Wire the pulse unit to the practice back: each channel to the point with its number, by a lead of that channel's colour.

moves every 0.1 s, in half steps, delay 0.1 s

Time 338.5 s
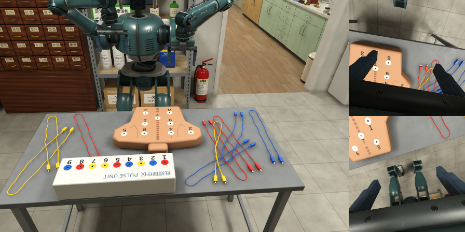C535 R435606526500600500400500499110e370564562 L513629543499600499600501502110e566564596

hold
R500494500 L500494500
R500484500e500484500 L500484500e500484500
R500472500e500470500 L500472500e500470500
R500472500e499470498 L500472500e501468497
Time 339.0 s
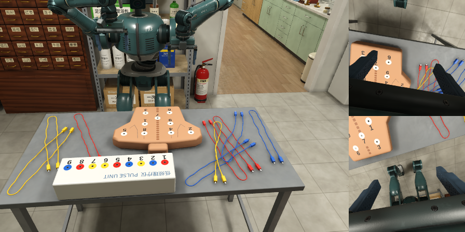C535 R435603526500600500400500499110e370561562 L513625543499600499600501502110e566560596

R500486500e499484498 L500486500e502484499
hold
hold
hold
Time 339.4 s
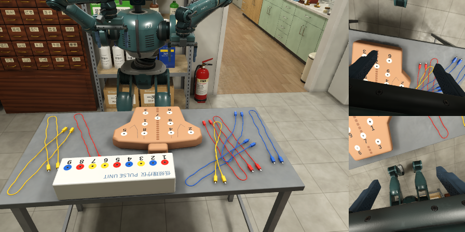C535 R435601526500600500400500499110e370559562 L513624543499600499600501502110e566558596

hold
L507500493500500500460
L518500480500500500460
L534502460497500499460
L547502444493500497460
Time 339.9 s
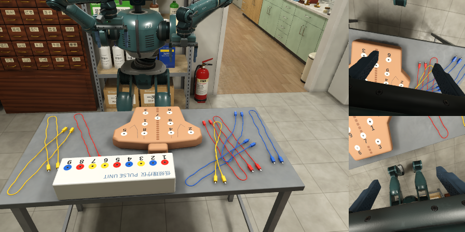C535 R435601526500600500400500499110e370559562 L515623540499600499600501502097e567560595

L563500426484500491460
L576500413477500487460
L580500407474500486460
L582500404471500486460
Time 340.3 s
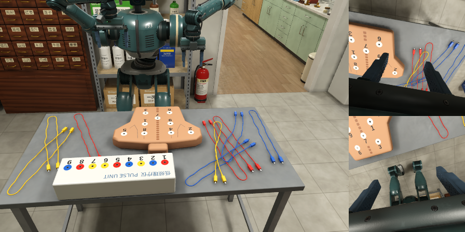C535 R435601526500600500400500499110e370559562 L529624524506599487600495502061e568562593

L584500402470500484500
L582500404467500484500
L583500401467500484500
L581500402470500484500
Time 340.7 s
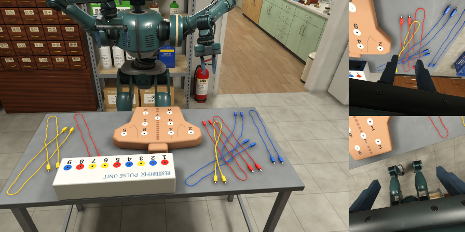C535 R435601526500600500400500499110e370559562 L547624503516593466599484505025e568565590

L582498404470500484500
L582498404468500485500
L580498405468500485500
L581498402468500485500
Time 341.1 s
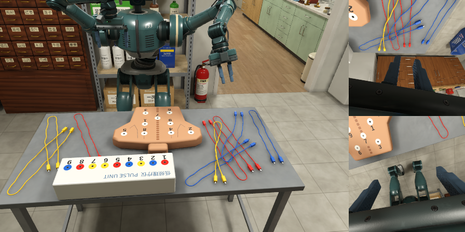C535 R435601526500600500400500499110e370559562 L563624485525583450597476509025e568568585

L580498400467500484500
L579498403467500484500
L579498406470500484500
L574498409474502486500
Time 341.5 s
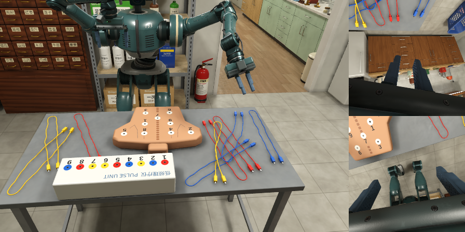C535 R435601526500600500400500499110e370559562 L582624463535564432593467517025e565576572

L562498420479502490500
L550498438487500495500
L533496456
L520498472
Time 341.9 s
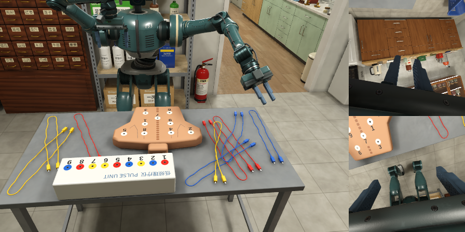C535 R435601526500600500400500499110e370559562 L595623448539553425591463521025e560586562

L509498484
hold
hold
hold
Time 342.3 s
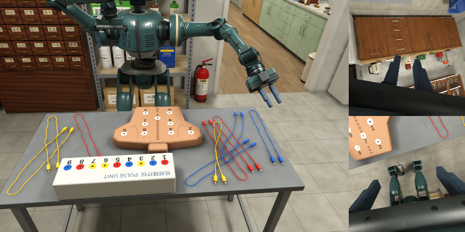C535 R435601526500600500400500499110e370559562 L597623445538553424591464521025e559588559

L501500502499500498500
L505496504499502496500
L514490507501506487500
L525484512504510478500
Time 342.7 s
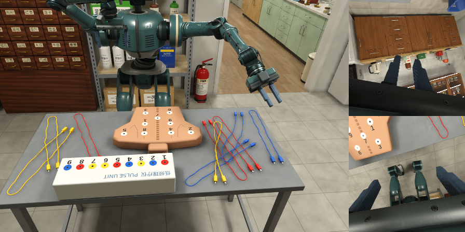C535 R435601526500600500400500499110e370559562 L599622446539551424589459519025e560588561

L534478518508514468500
L543472524508518458500
L547470531510522450500
L552470537515526444500
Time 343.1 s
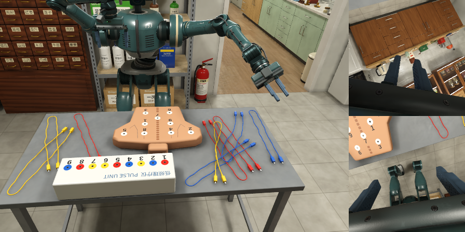C535 R435601526500600500400500499110e370559562 L607617451544543421575434505025e564584566

L550474541518530437500e537490548
L546480546521532431500e540494555
L539490551525536426500e540496560
L529500553528542423500e541500564
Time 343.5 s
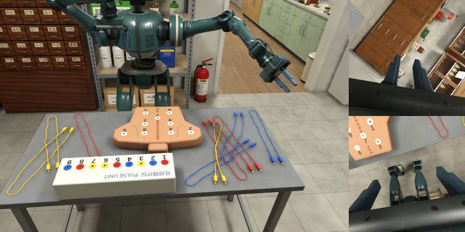C535 R435601526500600500400500499110e370559562 L617612460544534417532408480025e572583578

L515514555528546421500e540506567
L496530555529550418500
L475548553528556416500
L451560552525562416500
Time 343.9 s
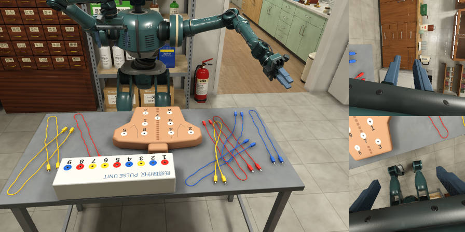C535 R435601526500600500400500499110e370559562 L616618472530529409464415461025e581585593

L426570552522566418500
L400576548516572419500
L374580546508576420500
L353578546500580421500
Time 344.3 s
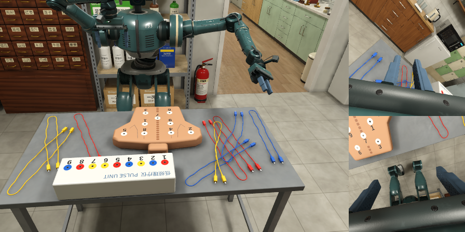C535 R435601526500600500400500499110e370559562 L596634483500530405409460487025e587596606

L332570551489584423500
L315560555479586425500e506568530
L310546558470586431500
L311534563462584436500
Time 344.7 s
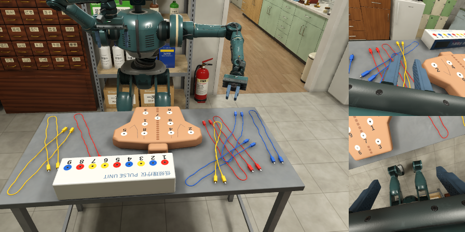C535 R435601526500600500400500499110e370559562 L558647494459529413413515546025e588610613

L311524570454582439500
L318512574446578445500e492564496
L336504575443572451500
L350498575441568455500
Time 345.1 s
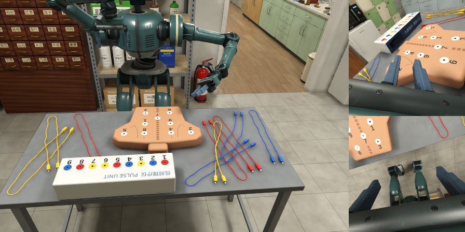C535 R435601526500600500400500499110e370559562 L520651509427525436464566566025e587624613

L368492572441560463500
L389490568444552470500e485546481
L409490561449546474500e487534480
L426492552454538478500e489526481
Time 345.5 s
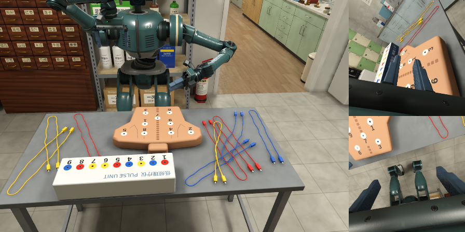C535 R435601526500600500400500499110e370559562 L494649524412523459507592538025e584634609

L441492545462530482500
L456494535471524489500
L471496522480516492500
L485498513489508495500
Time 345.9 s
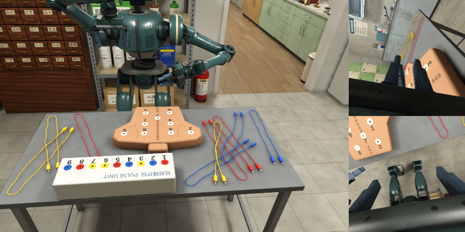C535 R435601526500600500400500499110e370559562 L484648531408524470521597513025e582638606

hold
hold
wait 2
B501500500
B508503500
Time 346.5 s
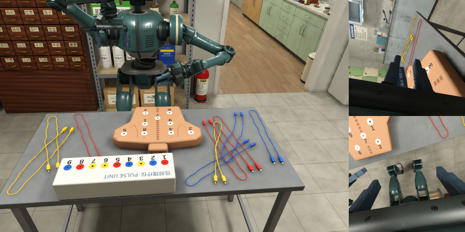C535 R435601526500600500400500499110e370559562 L484647532408525471522597511025e582638606

B521507501
B535512502
L501504494500502500500 B547516503
L501502497 B554519503
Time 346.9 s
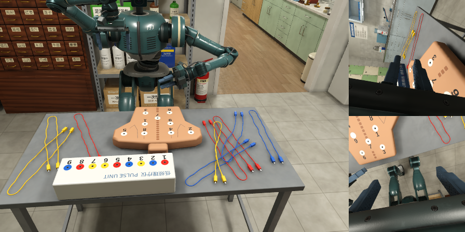C535 R440601513500600500400500498110e375559548 L489648519408525471522597511025e587638593

B558520503
B557519503
B553518502
B544515502
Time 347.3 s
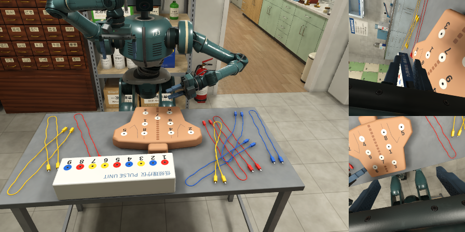C535 R450601489500600500400500497110e384559524 L498648495408525470522597511025e596639570

B533511502
B519506501
hold
hold
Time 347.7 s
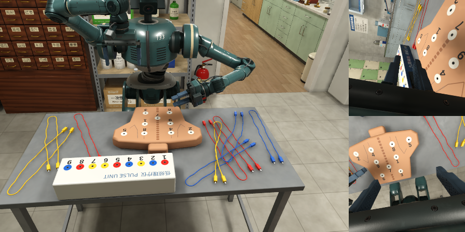C535 R453601479500600500400500497110e388559514 L502648485408525470522597512025e599639561

hold
hold
hold
hold
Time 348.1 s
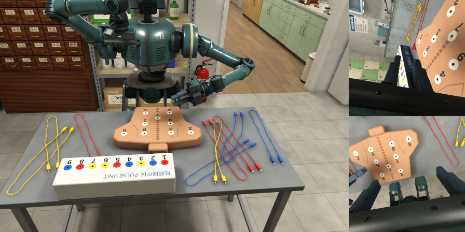C535 R453601480500600500400500497110e388559514 L502648486408525470522597511025e599639562

hold
R497508495500500500460 L506502491500500500497
R489518488500500500460 L514506478499500498500
R478536478497498499460 L528510459498498489500
R470554470492494498460 L540516442494494480500
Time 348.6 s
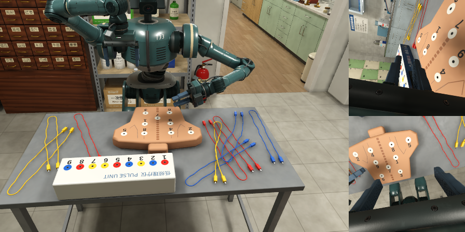C535 R452603478500600500400500497093e386561513 L504648483408526470523597511022e598639560

R462572458482490495460 L551522425491490465500
R456582450473486492460e438540505 L556526419488488453500
R450590444468482492460e433544511 L562526413485486445500
R450592444468482492461e434552513 L563528411485486445500
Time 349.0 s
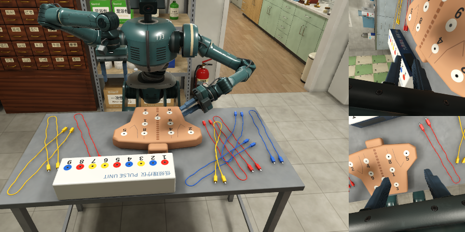C535 R443619469505599485401503488057e373570514 L515653467421547461548587506022e597636551

R451594446467482491500e435560515 L563528411485486445500
R451592446467482491500e437562518 L563528414485486445500
R453592448468482492500e443564519 L563530414484486444500
R453594448468482492500e450564522 L562532413484486444500
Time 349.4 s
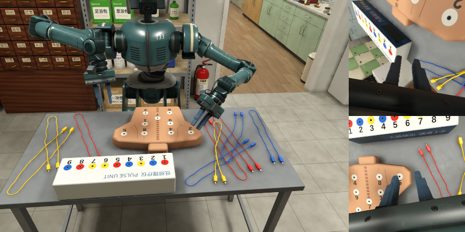C535 R433639457514592463404505474023e360583517 L529659449449568448578562505022e593636539

R454594449468482492500 L562534413484486444500
R455592451468482492500 L559534416483486446500
R459592453468482492500 L559538419483486446500
R462588458471484493500 L555540424485486450500
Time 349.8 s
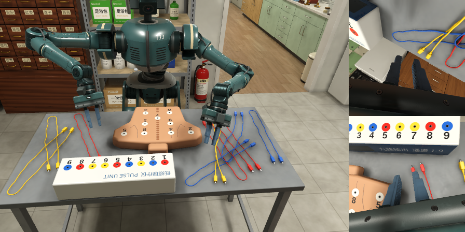C535 R424657447524582448408503462023e354594521 L540665432480575437595531508022e588637531

R470576467479490495500 L546542435489490459500
R477564477488494496500 L536542449490494471500
R488544486493496497500 L523538470494496484500
R494528494 L510530486
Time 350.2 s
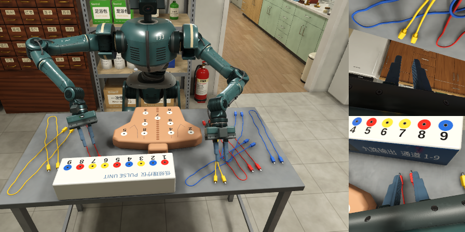C535 R418675440533572438412500453023e351606522 L551674417509571430599501514022e580640523

R498512497 L502516496
hold
hold
L500500500
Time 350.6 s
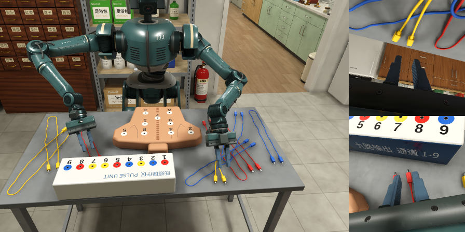C535 R417677439533571438412500453023e351607522 L552677416510571430599500515022e579641522

L500502500
R500500500 L501510497
L501518494
L503528491
L502536489
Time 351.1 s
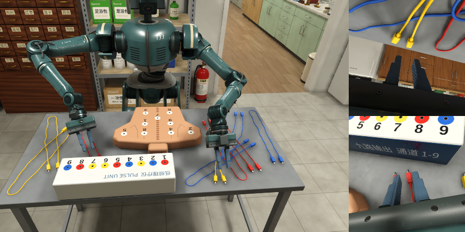C535 R417677439533571438412500453023e351607522 L552680415510571430599500515022e578642522

L502536492
L501532494
L502526499
L500520500
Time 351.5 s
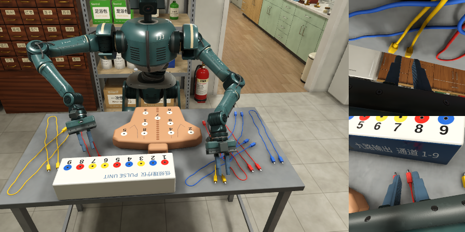C535 R417677439533571438412500453023e351607522 L553687414510571430599500515022e576644521

L500512500
L500508500500500500478
hold
hold
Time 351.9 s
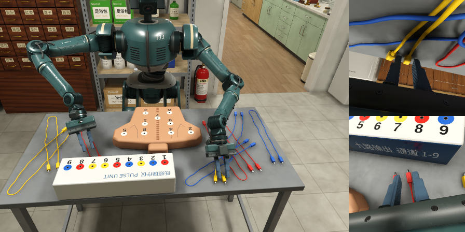C535 R417677439533571438412500453023e351607522 L553690414510571430599500515017e576645522

hold
L500498500
L500488500
L500472500
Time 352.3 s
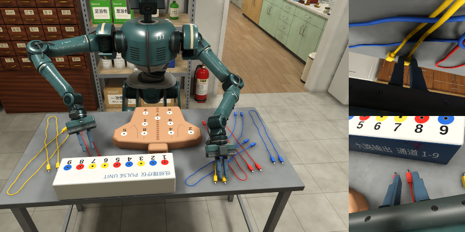C535 R417677439533571438412500453023e351607522 L553690414510571430599500515012e576645522

L497448499502496503500
L493430500505490511500
L485426503511478524500
L477430506516466535500
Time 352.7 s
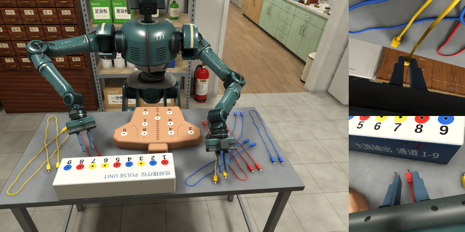C535 R417677439533571438412500453023e351607522 L552678414510573432598506520012e577640519

L470438506518462541500
L463442506518462541500
L458450506518462541500
L452452508518462541500e463490470
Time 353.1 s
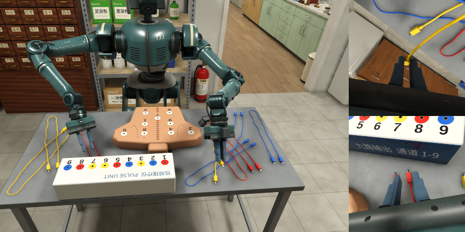C535 R417677439533571438412500453023e351607522 L546666415505582443586526544012e573636514

L451458509518462541500
L445460508518460541500
L442464510518460541500
L439468510518462541500
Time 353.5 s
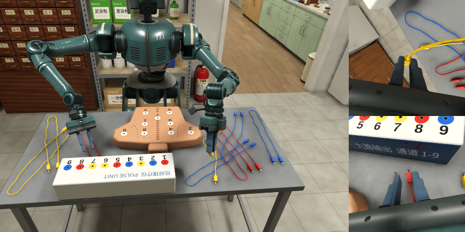C535 R417677439533571438412500453023e351607522 L533656417491589455554542573012e563633507

L439474510518464541500
L436476509516462542500
L435478510516462542500
L436482512518462541500
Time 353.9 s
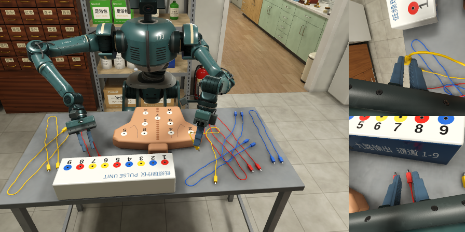C535 R417677439533571438412500453023e351607522 L520650420475589462518542589012e557633504

L435484510518462541500
L432488510519462543500e467526498
L430492511517462544500
L432494510518462541500
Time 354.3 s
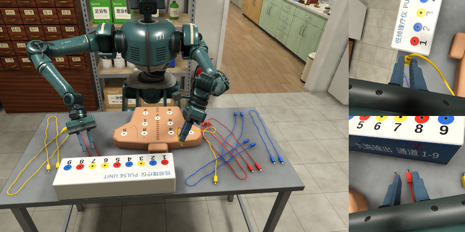C535 R417677439533571438412500453023e351607522 L506647422458584465481530594012e551638503

L433496511518462541500
L435500510517464539500
L436506509513468534500
L442512508510476525500
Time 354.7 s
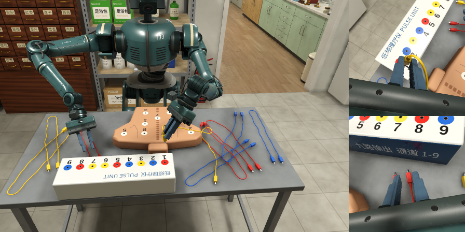C535 R417677439533571438412500453023e351607522 L492647424445574462451508587012e545646505

L460516505506488513500
L476518504503496505500
L491512501
hold
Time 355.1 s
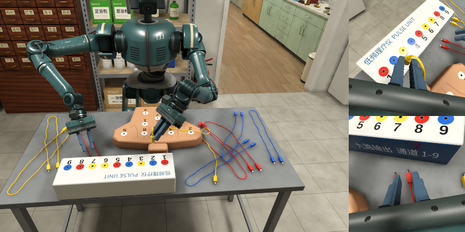C535 R417677439533571438412500453023e351607522 L484650425442571460443500582012e543649506

hold
hold
hold
hold
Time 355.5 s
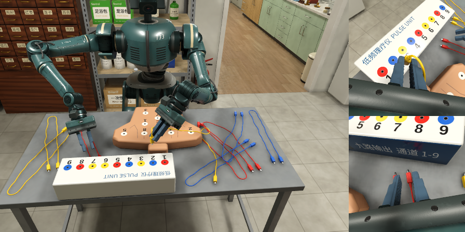C535 R417677439533571438412500453023e351607522 L484650425442571460443500582012e543649506

hold
hold
hold
hold
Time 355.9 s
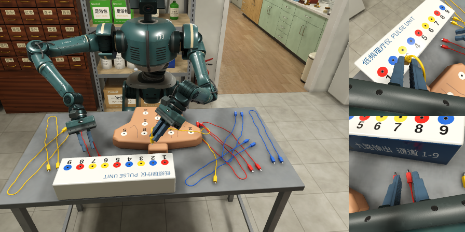C535 R417677439533571438412500453023e351607522 L484650425442571460443500582012e543649506

hold
hold
hold
hold
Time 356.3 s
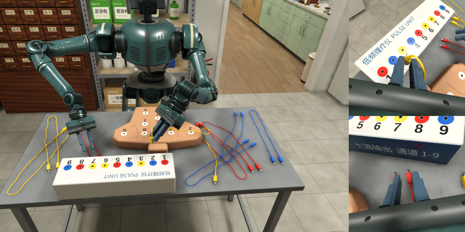C535 R417677439533571438412500453023e351607522 L484650425442571460443500582012e543649506

L494500494
L486500486e479496495
L473504475
L465512466498500501500
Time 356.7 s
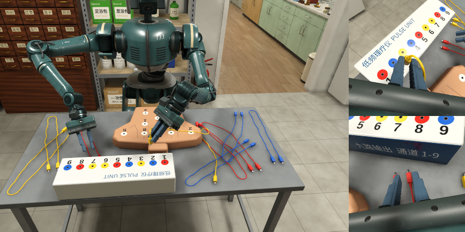C535 R417677439533571438412500453023e351607522 L481650422442571460443500582012e539647505

L463524462
L469534468
L478538478
L488538489
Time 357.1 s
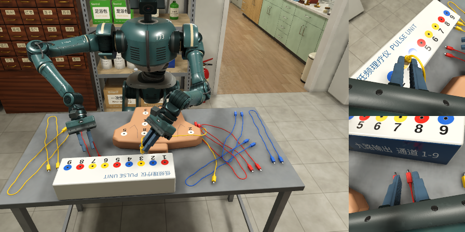C535 R417677439533571438412500453023e351607522 L474657416441570460443500582012e533645503

L497536495
L499528498
L500520500
L500516500
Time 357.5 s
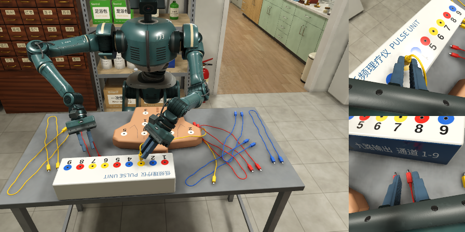C535 R417677439533571438412500453023e351607522 L474663415441570459443500582012e532647504

L500514500
L500512500
L500512500
L500516500
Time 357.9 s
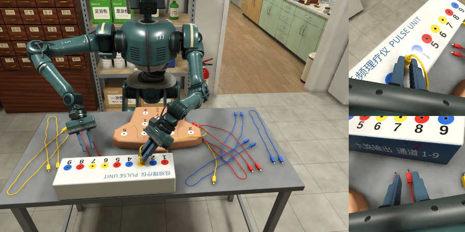C535 R417677439533571438412500453023e351607522 L474665415441570459443500582012e532648504

L500524500
L500534500
L501538497
L501542497
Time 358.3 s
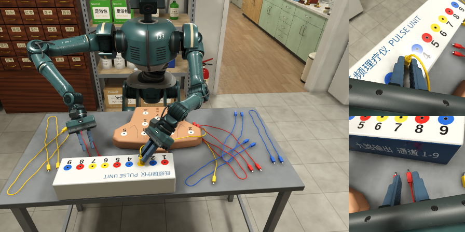C535 R417677439533571438412500453023e351607522 L474667415440569459443501582012e533649505

hold
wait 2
L502534499
L502520499
L502508499
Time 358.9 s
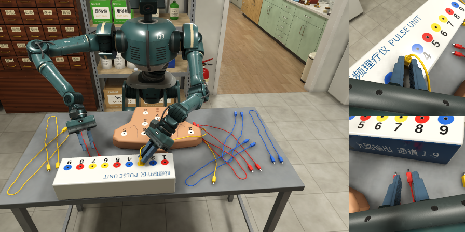C535 R417677440533571438412500453023e351607522 L474667415440568458443501582012e533649505

L502502499
L502498499
hold
hold
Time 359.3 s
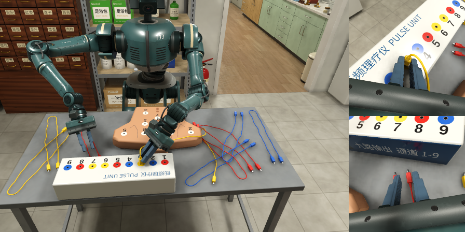C535 R417677439533571438412500453023e351607522 L474667415441570460444500583012e533649505

L502496499500500500513
hold
L501498502
hold
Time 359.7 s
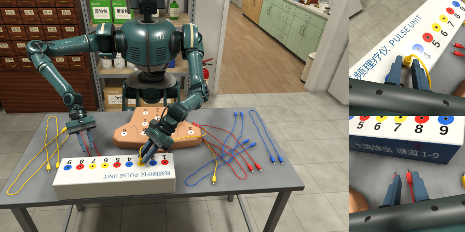C535 R417677439533571438412500453023e351607522 L474667415441570460443500582025e533648504

L501498502
L505488504e501504504
L512472511
L520452518500500500497
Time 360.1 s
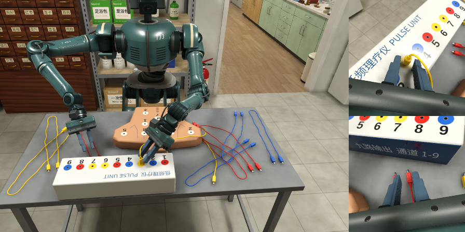C535 R417677439533571438412500453023e351607522 L475665416441570460443500582025e533649505

L537438530502498499500
L557436549506496494500
L572444565512492485500
L581458573518486476500e549494508
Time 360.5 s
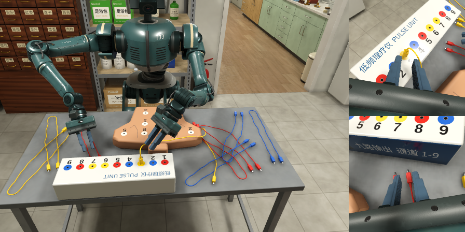C535 R417677439533571438412500453023e351607522 L484652424444573460441500581022e543648506

L586472577523482473500
L588480581525482473500e558480507
L590486584527482472500e579462510
L590492584529482471500e589448515
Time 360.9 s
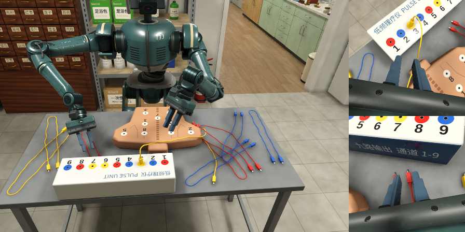C535 R417677439534571438412500453023e351607522 L500646438462586465433500574022e552646507

L591498585530480473500e592442522
L591502585531480474500e587440528
L591504585532482476500e581440535
L591506585532482476500e578438541
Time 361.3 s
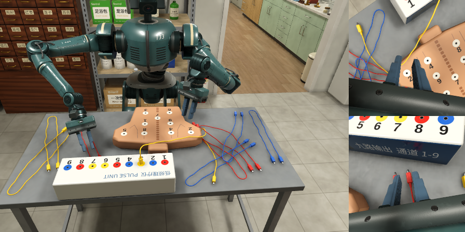C535 R417677439533571438412500453023e351607522 L521645458486597482422500563022e575632514

L591510588533480478500e573440547
L591514588534480479500e567438553
L590516587535480481500e560438556
L590518587535480481500e556436561
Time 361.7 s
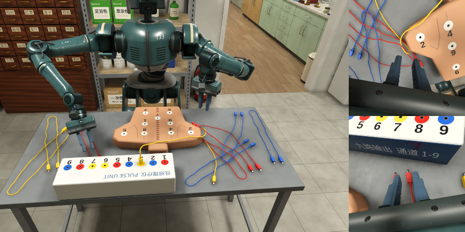C535 R417677439533571438412500453023e351607522 L540648477503600505414500551022e589619525

Re502498499 L589520585537482483500e546446561
Re503496498 L588522583535480484500e539454561
Re503496498 L586528584536480485500e531458561
Re501500502 L583534584536482485500e526466557
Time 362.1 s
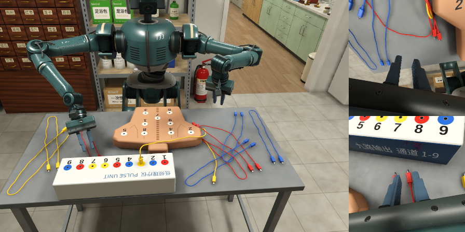C535 R417677439533571438412500453023e351606522 L559652495513594531408500538022e598608539

Re501500502 L581538581537482487500e519472550
L580542579535482488500e515482543
L575550575535482491500e511498534
L569560570532484490500e510508529
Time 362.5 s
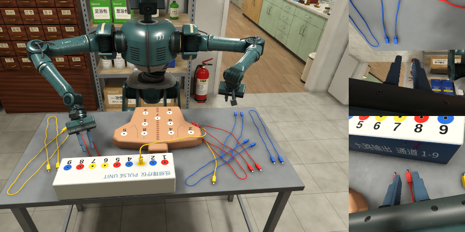C535 R417677439533571438412500453023e351606521 L576661512514581556403499525022e602605548

L556564554524488493500
L538564539515494497500
L522552522506498498500
L508538509
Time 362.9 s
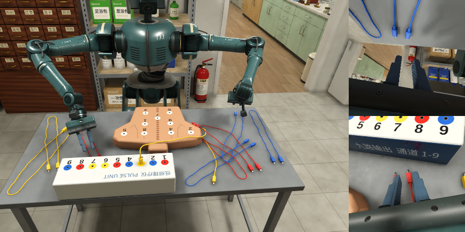C535 R417677439533571438412500453023e351606521 L586673522512571569402499518022e603608551

L501522502
L500508500
hold
hold
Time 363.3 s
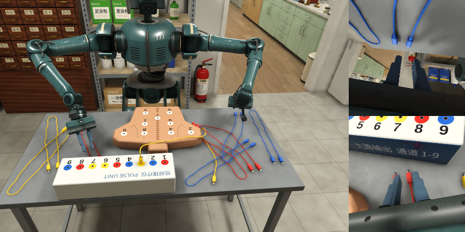C535 R417677439533571438412500453023e351606521 L587678523512571569402500518022e602609550

hold
L501508502
L502518506
L502528511
L502534511
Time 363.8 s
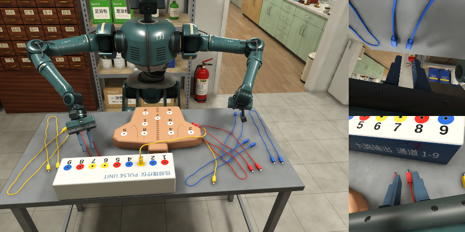C535 R417677439533571438412500453023e351606521 L587681524512571569402500518022e602610550

L502534511
L502530506
L499524503
L500518500
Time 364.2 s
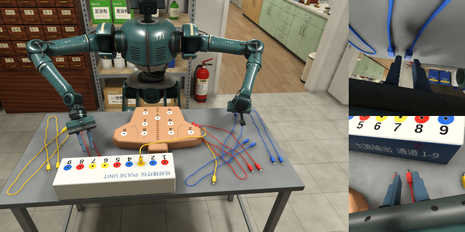C535 R417677439533571438412500453023e351606521 L588688526512571569402500518022e602611549

L500512500
L500508500500500500478
hold
hold
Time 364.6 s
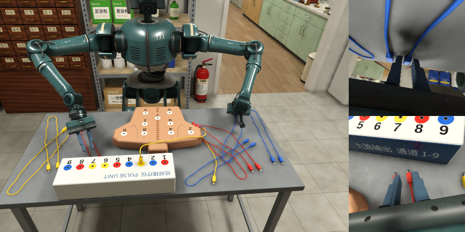C535 R417677439533571438412500453023e351606521 L588690526512571570402500518015e602611548

hold
hold
L500490500
L499476498
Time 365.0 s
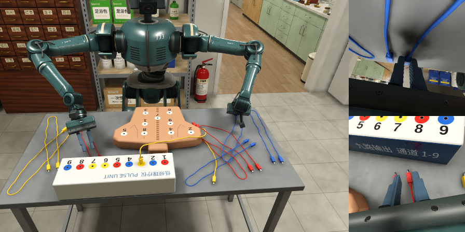C535 R417677439533571438412500453023e351606521 L588689526512571569402500518012e602611548

L495452496497502502500
L491434494489502505500
L479422483473506511500
L466422475459510518500
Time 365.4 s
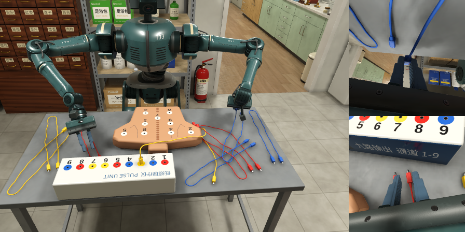C535 R417677439533571438412500453023e351606521 L585676524511578562402498520012e604609557

L452430465451512521500
L443440459450512522500
L437450453451512524500
L433458451449512525500
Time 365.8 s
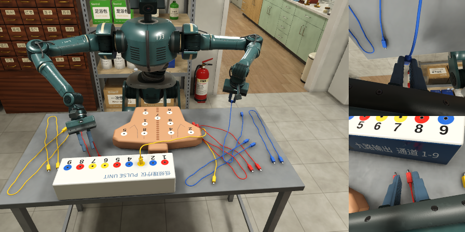C535 R417677439533571438412500453023e351606521 L574663516502596528405492531012e605609568

L429464449448512523500
L427470448448510523500
L425476447448510523500
L425480447448512523500
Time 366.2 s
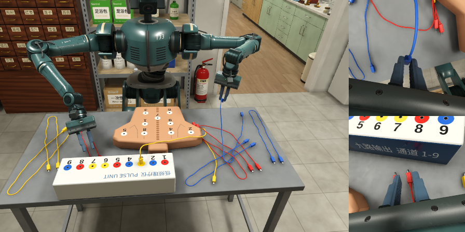C535 R417677439533571438412500453023e351606521 L559656504486599491410491542012e605610573

L424486445448512523500
L423490446448512523500
L423496446450512522500e498510508
L429500449453512520500
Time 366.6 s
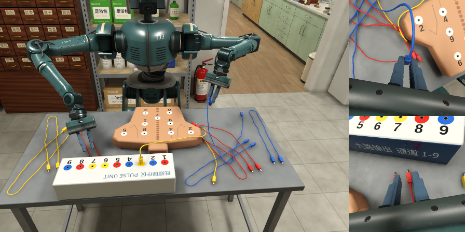C535 R417677439533571438412500453023e351606521 L542653493469585458415496553012e605611575

L435508454461510517500
L445514462471506515500
L462520475484504508500
L479520487
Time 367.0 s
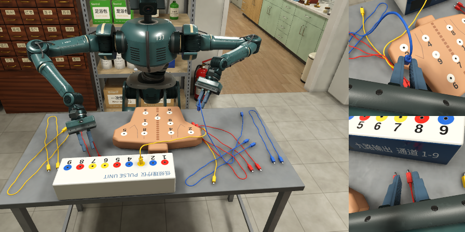C535 R417677439533571438412500453023e351606522 L531656485459571442418500558012e605611570

L494512494
L499506498
hold
hold
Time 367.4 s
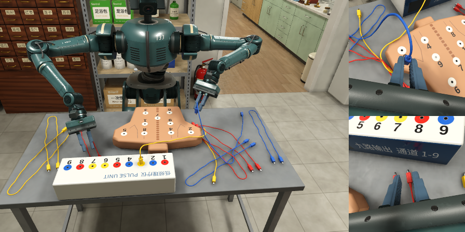C535 R417677439533571438412500453023e351606522 L530657484459570442418500558012e605611569

L497502492
L492502481
L487506466
L480510453
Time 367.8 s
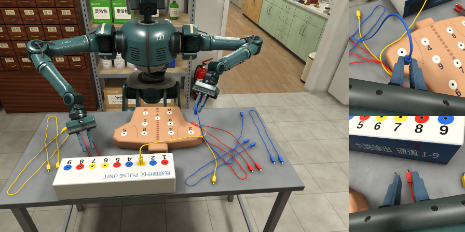C535 R417677439533571438412500453023e351606522 L528658480459571442418500558012e605610563

L479524451
L483534461
L490540475
L495540486
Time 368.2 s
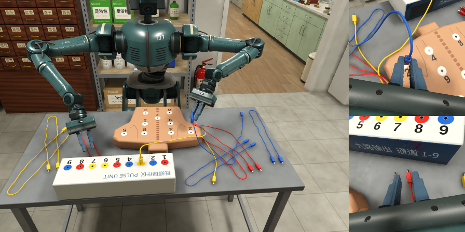C535 R417677439533571438412500453023e351606522 L525664472459571442418500558012e603609551

L498534494
L499528498
L500520500
L500516500
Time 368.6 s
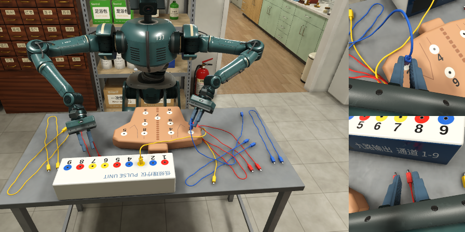C535 R417677439533571438412500453023e351606522 L524671471459571442418500558012e602611549

L500512500
L500512500
L500512500
L501514502
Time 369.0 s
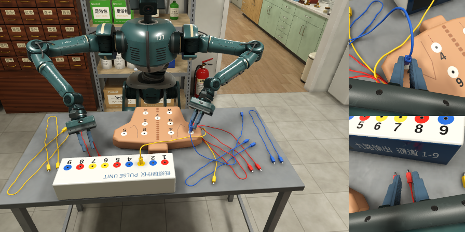C535 R417677439533571438412500453023e351606522 L524673471459570442418500558012e602612548

L501520502
L502528503
L502532503
L502530503
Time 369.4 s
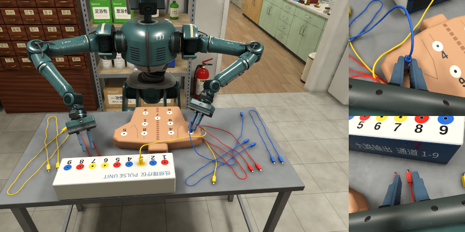C535 R417677439533571438412500453023e351606522 L524675471458569440418501558012e602613549

hold
hold
hold
L502528503
L501518502e495496486
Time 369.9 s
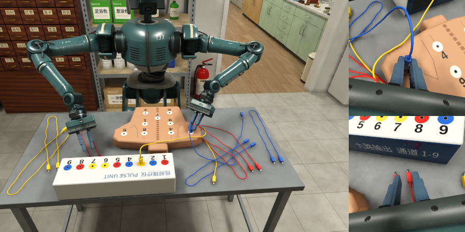C535 R417677439533571438412500453023e351606522 L524675471458568440418501558012e602613549

L503506501e498488489
L502502499
L500498500
hold
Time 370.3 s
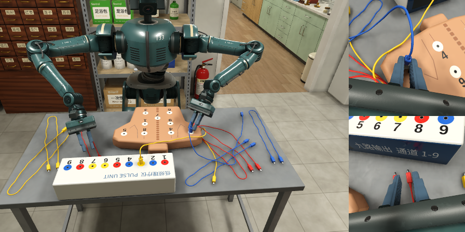C535 R417678439533571438412500453023e351606522 L524675471459570442418500558012e602612548

hold
L500498500500500500513
hold
hold
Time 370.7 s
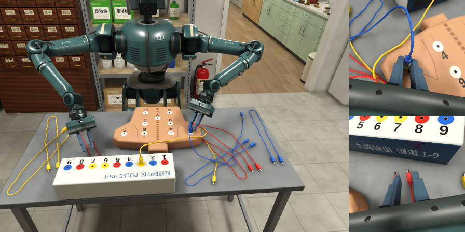C535 R417677439533571438412500453023e351606522 L524674471459570442418500558019e602612547

L501500502
L502496503
L504488507
L511470512
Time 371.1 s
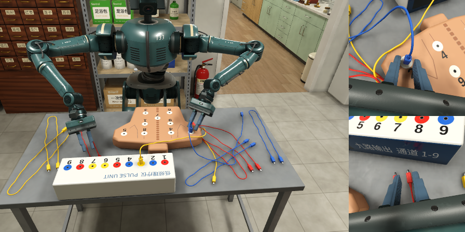C535 R417677439533571438412500453023e351606522 L525673471459570442418500558025e602611549

L518448517502500499500
L534432515511502488497
L553428510524504474497
L567436503534508465500
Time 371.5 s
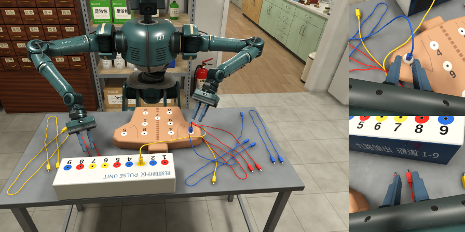C535 R417677439533571438412500453023e351606522 L532660474465578448419503559022e604608555

L580452497541510460500
L587470490542512459500
L595484484541512458500e478464442
L598496480543510457500e472466434
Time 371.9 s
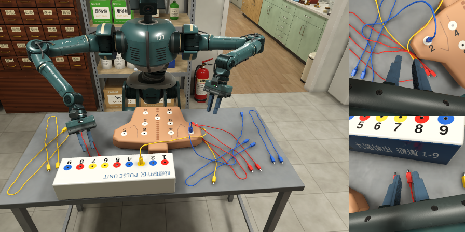C535 R417677439533571438412500453023e351606522 L547653474483595473425506566022e602603550

L598506480543508457500e466472429
L596518478543510457500e463474431
L594526475540510456500
L591532475540510456500
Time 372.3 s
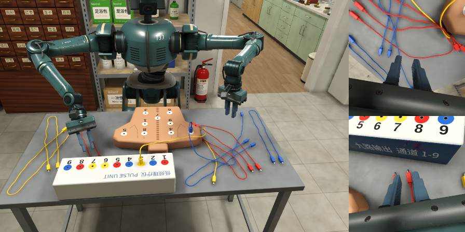C535 R417677439533571438412500453023e351606522 L569655469516598507433506574022e593596532

L587542475540510456500
L582550478540510456500
L570558479539510457500
L558562482535510462500
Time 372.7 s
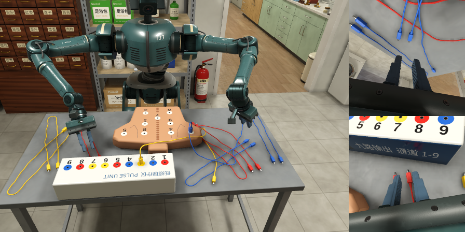C535 R417677439533571438412500453023e351606522 L586665464545583532440502580022e581599516

L542562486526508470500
L526556492515506480500
L511540495
L503524498
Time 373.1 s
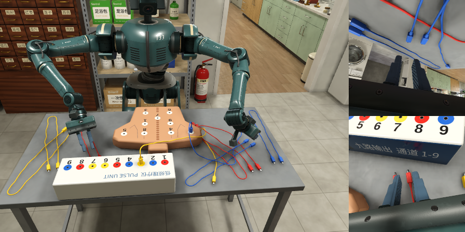C535 R417677439533571438412500453023e351606522 L592676463557571541443499582022e573607509

L502510499499500498500
hold
hold
hold
L502508503
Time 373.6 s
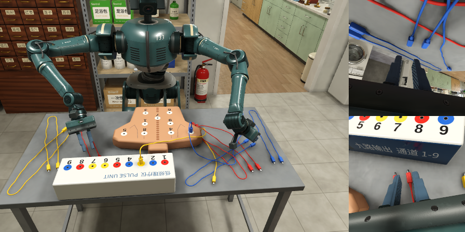C535 R417677439533571438412500453023e351606522 L592678462558571540443500582022e572609508

L505518504
L507530507
L507536507
L506536506
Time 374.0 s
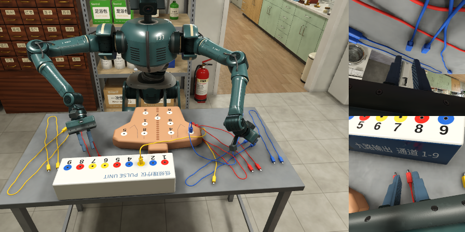C535 R417677439533571438412500453023e351606522 L593683464558571540443500582022e573611508

L504530502
L501524502
L500518500
L500514500
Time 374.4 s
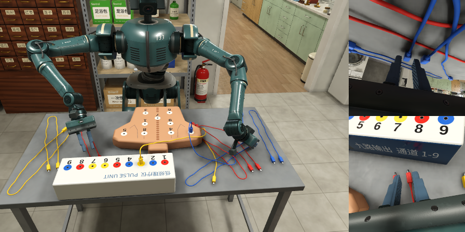C535 R417677439533571438412500453023e351606522 L594689464558571540443500582022e572615507

L500508500500498500478
hold
hold
hold
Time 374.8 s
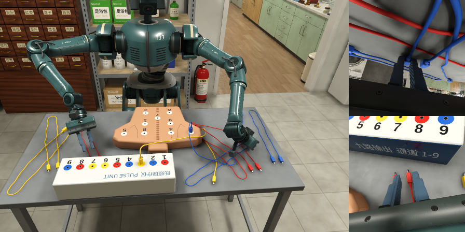C535 R417677439533571438412500453023e351606522 L594690464558571541442500582012e571616507

hold
L502490499
L500476500
L498454501499502503500
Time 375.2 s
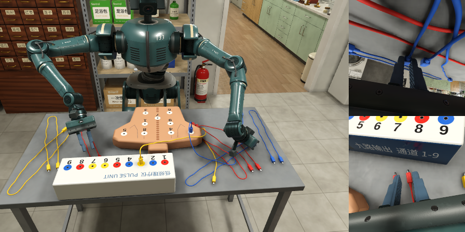C535 R417677439533571438412500453023e351606522 L594688464558571541442500582012e572614508

L496436501499502506500
L486416505495504518500
L474402508490508531500
L461400514485510542500e559432566
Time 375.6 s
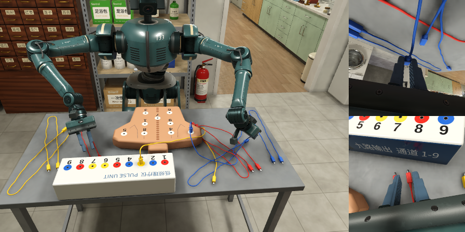C535 R417678439533571438412500453023e351606522 L591671465550579535446497584012e580603515

L447404519484512547500
L431414523483514550500
L417426527484514552500
L408438531484512552500
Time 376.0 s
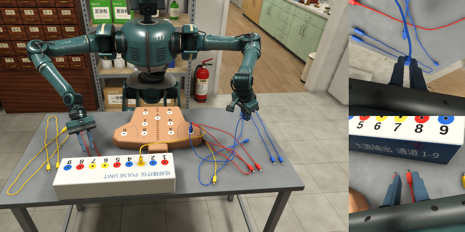C535 R417677439533571438412500453023e351606522 L579654469525594521456492589012e589595526

L400450534484512552500
L394462536484514552500
L388472537483514553500
L388486537483514553500e522514543
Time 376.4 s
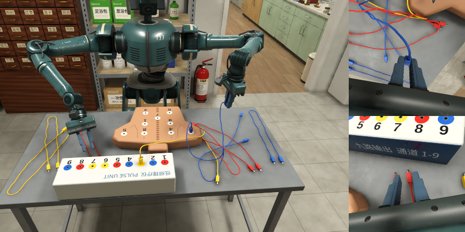C535 R417677439533571438412500453023e351606522 L555643477486599506471490595012e597597540

L386496538483514553500
L384508539483514553500
L388520537484514552500
L394534536484512552500
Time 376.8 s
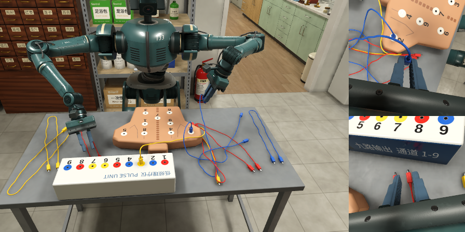C535 R417677439533571438412500453023e351606522 L531644485451587497484494599012e601602548

L406544532485512549500
L427552525489508537500
L453554517495504521500
L477544508498502508500
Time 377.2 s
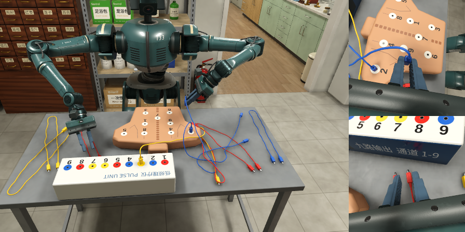C535 R417677439533571438412500453023e351606522 L516654490431572494491499600012e603608551

L491530504
hold
hold
hold
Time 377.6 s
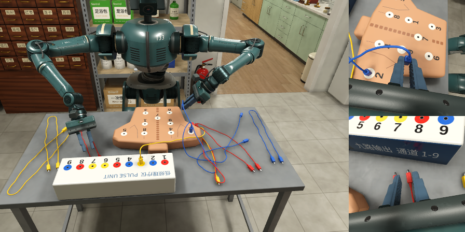C535 R417677439533571438412500453023e351606522 L515657491430571494492500600012e602609550

L491502497
L480502492
L465504487498500501500e489492466
L452510486e480490453
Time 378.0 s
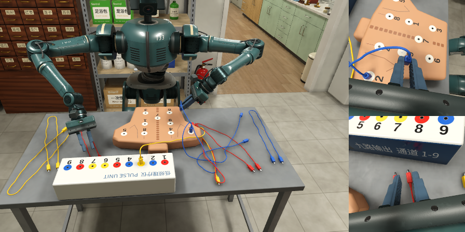C535 R417677439533571438412500453023e351606522 L511658489430571494492500600012e601608546

L449522486
L457532486
L470538491501500502500
L485540496
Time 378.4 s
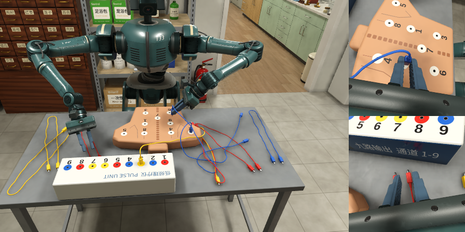C535 R417677439533571438412500453023e351607522 L502663487429571494492500600012e598608538

L493534497498500501500
L496526498
L500520500
L500516500
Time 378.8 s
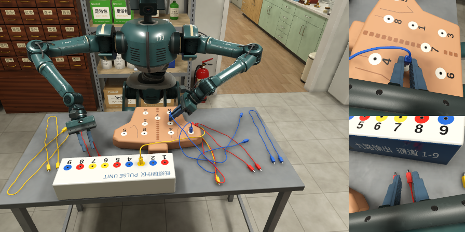C535 R417677439533571438412500453023e351607522 L500670486429570494492501600012e596611534

L500514500
L500512500
L501510502
L501510502
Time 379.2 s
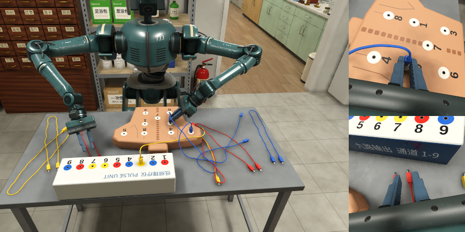C535 R417677439533571438412500453023e351607522 L500672486429570494492501600012e596612534

L501520502
L499528503
L501536504
L499538503
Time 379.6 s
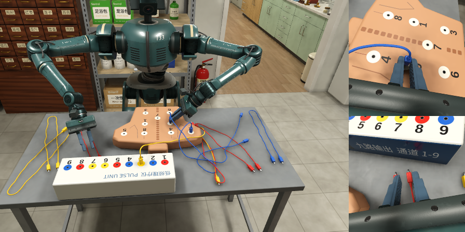C535 R417677439533571438412500453023e351607522 L501674487428569493492501600012e596612535

L501524502
hold
hold
L501522502
L500512500
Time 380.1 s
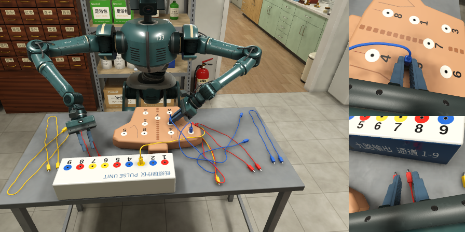C535 R417677439533571438412500453023e351607522 L500675487428569493492501600012e596613534

L499502498
L499498498
L499494498
hold
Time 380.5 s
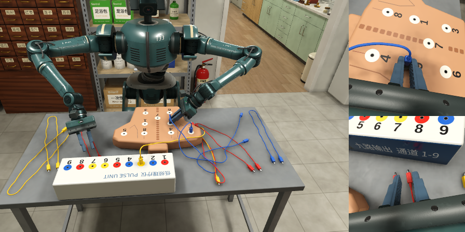C535 R417677439533571438412500453023e351607522 L500675487429570494492500600012e596613534

hold
L500500500
hold
hold
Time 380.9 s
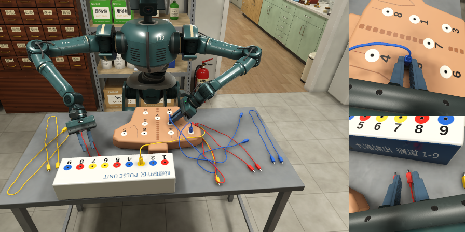C535 R417677439533571438412500453023e351607522 L500675487429570494492500600012e596613534

hold
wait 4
L500500500500500500513
hold
hold
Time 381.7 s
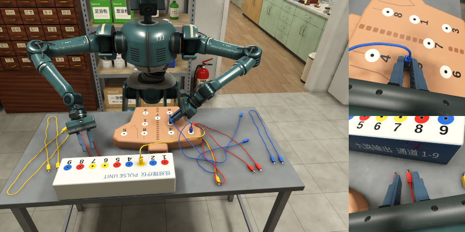C535 R417677439533571438412500453023e351607522 L500675486429570494492500600022e596613534

hold
L500498500500500500495
L506492501
L513478501
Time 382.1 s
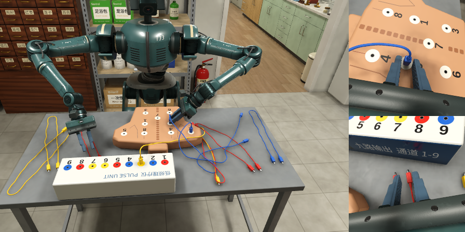C535 R417677439533571438412500453023e351607522 L501674487429570494492500600020e596612534

L520458501503496498500
L526444502509492496500
L527444504521480488500
L525452505531470482500
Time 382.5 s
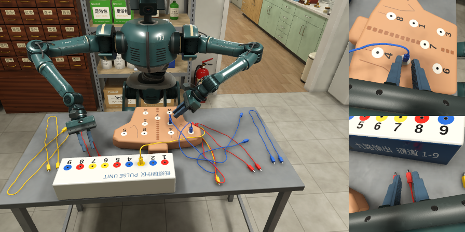C535 R417677439533571438412500453023e351607522 L506664487432573494484493599020e598608539

L524456508537466480500
L527462508539466479500
L532468512540464478500
L536474514539464479500e493468497
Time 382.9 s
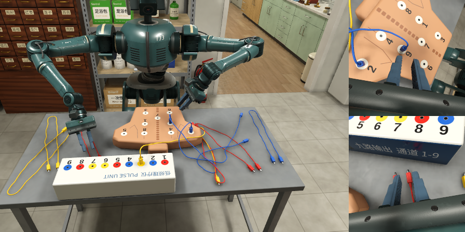C535 R417677439533571438412500453023e351607522 L512655489445584501458472586020e598602539

L538482518539464479500
L539490519538464477500
L541504521538464477500
L542514523539464479500
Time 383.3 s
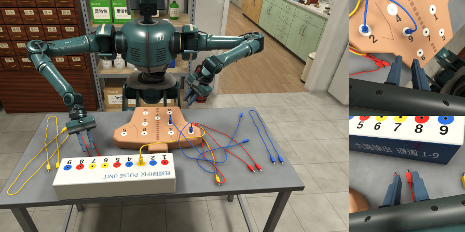C535 R417677439533571438412500453023e351607522 L520653493458590512432460561020e597597539

L538524520537466480500
L532530519537466480500
L527538518539464479500
L524540515539464479500
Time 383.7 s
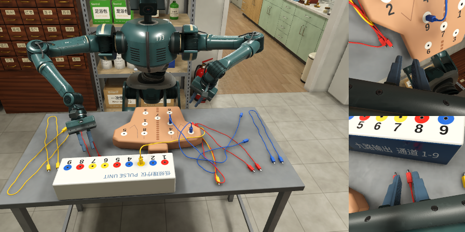C535 R417677439533571438412500453023e351607522 L528659498466590528413458528020e596598537

L521542513538466477500
L518544512538466477500
L511542509536466478500e480502467
L509542506533468480500e480504467
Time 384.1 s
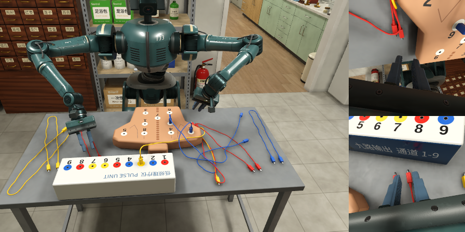C535 R417677439533571438412500453023e351607522 L531668500471584545405470494020e593599531

L505540504528472484500
L505540504523478487500
L502534503514488493500e493524486
L500522500e498524494
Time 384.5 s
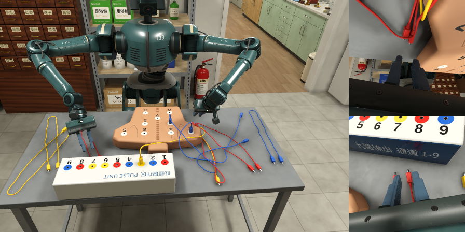C535 R417677439533571438412500453023e351606522 L532676501471579554405482475020e590601526

L500512500e504516502
Le500502500
hold
hold
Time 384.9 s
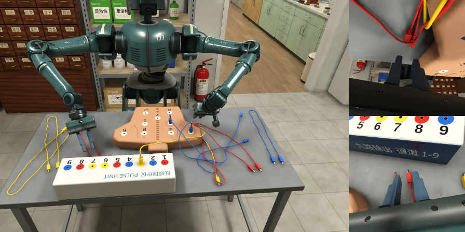C535 R417678439533571438412500453023e351607522 L532678501470579554405482474020e590604525

L493506504500498500500
L488514511500496500500
L482524517500496500500
L477530520500494500500
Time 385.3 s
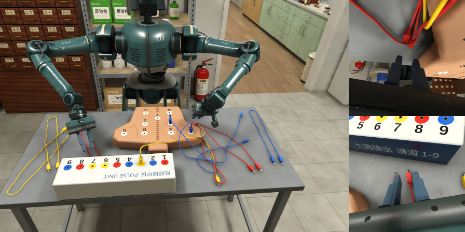C535 R417677439533571438412500453023e351607522 L530681503469579554406482472020e590605525

L480532516500494500500
L486532512500494500500
L493526504
L497522502
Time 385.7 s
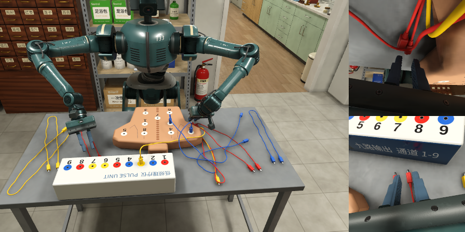C535 R417677439533571438412500453023e351607522 L527687505467578553407482469020e589608524

L500514500
L502510499
L505504489
L507500481
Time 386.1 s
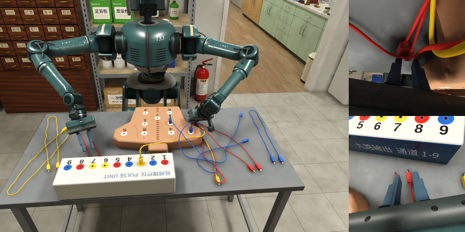C535 R417677439533571438412500453023e351607522 L527690505467579553407482469020e589609524

L508500476
L508500476
hold
L501500494
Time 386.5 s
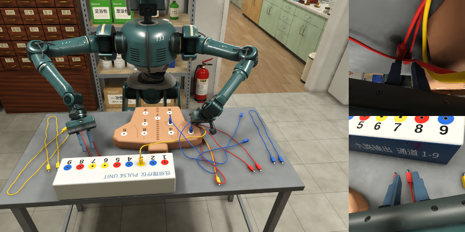C535 R417677439533571438412500453023e351607522 L528689500467578553407482468020e588609522

hold
L502500499500500500480
hold
hold
hold
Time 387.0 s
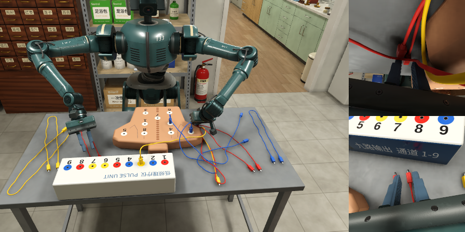C535 R417677439533571438412500453023e351607522 L528689500467578553407482468020e588609522

hold
hold
hold
hold
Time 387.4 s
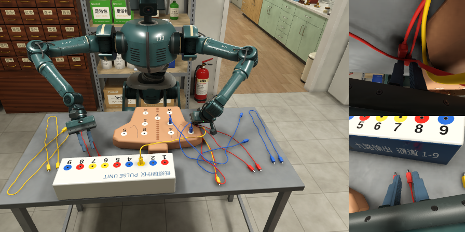C535 R417677439533571438412500453023e351607522 L529689500467578553407482468012e588609522

L498500504
L495498511
L493494519
L492490524
L491490526
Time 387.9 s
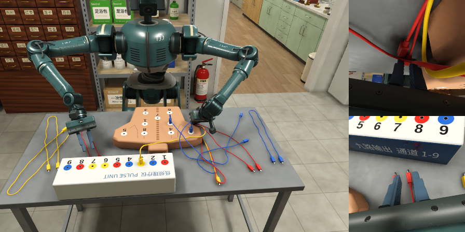C535 R417677439533571438412500453023e351607522 L527689503467579553407482469012e589609524

L493492522
L496492515
L499488506
L500486500
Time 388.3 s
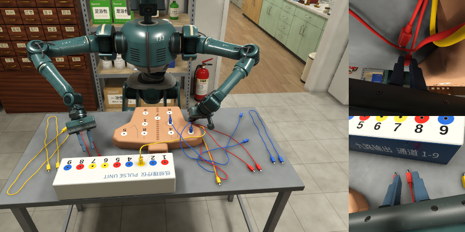C535 R417677439533571438412500453023e351607522 L526687507467578553407482469012e590608526

hold
hold
hold
L500490500
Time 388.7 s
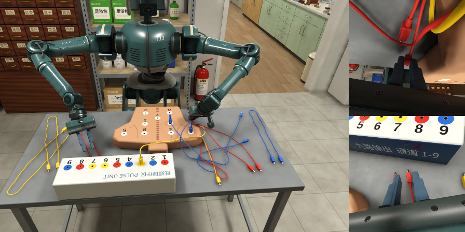C535 R417677439533571438412500453023e351607522 L526685507467578553407482468012e590607526

L498474501500502500500
L497454499496508505500
L496440498492516513500
L493440497487526523500
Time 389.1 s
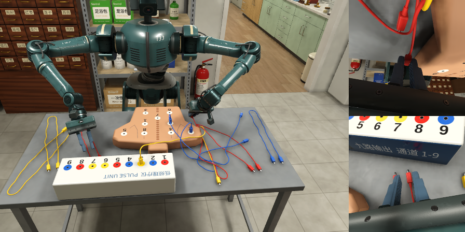C535 R417677439533571438412500453023e351607522 L526676507467579552406477475012e592605528

L489448495482534531500e506486513
L487456495480540535500
L484458494479540536500
L481458493479540536500
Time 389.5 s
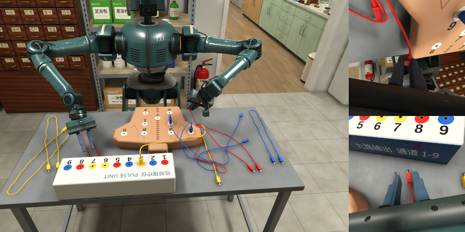C535 R417677439533571438412500453023e351607522 L523666505462578550412454505012e593603531

L480460492479540536500
L476462490479542536500
L473466489479542536500
L471468489479542536500
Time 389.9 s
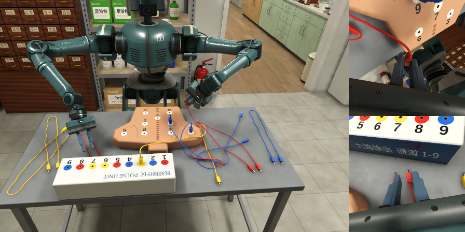C535 R417677439533571438412500453023e351607522 L518658504457575550433436539012e593604529

L469470487479540536500
L467472486479540536500
L464476486479540536500
L461478485479540536500e478500471
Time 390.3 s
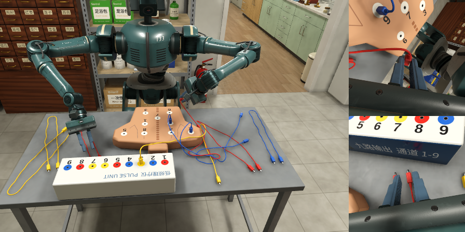C535 R417677439533571438412500453023e351607522 L512653501454572552462431562012e591604526

L461482485479540536500
L461484485477540537500
L460490484477542537500
L460492484479540536500
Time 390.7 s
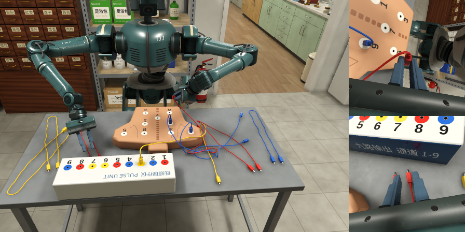C535 R417677439533571438412500453023e351607522 L503649497451567555507440580012e584607518

L459494482479540536500
L459496482479542536500
L457500483479540536500
L458506485479540536500
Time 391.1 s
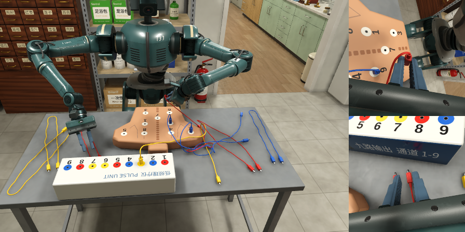C535 R417677439533571438412500453023e351607522 L496648494451564559540456580012e579610513

L460510484479540536500
L460512484477540535500
L462516487477538535500e459520475
L468524488481532529500e461518478
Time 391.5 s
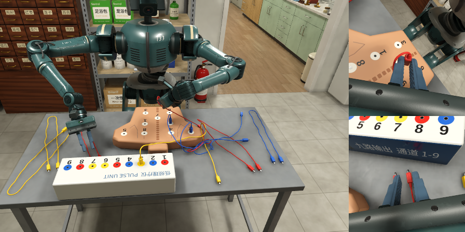C535 R417677439533571438412500453023e351607522 L486651490453561564573486567012e568617505

L473530489485526524500
L481530493491516516500
L491526497
L497514499498502501500
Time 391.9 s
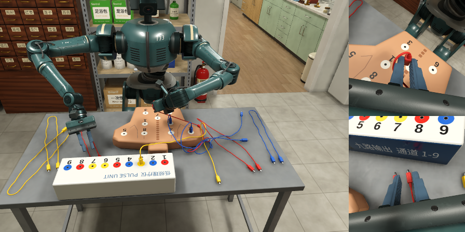C535 R417678439533571438412500453023e351607522 L482657489454560566582500557012e563621503

hold
hold
hold
L488500496
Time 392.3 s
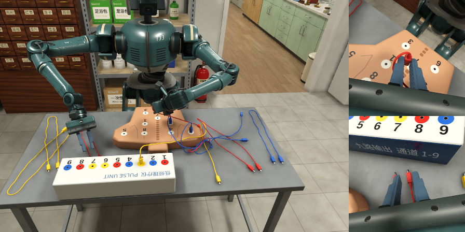C535 R417677439533571438412500453023e351607522 L482658489455560566582500557012e563621503

L472502495
L453512491
L442524489
L450538490501500502500
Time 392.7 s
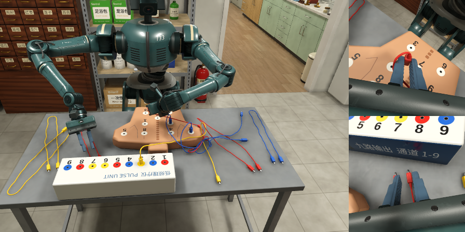C535 R417677439533571438412500453023e351607522 L475660487455560566582499557012e556623500

L465546495
L479542497
L487532499
L492520496
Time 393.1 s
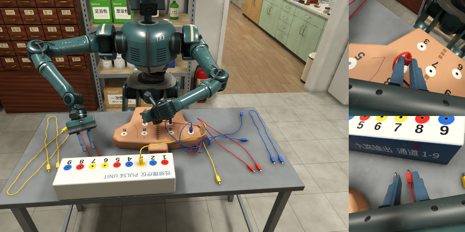C535 R417677439533571438412500453023e351607522 L471669486455560566582499557012e551627499

L497510492
L498508494
L497510499
L498512501
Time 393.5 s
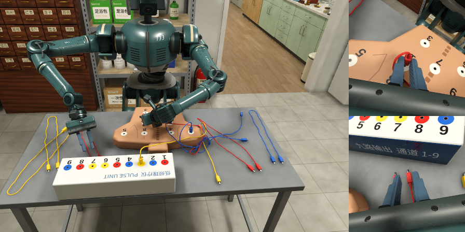C535 R417677439533571438412500453023e351607522 L470671485454560566582500557012e550628499

L498512501
L498512501
L498512501
L500518500
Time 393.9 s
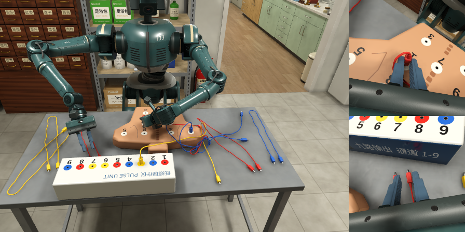C535 R417677439533571438412500453023e351607522 L470673485454559566582500557012e549629499

L501526502
L504530502
L504532502
L502526503
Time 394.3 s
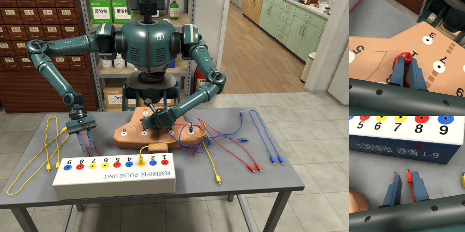C535 R417677439533571438412500453023e351607522 L470675485453558567582501557012e549631500

L502526503
hold
L502524503
L501514502
L500502500e499488496
L500498500
L500496500
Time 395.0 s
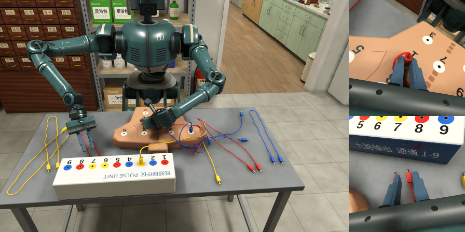C535 R417678439533571438412500453023e351607522 L470675485454559566582500557012e549630499

hold
L500494500
hold
hold
R501508497
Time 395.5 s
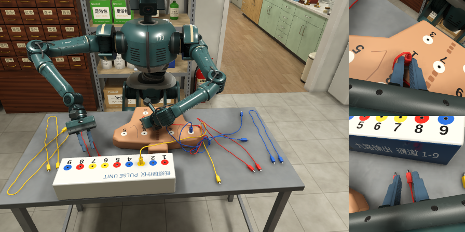C535 R417677439533571438412500453023e351607522 L470675485454560566582500557012e549629499

R504518495498502501500
R506528491
R507534488500502500500
R506536491500502500500
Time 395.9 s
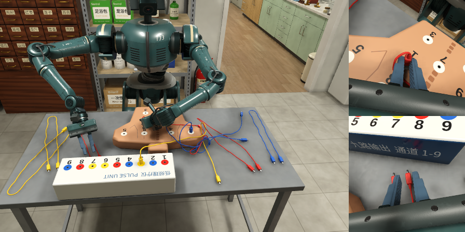C535 R418683437532571437411500454023e353610519 L470675485454560566582500557012e549629499

R504532495
R502524499499502498500
R499518498
R500512500
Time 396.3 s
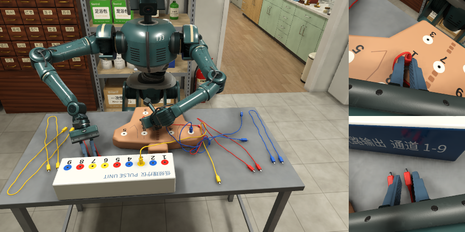C535 R419688436532570437411500455023e354614518 L470675485455560566582500557012e549629499

R500508500500500500477 L500496500501500502513
hold
hold
L497504499502500499500
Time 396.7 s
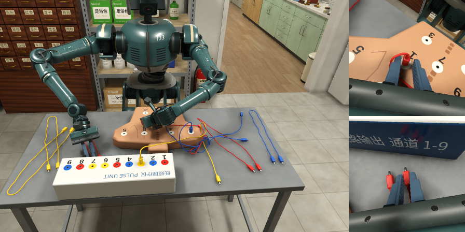C535 R419689436532570437411500455012e354615518 L471674485454560566582500557024e550629499

R500500500 L496504498
R500490500 L500496493
R500476500 L507486488
R497460499506508494500 L515466483499498498500
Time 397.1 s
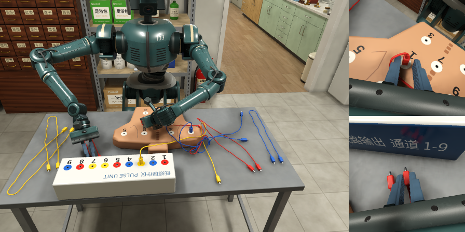C535 R419687436532570437411500455012e354613518 L471672484455559566582499557024e549628499

R499452498515518487500 L529446478499496496500
R502454499523530480500 L556432484500488486500
R502462499528536474500 L583430495503478476500
R500464500529540471500 L596448510507470464497
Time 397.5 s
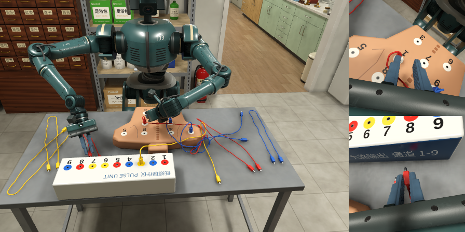C535 R419678436530575442405518475012e354608518 L482659481456564563577491563025e558620501

R499466498530540470500e503480498 L594468521509464456497e581448537
R501468497530540470500e505482497 L594478526508464454500e573452545
R501468497530540470500e505486497 L596484527509464456500e572456546
R501468497530542470500 L594490528509464456500
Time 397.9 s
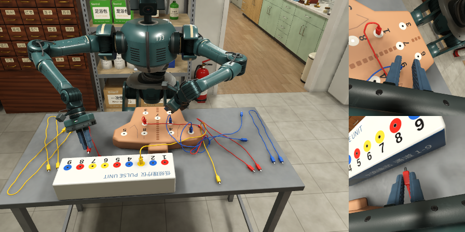C535 R419671436532581450409541509012e354604518 L502653487462574556551466579022e575610510

R499468496530542470500 L593492531509464453500
R500468493530540470500 L592496532508464454500
R500468493530540470500 L593498531508464454500
R501468494530540470500 L592502532509466456500
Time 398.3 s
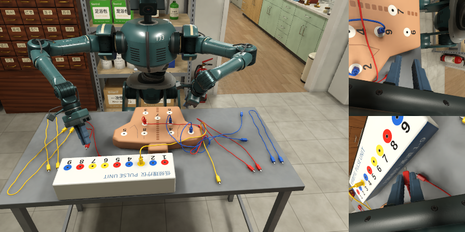C535 R419664435536583458426553542012e355603517 L520652493472581552519451585022e584605518

R502468492530540470500 L592504532509466456500e535480549
R501468490530540470500 L592506532508464454500
R501468490529540471500 L592508532508464454500
R499470488529540471500 L591510535509466456500
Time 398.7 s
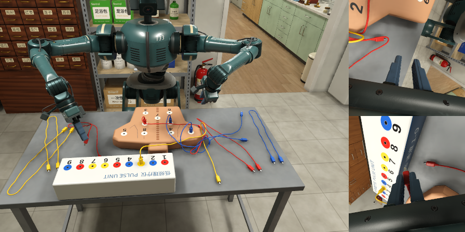C535 R419657433544583466460552575012e356602516 L542654501488585552473447581022e594601532

R501470487530540470500 L588512534509466456500
R500472486530540470500 L589514536508466454500
R500472483530540470500e510490491 L589516536508464454500
R501474480531540472500e512492489 L588520534508464454500
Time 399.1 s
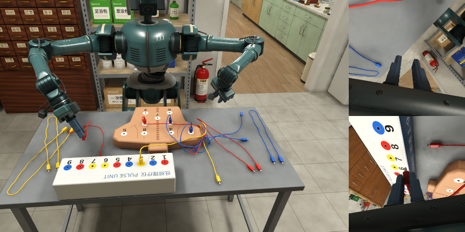C535 R419651430552580470491540591012e357602515 L559656507500584555442456568022e598602539

R500476476530542470500e513496487 L588524534508464454500
R501482473529540471500e513504487 L587528536509466456500e511500531
R498490472527538472500 L584532535509466456500e508494526
R499500474525534476500 L583538533509466456500e506500520
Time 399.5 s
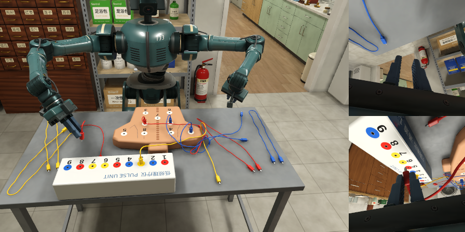C535 R419646424561574471529514595012e361602511 L580663516513577562412480543022e602603549

R499510477519526482500 L577544532506468459500
R500516483511516488500 L565552529504478471500
R502520492506508494500 L548552521502488482500
R499514496 L527542511
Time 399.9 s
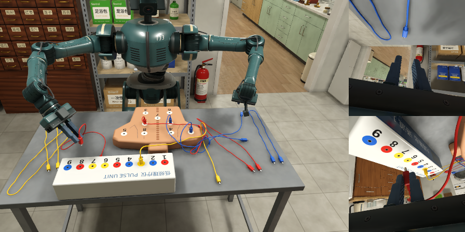C535 R419649421564571469542501591012e363604510 L593672522518571568404498527022e603606552

L512530504501498497500
hold
R498500501500500500500 L499504498
hold
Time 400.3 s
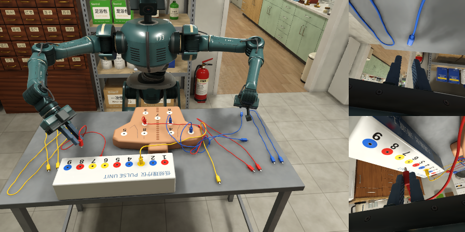C535 R419650420564571469543500590012e363605509 L595677523518570569403500525022e603607551

hold
hold
R499500488
R499504477
R497516463
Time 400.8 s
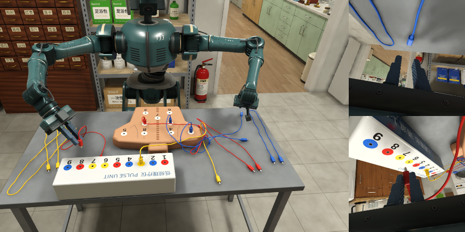C535 R419650420564571469543500590012e363605509 L595677522518571568403500525022e603607551

R496532455
R497544463499500498500
R498546479
R496540491
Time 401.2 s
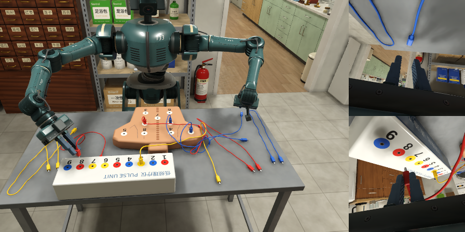C535 R418657411564570470543500590012e372611502 L595677522518571569403500525022e603607551

R499532496
R499524498
R500518500
R500512500
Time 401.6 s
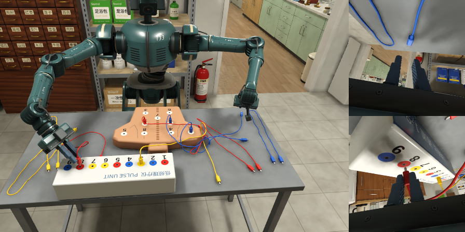C535 R418664410564570469543500590012e374615501 L595677522518571568403500525022e603607551

R501512502
R501514502
R499518503
R498528504503500501500
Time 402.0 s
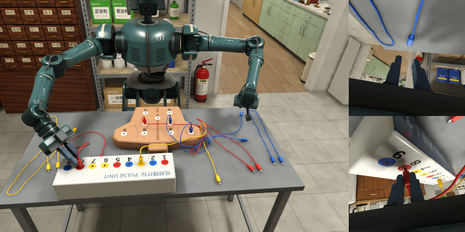C535 R418665410565569468543501590012e374615501 L595677522518571568403500525022e603607551

R498540504
R499542506
R499546506
R499540506
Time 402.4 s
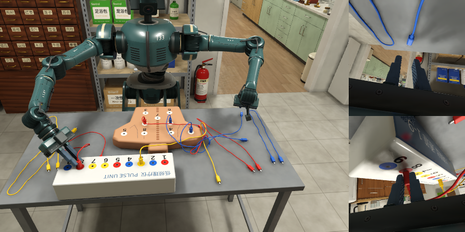C535 R417667410566568467544501590012e374617501 L595677523518571568403500525022e603607551

hold
hold
R500538507
R501524504
R502510503
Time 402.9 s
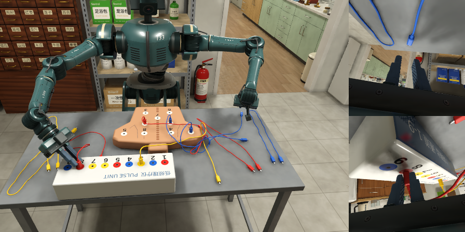C535 R417667410566567467544501590012e374617501 L595677523518571568403500525022e603607551

R502504503
R504500502
hold
hold
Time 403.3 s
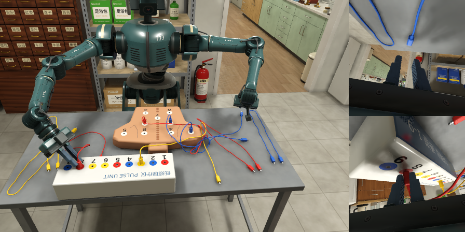C535 R417667410564570468543501590012e374616501 L595677522518571569403500525022e603607551

hold
L501510504
L501520509
L503532512
L503538512
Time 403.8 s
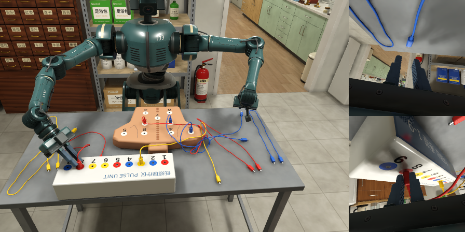C535 R418667410564570469543501590012e374616501 L595680523518570569403500525022e603608551

L504538509
L502534506
L499526503498500501500
L499520503
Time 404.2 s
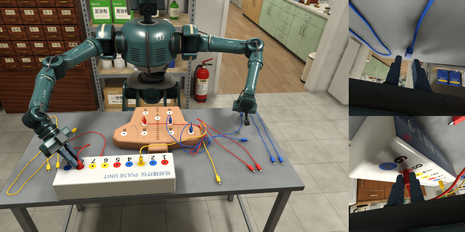C535 R418667410564570469543501590012e374616501 L596687525518570569403500525022e602610549

L500514500
R502500503502498499513 L500510500500500500478
L500504500
R501500502500500500500
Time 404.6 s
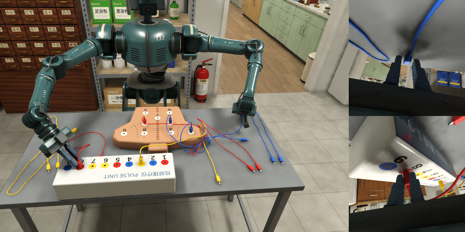C535 R418667410565570469543500590019e375616501 L596690525518571568403500525017e602610549

hold
R497498499500500500504 L500498500
R496490501500500500500 L500490500
R491478504 L499478498
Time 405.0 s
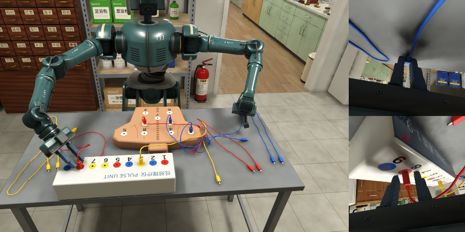C535 R417667410565570469543500590029e374616501 L596690525518571568403500525012e602610549

R481458508497498502500 L497456495
R477442513494494506500 L491436490498502501500
R481440515486482514500e478456515 L473420475493506507500e503496512
R488448518477470523500 L458414459485508513500e501488509
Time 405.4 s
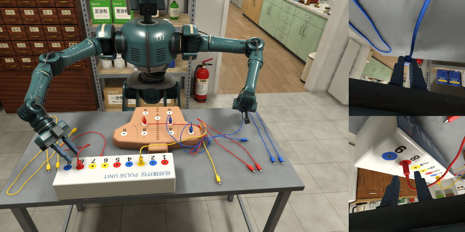C535 R414659412564570469541503591029e370612503 L595681524518572567403500526012e603609552

R493458519473464528500 L445424443477512520500e498478497
R498462523472462531500 L434432431472516523500
R502468528472460531500 L425444425469518526500
R504472531472460531500 L423454422470518527500
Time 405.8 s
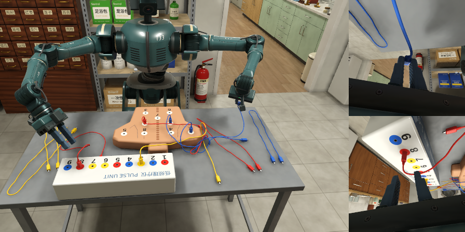C535 R413648417556577470511529595029e365602507 L582663511513585551408491537012e602604551

R509482535472462531500 L422460420470516527500
R514490539471462529500 L420466417469516528500
R517498539473462528500 L417472416467518527500
R516506538474462530500 L416474414467518527500e481480462
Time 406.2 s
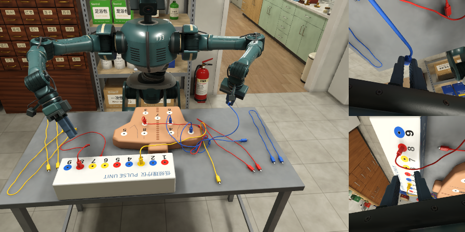C535 R415645425547582467476547585029e360598513 L565655494500595530416484552012e599600543

R516514535472462531500 L419478415467516527500e480482463
R518518534471462529500 L417480413469516528500e480488463
R518522531471462529500 L415484413469518528500e479494461
R516526528473462528500 L416486414467518527500
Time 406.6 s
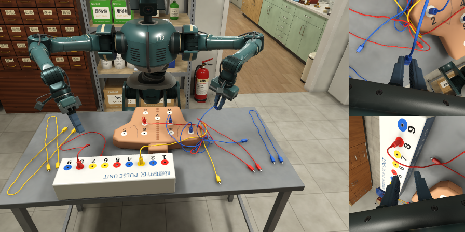C535 R419647432538584461444554563029e357597517 L547649475483598509427481566012e594597534

R516532528474462530500 L415488413467518527500
R514532524472462531500 L415490413467516527500
R515534522472462531500 L415494413467516527500
R513536520471462529500 L416496412466518528500
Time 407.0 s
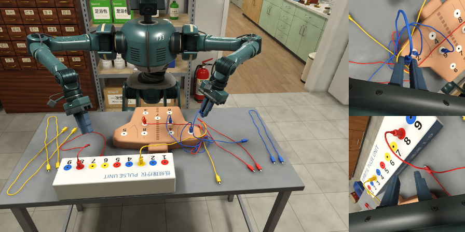C535 R422654438531583454419548532029e355598518 L528647457464593490440485578012e588598524

R511538517473462528500 L417498413467518527500
R510538515474462530500 L417500413467516527500
R509540513472462531500e498504501 L419504415471516525500e456528453
R508540512471462529500 L425510421474514522500
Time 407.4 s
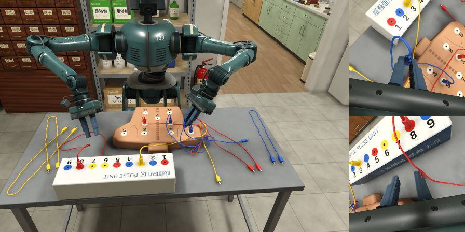C535 R424661441528580447406534503029e354600519 L512646441447582477451493587012e583603517

R506540508473462528500 L435514433481508515500
R504540507475466527500 L450516447490504507500
R503540505478472522500 L468516466495502503500
R503538505482478517500 L483516482
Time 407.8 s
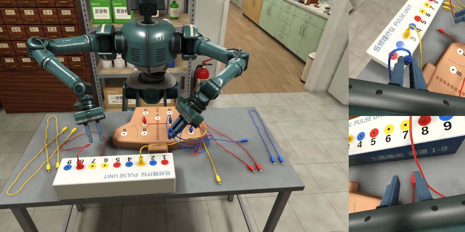C535 R426671443527573437405509469029e354604518 L497648426436571471459500591012e570609506

R501532502491486511500 L497510492
R501526502496494505500 L499504498
hold
R500504500
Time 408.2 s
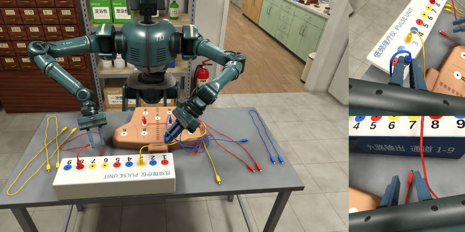C535 R426678444528571435408500461029e354607518 L496650424435570470459500591012e569610506

hold
hold
L494500494
L484500487
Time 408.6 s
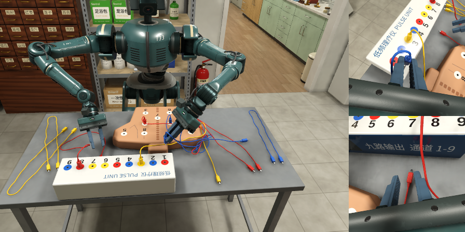C535 R426677443528571435408500461029e354607518 L496650424436571470459500591012e569610505

L470506477
L460512469
L458522466
L463532470
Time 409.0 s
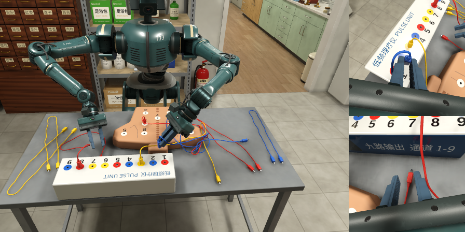C535 R426677443528571435408500461029e354607518 L489652419435571471459500591012e562611502

L475540481
L486540490
L495534496
L496526498
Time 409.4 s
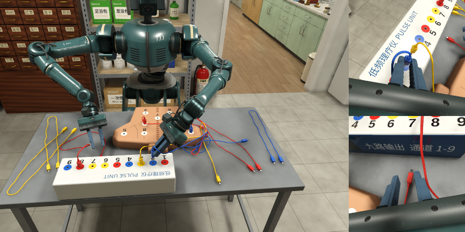C535 R426677443528571435408500461029e354607518 L485661415436571471459500591012e554616499

L499518498
L500516500
L503514501
L503514501
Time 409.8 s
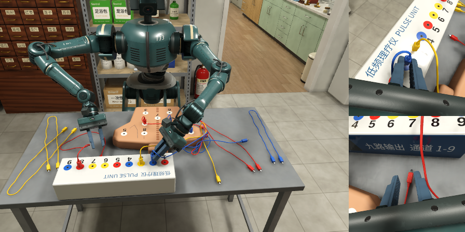C535 R426677443528571435408501461029e354607518 L484664415436571471459500591012e553618498

L500512500
L501514502
L501526502
L503534501
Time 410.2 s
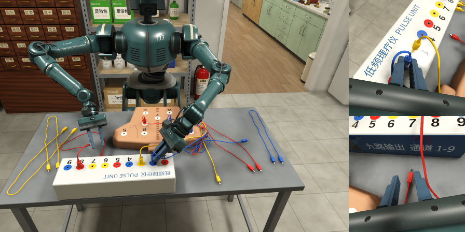C535 R426677444528571435408500461029e354607518 L484666416435570470459500591012e553620499

R499502498 L506538501
L506538501
L506536501
hold
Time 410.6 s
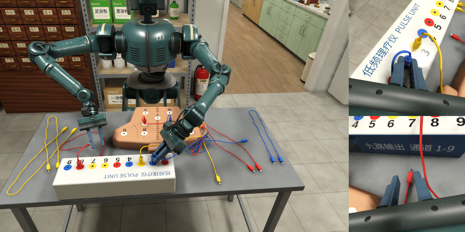C535 R426677444528571435408500461029e354607518 L485667416434568469458500591012e554621499

hold
L503534501
L503520501
L502506499
L501500497
L501496497
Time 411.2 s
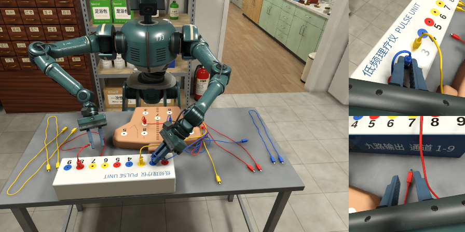C535 R426678443528571435408501461029e354607518 L484667415435570470459500591012e553620499

hold
hold
R502508496
R503518493498500501500
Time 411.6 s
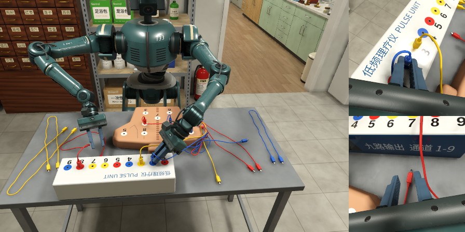C535 R426678443528571435408501461029e354607518 L484667415436571471459500591012e553620499

R505528489
R504534488
R502534489
R501530494
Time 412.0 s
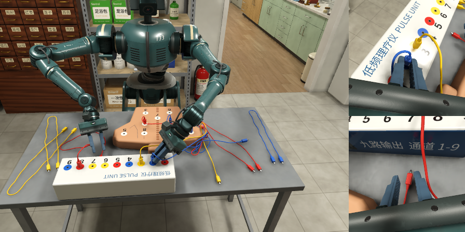C535 R427684441527571435408500461029e357612515 L484667415436571471459500591012e553620499

R502526499
R500520500
R500512500
R500506500500500500471 L501496497500498500513
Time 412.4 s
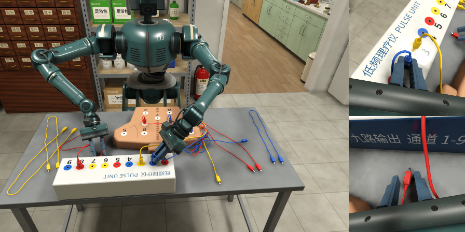C535 R427689440528571435408500461029e357614514 L484667415436571471459500591012e553620498

R500504500
L500498500
hold
hold
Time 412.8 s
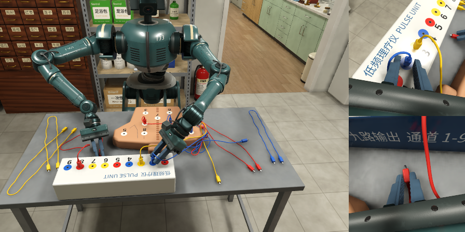C535 R427689440528571435408500461012e358615514 L484666415436571470458500591025e553619498

hold
R500500500
R500490500 L507494503500500500497
R500478500 L513482505
R501458502507502500500 L524458510
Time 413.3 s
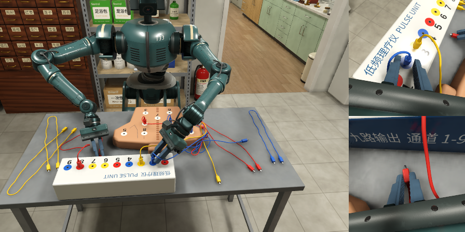C535 R427687440528571435408500461012e357613514 L486665416436571470458500591022e555618499

R504444502516508499500 L535438513498504497500
R507442503529514497500e522426483 L559430516493514486500
R509446506541520496500e533424478 L579434517487524473500
R514448510547524495500e538438477 L592448518483532463500
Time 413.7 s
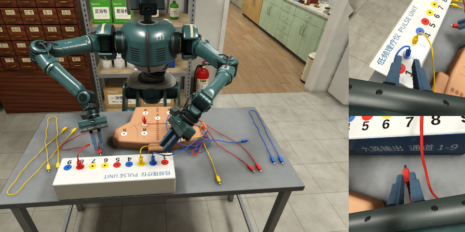C535 R428675441523582447405508471012e361600512 L498651419441576472467509594022e563609502

R518452517550526495500e535454481 L593464517482536459500
R524452518552524494500 L595476516481536457500e528458520
R528456520552524494500 L598486516479536459500
R533460524550526493500 L600492517479538459500
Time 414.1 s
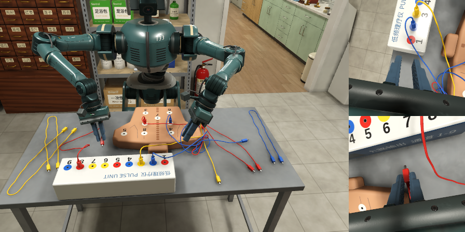C535 R432665444520595476402518493012e369592507 L518645423458587473498529596022e570601507

R537464526550526493500 L600500517481538457500
R540468526552524494500 L598504513481536457500
R540470526550524495500 L598508513479536459500
R543474529550524495500 L598514513479536459500
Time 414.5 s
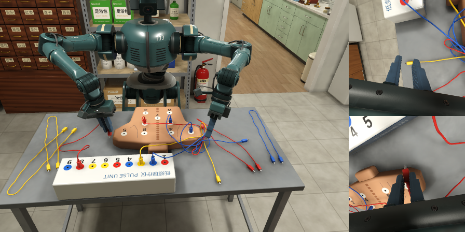C535 R440658450522597509404521519012e379592501 L539646426479592468534538586022e578599513

R545478530549524494500 L597516514479536459500
R545484530549524494500 L595520513479536459500
R546490529550524495500e549520479 L594524511479536459500
R546494529548524496500 L593532512482536459500
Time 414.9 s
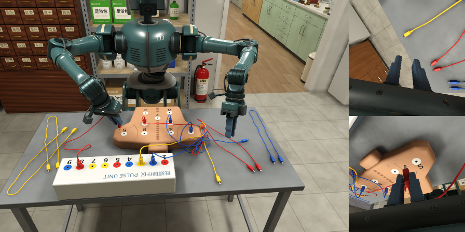C535 R450654456531587538410513542012e389596495 L560650429497590457566534567022e588601523

R545500527544522497500 L590536512482536459500
R540508526538518496500 L587544511479536459500e536518550
R535514523529516497500 L583550512478536460500e534516554
R524518515518510498500 L577558511480536460500e529522550
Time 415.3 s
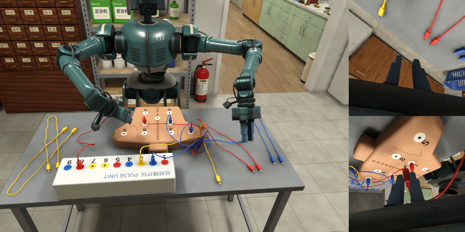C535 R459655462539573556417501556012e396603493 L579659431510581442589518542022e595604534

R512518507 L566562509481534462500
R504512502 L551568507485526471500
L533568506490516482500
R500500500 L517550503494508492500
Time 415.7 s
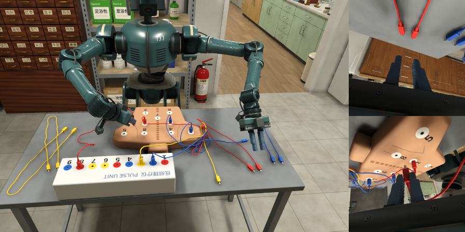C535 R460658463541571558418500558012e397605492 L590673433515572432597501522022e599610539

L507534503
L502514499
L499504498
hold
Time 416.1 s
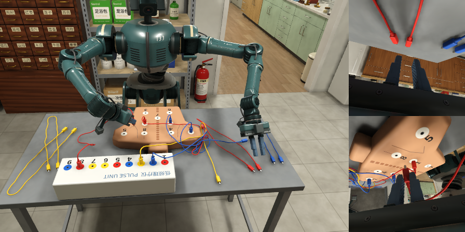C535 R460658463540571557418500558012e397605492 L591677433515571431598500521022e598612539

hold
R511500505
R524504510
R537514516
R545528520502500499500
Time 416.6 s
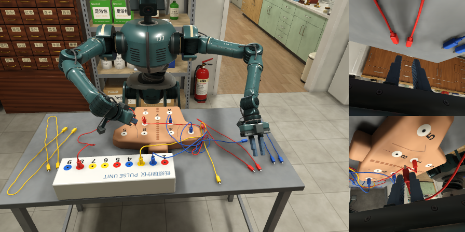C535 R463658464540571558418500557012e397605492 L591677433515571431598500521022e598612539

R537538516
R523544509
R509542503e511516498
R502534503
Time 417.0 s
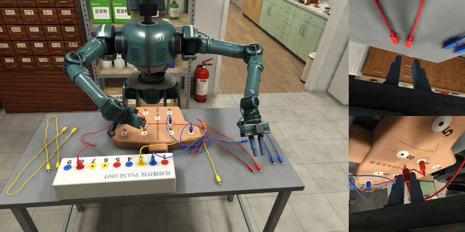C535 R470667467541570558418500557012e402610491 L591677433515571431598500521022e598611539

R500522500
R500516500
R500512500
R498512501
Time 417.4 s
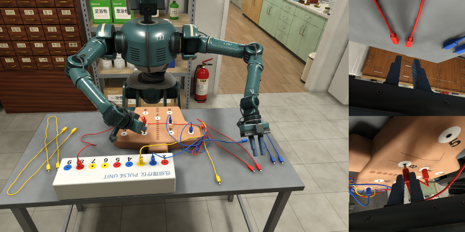C535 R471671467541570558418500557012e402612491 L591677433515571431598500521022e598611539

R497514499
R497520499
R498526501
R498530504
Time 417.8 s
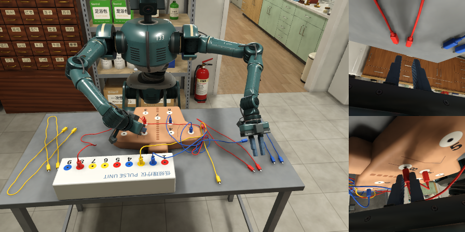C535 R470672467541570558418500558012e403613491 L591677433515571431598500521022e598611539

R497532502
R497534502499500503500
hold
hold
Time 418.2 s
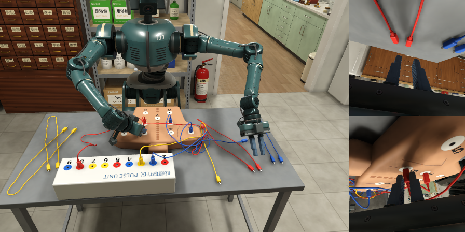C535 R470673467543568559418501558012e403615491 L591677433515571431598500521022e598611539

R495534503
R497532502
R499522503
R499512503
R501506502
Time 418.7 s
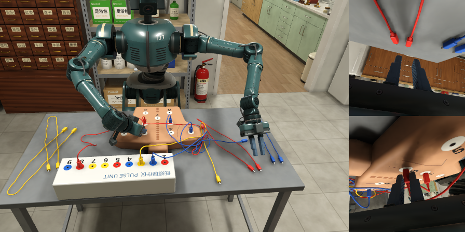C535 R470673467542569559418501558012e403614491 L591677433515571431598500521022e598611539

R501504502
hold
hold
L502510496
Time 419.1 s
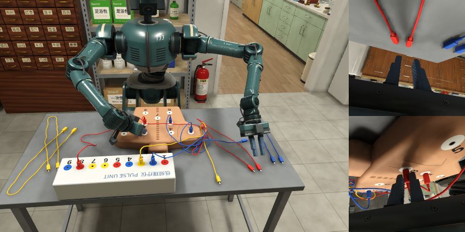C535 R471673467541570558418500558012e403614491 L591677433515571431598500521022e598611539

L502520492
L503530486
L503536486
L502536489
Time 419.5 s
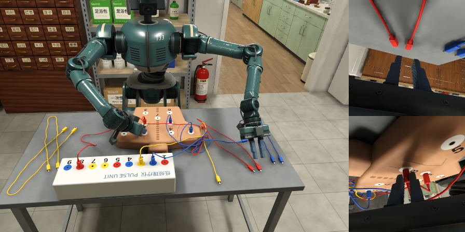C535 R471673467541570558418500558012e403614491 L591681431515571431598500521022e597612537

L503532493
L501526494
L502520499
L500514500
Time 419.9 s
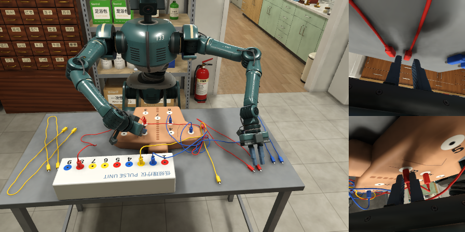C535 R471673467541570558418500558012e403614491 L591688429515571431598500521022e595616533

R501504502500500500513 L500508500500498500478
L500504500
hold
hold
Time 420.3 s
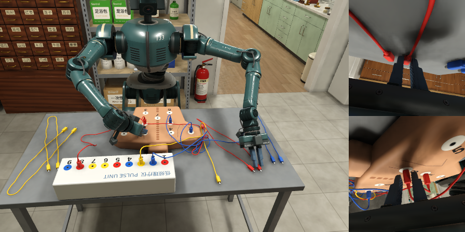C535 R471674467541570558418500558025e403614491 L592690429516571431598500522012e595616533

R499498498 L500500500
R496488493 L500490500
R492474488 L498476501
R486452483500502500500 L496450501
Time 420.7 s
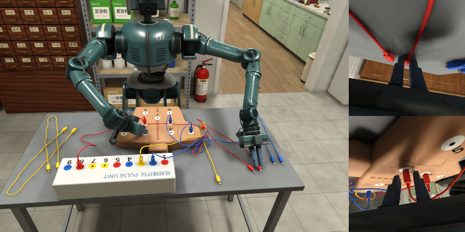C535 R470672467541570558418500558025e402613491 L591688429516571431598500522012e595615534

R478434478502506503497 L489428498501496504500
R466422482508516516500e488448503 L470410498500486514500
R458420487513528527500 L450406497501474526500
R451428495516536535500 L437414499502466535500e494470492
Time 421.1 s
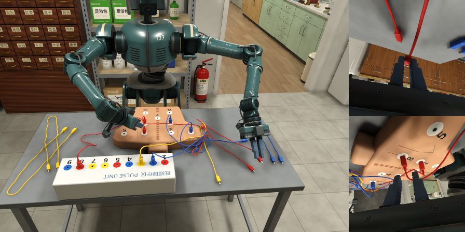C535 R465658463541571557424492564022e399603492 L587672429515572432596507529012e597610536

R447444500517540537500 L427428499502462539500e488474479
R443458505519540538500 L420442499501460540500e484480472
R440464507519540538500 L414452498501460540500e481480472
R435470510519542538500 L410456498501460540500
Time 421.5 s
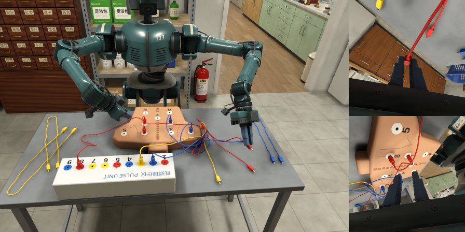C535 R453646463538574555451465580022e391593496 L571657429512577437578532554012e594605531

R432476514519540538500 L410460498501460540500
R431482515519540538500e465462523 L408466499502458542500
R431488515519540538500 L405472499500458543500
R430492518519540538500 L404474497500460543500
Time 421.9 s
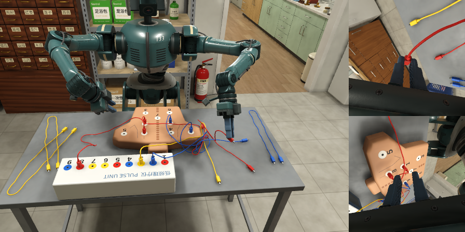C535 R438642466533577555489446583022e383586501 L551649429507580440545551573012e588602523

R429498519519540538500e460492522 L402478498502460542500
R430504518519540538500e461496524 L402482498501460540500
R431508520519540538500e461504521 L401484499499458542500
R432512521517540539500e463506520 L402486498500458543500
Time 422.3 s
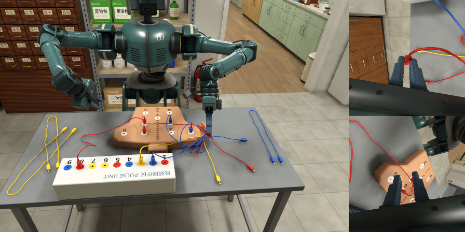C535 R423642470528578556530437572022e375584506 L530645429499581442505558581012e580601515

R432514521517540539500e463510520 L402486498502460542500
R432520521519540538500e466514518 L402490498501460540500
R435526522519540538500e471514515 L400494498499460542500
R437530521519540538500e471520515 L400496498500458543500
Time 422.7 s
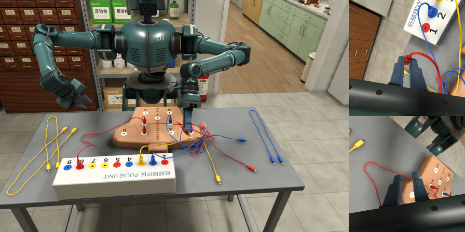C535 R411644474524578558562442553022e369586509 L512642428493581441468554578012e573601509

R439532520519540538500e474518515 L400496498500458543500
R441538520519540538500e476522514 L401500499501460540500
R446542520517540539500e478526510 L400500498500460543500
R450550519517540539500e483526507 L400504498500458543500
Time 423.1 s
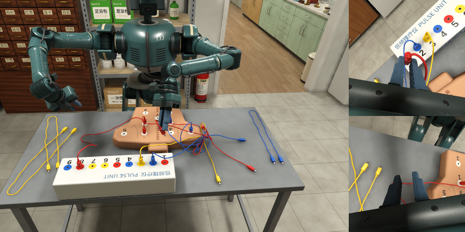C535 R396653479520575563590460519022e362592513 L488642428486577438429536560012e558604500

R455554519519540538500e487532502 L400508498500458543500
R461558514517540537500e492534498 L401512499501462540500
R469562511516538535500e495536496 L402518498500464536500
R477566508512528528500e497542495 L412524499501474526500
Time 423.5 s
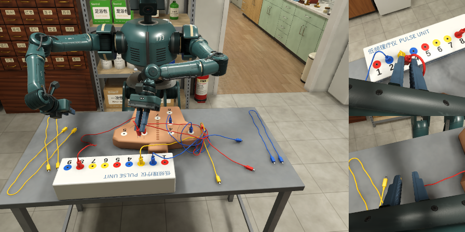C535 R387665482519572567598487486022e360599513 L466644427482573434407510536012e541609495

R483564507508518519500e503534491 L430526499498486516500
R491548504505510511500e506524491 L457526500500494507500
R498530501 L479522502
R500516500 L496514501
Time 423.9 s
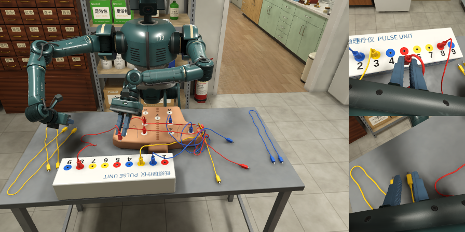C535 R384676483519570569597500474022e360604512 L453649427482571432404500526012e533612494

hold
hold
hold
hold
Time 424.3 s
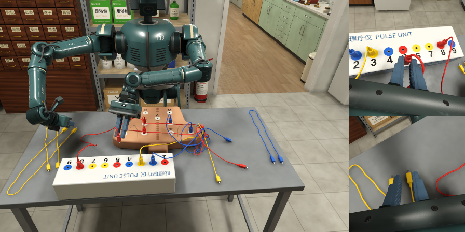C535 R384678483518570569597500474022e360605511 L453651427482571432404500526012e532613494

hold
L499500491
L497500481
L495504465498500501500
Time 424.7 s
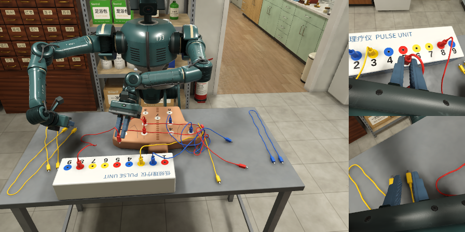C535 R384678483518570569597500474022e360605511 L453651426482571432404500526012e531613494

L495510453
L494522448
L494532456498500501500
L497538471
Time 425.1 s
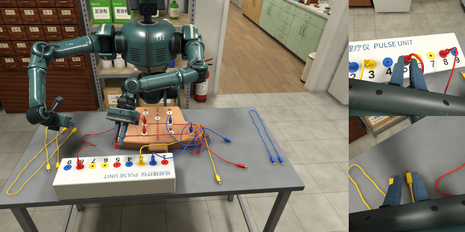C535 R384678483518570569597500474022e360605511 L452654416481571432404500526012e525616494

L498536482
L500532493
L499526498
L500520500
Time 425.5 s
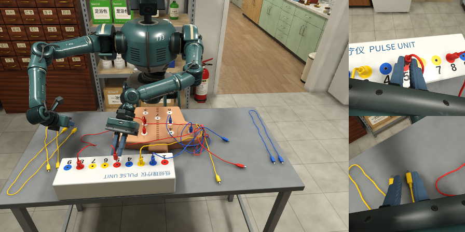C535 R384678483519570569597500474022e360605511 L451661413481570431403500526012e523619494

L500516500
L500514500
L500512500
L500512500
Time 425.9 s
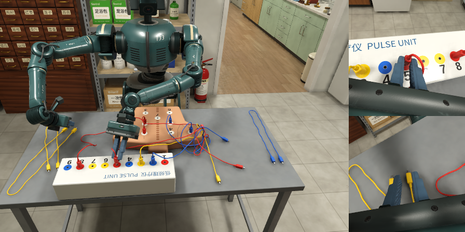C535 R384678483519570569597500474022e360605511 L451665413481570431404500526012e522621495

L502514499
L503522501
L503532501
L503538498
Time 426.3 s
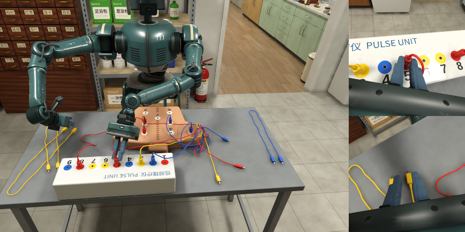C535 R384678484519571568597500474022e360605511 L451666413481569430404500526012e523622495

L503536498
L503532498
hold
hold
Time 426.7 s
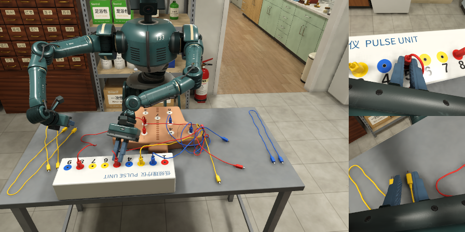C535 R384677484518571568597500474022e360605511 L451667413480568430404499526012e523623495

L503530498
L502518499
L499506498
L499500498
L499496498
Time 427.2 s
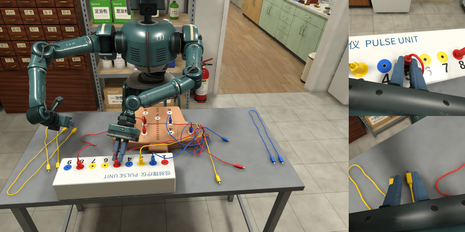C535 R384678483518570569597500474022e360605511 L451667413481570431403500526012e522623495

hold
hold
R501508504500502500500
R503518508e493516504 L499496498498500501500
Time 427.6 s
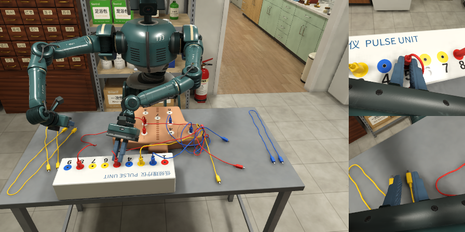C535 R384678483519570569597500474022e360605511 L451667413481571432403500526012e522622495

R503528512e490524509
R502534513498502501500
R501536509
R502530506
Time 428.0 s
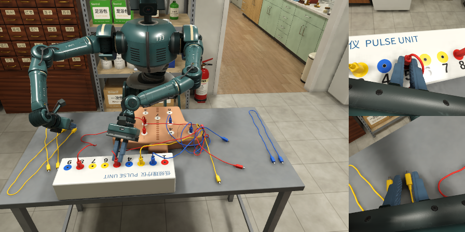C535 R384684486519571568596500472022e359610513 L451667413481571432403500526012e522622495

R501524502
R498520501
R500514500
R500508500500502500478 L499496498498500501513
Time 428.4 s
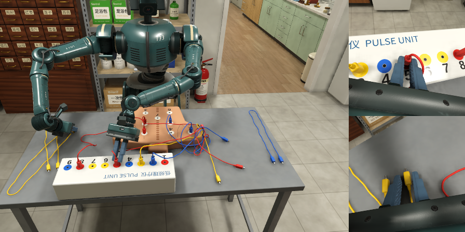C535 R384689486519571568596500472022e359612512 L451667413481571432403500526012e522622495

hold
hold
hold
R500498500 L499500503500500500506
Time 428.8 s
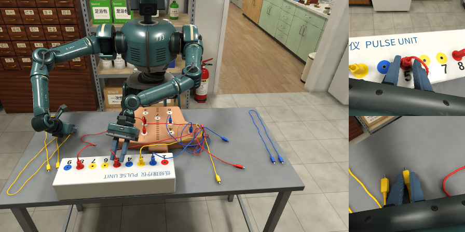C535 R384689486520571568596500471012e360612512 L451666413481570431403499526024e522622495

R500490500 L503492508
R501476502499498498500 L505480514
R503452501 L510458525
R506430501495494496500 L516436535503500501500
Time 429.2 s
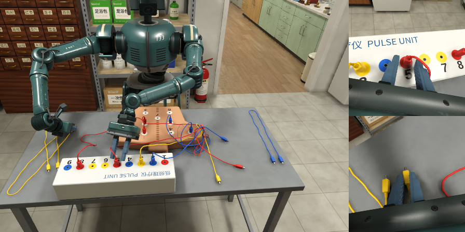C535 R385686486520571568596500472012e358609513 L452664415481570431403499526030e526620494

R514414503486482486500 L537426552514494503500
R524410503477472477500 L560430568527488504500
R534412504473466470500e474460540 L580446576538484506500
R542424505470464470500e479468533 L590466579547480509500
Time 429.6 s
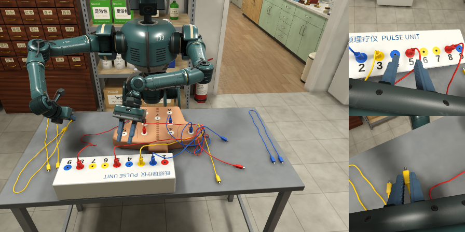C535 R388668487519577561598485488012e352601521 L462649427483578440402494520030e539613495

R551434507470462470500e485474527 L595480580550478510500
R558440507470462470500e488480522 L598488584552478509500
R563446508470462470500e491488518 L600498584552478509500
R567452510470464470500 L599506583552476509500
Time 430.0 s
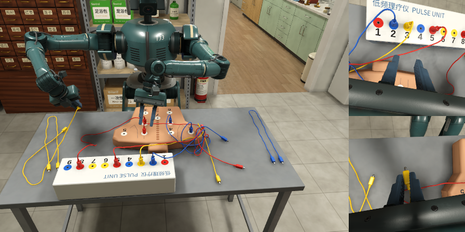C535 R398655488521584549593467517012e350597525 L479645442484592464401484504030e552611498

R574458510470464470500 L600512580552476509500
R580464511470462470500 L601516582552478509500
R583472512470462470500 L602522583552478509500
R583478512469462468500 L601526582552478509500e571518551
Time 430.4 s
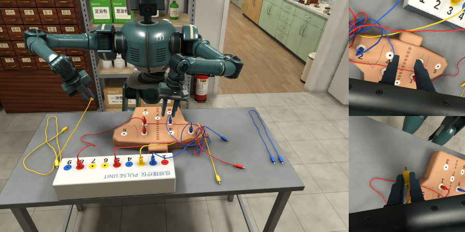C535 R416645491529589535572456554012e349596527 L502647461480598499404480478030e572616508

R583482512469462468500 L597532579552478509500e571518558
R584486513470462470500e510500486 L596538578553478510500
R585494512470464470500e510502483 L595548576553478510500
R585496512469464468500e512502482 L590554569552478509500
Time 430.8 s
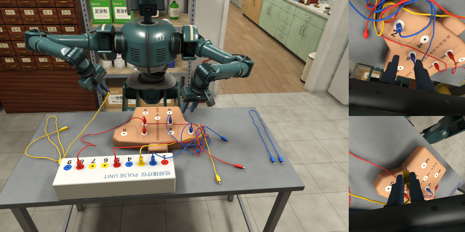C535 R434642494541588524543458580012e351595524 L523654478470590531411485457030e586620521

R584504513472462469500e513512477 L580564564549478508500
R584508513470462470500e517516472 L570572557543480507500
R585514512469462468500e520518469 L552572542532488505500
R583520512469464468500e520524469 L532566526518494502500
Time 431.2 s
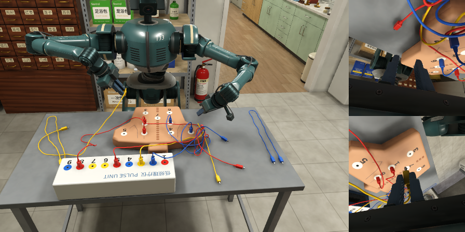C535 R452643497554582518509472596012e355598518 L539668491459574553419497441030e592626531

R577528511470464470500e525530466 L515550512
R571536512472466473500e530532465 L507532503
R560546510478474478500 L503516501500500500500
R546550508486484486500 L500506500
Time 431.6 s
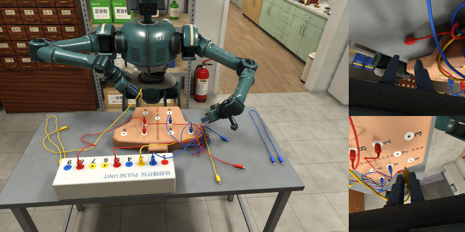C535 R468650499566573517480494598012e361605511 L542677494457571556420500440030e592629532

R527540504493492493500
R511530502
R500516500
hold
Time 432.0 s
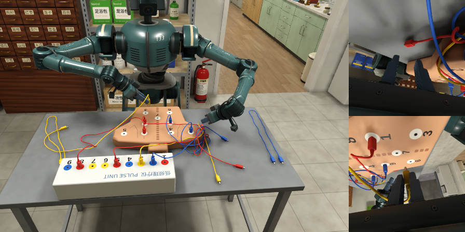C535 R473657500568571518475500597012e363609509 L542678493457571556420500440030e592629532

hold
R500500500
R502500499
R512500497
R524502493
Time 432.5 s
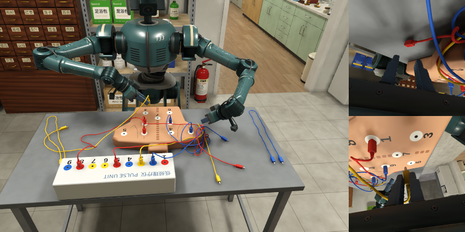C535 R473658500568571518475500597012e363609508 L542678493457571556420500440030e592629532

R538514489
R546528486499500498500
R537540490
R521546495
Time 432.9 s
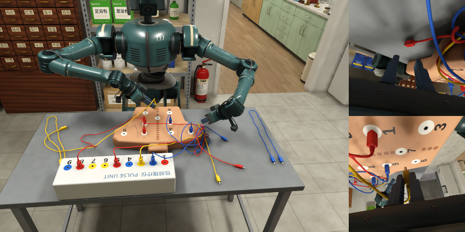C535 R482663497569571518475500597012e372611502 L542678493457571556420500440030e592629532

R511540498
R504532499502500499500
R500522500
R498518501
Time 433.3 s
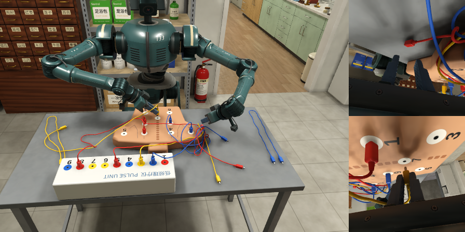C535 R484670497569570518475500597012e374616501 L542678493457571556420500440030e592629532

R500514500e503498498
R500512500
R500510500
R498512501
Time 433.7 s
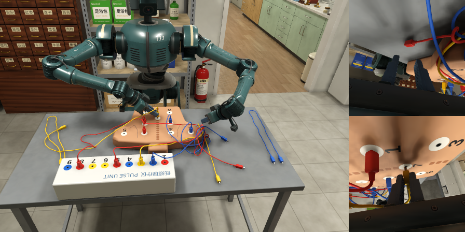C535 R484672497569570518475500597012e374616501 L542678493457571556420500440030e592629532

R497520502
R497530502
R495536503
R497532502
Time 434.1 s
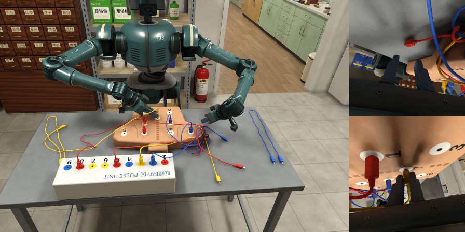C535 R483674497571569518475501597012e373618502 L542678494457571556420500440030e592629532

R497528502
hold
R497528502500500507500
R497526502
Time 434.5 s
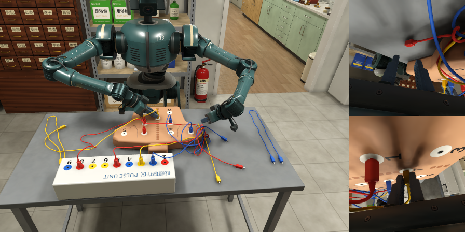C535 R483674497571568518475501597012e373618502 L542678494457571556420500440030e592629532

R498514501
R500504500
R502498499
R502496499
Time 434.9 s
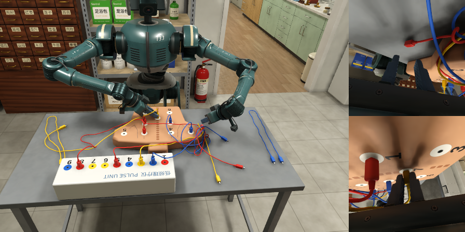C535 R484674497569570518475500597012e374617501 L542678493457571556420500440030e592629532

hold
hold
L499506503497504499494
L496510505495508496500
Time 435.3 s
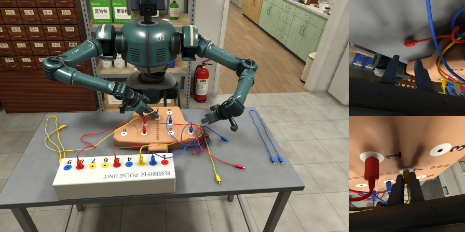C535 R484674497569571518475500597012e374617501 L542678494458571556420500440030e592629532

L494516506491516494500
L494518506487524495500
L494518506486526493500
L496518505486526493500
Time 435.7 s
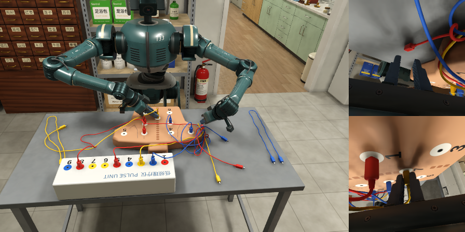C535 R484674497568571518475500597012e375617501 L541681495470577556412499453024e591629531

L498518504488522493500
L498516504489520495500
L499512503489518495500
L500512500492514496500
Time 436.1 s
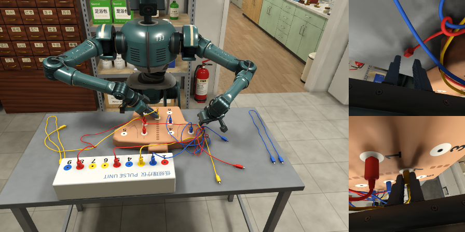C535 R484674497568571518475500597012e375617501 L540685496482583552405500467024e591629530

L500516500496510498500
L498520501497504499500
L501516502
R500496500499500498513 L501510502500500500475
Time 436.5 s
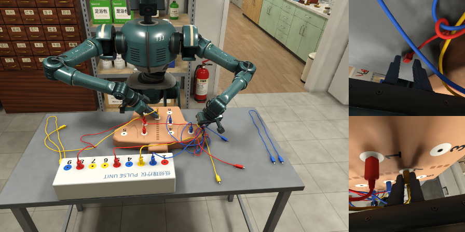C535 R484674497568571518475500597012e375617501 L540688496485585551404500472024e590630529

L500506500
hold
hold
hold
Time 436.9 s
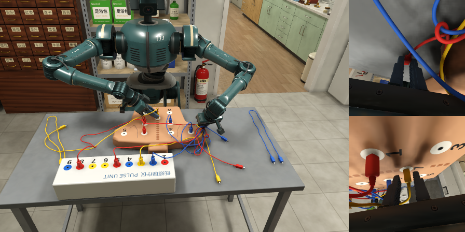C535 R484674497569570517475501597025e374616501 L540689496485584551404500472012e590631529

hold
R500500500 L500498500
R494492499 L500488500
R488480496 L500474500
R478456493 L498448497496502501500
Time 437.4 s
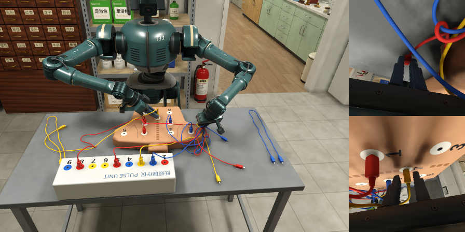C535 R483673497569570518475501597025e373616502 L540687496485584551404500472012e590630529

R468434488499498503500 L497426492491508504500
R455416480490492507500 L492412484480520509500
R443406469482484512500 L485406471470530516500
R430410460472476519500e477436523 L480410460462534519500
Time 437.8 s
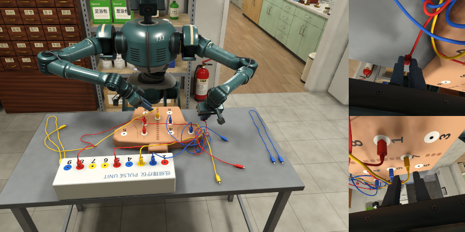C535 R475658493566573517471505596025e366607506 L539671493486589543402493482012e592624530

R419418451462470523500 L474418450459536518500
R413430443459468525500 L467428440459538518500
R408440439462468526500 L462438434460538520500
R402450433460466527500 L460446426459538521500
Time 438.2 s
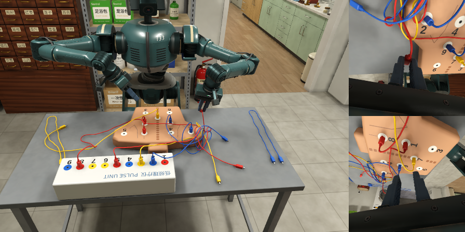C535 R458641483550586508449522583025e362597512 L533654482481596520403479513012e590619526

R400460430459466525500 L459452421457538519500
R396472425459468525500e477484527 L457460418457536519500
R395482423460468527500e477488527 L455468415457536519500
R396494425460468527500e476502526 L452478414457536519500
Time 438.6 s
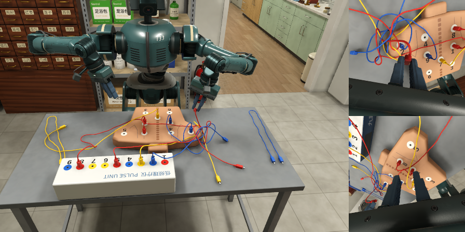C535 R439633470535593493429532563025e358594516 L525645467471596499413475543012e587618522

R396506425460468527500e471512529 L452484414457538519500
R398522427459468525500e471516532 L452492414459538521500
R400534427457466526500 L452498411459538521500
R406550433459466525500 L452508414457536519500
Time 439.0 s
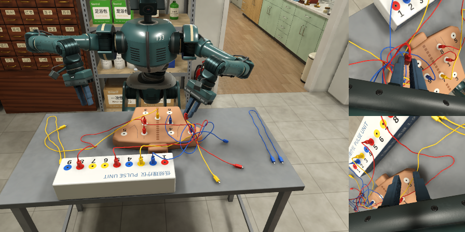C535 R414635452521593469410530530025e351597524 L514641447453586479435483574012e579622514

R413566436459468525500 L454514418459534518500
R426584444459468525500 L461528428468528514500
R440596454459468525500 L468536442478518510500
R455606465462468526500 L479534466487510506500
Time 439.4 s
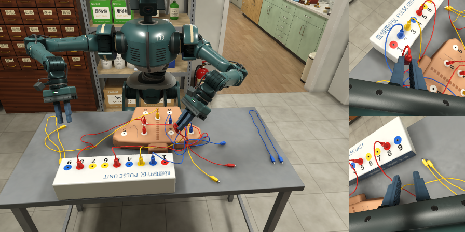C535 R397650439514583446401517500025e345606531 L505645430438573471456498590012e571628509

R469606475464472522500 L491526487
R484596487476480514500 L498514497
R494580494486488507500
R499556498
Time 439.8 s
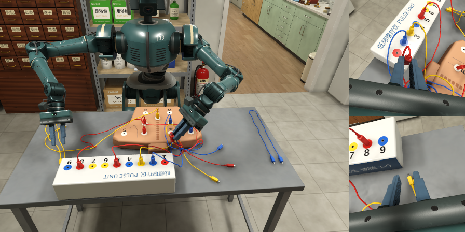C535 R390671434514572432402501481025e344614533 L503650427436571470458500591012e569630509

R500536500e504508492
R500518500e503496493
Re502498496
hold
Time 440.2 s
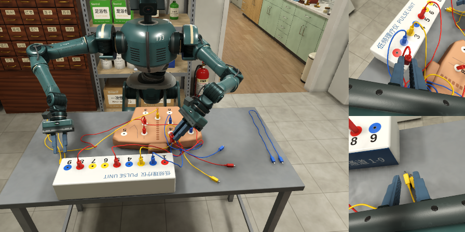C535 R390678434515571431402500480025e344614532 L503650427436571470458500591012e569630509

R501500502
hold
hold
L492500488
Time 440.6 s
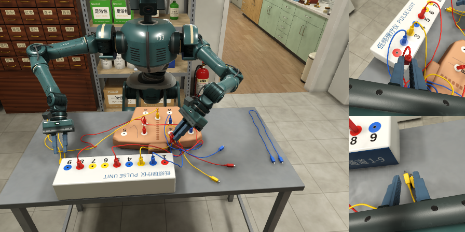C535 R390678434515571431402500480025e344614532 L503650427436571470458500591012e570630509

L484502477498500501500
L474514462498500504500
L469526454496500508500
L473538463496500508500
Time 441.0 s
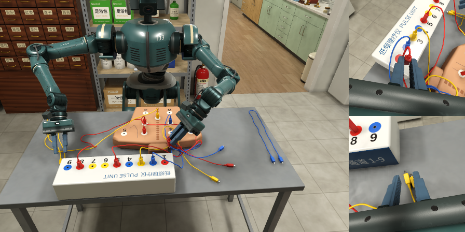C535 R390678434515571431402500480025e344614532 L498653420434569470458500591012e562630505

L484544477496498505500
L495542489498498504500
L498534497
L499524498
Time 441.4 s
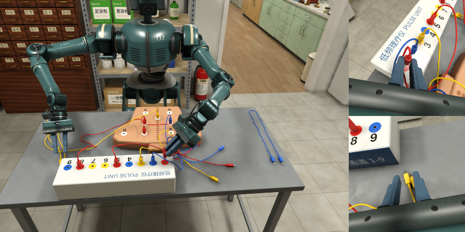C535 R390678434515571431402500480025e344614532 L496661416432566468458500591012e559634504

L498516501
L500514500
L500514500
L500514500
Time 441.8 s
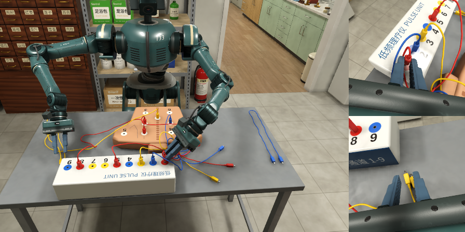C535 R390678434515571431402500480025e344614532 L496665416432566468458500591012e558636505

L501516502
L501524502
L503536501
L503544501
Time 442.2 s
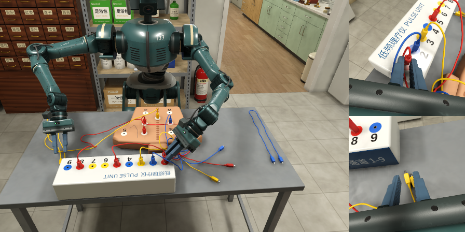C535 R390677435515571431402500480025e344614532 L496665417430564467458501591012e558637505

L503550501504500495500
L503552501
hold
hold
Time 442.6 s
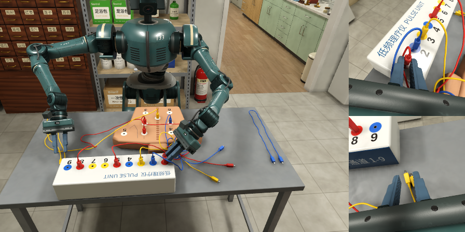C535 R390678435515571431402500480025e344614532 L496667417430563467458501591012e558638506

L502532499
L499520498
L499506498
L499500498
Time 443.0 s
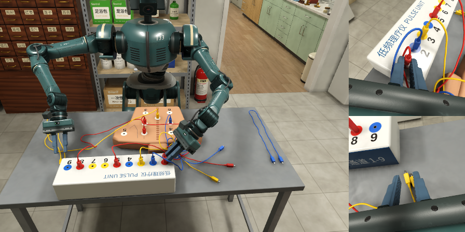C535 R390678435515571431402500480025e344614532 L496667417431564467458501591012e558638505

L499496498
hold
hold
R503506491500498500494
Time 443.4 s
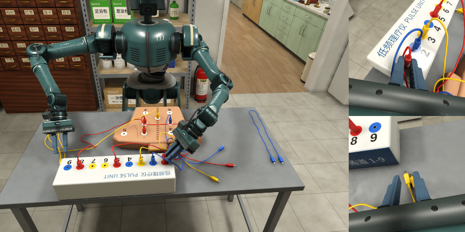C535 R390678434515571431402500480025e344614532 L496667417432566468458500591012e558637505

R508514480500496500500
R514524471498492501500
R515530468498488501500
R513532472500488500500
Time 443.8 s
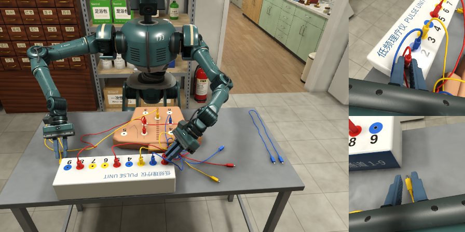C535 R393681430517570431403500475019e346615529 L496667417432566468458500591012e558637505

R509530477500492500500
R505526487500496500500
R504524495
R500518500
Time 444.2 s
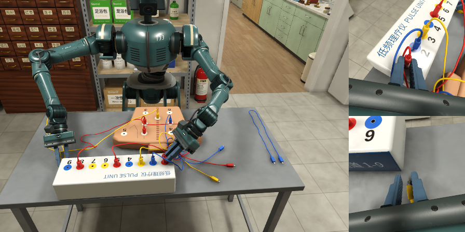C535 R394687425521571432405500470019e350617523 L496667417432566468458500591012e558637505

R499510503
R497504509
R494500516
R495500521
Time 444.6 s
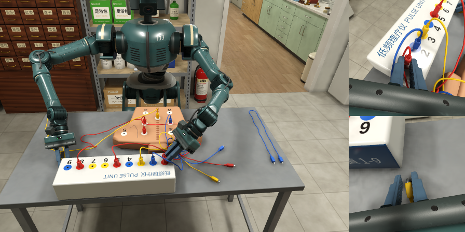C535 R394689427521571432405500470019e350619523 L496667417432566468458500591012e558637505

R493500522
R493502522
R492500520500500500481 L499496498498500501513
R496500512
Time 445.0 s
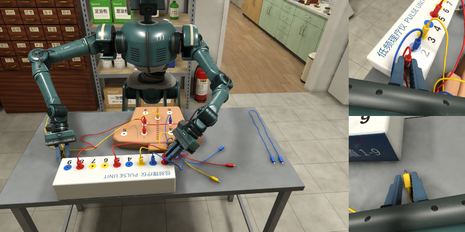C535 R392689432521570432405500470013e347618528 L496667416432566468458501591015e558637505

L500498500
hold
L503502501
R503498493 L507496503
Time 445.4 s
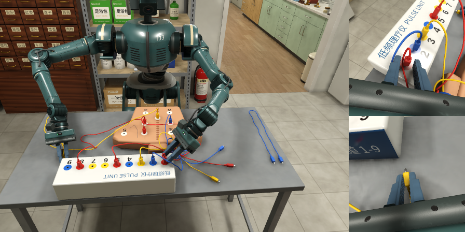C535 R392689432521571432405500470012e347618528 L496666416432565468458501591025e558637505

R504496485 L513486505
R507494481 L523466509500500500497
R505492482 L533446514499500498497
R503488491 L554434519495508489500
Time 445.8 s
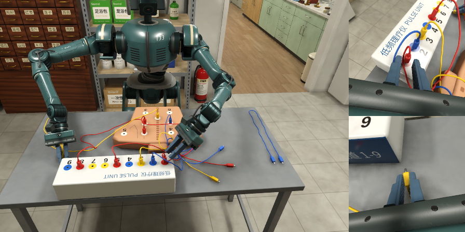C535 R393688429521571432405500470012e348618526 L499661418432565467458501591022e561635506

R501484497 L573432523490518478500
R500488500 L584446525486526468500
L591462523483530461500
L593476524482532459500
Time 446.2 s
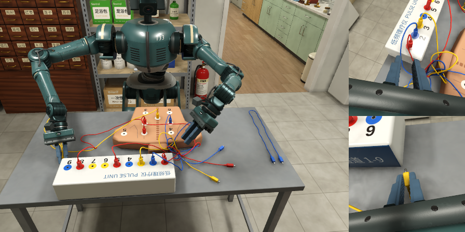C535 R393686428521571432405500470012e348617526 L518648423442576471476518595022e571625509

L593484524482532459500
L595492523482532459500
L597496522482532459500
L599500522481532457500
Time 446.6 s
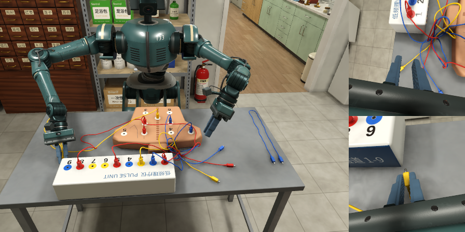C535 R393686428521570432405500470012e348617526 L538645428461587471506534594022e579619514

L598502523481532457500
L597508522482534459500
L596512520482534459500
L594516521482532459500
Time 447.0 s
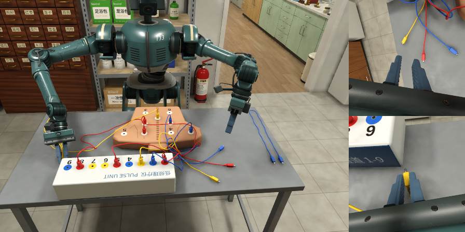C535 R393686428521571432405500470012e348617526 L559647433481592465540540583022e587618522

L594518521482532459500
L594524521482532459500
L593528519482532459500
L592532518482532459500
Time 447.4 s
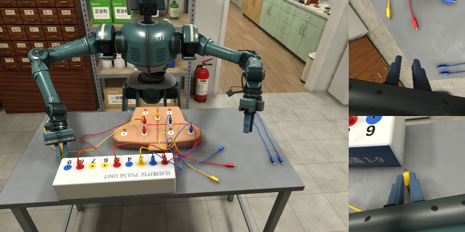C535 R393686428521571432405500470012e348617526 L579652438499589455569533565022e595618534

L590536519479532459500
L584542518480532460500
L582548517482532459500
L573558516483530461500
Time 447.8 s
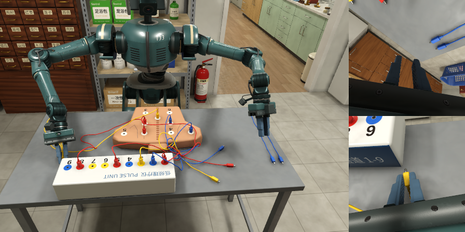C535 R393686428521570432405500470012e348617526 L598660441513580441589516542022e601619548

L563566515484528465500
L546564510488522475500
L531560506493512486500
L514546503496504493500
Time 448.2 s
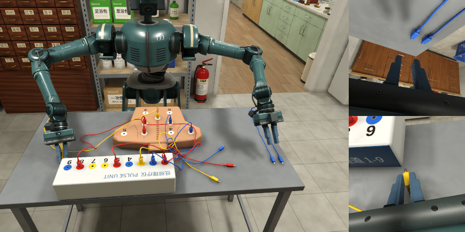C535 R393686428521571432405500470012e348617526 L608672444518572432596501527022e603619554

L506530501
L500514500500500500500
L500504500
hold
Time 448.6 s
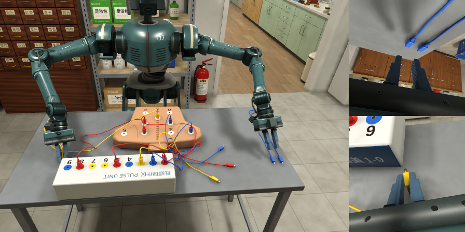C535 R393686428521571432405500470012e348617526 L609678444518571431597500526022e603621554

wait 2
R500488500
R500474500
R500448500503504498500
R502430499509510492500
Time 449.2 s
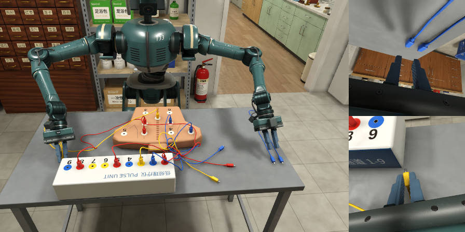C535 R393683428521570432405500470012e348616527 L609678444518571432597500526022e603621554

R503424498517522482500e496464501
R503426498523534473500
R506428498528540469500
R507432500529540468500
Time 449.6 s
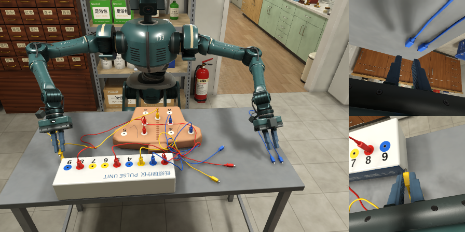C535 R394666428520576438402518490012e348609526 L609678444518571432597500526022e603621554

R509434499528540467500
R511436498528540467500
R512434497528540467500
R515436497529538468500
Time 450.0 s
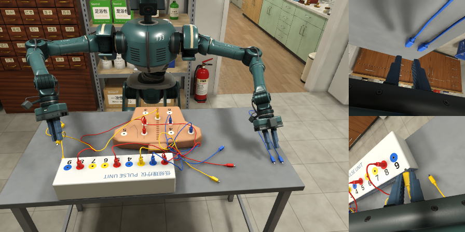C535 R396652428523583449411539524012e350604523 L609678444518571432597500526022e603621554

R517438496529540468500
R520438494528540467500
R526440492526540468500
R530440492526540468500e528470474
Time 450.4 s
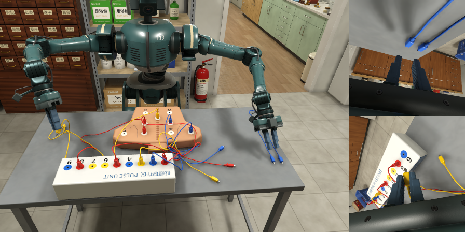C535 R400638427531586460435550557012e355599517 L609678444518571432597500526022e603621554

R538448491528540469500
R545452489529540468500
R553468486528540467500
R556484484526540468500
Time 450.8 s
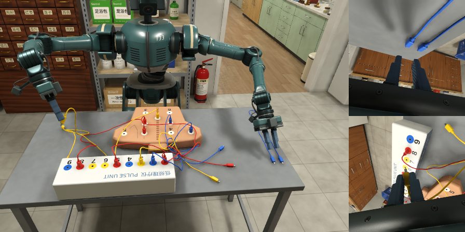C535 R409627425540586468467546582012e362595511 L609678444518571432597500526022e603621554

R559504484526540468500
R558522485526538468500
R549538486528538467500
R541548489528540467500
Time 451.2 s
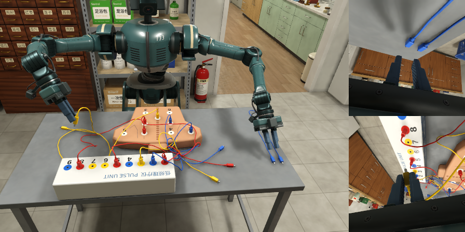C535 R421629422552581472503532595012e367598507 L609678444518571432597500526022e603621554

R533556492528540469500
R527558494526538470500
R518560495521530474500
R511560498515522480500
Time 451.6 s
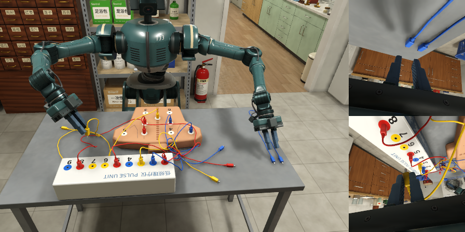C535 R428641420561573471535508593012e367605506 L609678444518571432597500526022e603621554

R504546499508512490500
R502532499e500506500
R502514499500502500500e500500500
Re500500500
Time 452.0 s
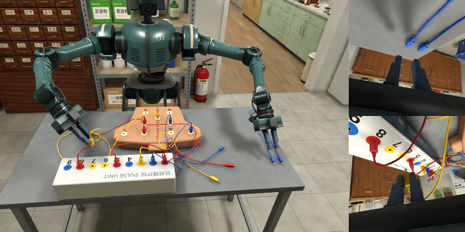C535 R429650420564571470542500591012e366608506 L609678444518571432597500526022e603621554

hold
hold
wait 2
R510500493
R520504484
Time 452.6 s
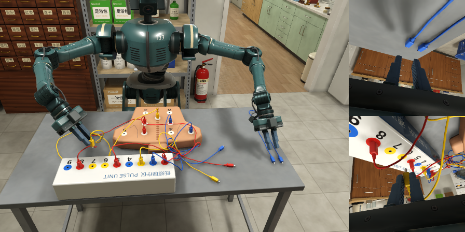C535 R429650420564571470543500590012e367608506 L609678444518571432597500526022e603621554

R537514473
R545526467
R537538473
R522546483499500498500
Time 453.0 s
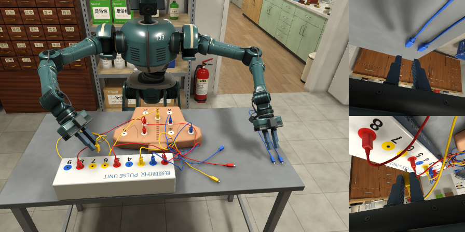C535 R437654414564571470542500591012e376611500 L609678444518571432597500526022e603621554

R509542492
R503534498
R500522500
R500518500
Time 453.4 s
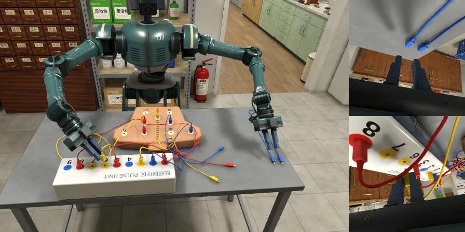C535 R439662412565570470542500591012e378616499 L609678444518571432597500526022e603621554

R500514500
R500514500
R501512502
R498514501
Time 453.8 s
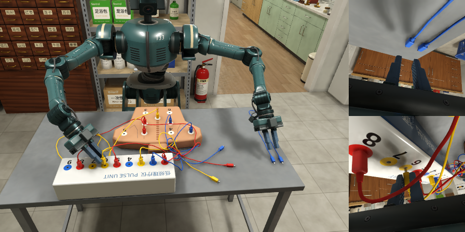C535 R439665412565570470542500591012e378617499 L609678444518571432597500526022e603621554

R498522501
R497532502
R495538503
R495540503
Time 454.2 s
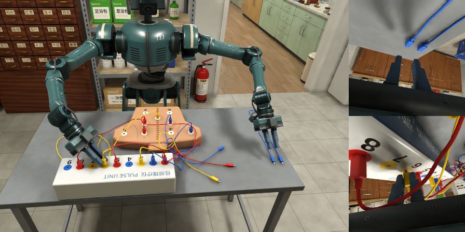C535 R439666412566568468542501591012e378619499 L609678444518570431597500526022e603621554

R495540503
hold
hold
R495530503
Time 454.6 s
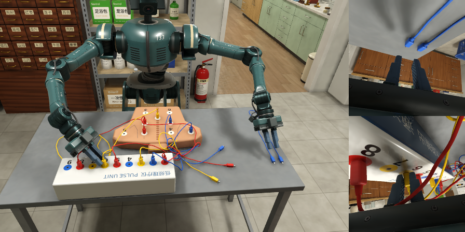C535 R439667412566568468543501590012e378620499 L609678444518570431597500526022e603621554

R497516502
R498502501
R498496501
R498492501
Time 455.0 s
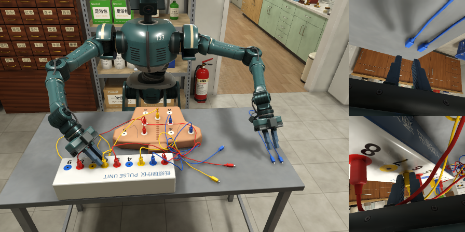C535 R439667412565570469542500591012e378619499 L609678444518571432597500526022e603621554

hold
hold
L501508497500502500503
L503516493500506500500
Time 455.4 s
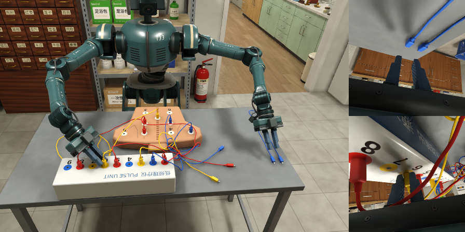C535 R439667412564570470542500591012e379618499 L609678443518571431597500525025e603621554

L503526491500510500500
L502532489500514500500
L502534492500514500500
L501530494500512500500
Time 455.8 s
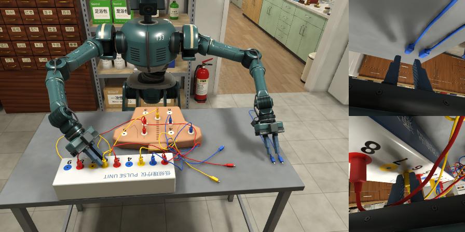C535 R439667412564570470542500591012e379618499 L610685441512571430599500517025e602623551

L501524497
L500518500
L501510502
R498492501500500500513 L499506503500500500475
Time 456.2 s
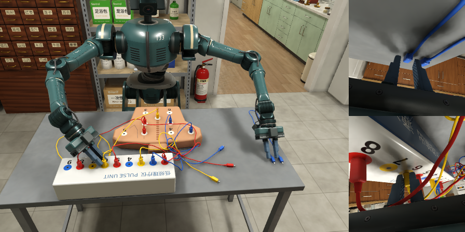C535 R439667412564570470542500591012e379618499 L610689441510571430599500514025e601625550

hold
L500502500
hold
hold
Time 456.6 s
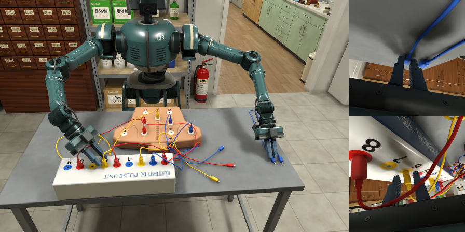C535 R439666412564570470542500591025e378618499 L610689441510571430599500514012e601625550

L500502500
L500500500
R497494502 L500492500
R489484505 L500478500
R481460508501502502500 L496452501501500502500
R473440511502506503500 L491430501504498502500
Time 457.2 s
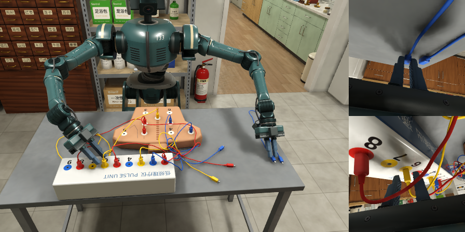C535 R437662413564571470543500590025e376615500 L609684441510571430599500514012e602623551

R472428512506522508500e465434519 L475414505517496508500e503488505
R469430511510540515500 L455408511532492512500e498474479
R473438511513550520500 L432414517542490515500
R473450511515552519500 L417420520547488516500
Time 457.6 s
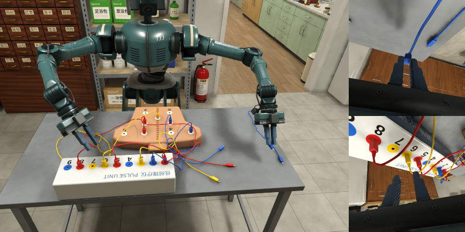C535 R431648416548578460564500577025e370599504 L600666443507584446598505519012e601618548

R475456510518554517500 L402438523551488519500
R473456511520554515500 L393444524552488520500
R472458512522554514500 L387456526552486520500
R468462514522554512500 L384464528551486519500
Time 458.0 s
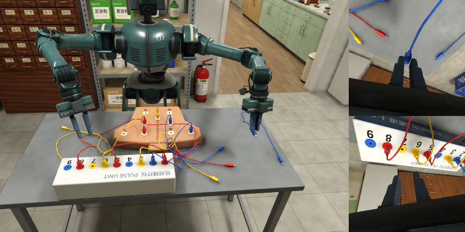C535 R426640418525587458586500551025e373589505 L582655448498597476595509529012e597616536

R468462514523554509500 L381474527551488519500
R467464515523552506500 L381480527549488520500e442486425
R465466516524552503500e534472496 L382488529549488520500e443478437
R463470520524552503500e522482500 L382490529549488520500e442474443
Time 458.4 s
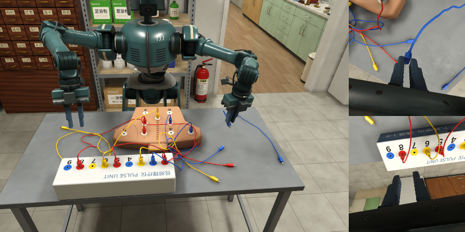C535 R418631421503595470600499509025e381579505 L553649455483597516590509543012e583612516

R461474521524552500500e526484492 L382496529549488520500e441476448
R459482521525554498500e519492497 L382504529549486520500e439484452
R456488520524552496500e517500493 L385512527548486518500e438494458
R455496523524552493500e511504498 L391518525544488519500e440514461
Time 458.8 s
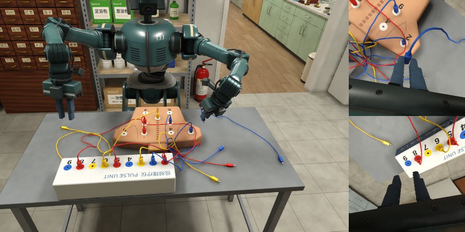C535 R410626425496599485597500475025e385577504 L531649460469584544585504552012e573609508

R455508523523552492500e502516496 L410526520531492513500e455528473
R460516522521552488500 L434532516518496509500e472530487
R461528521520552487500 L461530510508498504500
R466532518519552485500 L483522504
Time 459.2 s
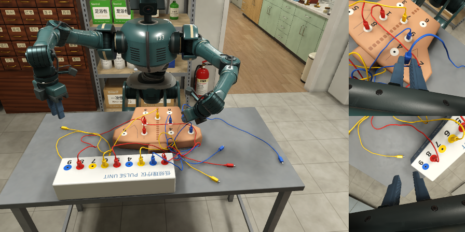C535 R400629431503600504577500436025e384580502 L513655464460571558582500557012e562614502

R472540516518552483500 L496514501500500500500
R477542513515554483500
R481544511511552481500
R482546510510552479500
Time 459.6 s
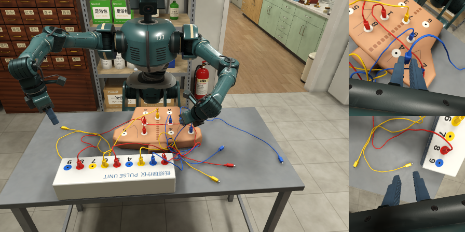C535 R395638434520597511547500412025e378587503 L513657464460571558582500557012e562615502

R486548507509552477500
R489548505506552477500
R490550507503552476500
R491548504502552477500
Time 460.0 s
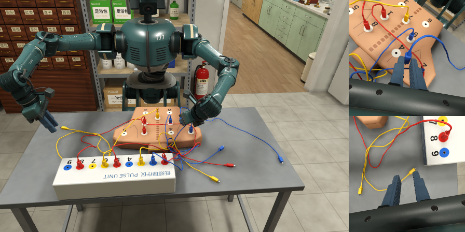C535 R392649435540592504509500400025e367593508 L513657464460571558582500557012e562615502

R492548503499552477500
R494550502496552476500
R496548501493552476500
R496550501492552477500
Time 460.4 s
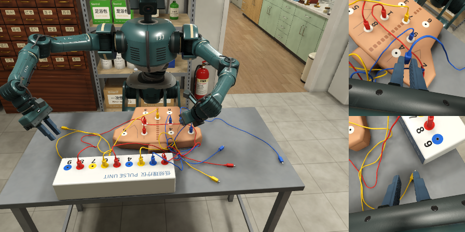C535 R391659435553583484471500404025e355599518 L513657464460571558582500557012e562615502

R496550501491550480500
R497550499489548481500
R499550498490540485500
R497552499492530488500
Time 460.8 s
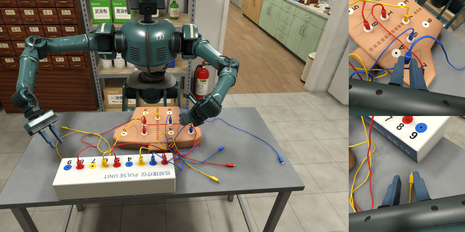C535 R390669435555574462443500418025e349603525 L513657464460571558582500557012e562615502

R497546499496516493500
R498534501496506498500
R500516500
R500504500500500500500
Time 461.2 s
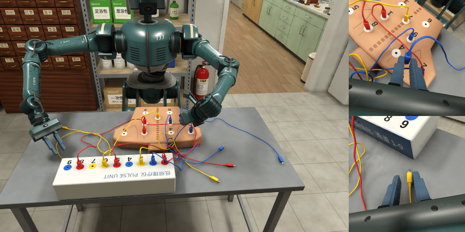C535 R390678435553571453434500425025e347608528 L513657464460571558582500557012e562615502

hold
hold
R500500500 L489500505504500502500
L475504510508500504500
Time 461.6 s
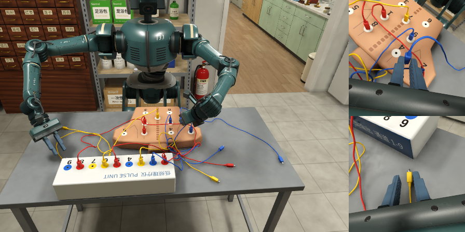C535 R390677435553571454434500425025e347608528 L512657464459570559582500557012e562615502

L457516515514500510500
L449530517522500514500
L460540515526500517500
L477546508522498514500
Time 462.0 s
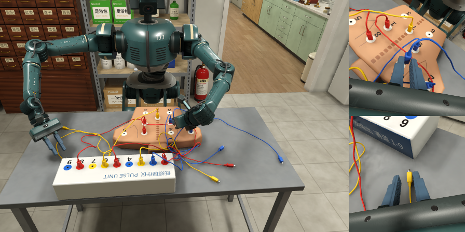C535 R390678435553571454434500425025e347608528 L504661467455559567583500556012e557619500

L491542504514498510500
L497532502509500506500
L498522501
L500516500
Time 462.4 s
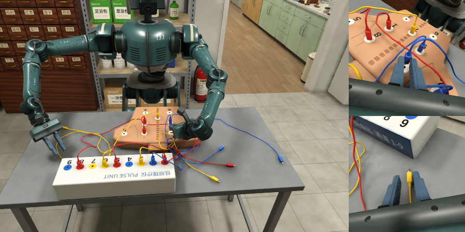C535 R390677435553571454434500425025e347608528 L502669468450549572582500557012e550627499

L500514500
L500512500
L502512499
L502512499
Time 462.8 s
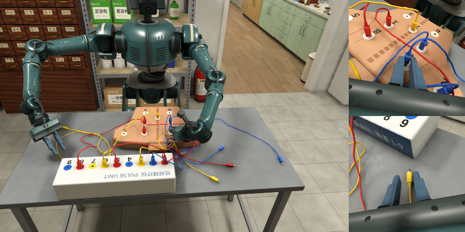C535 R390677435553571454434500425025e347608528 L502672468450549572582500557012e549629499

L503520501
L501528502
L501530502
L501526502
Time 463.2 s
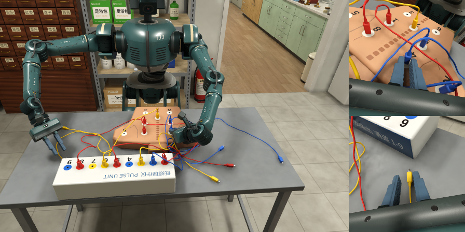C535 R390677435553571454434500425025e347608528 L502674468450548572582501557012e546630499

hold
hold
L501522502
L501520502
L499510503
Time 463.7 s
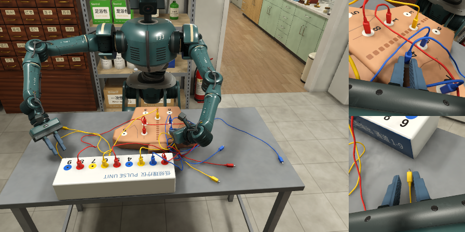C535 R390677435553571454434500425025e347608528 L502675468450547572582501557012e546630499

L498500501
L498496501
L498494501
L498494501
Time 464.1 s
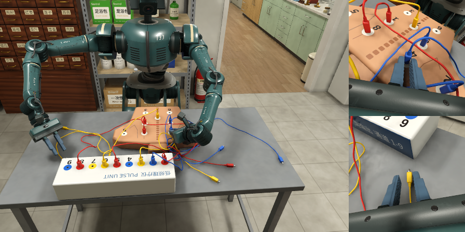C535 R390678435553571454434500425025e347608528 L502675468450549572582500557012e547630499

hold
hold
L500500500500500500500
hold
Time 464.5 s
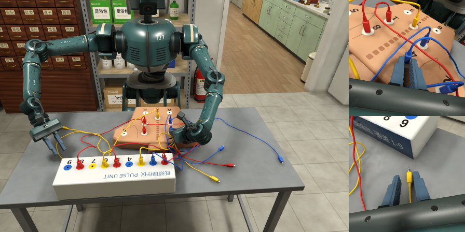C535 R390677435553571454434500425025e347608528 L502675468451550571582499557012e548630499

hold
hold
L500500500500500500500
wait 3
L500500500500500500513
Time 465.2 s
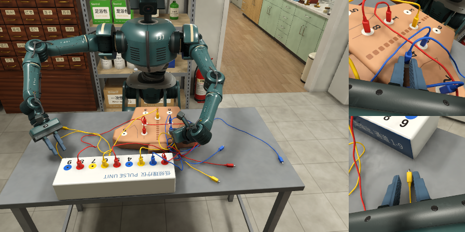C535 R390677435553571454434500425025e347608528 L502675468451550571582499557012e548630499

hold
hold
hold
L502498499
L506492494
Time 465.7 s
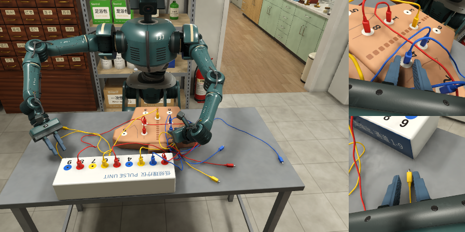C535 R390677435553571454434500425025e347608528 L502675468451550571582499557024e548629499

L510480486500498500500
L518460476497496499500e495468489
L526448468491494494500e505438489
L539450464479486483500e546422500
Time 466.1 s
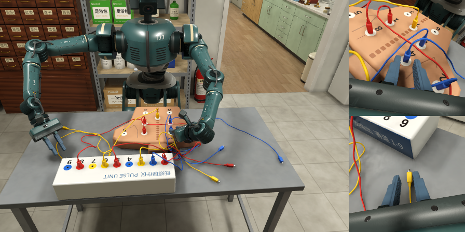C535 R390677435553571454434500425025e347608528 L505669464450551570581500558025e547622497

L546464464468478474500
L548478468464472469500
L549484465462472465500
L551492465464472461500
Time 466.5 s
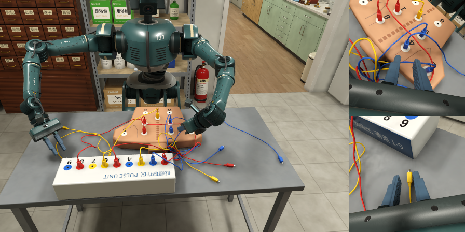C535 R390677435553571454434500425025e347608528 L514661457453575547570499571025e564608503

L551496465467474462500
L553502467470474460500
L553504467472472459500
L552506470474472457500
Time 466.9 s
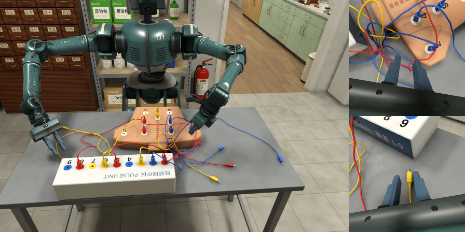C535 R390677435553571454434500425025e347608528 L524661450469593522557499583025e570601507

L554510469474474455500
L554512469479474454500
L555514470480474453500e474468491
L553516471482474452500e466476485
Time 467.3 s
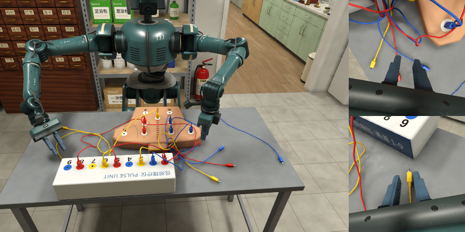C535 R390677435553571454434500425025e347608528 L537663443503600500536499593025e569593508

L551516473485472450500
L551520473488472450500e451512470
L551522475490474449500e453532469
L549526476493474450500e446550466
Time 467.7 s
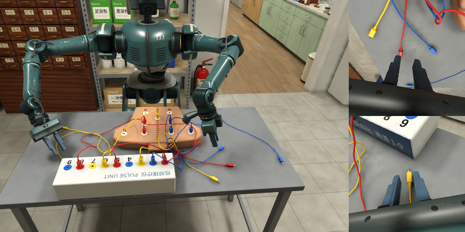C535 R390677435553571454434500425025e347608528 L547667437535593494519499598025e561592504

L543528478495476453500e436556466
L537532480498478461500e438566472
L529532485499484469500e448564480
L519532492500492483500e466546489
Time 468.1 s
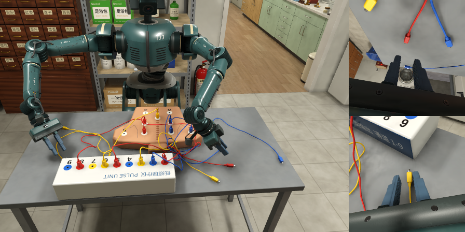C535 R390678435553571454434500425025e347608528 L556673433565576500500500600025e549604497

L509524496500498493500e482526495
Le498512501
hold
hold
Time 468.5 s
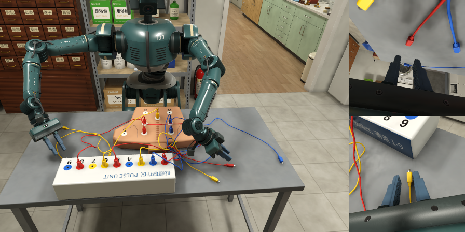C535 R390677435553571454434500425025e347608528 L559678432571570503496500600025e544611496

L500504500
L503510501500502500500
L507518500500504500500
L510530501501510502500
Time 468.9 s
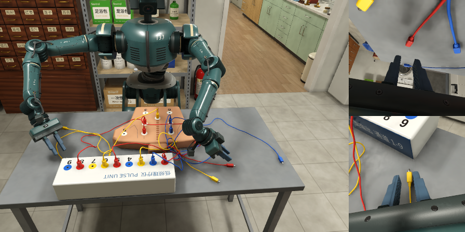C535 R390678435553571454434500425025e347608528 L559679432571571502497500600025e545612496

L510538501501514502500
L507536500500512500500e520522508
L506530498500510500500
L503526501
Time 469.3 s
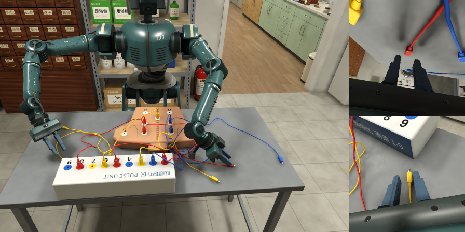C535 R390677435553571454434500425025e347608528 L561685432570571497505500600025e548615497

L500520500
L500514500
L500508500500500500475
hold
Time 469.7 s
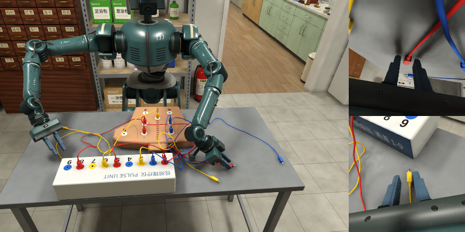C535 R390677435553571454434500425025e347608528 L562690432570571495507499600025e548618497

hold
hold
hold
hold
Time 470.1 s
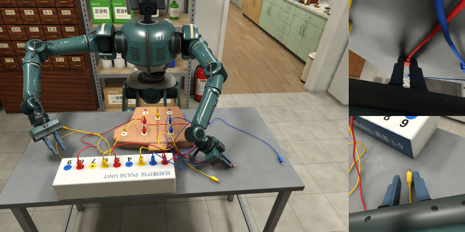C535 R390677435553571454434500425025e347608528 L562690432570571495507499600012e548618497

L500498500
L500490500
L500476500
L498454501
L497432502501500504500
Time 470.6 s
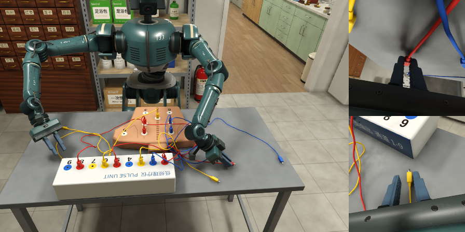C535 R390678435553571454434500425025e347608528 L561685432570571495507500600012e550614497

L489412502503502512500
L482398505507506522500
L468394510511508531500
L456392513516510538500
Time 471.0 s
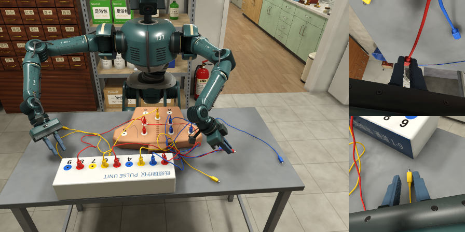C535 R390677435553571454434500425025e347608528 L557664433558581496512497599012e557601500

L441402516517512539500
L429408519515512540500
L415420524515510540500
L407432527516510542500
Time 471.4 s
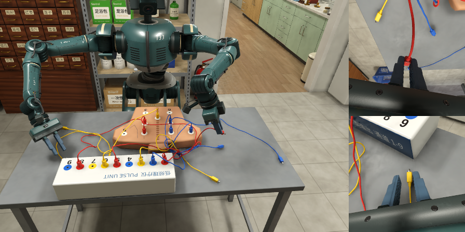C535 R390678435553571454434500425025e347608528 L545646436536593501521491597012e560593503

L398446528516512542500
L390456531515512543500
L387470533515510540500
L385482534515510540500
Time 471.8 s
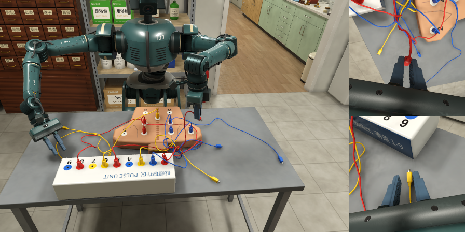C535 R390677435553571454434500425025e347608528 L519634444502599511534489593012e556591502

L383494533516512542500e482516491
L383502533515512543500e478518486
L383512533515510543500
L385522534516510542500
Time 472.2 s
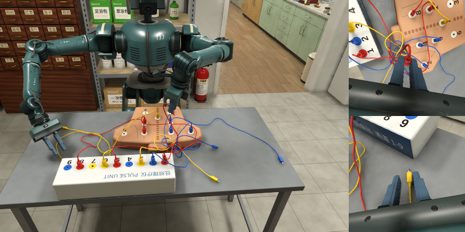C535 R390678435553571454434500425025e347608528 L494634451473594523545491589012e551595499

L390532533515512540500
L391542532514512542500
L401556528514510542500
L416564523512510535500
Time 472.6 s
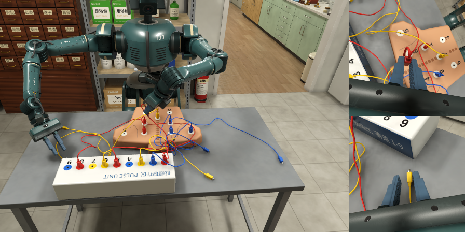C535 R390677435553571454434500425025e347608528 L472643457450579536554497584012e546608496

L439566517510506525500
L462560511505504514500
L483546507
L493530504
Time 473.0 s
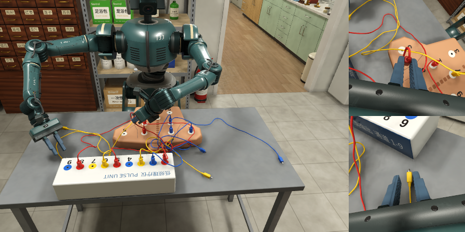C535 R390677435553571454434500425025e347608528 L462656460442570541558500582012e542618496

L498514501
L500506500
hold
hold
L492500503
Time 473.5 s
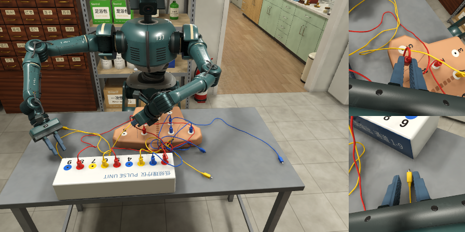C535 R390677435553571454434500425025e347608528 L462658460442571541558500582012e542619496

L481500511
L465504519
L452510525
L447520526501500502500
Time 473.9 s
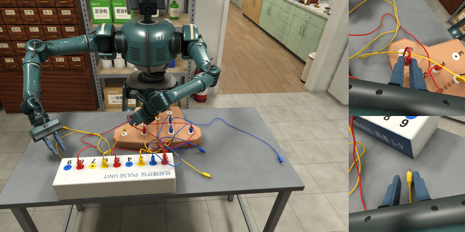C535 R390677435553571454434500425025e347608528 L457658463442571541558500582012e539620495

L452532522
L468540517
L481540511
L491534504
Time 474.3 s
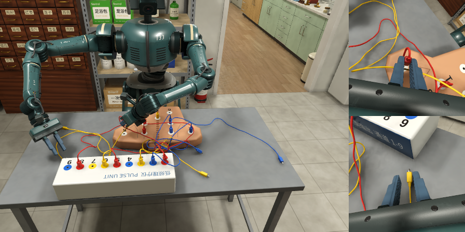C535 R390678435553571454434500425025e347608528 L448665467442570541558500582012e535624496

L497528502
L503518498
L506508494
L506506494
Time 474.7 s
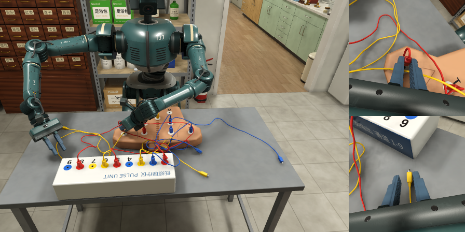C535 R390677435553571454434500425025e347608528 L448670467442570541558500582012e534626496

L502510499
L500512500
L500512500
L502512499
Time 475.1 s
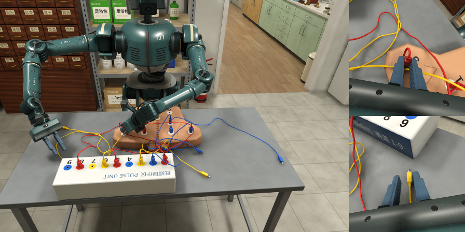C535 R390677435553571454434500425025e347608528 L448672467442570541558500582012e534627496

L503516501
L503524501
L501532502
L501534502
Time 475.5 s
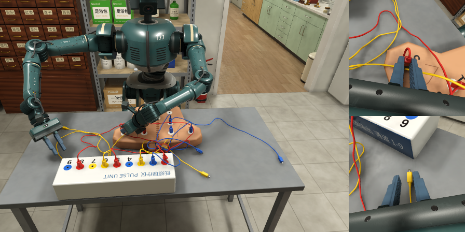C535 R390677435553571454434500425025e347608528 L449674466441569541558500582012e534629496

L501532502
hold
hold
hold
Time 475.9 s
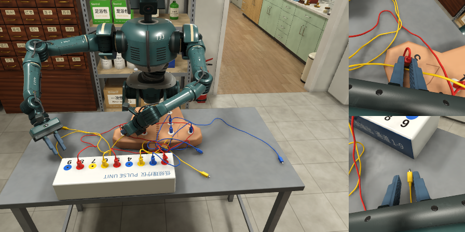C535 R390677436553571454434500425025e347608528 L449674466440568542558501582012e534629497

hold
L500520500
L498508501
L498502501
L498500501e501486497
Le499490498
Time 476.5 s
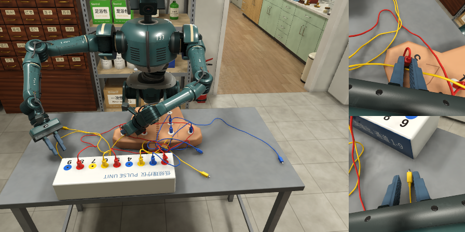C535 R390678435553571454434500425025e347608528 L448674467441570541558500582012e534628496

hold
hold
hold
R502508496500498500503
R507518493500496500500
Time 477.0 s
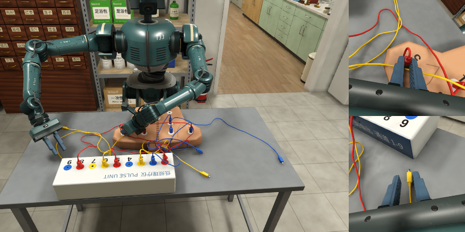C535 R390678435553571454434500425025e347608527 L448674467442570541558500582012e534628496

R510530491500492500500
R510536491500490500500
R507534493499490498500
R505530497499490498500
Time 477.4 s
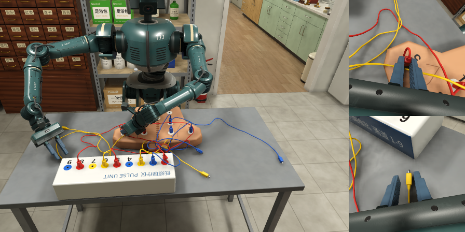C535 R392684433556571457439500421028e350613523 L448674467442570541558500582012e534628496

R502524499
R502520499
R500514500
R500508500500500500472 L497500499500500500513
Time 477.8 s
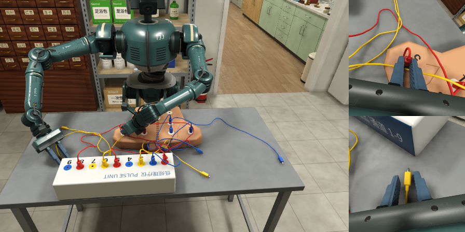C535 R392689433558570459442500419028e351616522 L448674467442570541558500582012e534628496

hold
hold
L500500500
hold
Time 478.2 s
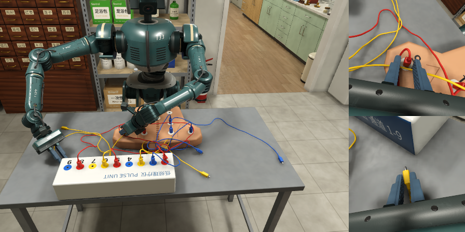C535 R392689433558570459442500419012e351616521 L448674467442570541558500582025e534627496

hold
R500498500 L502500499500500500494
R500490500 L507492496
R500474500 L513478491
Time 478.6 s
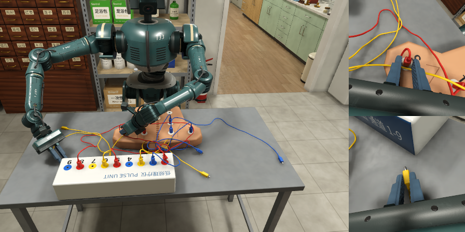C535 R392688433558570459442500419012e351616522 L449673466442570541558500582019e534627496

R501450502501498502500 L520456487
R502426503502492503500 L527434482498500497500
R506410506504476507500 L544418475491500487500
R510404508506460513500 L560412467483500475500
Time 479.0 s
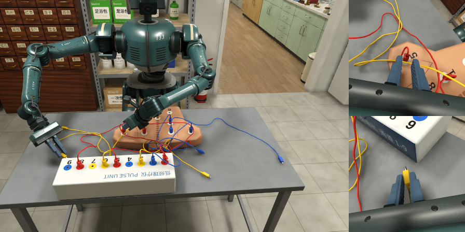C535 R393674434559572464448500414012e350608523 L455661462445574539558500582019e537619495

R512412511507450517500 L577416457474500465500
R514426514508446519500 L590430454470500460500
R517436515505446518500 L601448449471500457500
R520438515503444519500 L608462446470500455500
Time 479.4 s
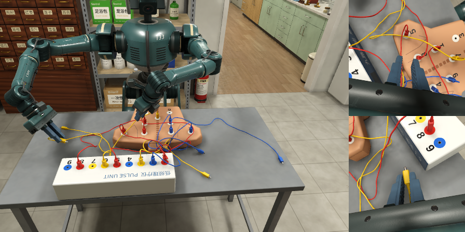C535 R395659436558580487479499402012e355602518 L470646454464590524558501582019e541605495

R520440518502444521500 L613478446470500455500
R523442520499446520500 L613490446470500455500
R527446523496446519500 L615506444468500456500e522464512
R528446524496444519500e538458481 L616516446468500456500
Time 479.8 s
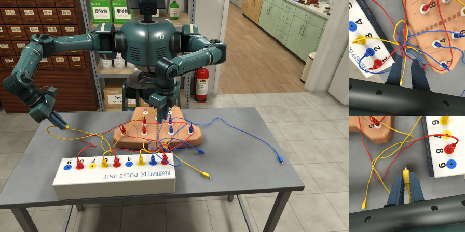C535 R400646440546588509520499402012e363595510 L495642443496600502557500582019e545595497

R532450526493444519500e534456487 L614530447470500455500
R535452527492444517500 L608542449470500455500
R537458530490446517500 L601556453468502456500
R538460532488446515500 L592568457468502456500
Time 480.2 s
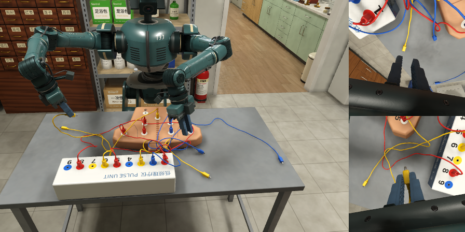C535 R408635447525595519562500421012e371585508 L521651430532592477558500582019e552592500

R542464534487444513500 L577584465471500457500
R544468533486444512500 L559592473473500460500
R545472535483446511500 L538586481478500471500
R549474537481446508500 L522574490487502485500
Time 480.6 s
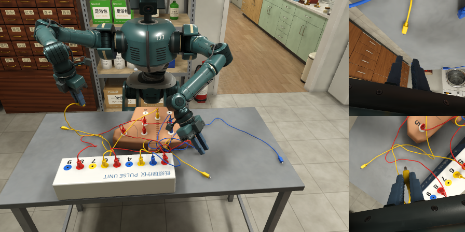C535 R417628454508599515588500453012e373579509 L535669424556574461557500582019e550600498

R549478537482446505500 L509552496494500494500
R549482537482444505500 L502536499498500497500
R550486539482444502500e499480513 L498516501
R553490539481444501500e497482514
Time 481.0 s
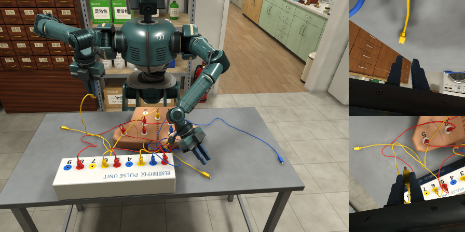C535 R428624462500600502600500493012e373574512 L536678423558570459558500582019e548605497

R553494539482446498500 L500500500
R553496539481446496500
R553500539481446493500
R553502539483446492500
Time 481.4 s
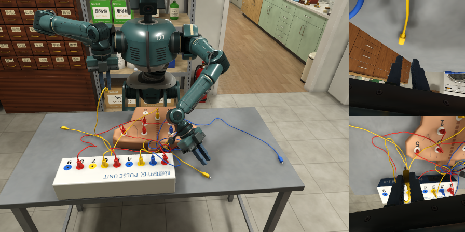C535 R439623471504599488595500533012e372573514 L536678423558571459558500582019e548605497

R553504539483446490500
R555508538483444490500
R553510539484444487500e491510501
R554512541486444486500
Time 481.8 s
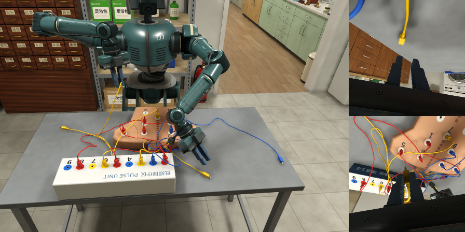C535 R451625479518596480574500568012e370575514 L536678423558571459558500582019e548605497

R553514539487444485500
R552518537490446482500
R552520537492446481500
R551522540492444481500
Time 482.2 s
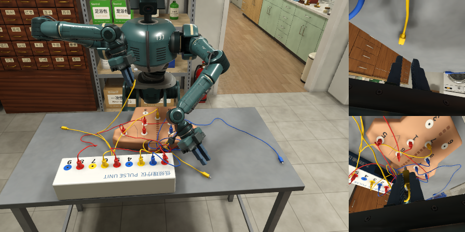C535 R462628487537591484541500591012e368581512 L536678423558571459558500582019e548605497

R551526540494444480500
R550528539497444481500
R546532536498444479500e507546478
R545534535501446480500
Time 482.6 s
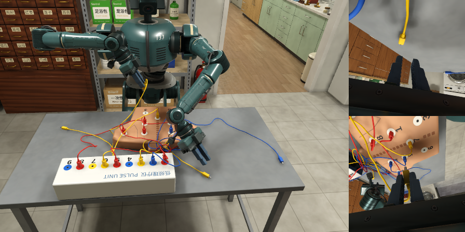C535 R473634496553584500500500600012e369590507 L536678423558571459558500582019e548605497

R543536536504446481500
R543540536505444479500
R541548535505446479500
R540556534508450483500
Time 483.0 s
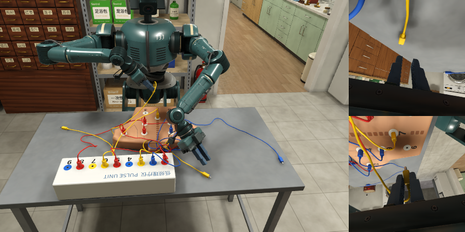C535 R482643503560576526461500592012e374604501 L536678423558571459558500582019e548605497

R533564528505462487500
R523566520503476493500
R513552513501488497500
R506532506
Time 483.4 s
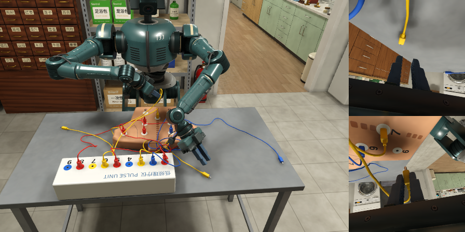C535 R487656508558571540443500582012e381616498 L536678423558571459558500582019e548605497

R500516500
hold
hold
hold
R511500502
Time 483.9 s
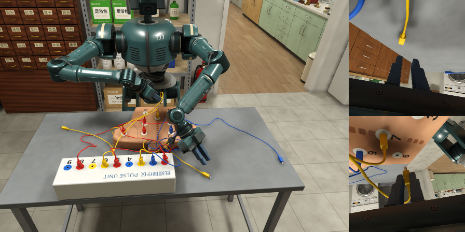C535 R487658508558571540443500582012e381617498 L536678423558571459558500582019e548605497

R524502503
R541514504499500498500e536502485
R549526505498500497500e545508484
R539536505498500497500e532518490
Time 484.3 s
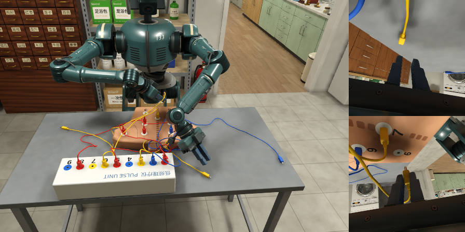C535 R493660509559571540443501582012e388618495 L536678423558571459558500582019e548605497

R524542503e521522495
R510540501499500498500
R504532499
R500524500
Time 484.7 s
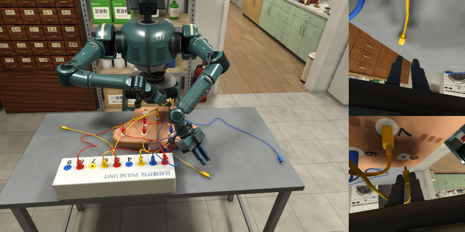C535 R498668509560570539443503582012e391622495 L536678423558571459558500582019e548605497

R500516500
R500514500
R500512500
R500512500
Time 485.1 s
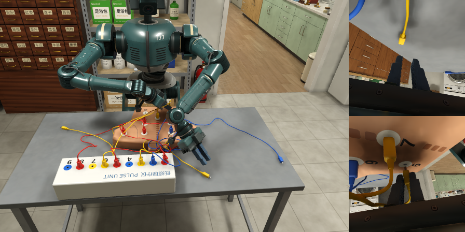C535 R498672509560570539443503582012e391624495 L536678423558571459558500582019e548605497

R498512501
R498518501
R497526502
R497528502
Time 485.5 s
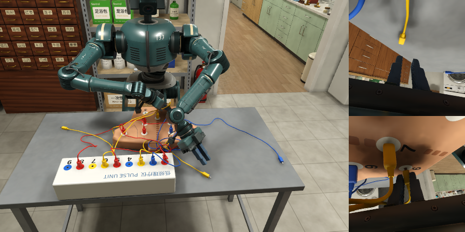C535 R498673509560570539443503582012e391626495 L536678424558571459558500582019e548605497

R497528502
R497526502
hold
hold
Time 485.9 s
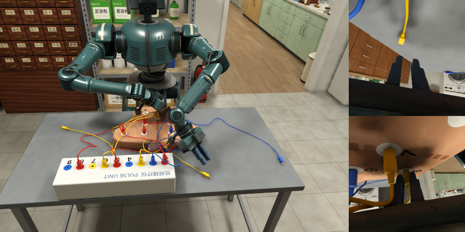C535 R498674509561569539443504582012e390627496 L536677424558570459558500582019e548605497

R497524502
R498514501
R500502500
R500498500498500504500
R502494499
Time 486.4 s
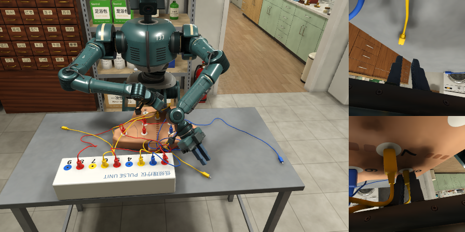C535 R498674509560569539443503582012e391626495 L536678424558571459558500582019e548606497

hold
hold
L499508496
L498516489500502500500
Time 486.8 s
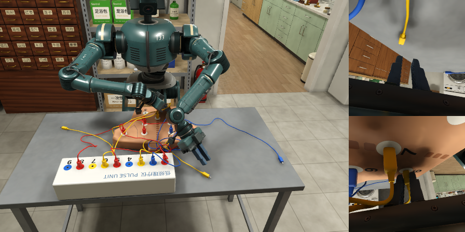C535 R498674509559571539443503582012e391625495 L536678423558571459558500582019e548606497

L496528483500504500500
L495534479500506500500
L496536483
L498530489498504501500
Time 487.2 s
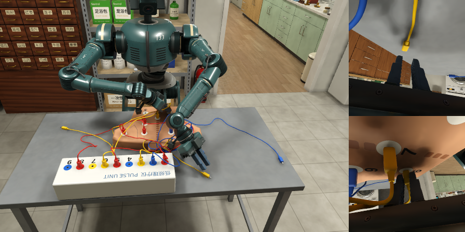C535 R498674509559571539443503582012e392625495 L535684420557571458560500580019e544611496

L499524496
L499522498
L499516498
R499494498501500497513 L500508500500500500481
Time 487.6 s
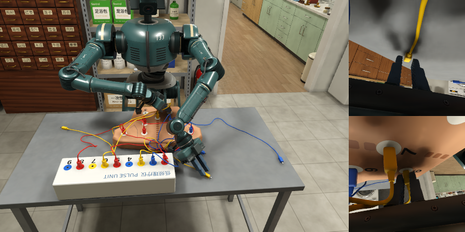C535 R498674509559571539443503582012e392625495 L535689419556571457561500579019e543614496

hold
hold
L500502500
R498502501 L500500500
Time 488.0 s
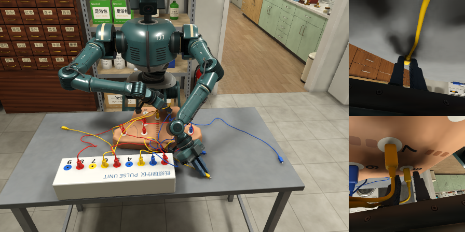C535 R498673509560570539443503582025e391625495 L535689419556571457561500579012e543614496

R496494498 L500492500
R489484495501502502500 L501478502
R481462489499502503497 L506454506502500499500
R470438484 L514432510504502499500
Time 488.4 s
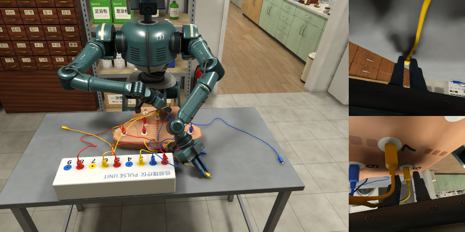C535 R497671508560570539444502583025e389623495 L535686419556571457561500579012e545611496

R453420481494504509500 L519412521514508503500
R433416480490512517500e451416514 L517400532523514506500
R416422479485518527500 L508394540534520508500
R399434479481522537500 L499394549543526510500
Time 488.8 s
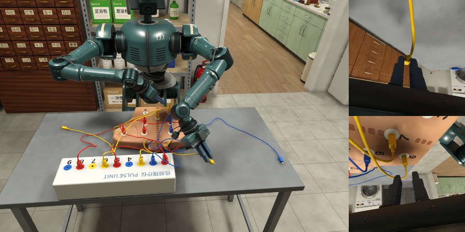C535 R485654504556577531448503586022e379607498 L538667424551577461567493574012e556596500

R389448478482524541500 L486398558546528510500
R382462478482526541500 L474406566547528512500
R377474479485526542500e451442550 L458416574548530511500
R376482480489526544500e458450548 L446428580548530511500
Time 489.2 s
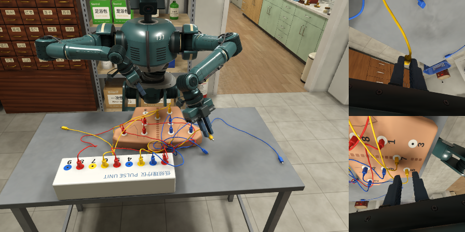C535 R465645500538592513462502592022e370595505 L536649435539589477580480556012e561588505

R374490481490526546500 L433442584547530509500
R373498484490526546500 L427454585548528511500
R373508484492526546500 L419468588548528511500e467486491
R372514485495526547500 L415480589548530511500e456476491
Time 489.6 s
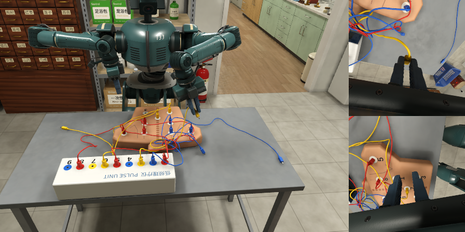C535 R435642496505600499482502598022e359587517 L521635454528596504593472525012e557581505

R373520484498524547500 L411492586547530512500e444470492
R375526486498524547500 L410500585547528512500e437478489
R376536487501526548500 L411512582548528511500e434496484
R381544488502526547500 L413522578546528510500e436520476
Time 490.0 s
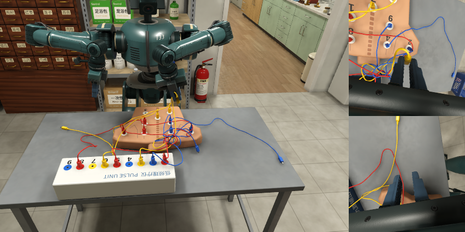C535 R409647493472596499501501600022e354589522 L502634473524592531597476494012e544577503

R386554488505526547500 L413534575546528510500e435540471
R391564489507524546500 L414544573547528512500e431556469
R406576493509522542500 L423556564544526511500e433566473
R422584495509520538500 L435564554537524509500e438570479
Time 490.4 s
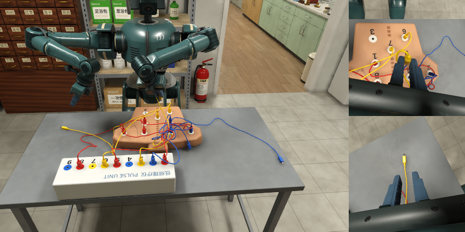C535 R388656491447584509517500598022e353593522 L486640487526581552595488471012e534584498

R447582497506514527500 L454564539524516508500e451560485
R467574498504508517500 L468560524513508505500
R486554500 L485546513
R496534501 L494530506
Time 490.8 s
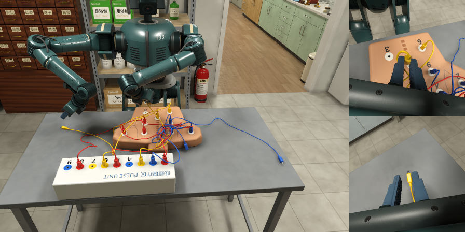C535 R375674490432571521529500596022e357601515 L474655496530571564591500458012e522598495

L498514501500500500500
R500506500 L500506500
hold
R500500500
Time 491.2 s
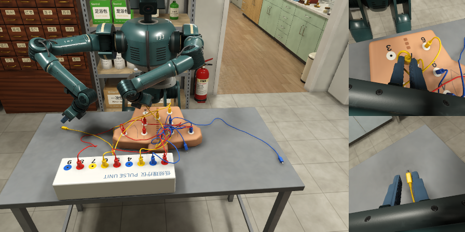C535 R375677490432571520529500596022e357602515 L474658496530571564590500457012e522600495

L499498503
L493500512
L487502523
L478512539
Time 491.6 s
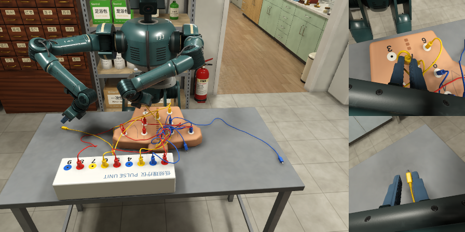C535 R375677490432571520529500596022e357602515 L473658498530571564590500457012e522600495

L473524550
L477538542503500501500e486514500
L486546526
L495544513
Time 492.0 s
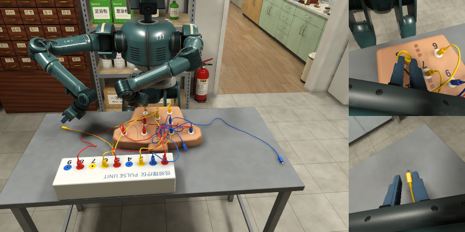C535 R375677490432571520529500596022e357602515 L468665507530570565590501457012e519603495

L497536507
L499524503
L500518500
L500514500
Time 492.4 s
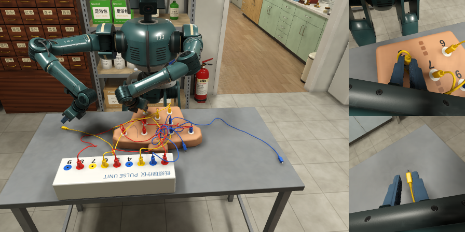C535 R375677490432571520529500596022e357602515 L468670507530570565591501457012e519606494

L500512500
L500510500
L500514500
L501522502
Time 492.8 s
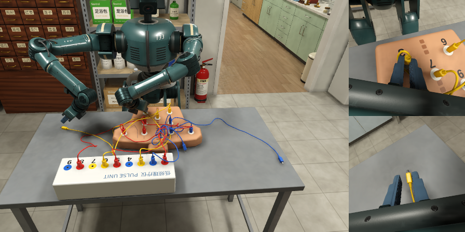C535 R375677490432571520529500596022e357602515 L468672507530570565591501458012e518607494

L504526502
L504530502
L504528502
L504526502
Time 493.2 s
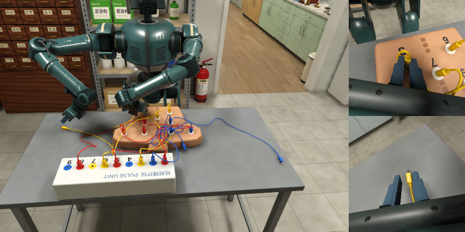C535 R375677490432571520529500596022e357602515 L468674507530569566591501458012e518609495

hold
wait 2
L504516502
L501508502
L501504502
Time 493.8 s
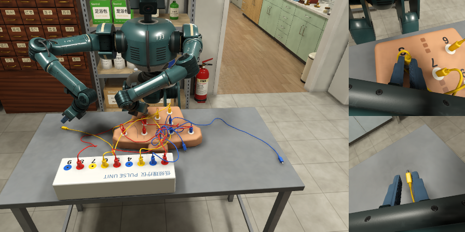C535 R375678490432571520529500596022e357602515 L468674507530569566591501458012e517609495

L501502502
hold
hold
R497508502
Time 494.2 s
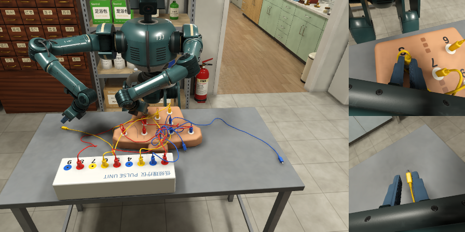C535 R375677490432571520529500596022e357602515 L468674507530570565591501457012e518609494

R492520503500502500500
R488530503
R487536502500502500500
R489536502500502500500
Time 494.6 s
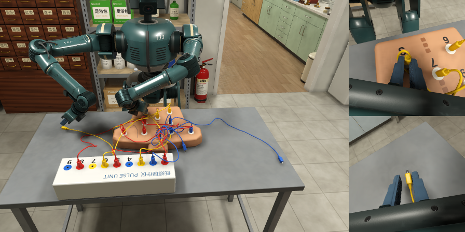C535 R373682491432571521530500595022e357603515 L468674507530570565591501457012e518609494

R492532503
R497526502
R500520500
R500514500
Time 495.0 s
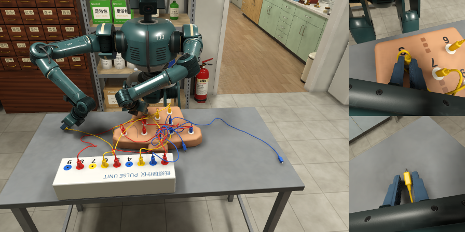C535 R372689491433571522531500595022e358607514 L468674507530570565591501457012e518609494

R500508500500500500478 L501502502500500500513
hold
hold
hold
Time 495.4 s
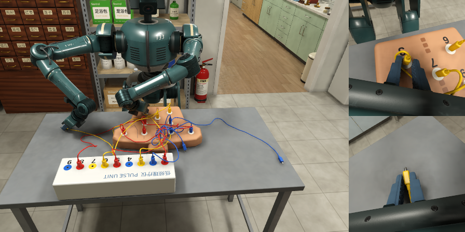C535 R372690491433571522531500595012e358608513 L468674507530570565590501457024e518609494

L497498499
R500490500 L497490495
R500474500 L495478489
R502450499499502498500e490472514 L492456481
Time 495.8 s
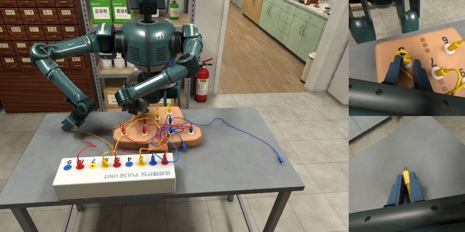C535 R372687491433571522530500595012e357606514 L468672506530570565591501457025e518608495

R504428495495506496500e483462521 L491434472499498498500e489460505
R509408489483514490500e472458538 L501416458495490496500
R517398482472522483500e466456550 L511406449489484495500
R525398473464526479500 L530410437486478493500
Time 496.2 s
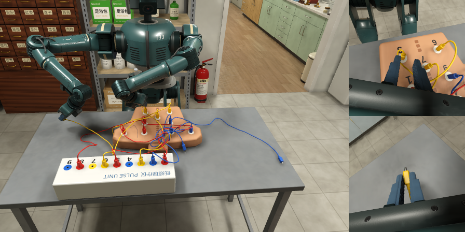C535 R374669489440578519540508591012e352598522 L468655498527572564593498463025e518598495

R535402462462530475500 L546420425483474492500
R542412452460530474500 L563442419482474491500
R550418445459530472500 L574462414482474491500
R557430438458530473500 L580484415482474491500
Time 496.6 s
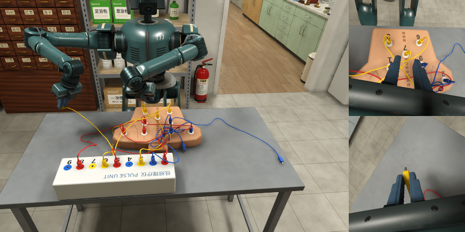C535 R381651481457590507558522578012e349594527 L478642483521578559597489480025e524591496

R562440431459532475500 L584500414482474491500e533494502
R568452425460532474500e521476481 L587520417483474492500e531502499
R570460421458530473500e522480478 L586534420483474492500
R572470420458530473500e524486474 L581552426482474491500
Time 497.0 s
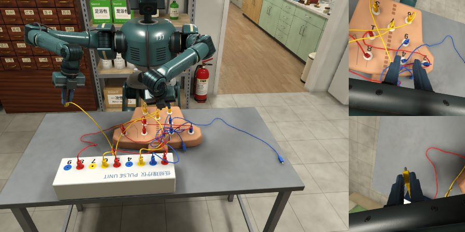C535 R397638464477596483581528551012e354588523 L498645463514585551598482504025e533590496

R575480418458530473500e526492470 L575568432482474491500
R576490415458530473500e528500467 L564584445482474491500
R576496415458530473500e531502464 L550592456483476492500
R574508416458530473500e535506462 L531586472486484493500
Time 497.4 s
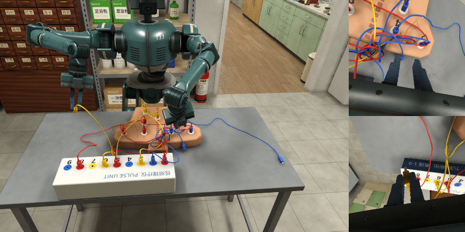C535 R413635446489590458595522522012e360587516 L512661451510590543594477526025e537599495

R572516418458530473500 L519574485491490497500
R570530421458528473500 L507552493
R566540429462526475500 L503532498499498498500
R551552444471520481500 L499516498499500498500
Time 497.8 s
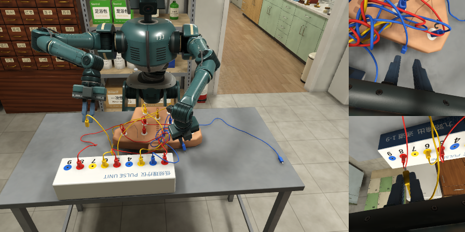C535 R426639431494578438600508500012e367589509 L515672449510591540592477531025e538604495

R535554462482512491500
R517548479491506497500
R507532493
R501516497
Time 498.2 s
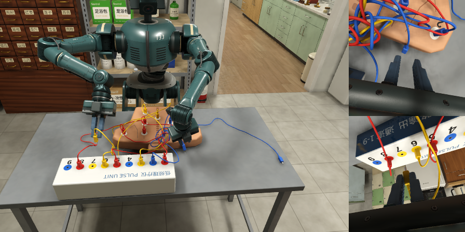C535 R433649424493571430600500491012e374596502 L515674449510591539592476531025e537605495

R500506500
hold
hold
R497500488
R492502474e508496497
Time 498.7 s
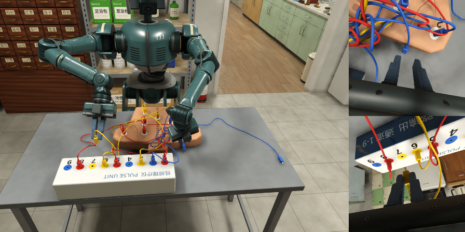C535 R433650424493571430600500491012e374598502 L515674449510591539592476531025e537605495

R487514456
R483526446
R485540457
R490546475
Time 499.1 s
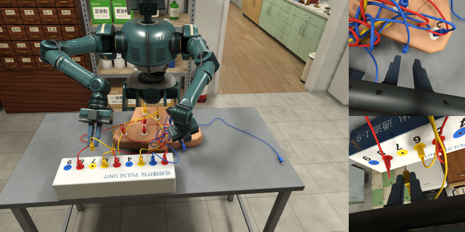C535 R430654414493571430600500491012e378600500 L515674449510591539592476531025e537605495

R495542489497500499500
R499534496
R502524499
R500518500
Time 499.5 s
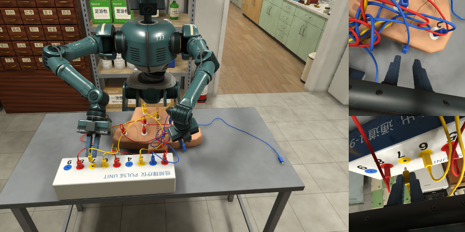C535 R429662412493570429600500491012e378605499 L515674449510591539592476531025e537605495

R500514500
R498514501
R498514501
R498514501
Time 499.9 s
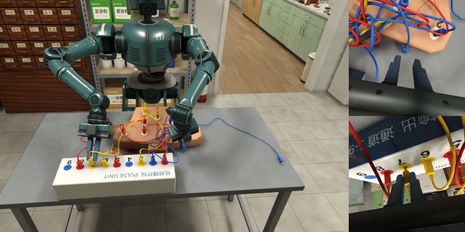C535 R429665412494570429600500491012e378606499 L515674449510591539592476531025e537605495

R497524502 L500500500
R495534503
R495536503e503510498
R495542503e507510496
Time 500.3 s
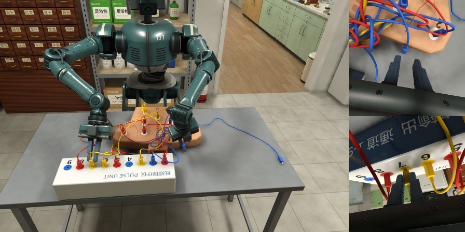C535 R429666412494568427600499491012e378607499 L515673449510591539592476531025e537605495

Re505506497 Le497496499
R493534504
hold
R495532503
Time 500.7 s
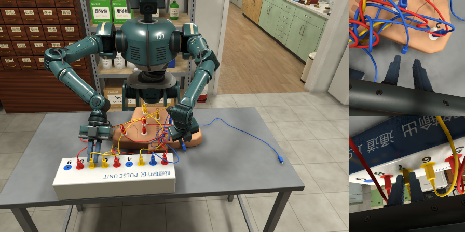C535 R429667412494568427600499491012e378607499 L515674449510591539592476531025e537605495

R497520502
R498508501
R498502501
R500498500
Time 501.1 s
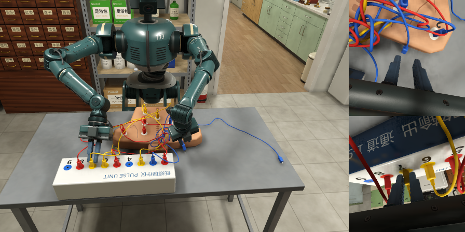C535 R429667412494569428600500491012e379607498 L515674449510591539592476531025e537605495

hold
hold
L498510504501502502500
L498520508501504502500
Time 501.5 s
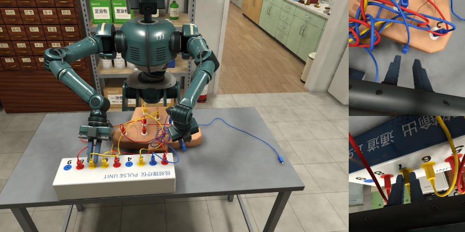C535 R429667412494570429600500491012e379606498 L515674449510591539592476531025e537605495

L497532514502508503500
L497536514502510503500
L498538516
L502532513501504502500
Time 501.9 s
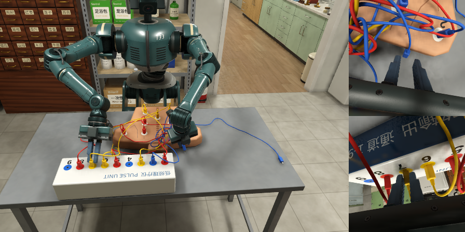C535 R429667412494570429600500491012e379606498 L514681452511591540594478525025e538608495

L503524512
L502520511
L502514506
R499498503500500500513 L501508504500500500475
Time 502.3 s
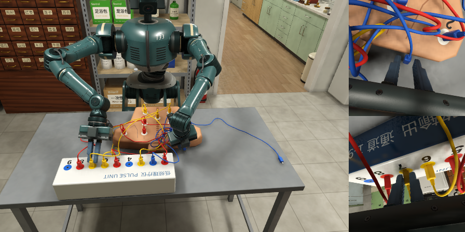C535 R429667412494570429600500491012e379606498 L515685454511591541595478524025e540609495

hold
hold
R500500500
hold
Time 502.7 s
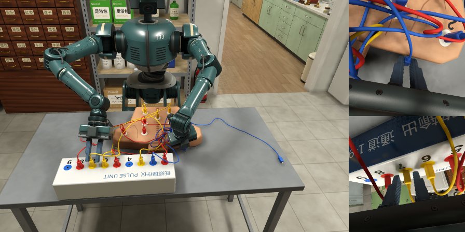C535 R429666412494570429600500491025e379606498 L515686454511591541595478524012e540610495

hold
hold
R501492504 L499490496
R501480512 L498478489500498500500
R498456523 L497460485501492502500
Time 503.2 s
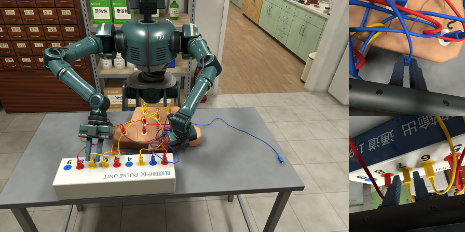C535 R429665413493570429600500491025e378605499 L514684453510591541594478525012e540609495

R495438535502500499500 L499448484501484504500
R485426556512500499500 L501448487499468510500
R472426577521500498500e454448539 L501456490500454514500
R461432589527500497500e446452549 L498462494502448518500
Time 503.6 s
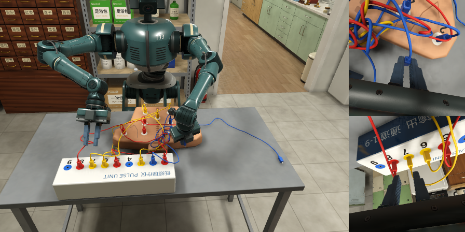C535 R426650424494575434600500491025e370597505 L514674451495591541588484545012e544606496

R453442599529500497500e443462555 L496462493501446519500
R450452604531500499500 L494462492500446517500
R449462607531500499500 L494462492500446517500
R446468609532502498500 L493460493501446519500
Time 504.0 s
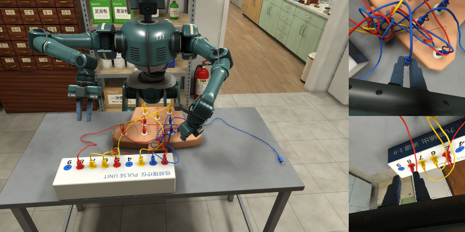C535 R417640443495586449600500491025e361591514 L514667449471589536569493572012e552603498

R445474607531502496500 L491462494501448519500
R445482607529500497500 L490462492502446518500e558482533
R443490606529500497500 L490462492502444518500e556476537
R452500590523500499500 L488462493500446517500e556478540
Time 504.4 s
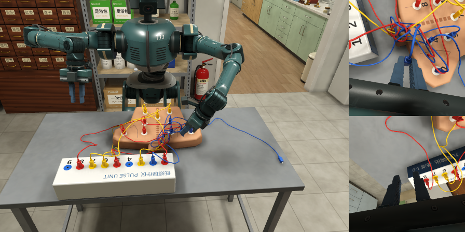C535 R404635469498595470600499491025e347593531 L511657447446582518531500595012e568598506

R463510571517500500500 L486462493500446517500
R477516544510500501500 L484464494500448517500
R487520521 L484468494501450516500
R494514509 L485472496501458516500
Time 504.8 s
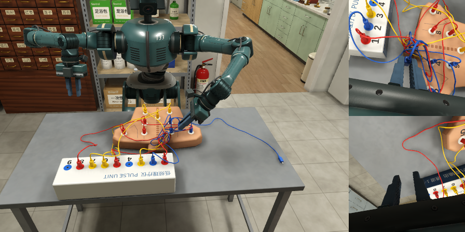C535 R399638479498597477600500491025e343597539 L508650446434575494492501600012e579595515

L485474496501466512500
L486478497500478507500
L487482499499490503500
L493490500
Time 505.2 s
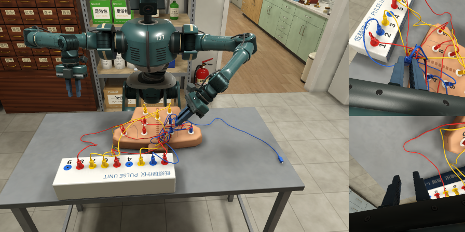C535 R398638480498597478600500491025e342597539 L505645445432571482475500597012e582593518

hold
hold
hold
B500498499
B500493494
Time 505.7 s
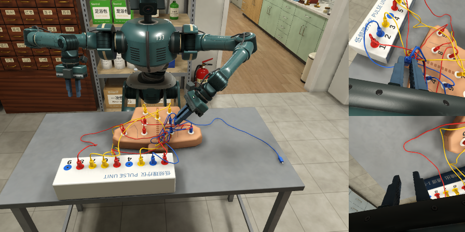C535 R398638480498597478600500491025e342597539 L505644445432571482475500597012e581592518

B501485488
L497500499 B501478483
B502472479
B502469476
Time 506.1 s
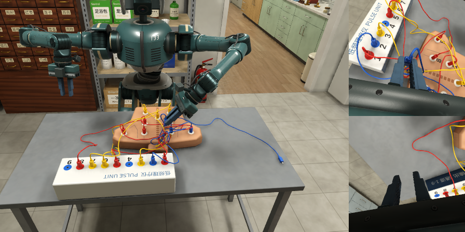C535 R385638482497597478599500486025e332597544 L490644443431571485479500598012e570593512

B501467474
B501468475
R500500500 B501471478
Re501490502 B501477482
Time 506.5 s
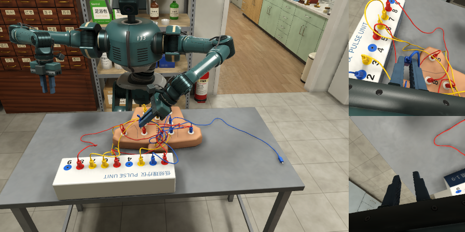C535 R364638488495597478598500479025e316597554 L466644441430571490487500599012e551592504

B501483486
B501491492
hold
hold
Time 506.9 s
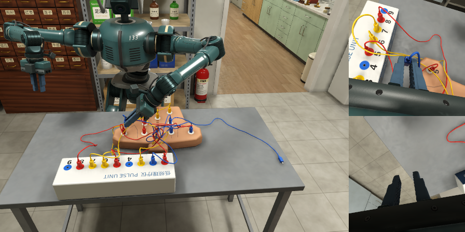C535 R357639490495597478597500476025e311596558 L457644441430571492489500599012e544592502

hold
hold
hold
hold
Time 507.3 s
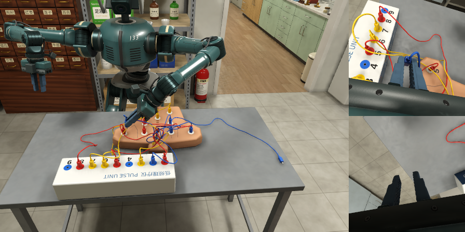C535 R358638490495597478597500476025e311596558 L458644441430571492489500599012e544592502

L493500497
L485500496500496500500
L476498492500484500500
L471498489500474500500
L467498486500468500500
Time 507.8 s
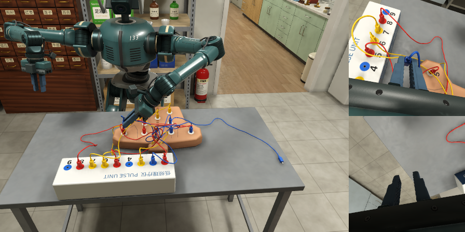C535 R357638490495597478597500476025e311596558 L455644440430571489484500599012e543591501

L465498487500464500500
L465498487500464500500
L465498487498464501500
L465498487500462500500e435430500
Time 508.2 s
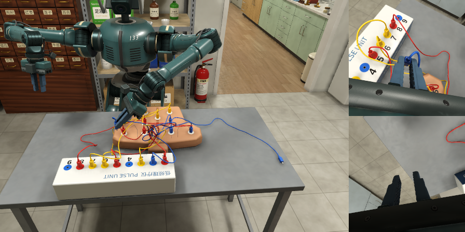C535 R357638490495597478597500476025e311596558 L447644437436571470458500591012e534579500

L467496486500464500500e420428503
L469496487500466500500e409428508
L473498489500470500500e411440512
L474498491500472500500e423458508
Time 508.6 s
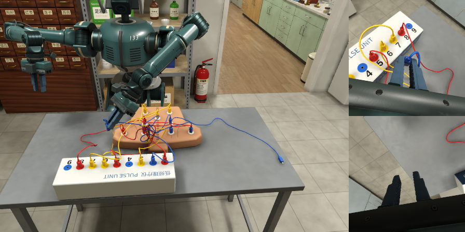C535 R357638490495597478597500476025e311596558 L440644435446571455437500577012e516565502

L474498491500472500500e440476504
L474498491501476502500e452488501
L477498491499484503500e469498497
L483496492e488506493
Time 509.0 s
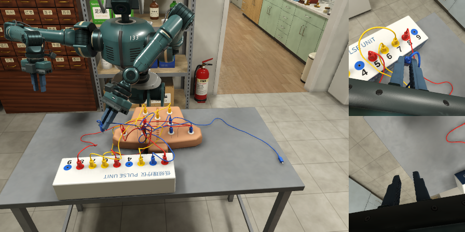C535 R358638490495597478597500476025e311596558 L436644433454571447425500566012e508562502

Le498506494
L496500498501498502500
hold
hold
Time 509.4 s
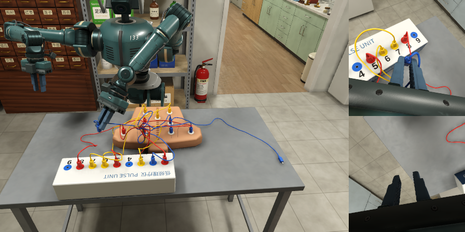C535 R358638490495597478597500476025e311596558 L434643432455571445423500564012e506562502

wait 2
L493500497e501508494
L489502495500498500500e502514492
L488502493e501514490
L488500493500496500500e497510492
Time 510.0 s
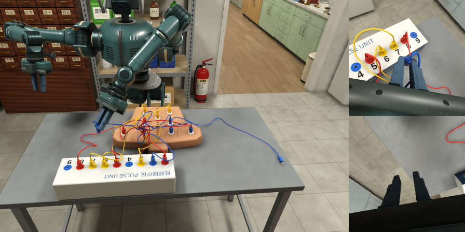C535 R357638490495597478597500476025e311596558 L432644432455571445423501564012e506564501

L487500495501494502500e494508492
L485502496501494502500e493508493
L487502495501494502500e493510493
L487500495499494503500e494510494
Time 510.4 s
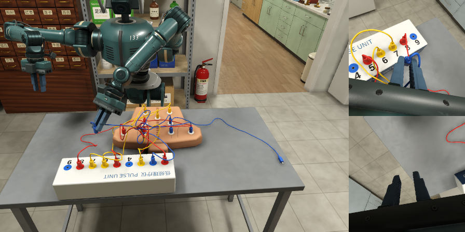C535 R358638490495597478597500476025e311596558 L430645431457571444421501561012e504565499

L487500495499494503500e494510492
L487500495500494500500e494510492
L487502495500492500500e493510493
L487502495501492502500e491510494
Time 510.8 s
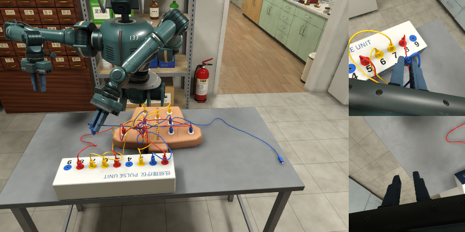C535 R358638490495597478597500476025e311596558 L428645430460571442419501558012e503567498

L487500495501494502500e491510494
L487500495501494502500e491510494
L484500494499492503500e490510492
L484500494499492503500e490510492
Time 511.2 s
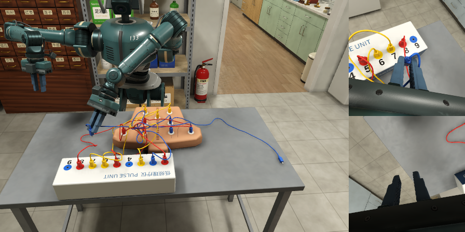C535 R358638490495597478597500476025e311596558 L427646430462571441416501554012e501568497

L484500494499494503500e490510492
L484500494501494502500e491510494
L482500495501494502500e488512493
L482500495499492503500e488512493
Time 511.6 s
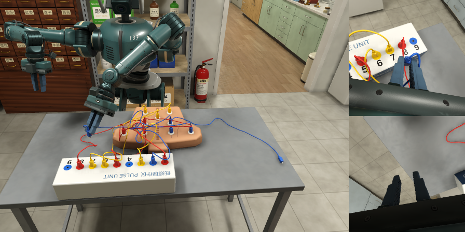C535 R358638490495597478597500476025e311596558 L424646429465571439414501551012e499570496

L484500494499492503500e488510493
L486498493499494503500e488510493
L500500500500500500500
L501498502
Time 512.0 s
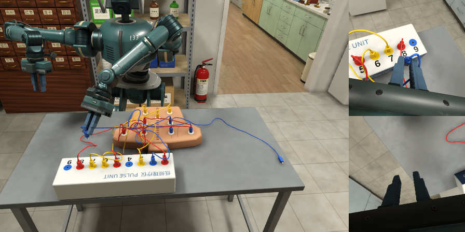C535 R358638490495597478597500476025e311596558 L423647428467571438412501548012e497571495

hold
L496498498501500502500
hold
hold
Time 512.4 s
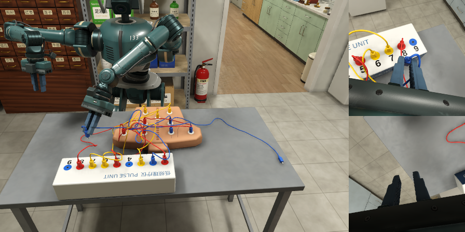C535 R357638490495597478597500476025e311596558 L423647429467571438413501549012e498571495

hold
L496498498
L493496497501500504500
L488498496
L485500496499498503500e496512493
L482500498501496502500e494514492
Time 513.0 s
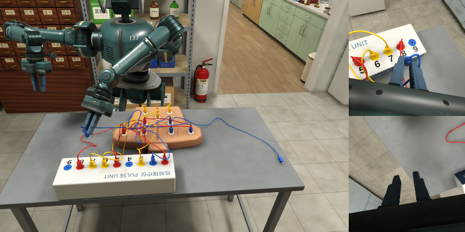C535 R358638490495597478597500476025e311596558 L422647428466571438413501549012e498572495

L482498498501496502500e493512493
L481498496499496503500e491512494
L481498496499496503500e491512494
L481498496499494503500e491512494
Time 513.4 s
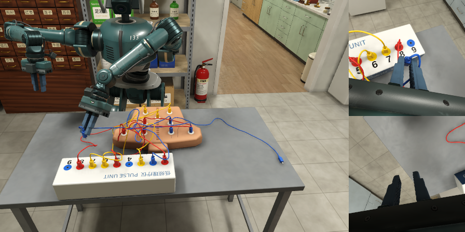C535 R358638490495597478597500476025e311596558 L420647428467571438412501547012e497574494

L481496496
L497500499500500500500
L502496499501502502500
hold
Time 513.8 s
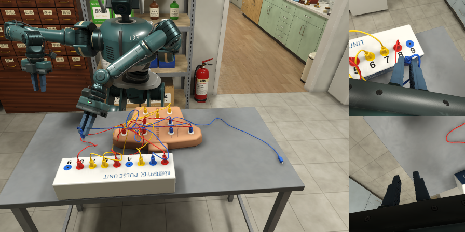C535 R358638490495597478597500476025e311596558 L420647428469571437411502546012e497574493

hold
hold
hold
L494496499499500503500
L494488499
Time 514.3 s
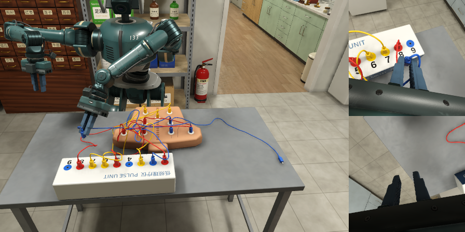C535 R358638490495597478597500476025e311596558 L420647428468571437412501547012e497574493

L499478498e514500500
L521474495502494503500e533502499
L548478492501488504500e549502501
L578490491499476503500e565510500
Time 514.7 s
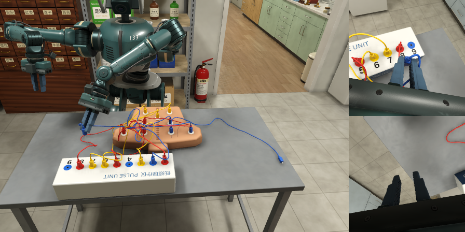C535 R357638490495597478597500476025e311596558 L425643427469570436410500544012e503574494

L603500491501466502500
L613512492501464502500e571516505
L607518491501466502500e565524504
L586526492503470501500
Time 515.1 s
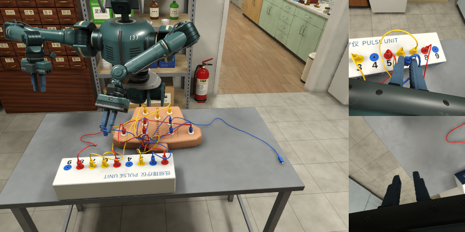C535 R357639490495597478597500476025e311596558 L444644426482570431403499524012e514576494

L564530495502476499500
L538528499500486500500
L517522500500494500500
L507512500
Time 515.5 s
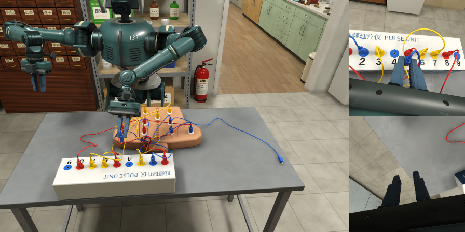C535 R357638490495597478597500476025e311596558 L456650425492571430400498509012e522581494

hold
hold
L505500489e508512497
L512502475e513526494
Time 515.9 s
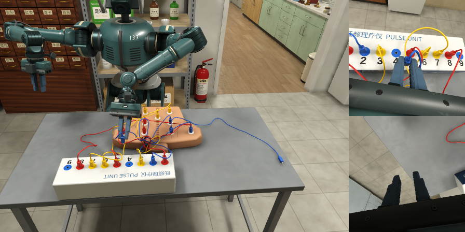C535 R357638490495597478597500476025e311596558 L456650425492571430400498509012e522581494

L520514458499500498500e509530492
L523524448
L520536458499502498500
L512544475499502498500
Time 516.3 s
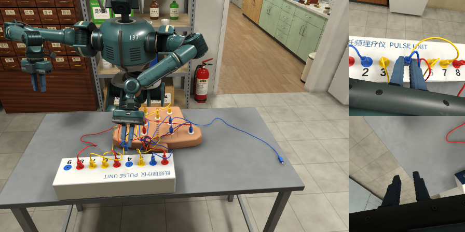C535 R357638490495597478597500476025e311595558 L461655415493571430400499509012e523588492

L507542488
L502534496
L500524500
L500518500
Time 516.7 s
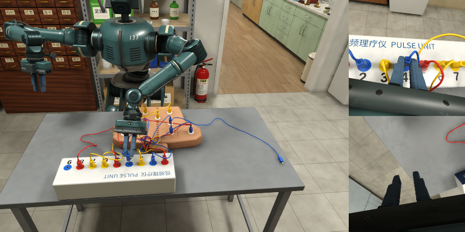C535 R357638490495597478597500476025e311595558 L462662413493570429400500509012e523592491

L500514500
L500512500
L501512502e493502497
L501514502
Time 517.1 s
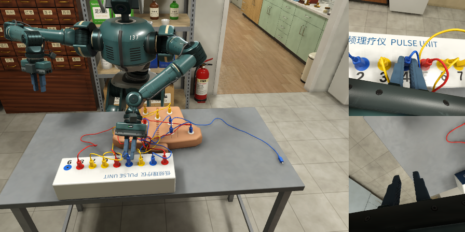C535 R357638490495597478597500476025e311595558 L462665413493570429400500509012e522594490

L502522503
L504530502
L505534504
L505534504
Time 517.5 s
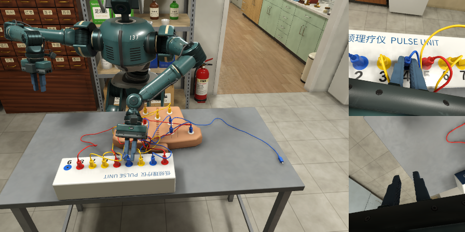C535 R357638491495597478597500476025e311595558 L462667414493569428400500510012e522596490

hold
hold
hold
L505530504
L503518501
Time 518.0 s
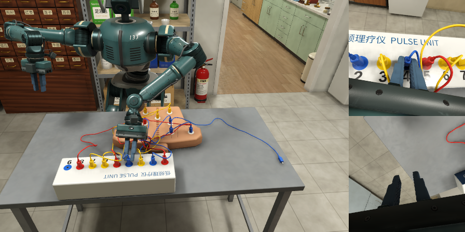C535 R357638491495597478597500476025e311596558 L462667414492568427400500510012e522596490

L500506500
L499500498
L499498498
hold
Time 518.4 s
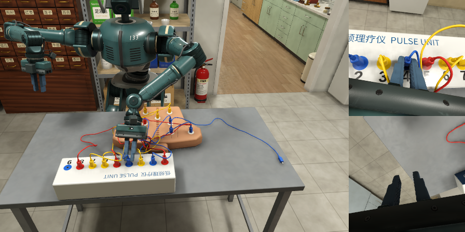C535 R357638490495597478597500476025e311596558 L462667413493570429400500509012e522595490

L500496500
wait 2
L498496501499500498513
hold
L500498500
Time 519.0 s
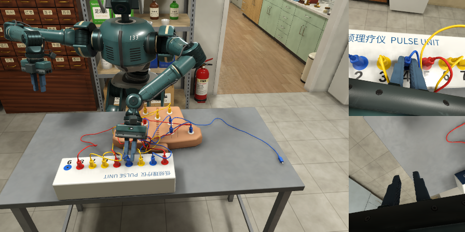C535 R357638490495597478597500476025e311595558 L462666413494570429400501509018e522595490

hold
L500502500501500502503
L501494504
L502482511e506482506
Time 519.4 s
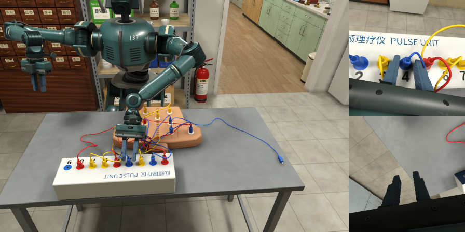C535 R357638490495597478597500476025e311595558 L462666413493570429400500509028e522595490

L505460521500504500500e516466513
L505442528500510500500
L511438534502526499500
L516442535502544499500e580484543
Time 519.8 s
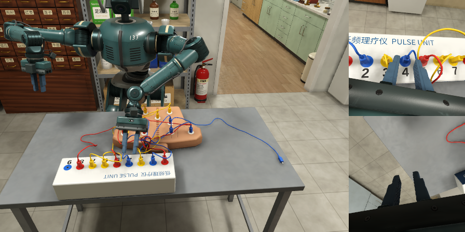C535 R357638490495597478597500476025e311595558 L463657418489570430401500515028e529587494

L521450534500554500500e588498549
L523460535500556500500
L525470536500556500500
L526476535500554500500e561518544
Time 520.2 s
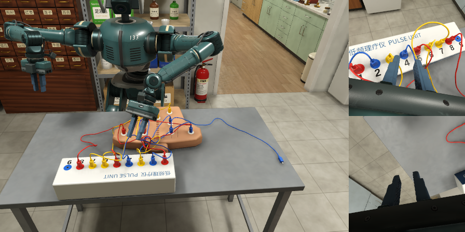C535 R357638490495597478597500476025e311595558 L467647426464571439414500551028e546587505

L529480536500554500500e560544539
L533484538500554500500e556556537
L535488541500556500500e542550530
L536492543500558500500e531540525
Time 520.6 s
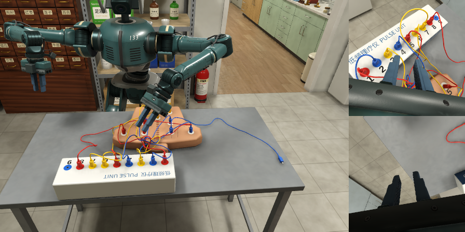C535 R357638490495597478597500476025e311595558 L474643434444571457440500580028e557596513

L536496543500560500500
L536500543500558500500
L538504542500558500500
L540506541500558500500
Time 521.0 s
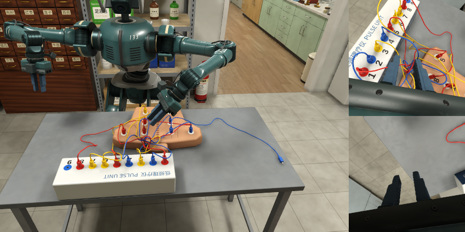C535 R357638490495597478597500476025e311595558 L482642443431571485478500598028e560602515

L540510541502558499500
L540514541502558499500
L540518541500558500500
L540522538500558500500
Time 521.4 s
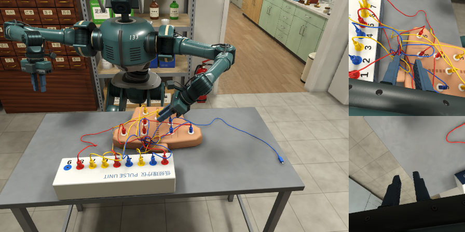C535 R357638490495597478597500476025e311595558 L491644452431571515521500598028e558605513

L539526536499558498500e477502472
L536530536501558497500e474498472
L533532531500556500500e473498475
L531538528500554500500
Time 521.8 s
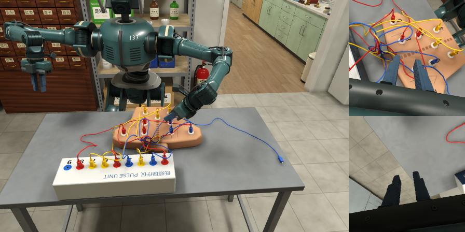C535 R357638490495597478597500476025e311596558 L499650460443571541559500581028e553605507

L527542523500546500500
L521546517502538499500
L513542513502524499500
L506532506500510500500
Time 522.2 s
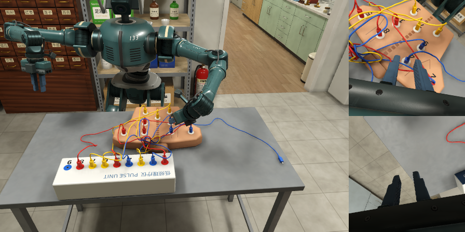C535 R357638490495597478597500476025e311596558 L504659464459570558581500558028e549609503

L503518501
L500508500499500498500
R500500500
hold
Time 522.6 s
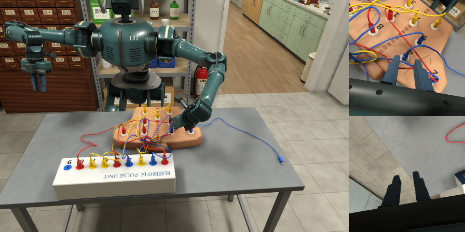C535 R357638490495597478597500476025e311596558 L504662464460571558582500557028e549609503

L500500500500500500496
L498506504
L496514508
L491524511
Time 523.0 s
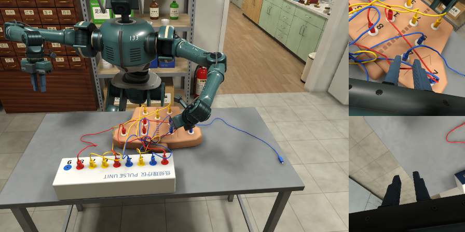C535 R357638490495597478597500476025e311596558 L504663465460571558582500557024e549610503

L487532513
L487536516501500502500
L490532514
L494526509
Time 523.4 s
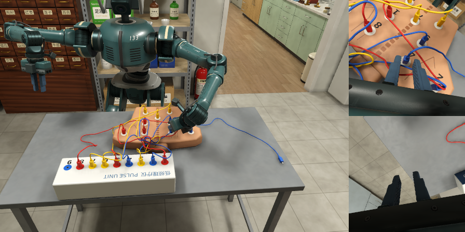C535 R357638490495597478597500476025e311596558 L501670468460570559582500557024e550613504

L496522505
L498516504
L498510504
hold
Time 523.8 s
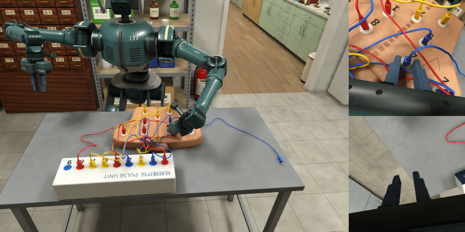C535 R357638490495597478597500476025e311596558 L501674469460570559582500557024e550614504

L500502500
L500500500500500500476
L500500500
hold
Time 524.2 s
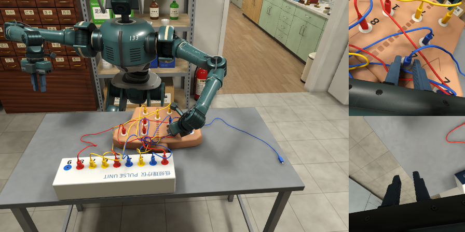C535 R357638490495597478597500476025e311596558 L501674469460570558582500557019e550614504

hold
hold
L500498500
L500496500
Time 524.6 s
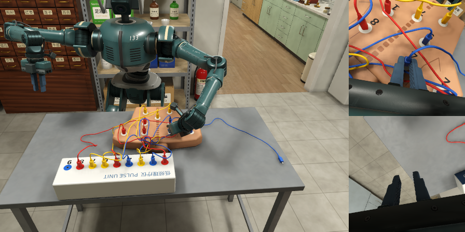C535 R357638490495597478597500476025e311596558 L501674469460570558582500557012e550614504

L500492500
L500486500
L500480500
L500478500
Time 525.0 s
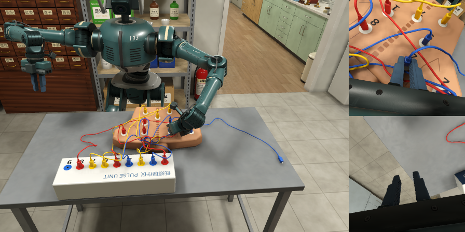C535 R357638490495597478597500476025e311596558 L501673469460571558582500557012e550614504

L500484500
L502492499
L502494499
hold
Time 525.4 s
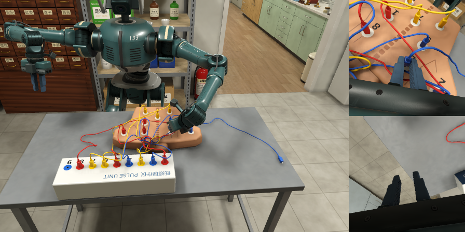C535 R357638490495597478597500476025e311596558 L501670469460570558582500557012e550613504

hold
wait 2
L500490500
L501476497e502484503
L506452494500498500500e506476501
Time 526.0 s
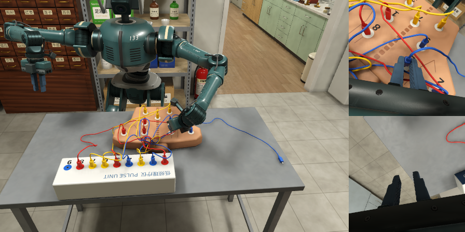C535 R357638490495597478597500476025e311596558 L501667469460570558582500557012e551611505

L511434488500492500500e508472509
L521416474500476500500e516470516
L530404458500460500500
L534404446500450500500
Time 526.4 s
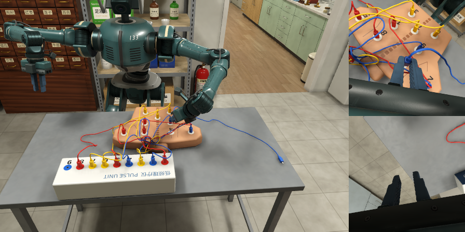C535 R357638490495597478597500476025e311596558 L505651464451571551572500569012e553605507

L531410431500444500500
L518422416500442500500
L495436407500444500500
L459458407500444500500
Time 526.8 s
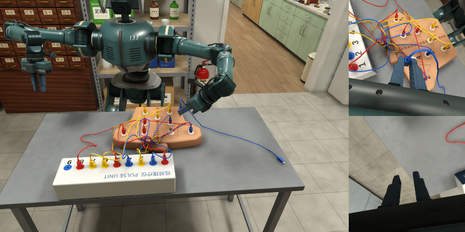C535 R357638490495597478597500476025e311596558 L509633447434570527538500592012e552600507

L424478416499442498500e483482490
L402494433499442498500e496484501
L389502450497442499500e503488505
L386510463498444501500e502488503
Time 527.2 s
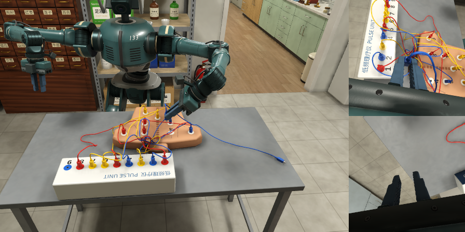C535 R357638490495597478597500476025e311596558 L490631432430571498497500600012e550597505

L382512471498442501500e494480499
L382514478498442501500e483472492
L381516484497444499500e466456485
L388516488497448499500e444438478
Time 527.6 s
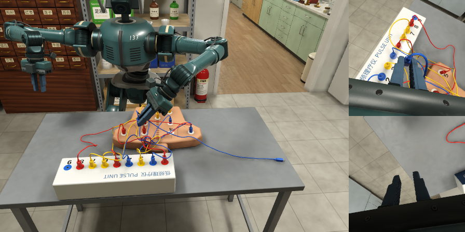C535 R357638490495597478597500476025e311595558 L469633427435571472461500592012e548594504

L392516493498450501500
L401518497500454500500
L407518498500456500500
L414518498500456500500
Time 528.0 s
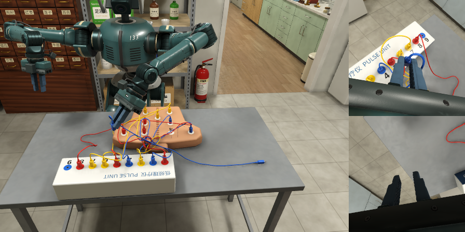C535 R357638490495597478597500476025e311595558 L447636425449571451431500573012e532579500

L417518498500456500500e348430504
L418518497500456500500e371476495
L413522496500456500500e394522479
L406530496499456503500e402554469
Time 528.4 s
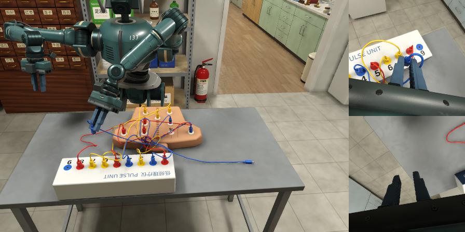C535 R357638490495597478597500476025e311596558 L426641424470571437410501544012e498567497

L410534498499464503500e415568470
L425536500499476503500e433568475
L451532499e454548485
L470526498500496500500e469530494
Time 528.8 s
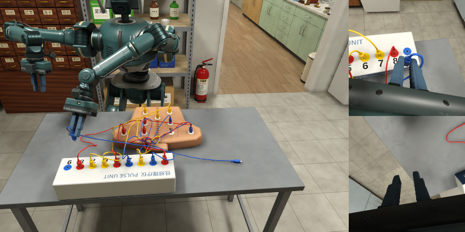C535 R357638490495597478597500476025e311596558 L411647424481571432404500527012e485578493

L484516498
hold
L500502500
hold
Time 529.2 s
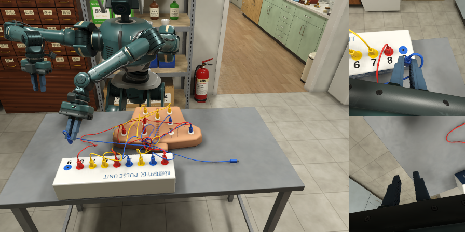C535 R357638490495597478597500476025e311596558 L409650424482571432403500526012e481582492

hold
L499500491
L498500479
L497504463
L494510451498502501500
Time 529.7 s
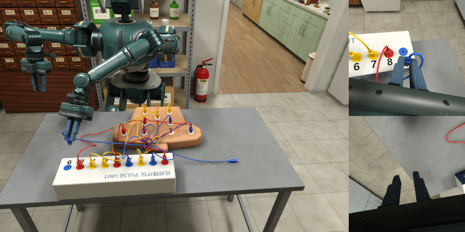C535 R357638490495597478597500476025e311596558 L408650421482571432403500526012e479585491

L491520448e484556487
L493532454e483560490
L498540468e484550494
L498538482e486536497
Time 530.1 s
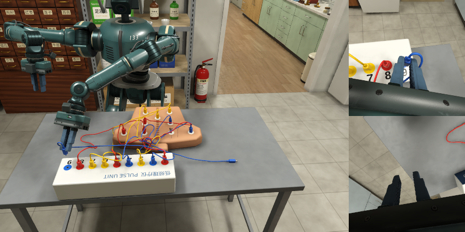C535 R357638490495597478597500476025e311596558 L407656410481571432404500526012e476597489

L497532492e494528499
L501526497e499526496
L500520500e501518497
L500516500e503518498
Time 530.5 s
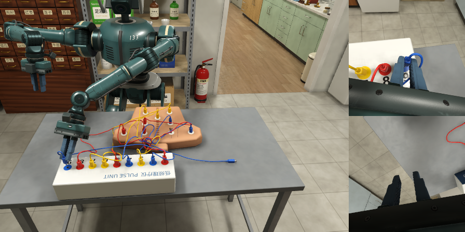C535 R357638490495597478597500476025e311595558 L407662409481570432404500527012e475602489

L500514500
L502514499
L502510499
L501514502
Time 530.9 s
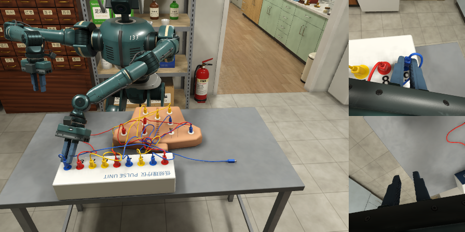C535 R357638490495597478597500476025e311595558 L407665409481570431404500526012e475604489

L502522503500500500500
L502530503
L502534503
L502534503
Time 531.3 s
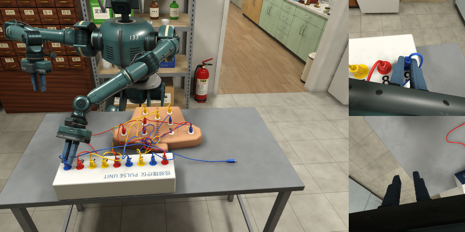C535 R357638491495597478597500476025e311595558 L407667409481569430404500527012e476605488

L502532503
hold
hold
L502530503
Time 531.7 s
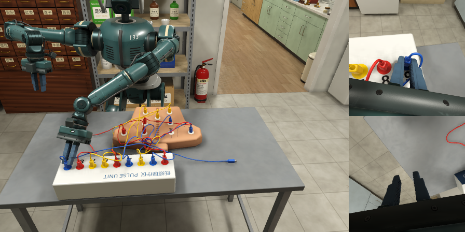C535 R358638491495597478597500476025e311595558 L407667409480568429404500527012e476605488

L501518502
L498506501
L497502499
L497498499
hold
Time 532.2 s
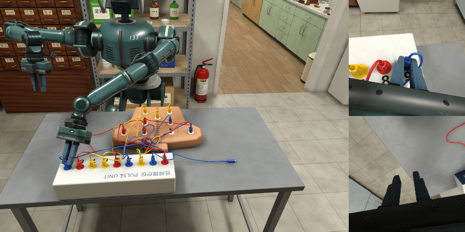C535 R357638490495597478597500476025e311596558 L407667409481570431404500526012e476605489

hold
L498498501500500500513
hold
hold
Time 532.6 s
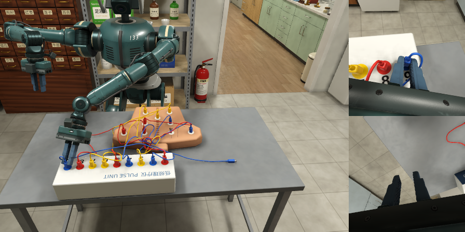C535 R357638490495597478597500476025e311595558 L407667409481570431404500526021e475605489

hold
L501496502500500500503
L504488507
L507472514
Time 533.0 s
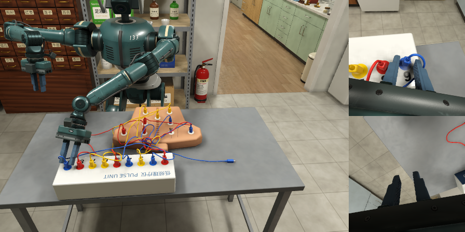C535 R357638490495597478597500476025e311595558 L407666409481570431404500526028e476604488

L511454524
L523438535500504500500
L544430547500512500500e579420500
L564436558500520500500e605420506
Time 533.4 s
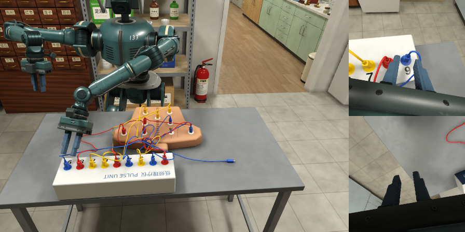C535 R357638490495597478597500476025e311595558 L411655415480570431404500529028e487591488

L576450567500528500500e623434514
L584464571503532501500e633452521
L589476571503534501500e634466530
L591484571502534499500
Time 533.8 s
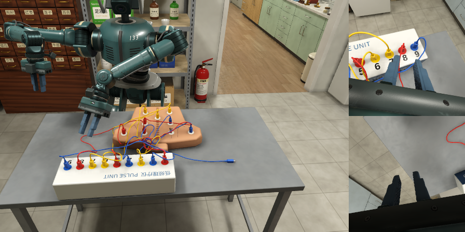C535 R357638490495597478597500476025e311596558 L427645429466570437412500547028e514580492

L594488572502536499500
L593494570502536499500
L595498569502536499500e628526565
L593502570502536499500e624544573
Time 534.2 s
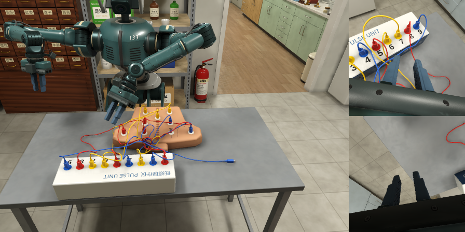C535 R357638490495597478597500476025e311595558 L447642444452570447427501568028e541580504

L596506570501536502500e619564584
L596510568501534502500e608572592
L596514568502534499500e588570595
L597518569502536499500e577570603
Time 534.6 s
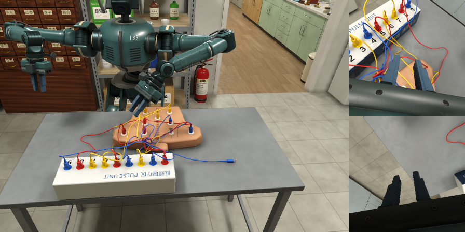C535 R357638490495597478597500476025e311596558 L467643459440570461446500584028e564594523

L595522569500538500500e559566602
L595528566500536500500
L595532566502536499500
L591538564502534499500
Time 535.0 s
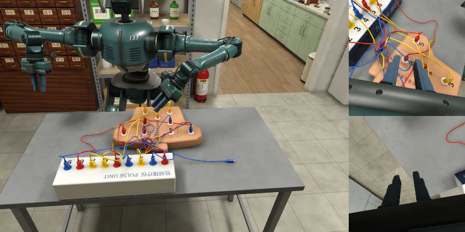C535 R357638490495597478597500476025e311596558 L487648474432570478469501595028e574607544

L588546559502534499500
L575552551502528499500
L556554537500516500500
L535548523500508500500
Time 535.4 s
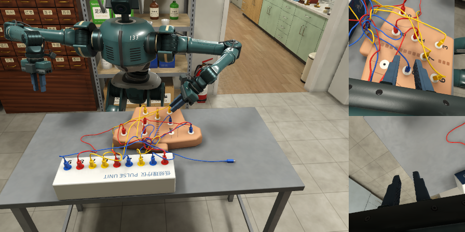C535 R357638490495597478597500476025e311596558 L504657485429570493490500599028e576614557

L517536510
L507522503
hold
hold
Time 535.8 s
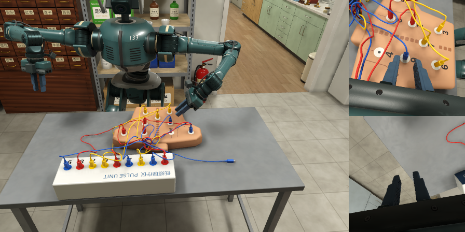C535 R357638490495597478597500476025e311596558 L507664487429570494492501600028e576614559

hold
L494506499502500499496
L487514499
L479524497
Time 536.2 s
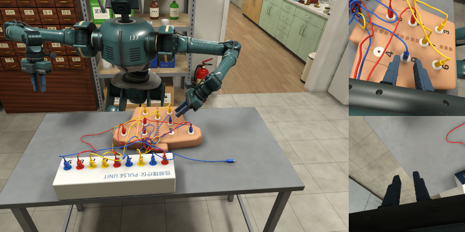C535 R357638490495597478597500476025e311596558 L506665487430571494492500600024e576614558

L476528497
L479530497
L484528498
L489522498
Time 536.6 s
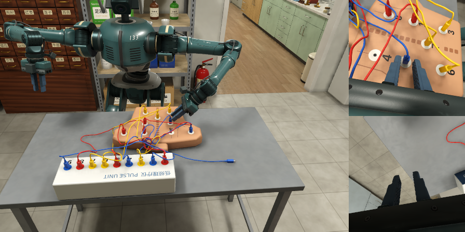C535 R357638490495597478597500476025e311596558 L501672487430571495492500600024e576612552

L493518500
L496512501
L499506498
L500504500
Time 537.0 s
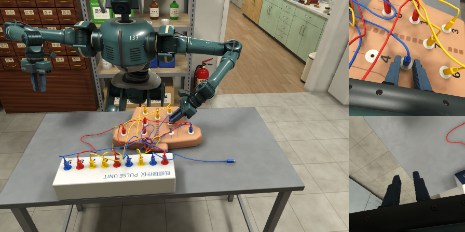C535 R357638490495597478597500476025e311596558 L500674486430571495492500600024e576612551

L500502500
hold
L500500500502498499476
hold
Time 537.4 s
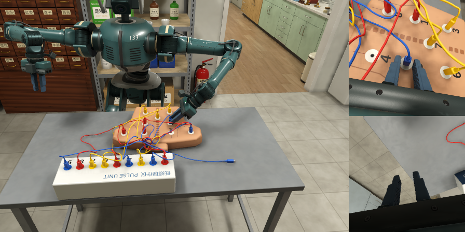C535 R357638490495597478597500476025e311596558 L500675486430571494492499600019e576612551

L500498500500500500500
hold
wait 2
L499494498
L499488498
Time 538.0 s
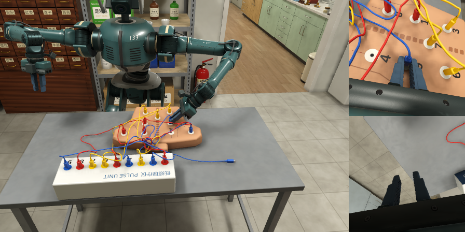C535 R357638490495597478597500476025e311596558 L500675487430571495492499600012e576612550

L500484500
L500480500
L502480499
L500488500
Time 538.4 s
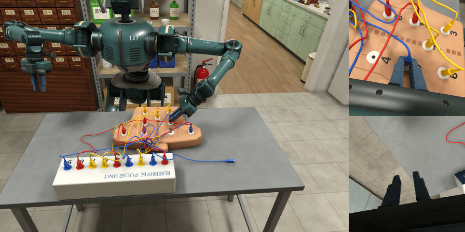C535 R357638490495597478597500476025e311595558 L500672486430571494491500600012e576612551

L500492500
hold
hold
hold
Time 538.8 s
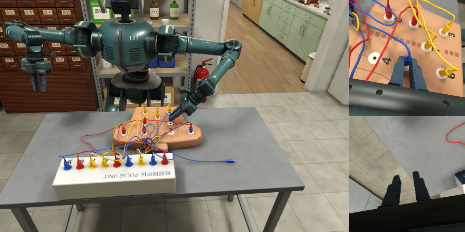C535 R357638490495597478597500476025e311596558 L500670486430571494492499600012e576612552

L500494500500504500500
L500486500500510500500
L500482500500518500500
L502482499500528500500
L505478497501540502500
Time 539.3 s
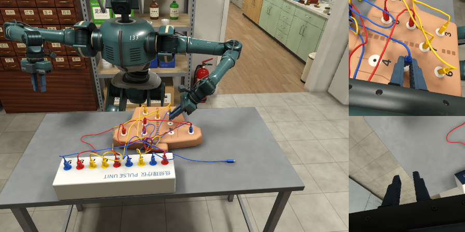C535 R357638490495597478597500476025e311596558 L500667486430571501501499600012e575611548

L508474494501548502500
L510474491500552500500
L512476489498554501500
L514480488500552500500
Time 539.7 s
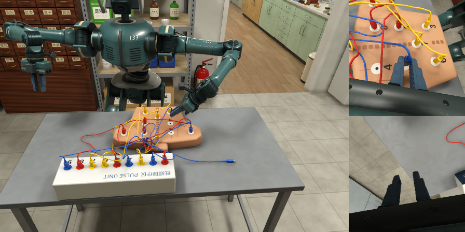C535 R357638490495597478597500476025e311596558 L502662485434571526536500593012e571606534

L514482486500548500500
L513486487500542500500
L512490489500532500500
L510492491500522500500
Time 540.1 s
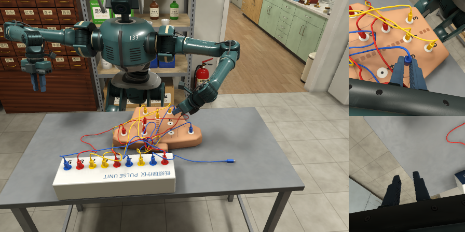C535 R357638490495597478597500476025e311596558 L505658482446570546565500576012e565603522

L509496492500512500500
L506498494
hold
hold
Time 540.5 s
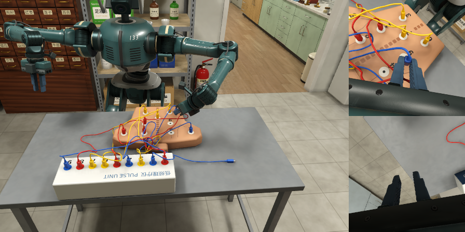C535 R357638490495597478597500476025e311596558 L506658481450570550571500570012e564603520

hold
hold
hold
hold
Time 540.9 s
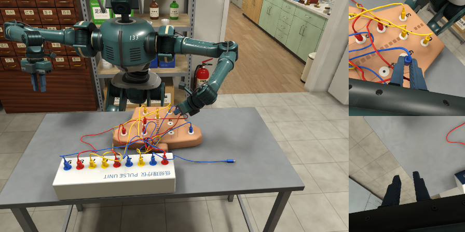C535 R357638490495597478597500476025e311596558 L506658481450570550571500571012e564603520

hold
L493502497
L486506493
L480522492
L480538492
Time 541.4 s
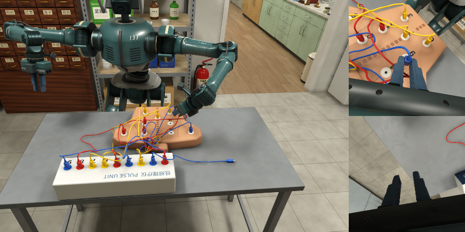C535 R357638490495597478597500476025e311596558 L504659480450570550571500571012e563603519

L487542495
L493540497
L497534499
L500526500
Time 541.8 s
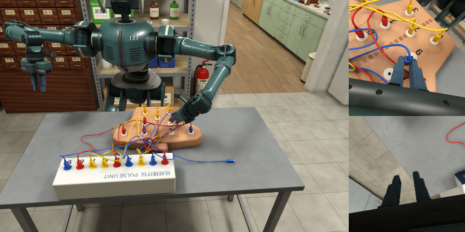C535 R357638490495597478597500476025e311596558 L502667479450570550571500571012e561605516

L501514490500500500500
L499506481
L497502478
L497500478
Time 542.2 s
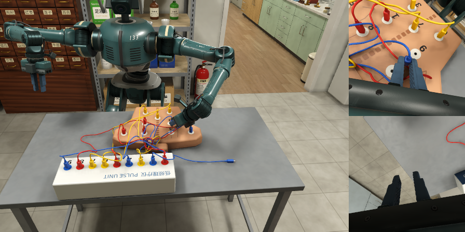C535 R357638490495597478597500476025e311596558 L502670476450570551571500571012e559607514

L497500478
L497500478
L497500478
L497500478
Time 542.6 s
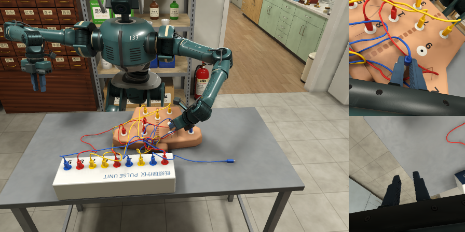C535 R357638490495597478597500476025e311596558 L501670471450570551571500571012e555607509

L498504487
L499510496
L500512500
L500512500
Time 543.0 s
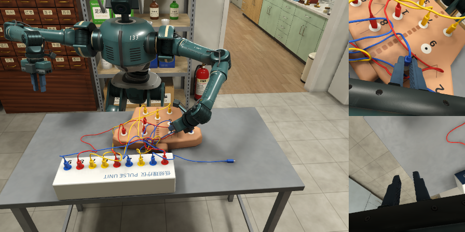C535 R357638490495597478597500476025e311596558 L501672469450570550571500571012e554608508

L501512502
L503512501
L503516501
L504524502
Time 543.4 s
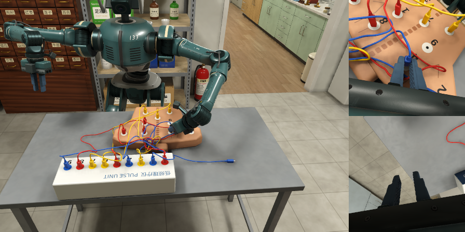C535 R357638490495597478597500476025e311595558 L501674469449570551571501571012e554609507

L506526501
L506526501
hold
L504524502
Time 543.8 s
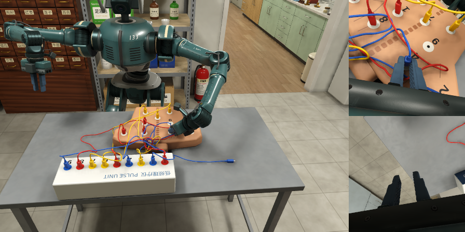C535 R357638491495597478597500476025e311595558 L501675469448568551571501571012e553610507

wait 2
L503514501
L503504501
L502500499
L502498499
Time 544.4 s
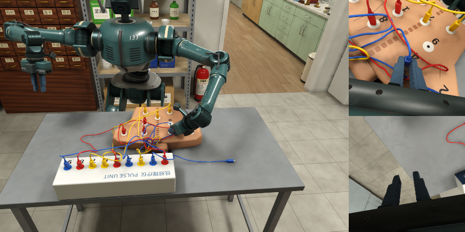C535 R357639490495597478597500476025e311596558 L501675469449569551571500571012e553610507

hold
hold
L502498499500500500513
hold
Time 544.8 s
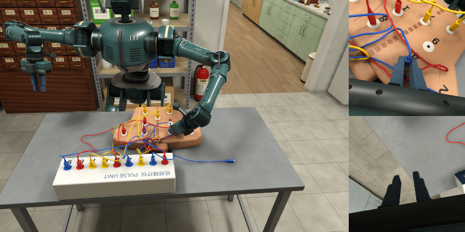C535 R357638490495597478597500476025e311596558 L501674469449570551571500571012e554610507

L502498499
hold
L502496499
L504490495
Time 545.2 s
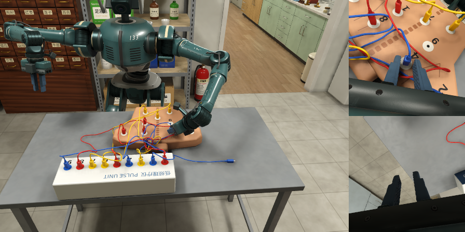C535 R357638490495597478597500476025e311595558 L501674469449570551571500571025e554610507

L510474491
L516452484499500498497e499478498
L528436477495496489500e502464503
L539432472488488472500e509452513
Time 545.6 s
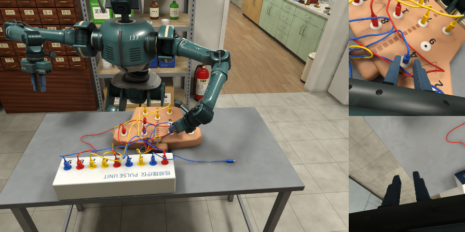C535 R357638490495597478597500476025e311595558 L503668467450570550571500571023e554607507

L549438469484482458500
L557450466481482455500
L565466464480482453500
L571478462479480451500
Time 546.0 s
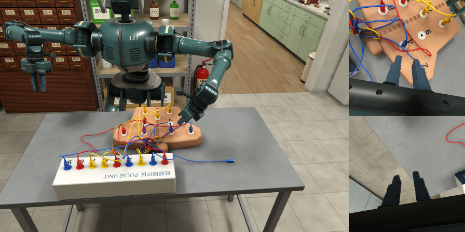C535 R357638490495597478597500476025e311596558 L513655461466586537561491578022e555598511

L572488464479480451500
L574496462479480451500e495474503
L574506462480482453500
L574512462479482451500
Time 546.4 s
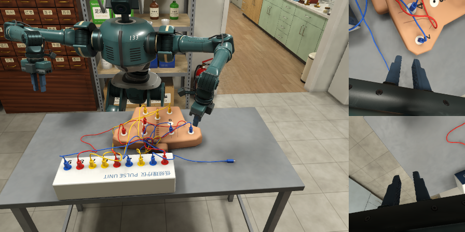C535 R357638490495597478597500476025e311596558 L530652452499598518542484590022e555591512

L571520466479482451500e497504495
L570528467479480451500e495514489
L568536469479480451500e493526483
L564542469479480451500e488528479
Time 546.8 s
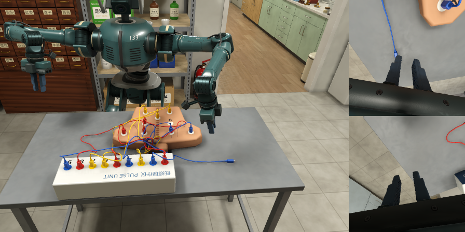C535 R357638490495597478597500476025e311595558 L546657444532595506522486597022e554593510

L555548475480482453500e483532475
L549554479480482453500e478538471
L539556483483484461500e475540471
L527556487487488470500e478546474
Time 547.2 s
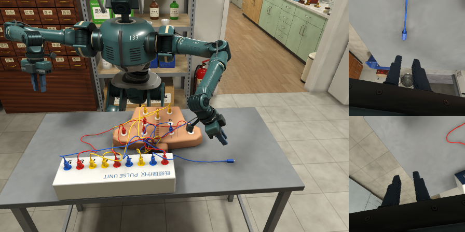C535 R357638490495597478597500476025e311596558 L557668439562579501505495600022e549601504

L514548493492494481500
L506538498496498491500
L503522501
hold
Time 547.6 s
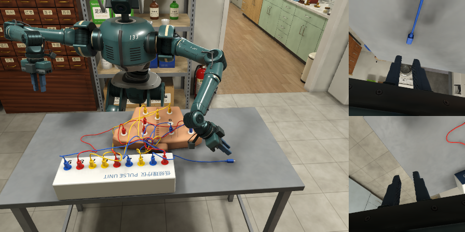C535 R357638490495597478597500476025e311595558 L560677438571571500500500600022e547607501

hold
hold
L502508499
L506518498
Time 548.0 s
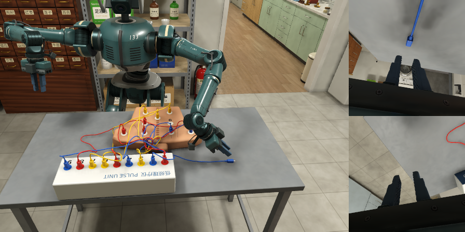C535 R357638490495597478597500476025e311595558 L561678438571571500500500600022e547607501

L512528499500498500500
L512536499
L509536499500498500500
L504530499
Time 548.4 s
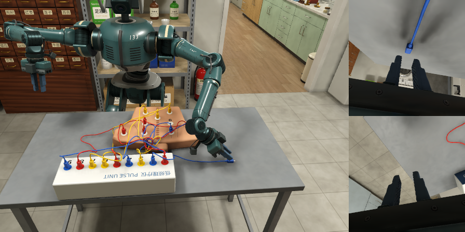C535 R357638490495597478597500476025e311595558 L563685438571571501499500600022e545611500

L503524501
L500520500
L500512500
L500508500500500500478
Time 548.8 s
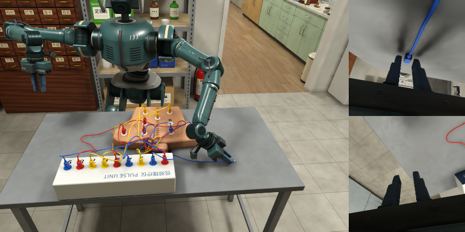C535 R357638490495597478597500476025e311595558 L563689438571571501499500600022e544613499

L500504500
hold
hold
L500498500
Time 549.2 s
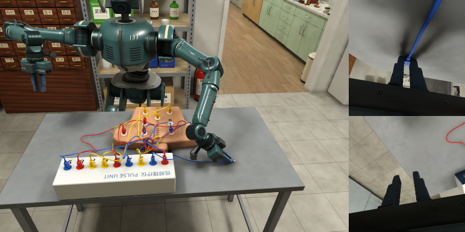C535 R357638490495597478597500476025e311595558 L563690438571571501499500600012e544614499

L500488500
L500474500
L498452501501500504500
L498430504501500509500
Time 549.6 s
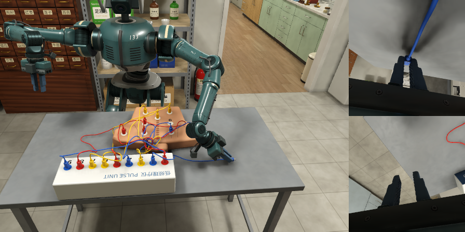C535 R357638490495597478597500476025e311595558 L563684438570571501499500600012e546611501

L491410511502500525500
L483398518502502542500
L473398528501502552500
L464402539503502558500
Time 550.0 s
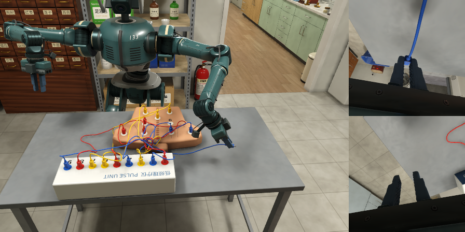C535 R357638490495597478597500476025e311595558 L559664442548587500500499600012e556601511

L451412550503502558500
L441422559503502558500
L433436569504502560500
L428452575504502560500
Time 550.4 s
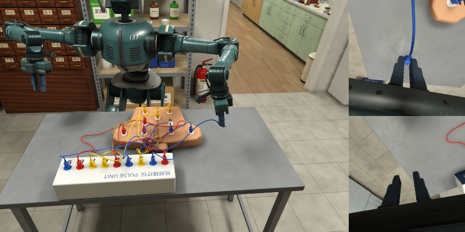C535 R357638490495597478597500476025e311595558 L548647454508600501503499600012e566599524

L424468580504504560500
L421480583506504559500
L419496584506502559500
L419512584504502560500
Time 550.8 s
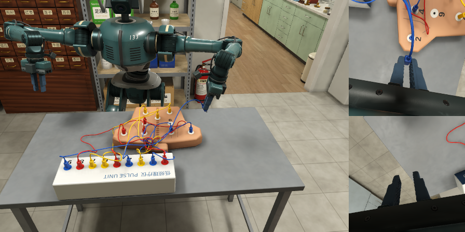C535 R357638490495597478597500476025e311595558 L531642471467594503507499600012e573604539

L422530581504502560500
L431542573504502555500
L448554555503502544500e508526558
L466556535502500528500e502518535
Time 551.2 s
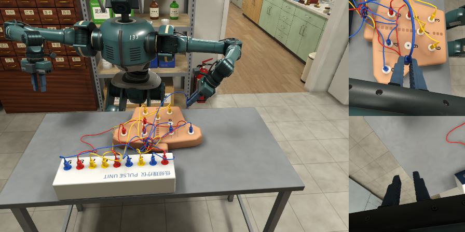C535 R357638490495597478597500476025e311595558 L518648484436577505509500600012e576610551

L482546520502500513500e500510517
L494530509e499502506
L498516504e500502500
L500506500
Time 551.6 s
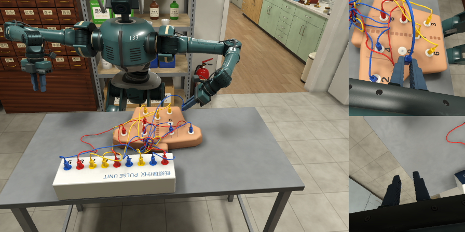C535 R357638490495597478597500476025e311596558 L515657488429571506509500600012e576612556

hold
hold
L492500498
L480502499501500502500
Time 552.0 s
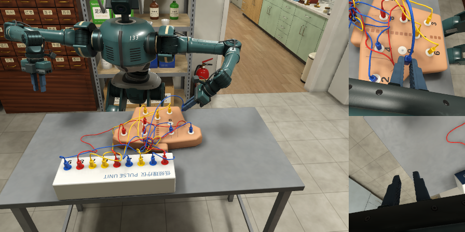C535 R357638490495597478597500476025e311596558 L514657488430571506509500600012e576612556

L463506496
L451510495
L451522495
L459534496
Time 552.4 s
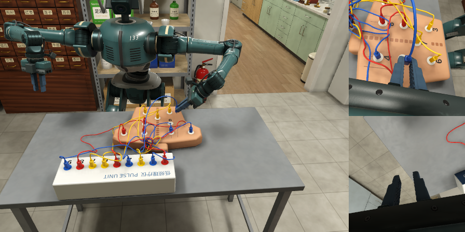C535 R357638490495597478597500476025e311596558 L506659487429570507509500600012e576611552

L472538497
L484538498
L492534498
L497528499
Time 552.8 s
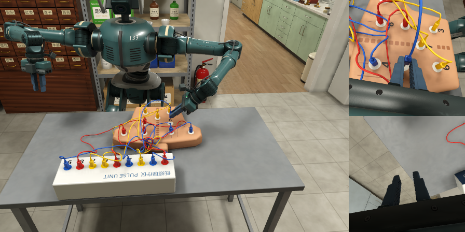C535 R357638490495597478597500476025e311596558 L501668486429570506509500600012e575611547

L500520500
L500514500
L500512500
L500512500
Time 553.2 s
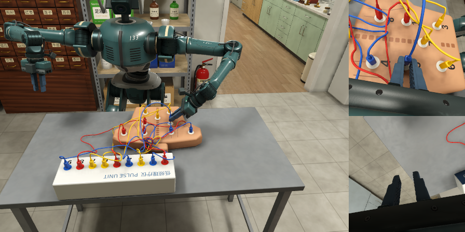C535 R357638490495597478597500476025e311596558 L501672486429570506509500600012e575611546

L501510502
L501510502
L501516502
L499524503
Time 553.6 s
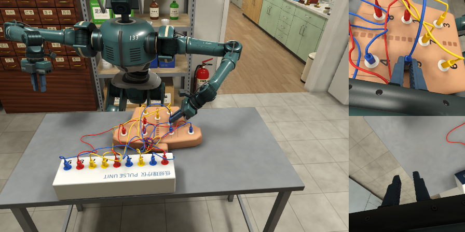C535 R357638490495597478597500476025e311596558 L501673487429570506509500600012e575611545

L499526503
L499526503502500499500
hold
hold
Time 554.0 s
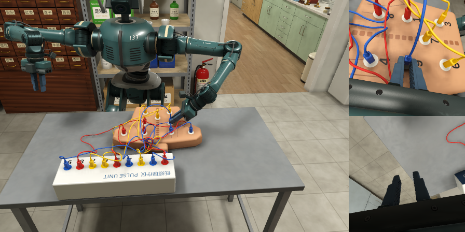C535 R357638491495597478597500476025e311596558 L501675487428569506509501600012e574611545

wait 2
L501512502
L500502500
L500498500
L499496498
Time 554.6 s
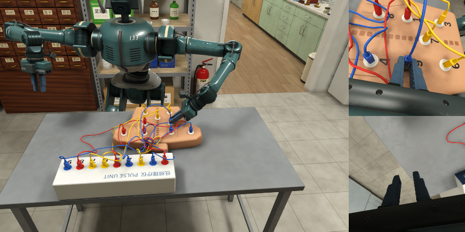C535 R357639490495597478597500476025e311596558 L501675487428569506509500600012e575611545

hold
hold
L500500500
hold
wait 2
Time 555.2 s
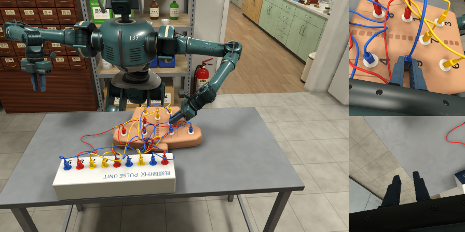C535 R357638490495597478597500476025e311596558 L501675487429570506509500600012e574611545

L500500500500500500513
hold
hold
hold
hold
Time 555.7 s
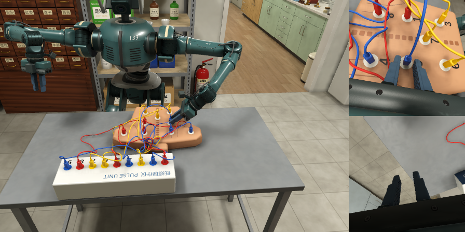C535 R357638490495597478597500476025e311596558 L501674486429570506509500600025e574611545

L504492499
L510482501501500502500
L519462499
L524442496
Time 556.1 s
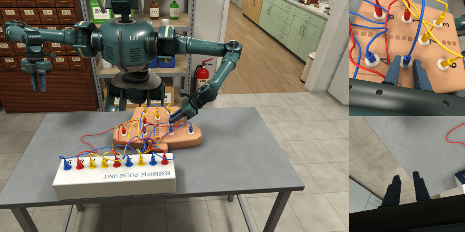C535 R357638490495597478597500476025e311596558 L503670486429570507509499600025e575611547

L525416490
L524396489
L517386482
L510384476
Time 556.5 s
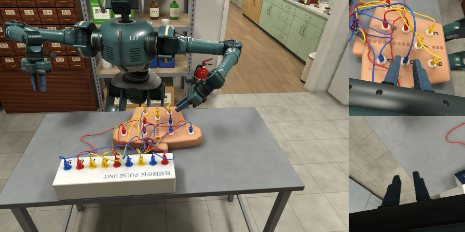C535 R357638490495597478597500476025e311596558 L508649484429570506509500600025e575610550

L500390464
L490402453
L485458457
L484518470
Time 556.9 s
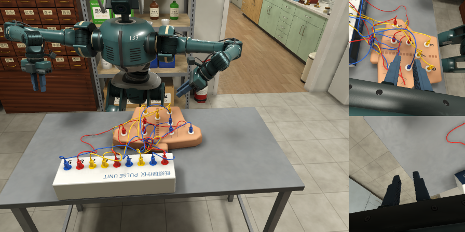C535 R357638490495597478597500476025e311596558 L506631476429570507509499600025e573607541

L492544484500500500500
L497536495
L500520500
hold
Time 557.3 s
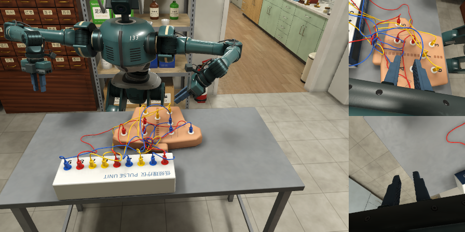C535 R357638490495597478597500476025e311596558 L505638474429570507509499600025e573607539

hold
hold
hold
hold
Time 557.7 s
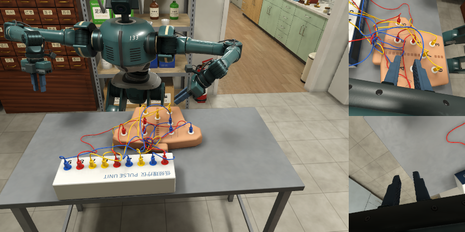C535 R357638490495597478597500476025e311596558 L505638474429570507509499600025e573607539

hold
hold
hold
hold
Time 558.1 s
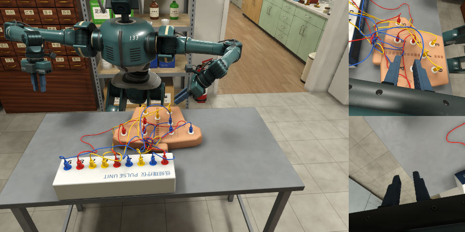C535 R357638490495597478597500476025e311596558 L505638474429570507509499600025e573607539

done
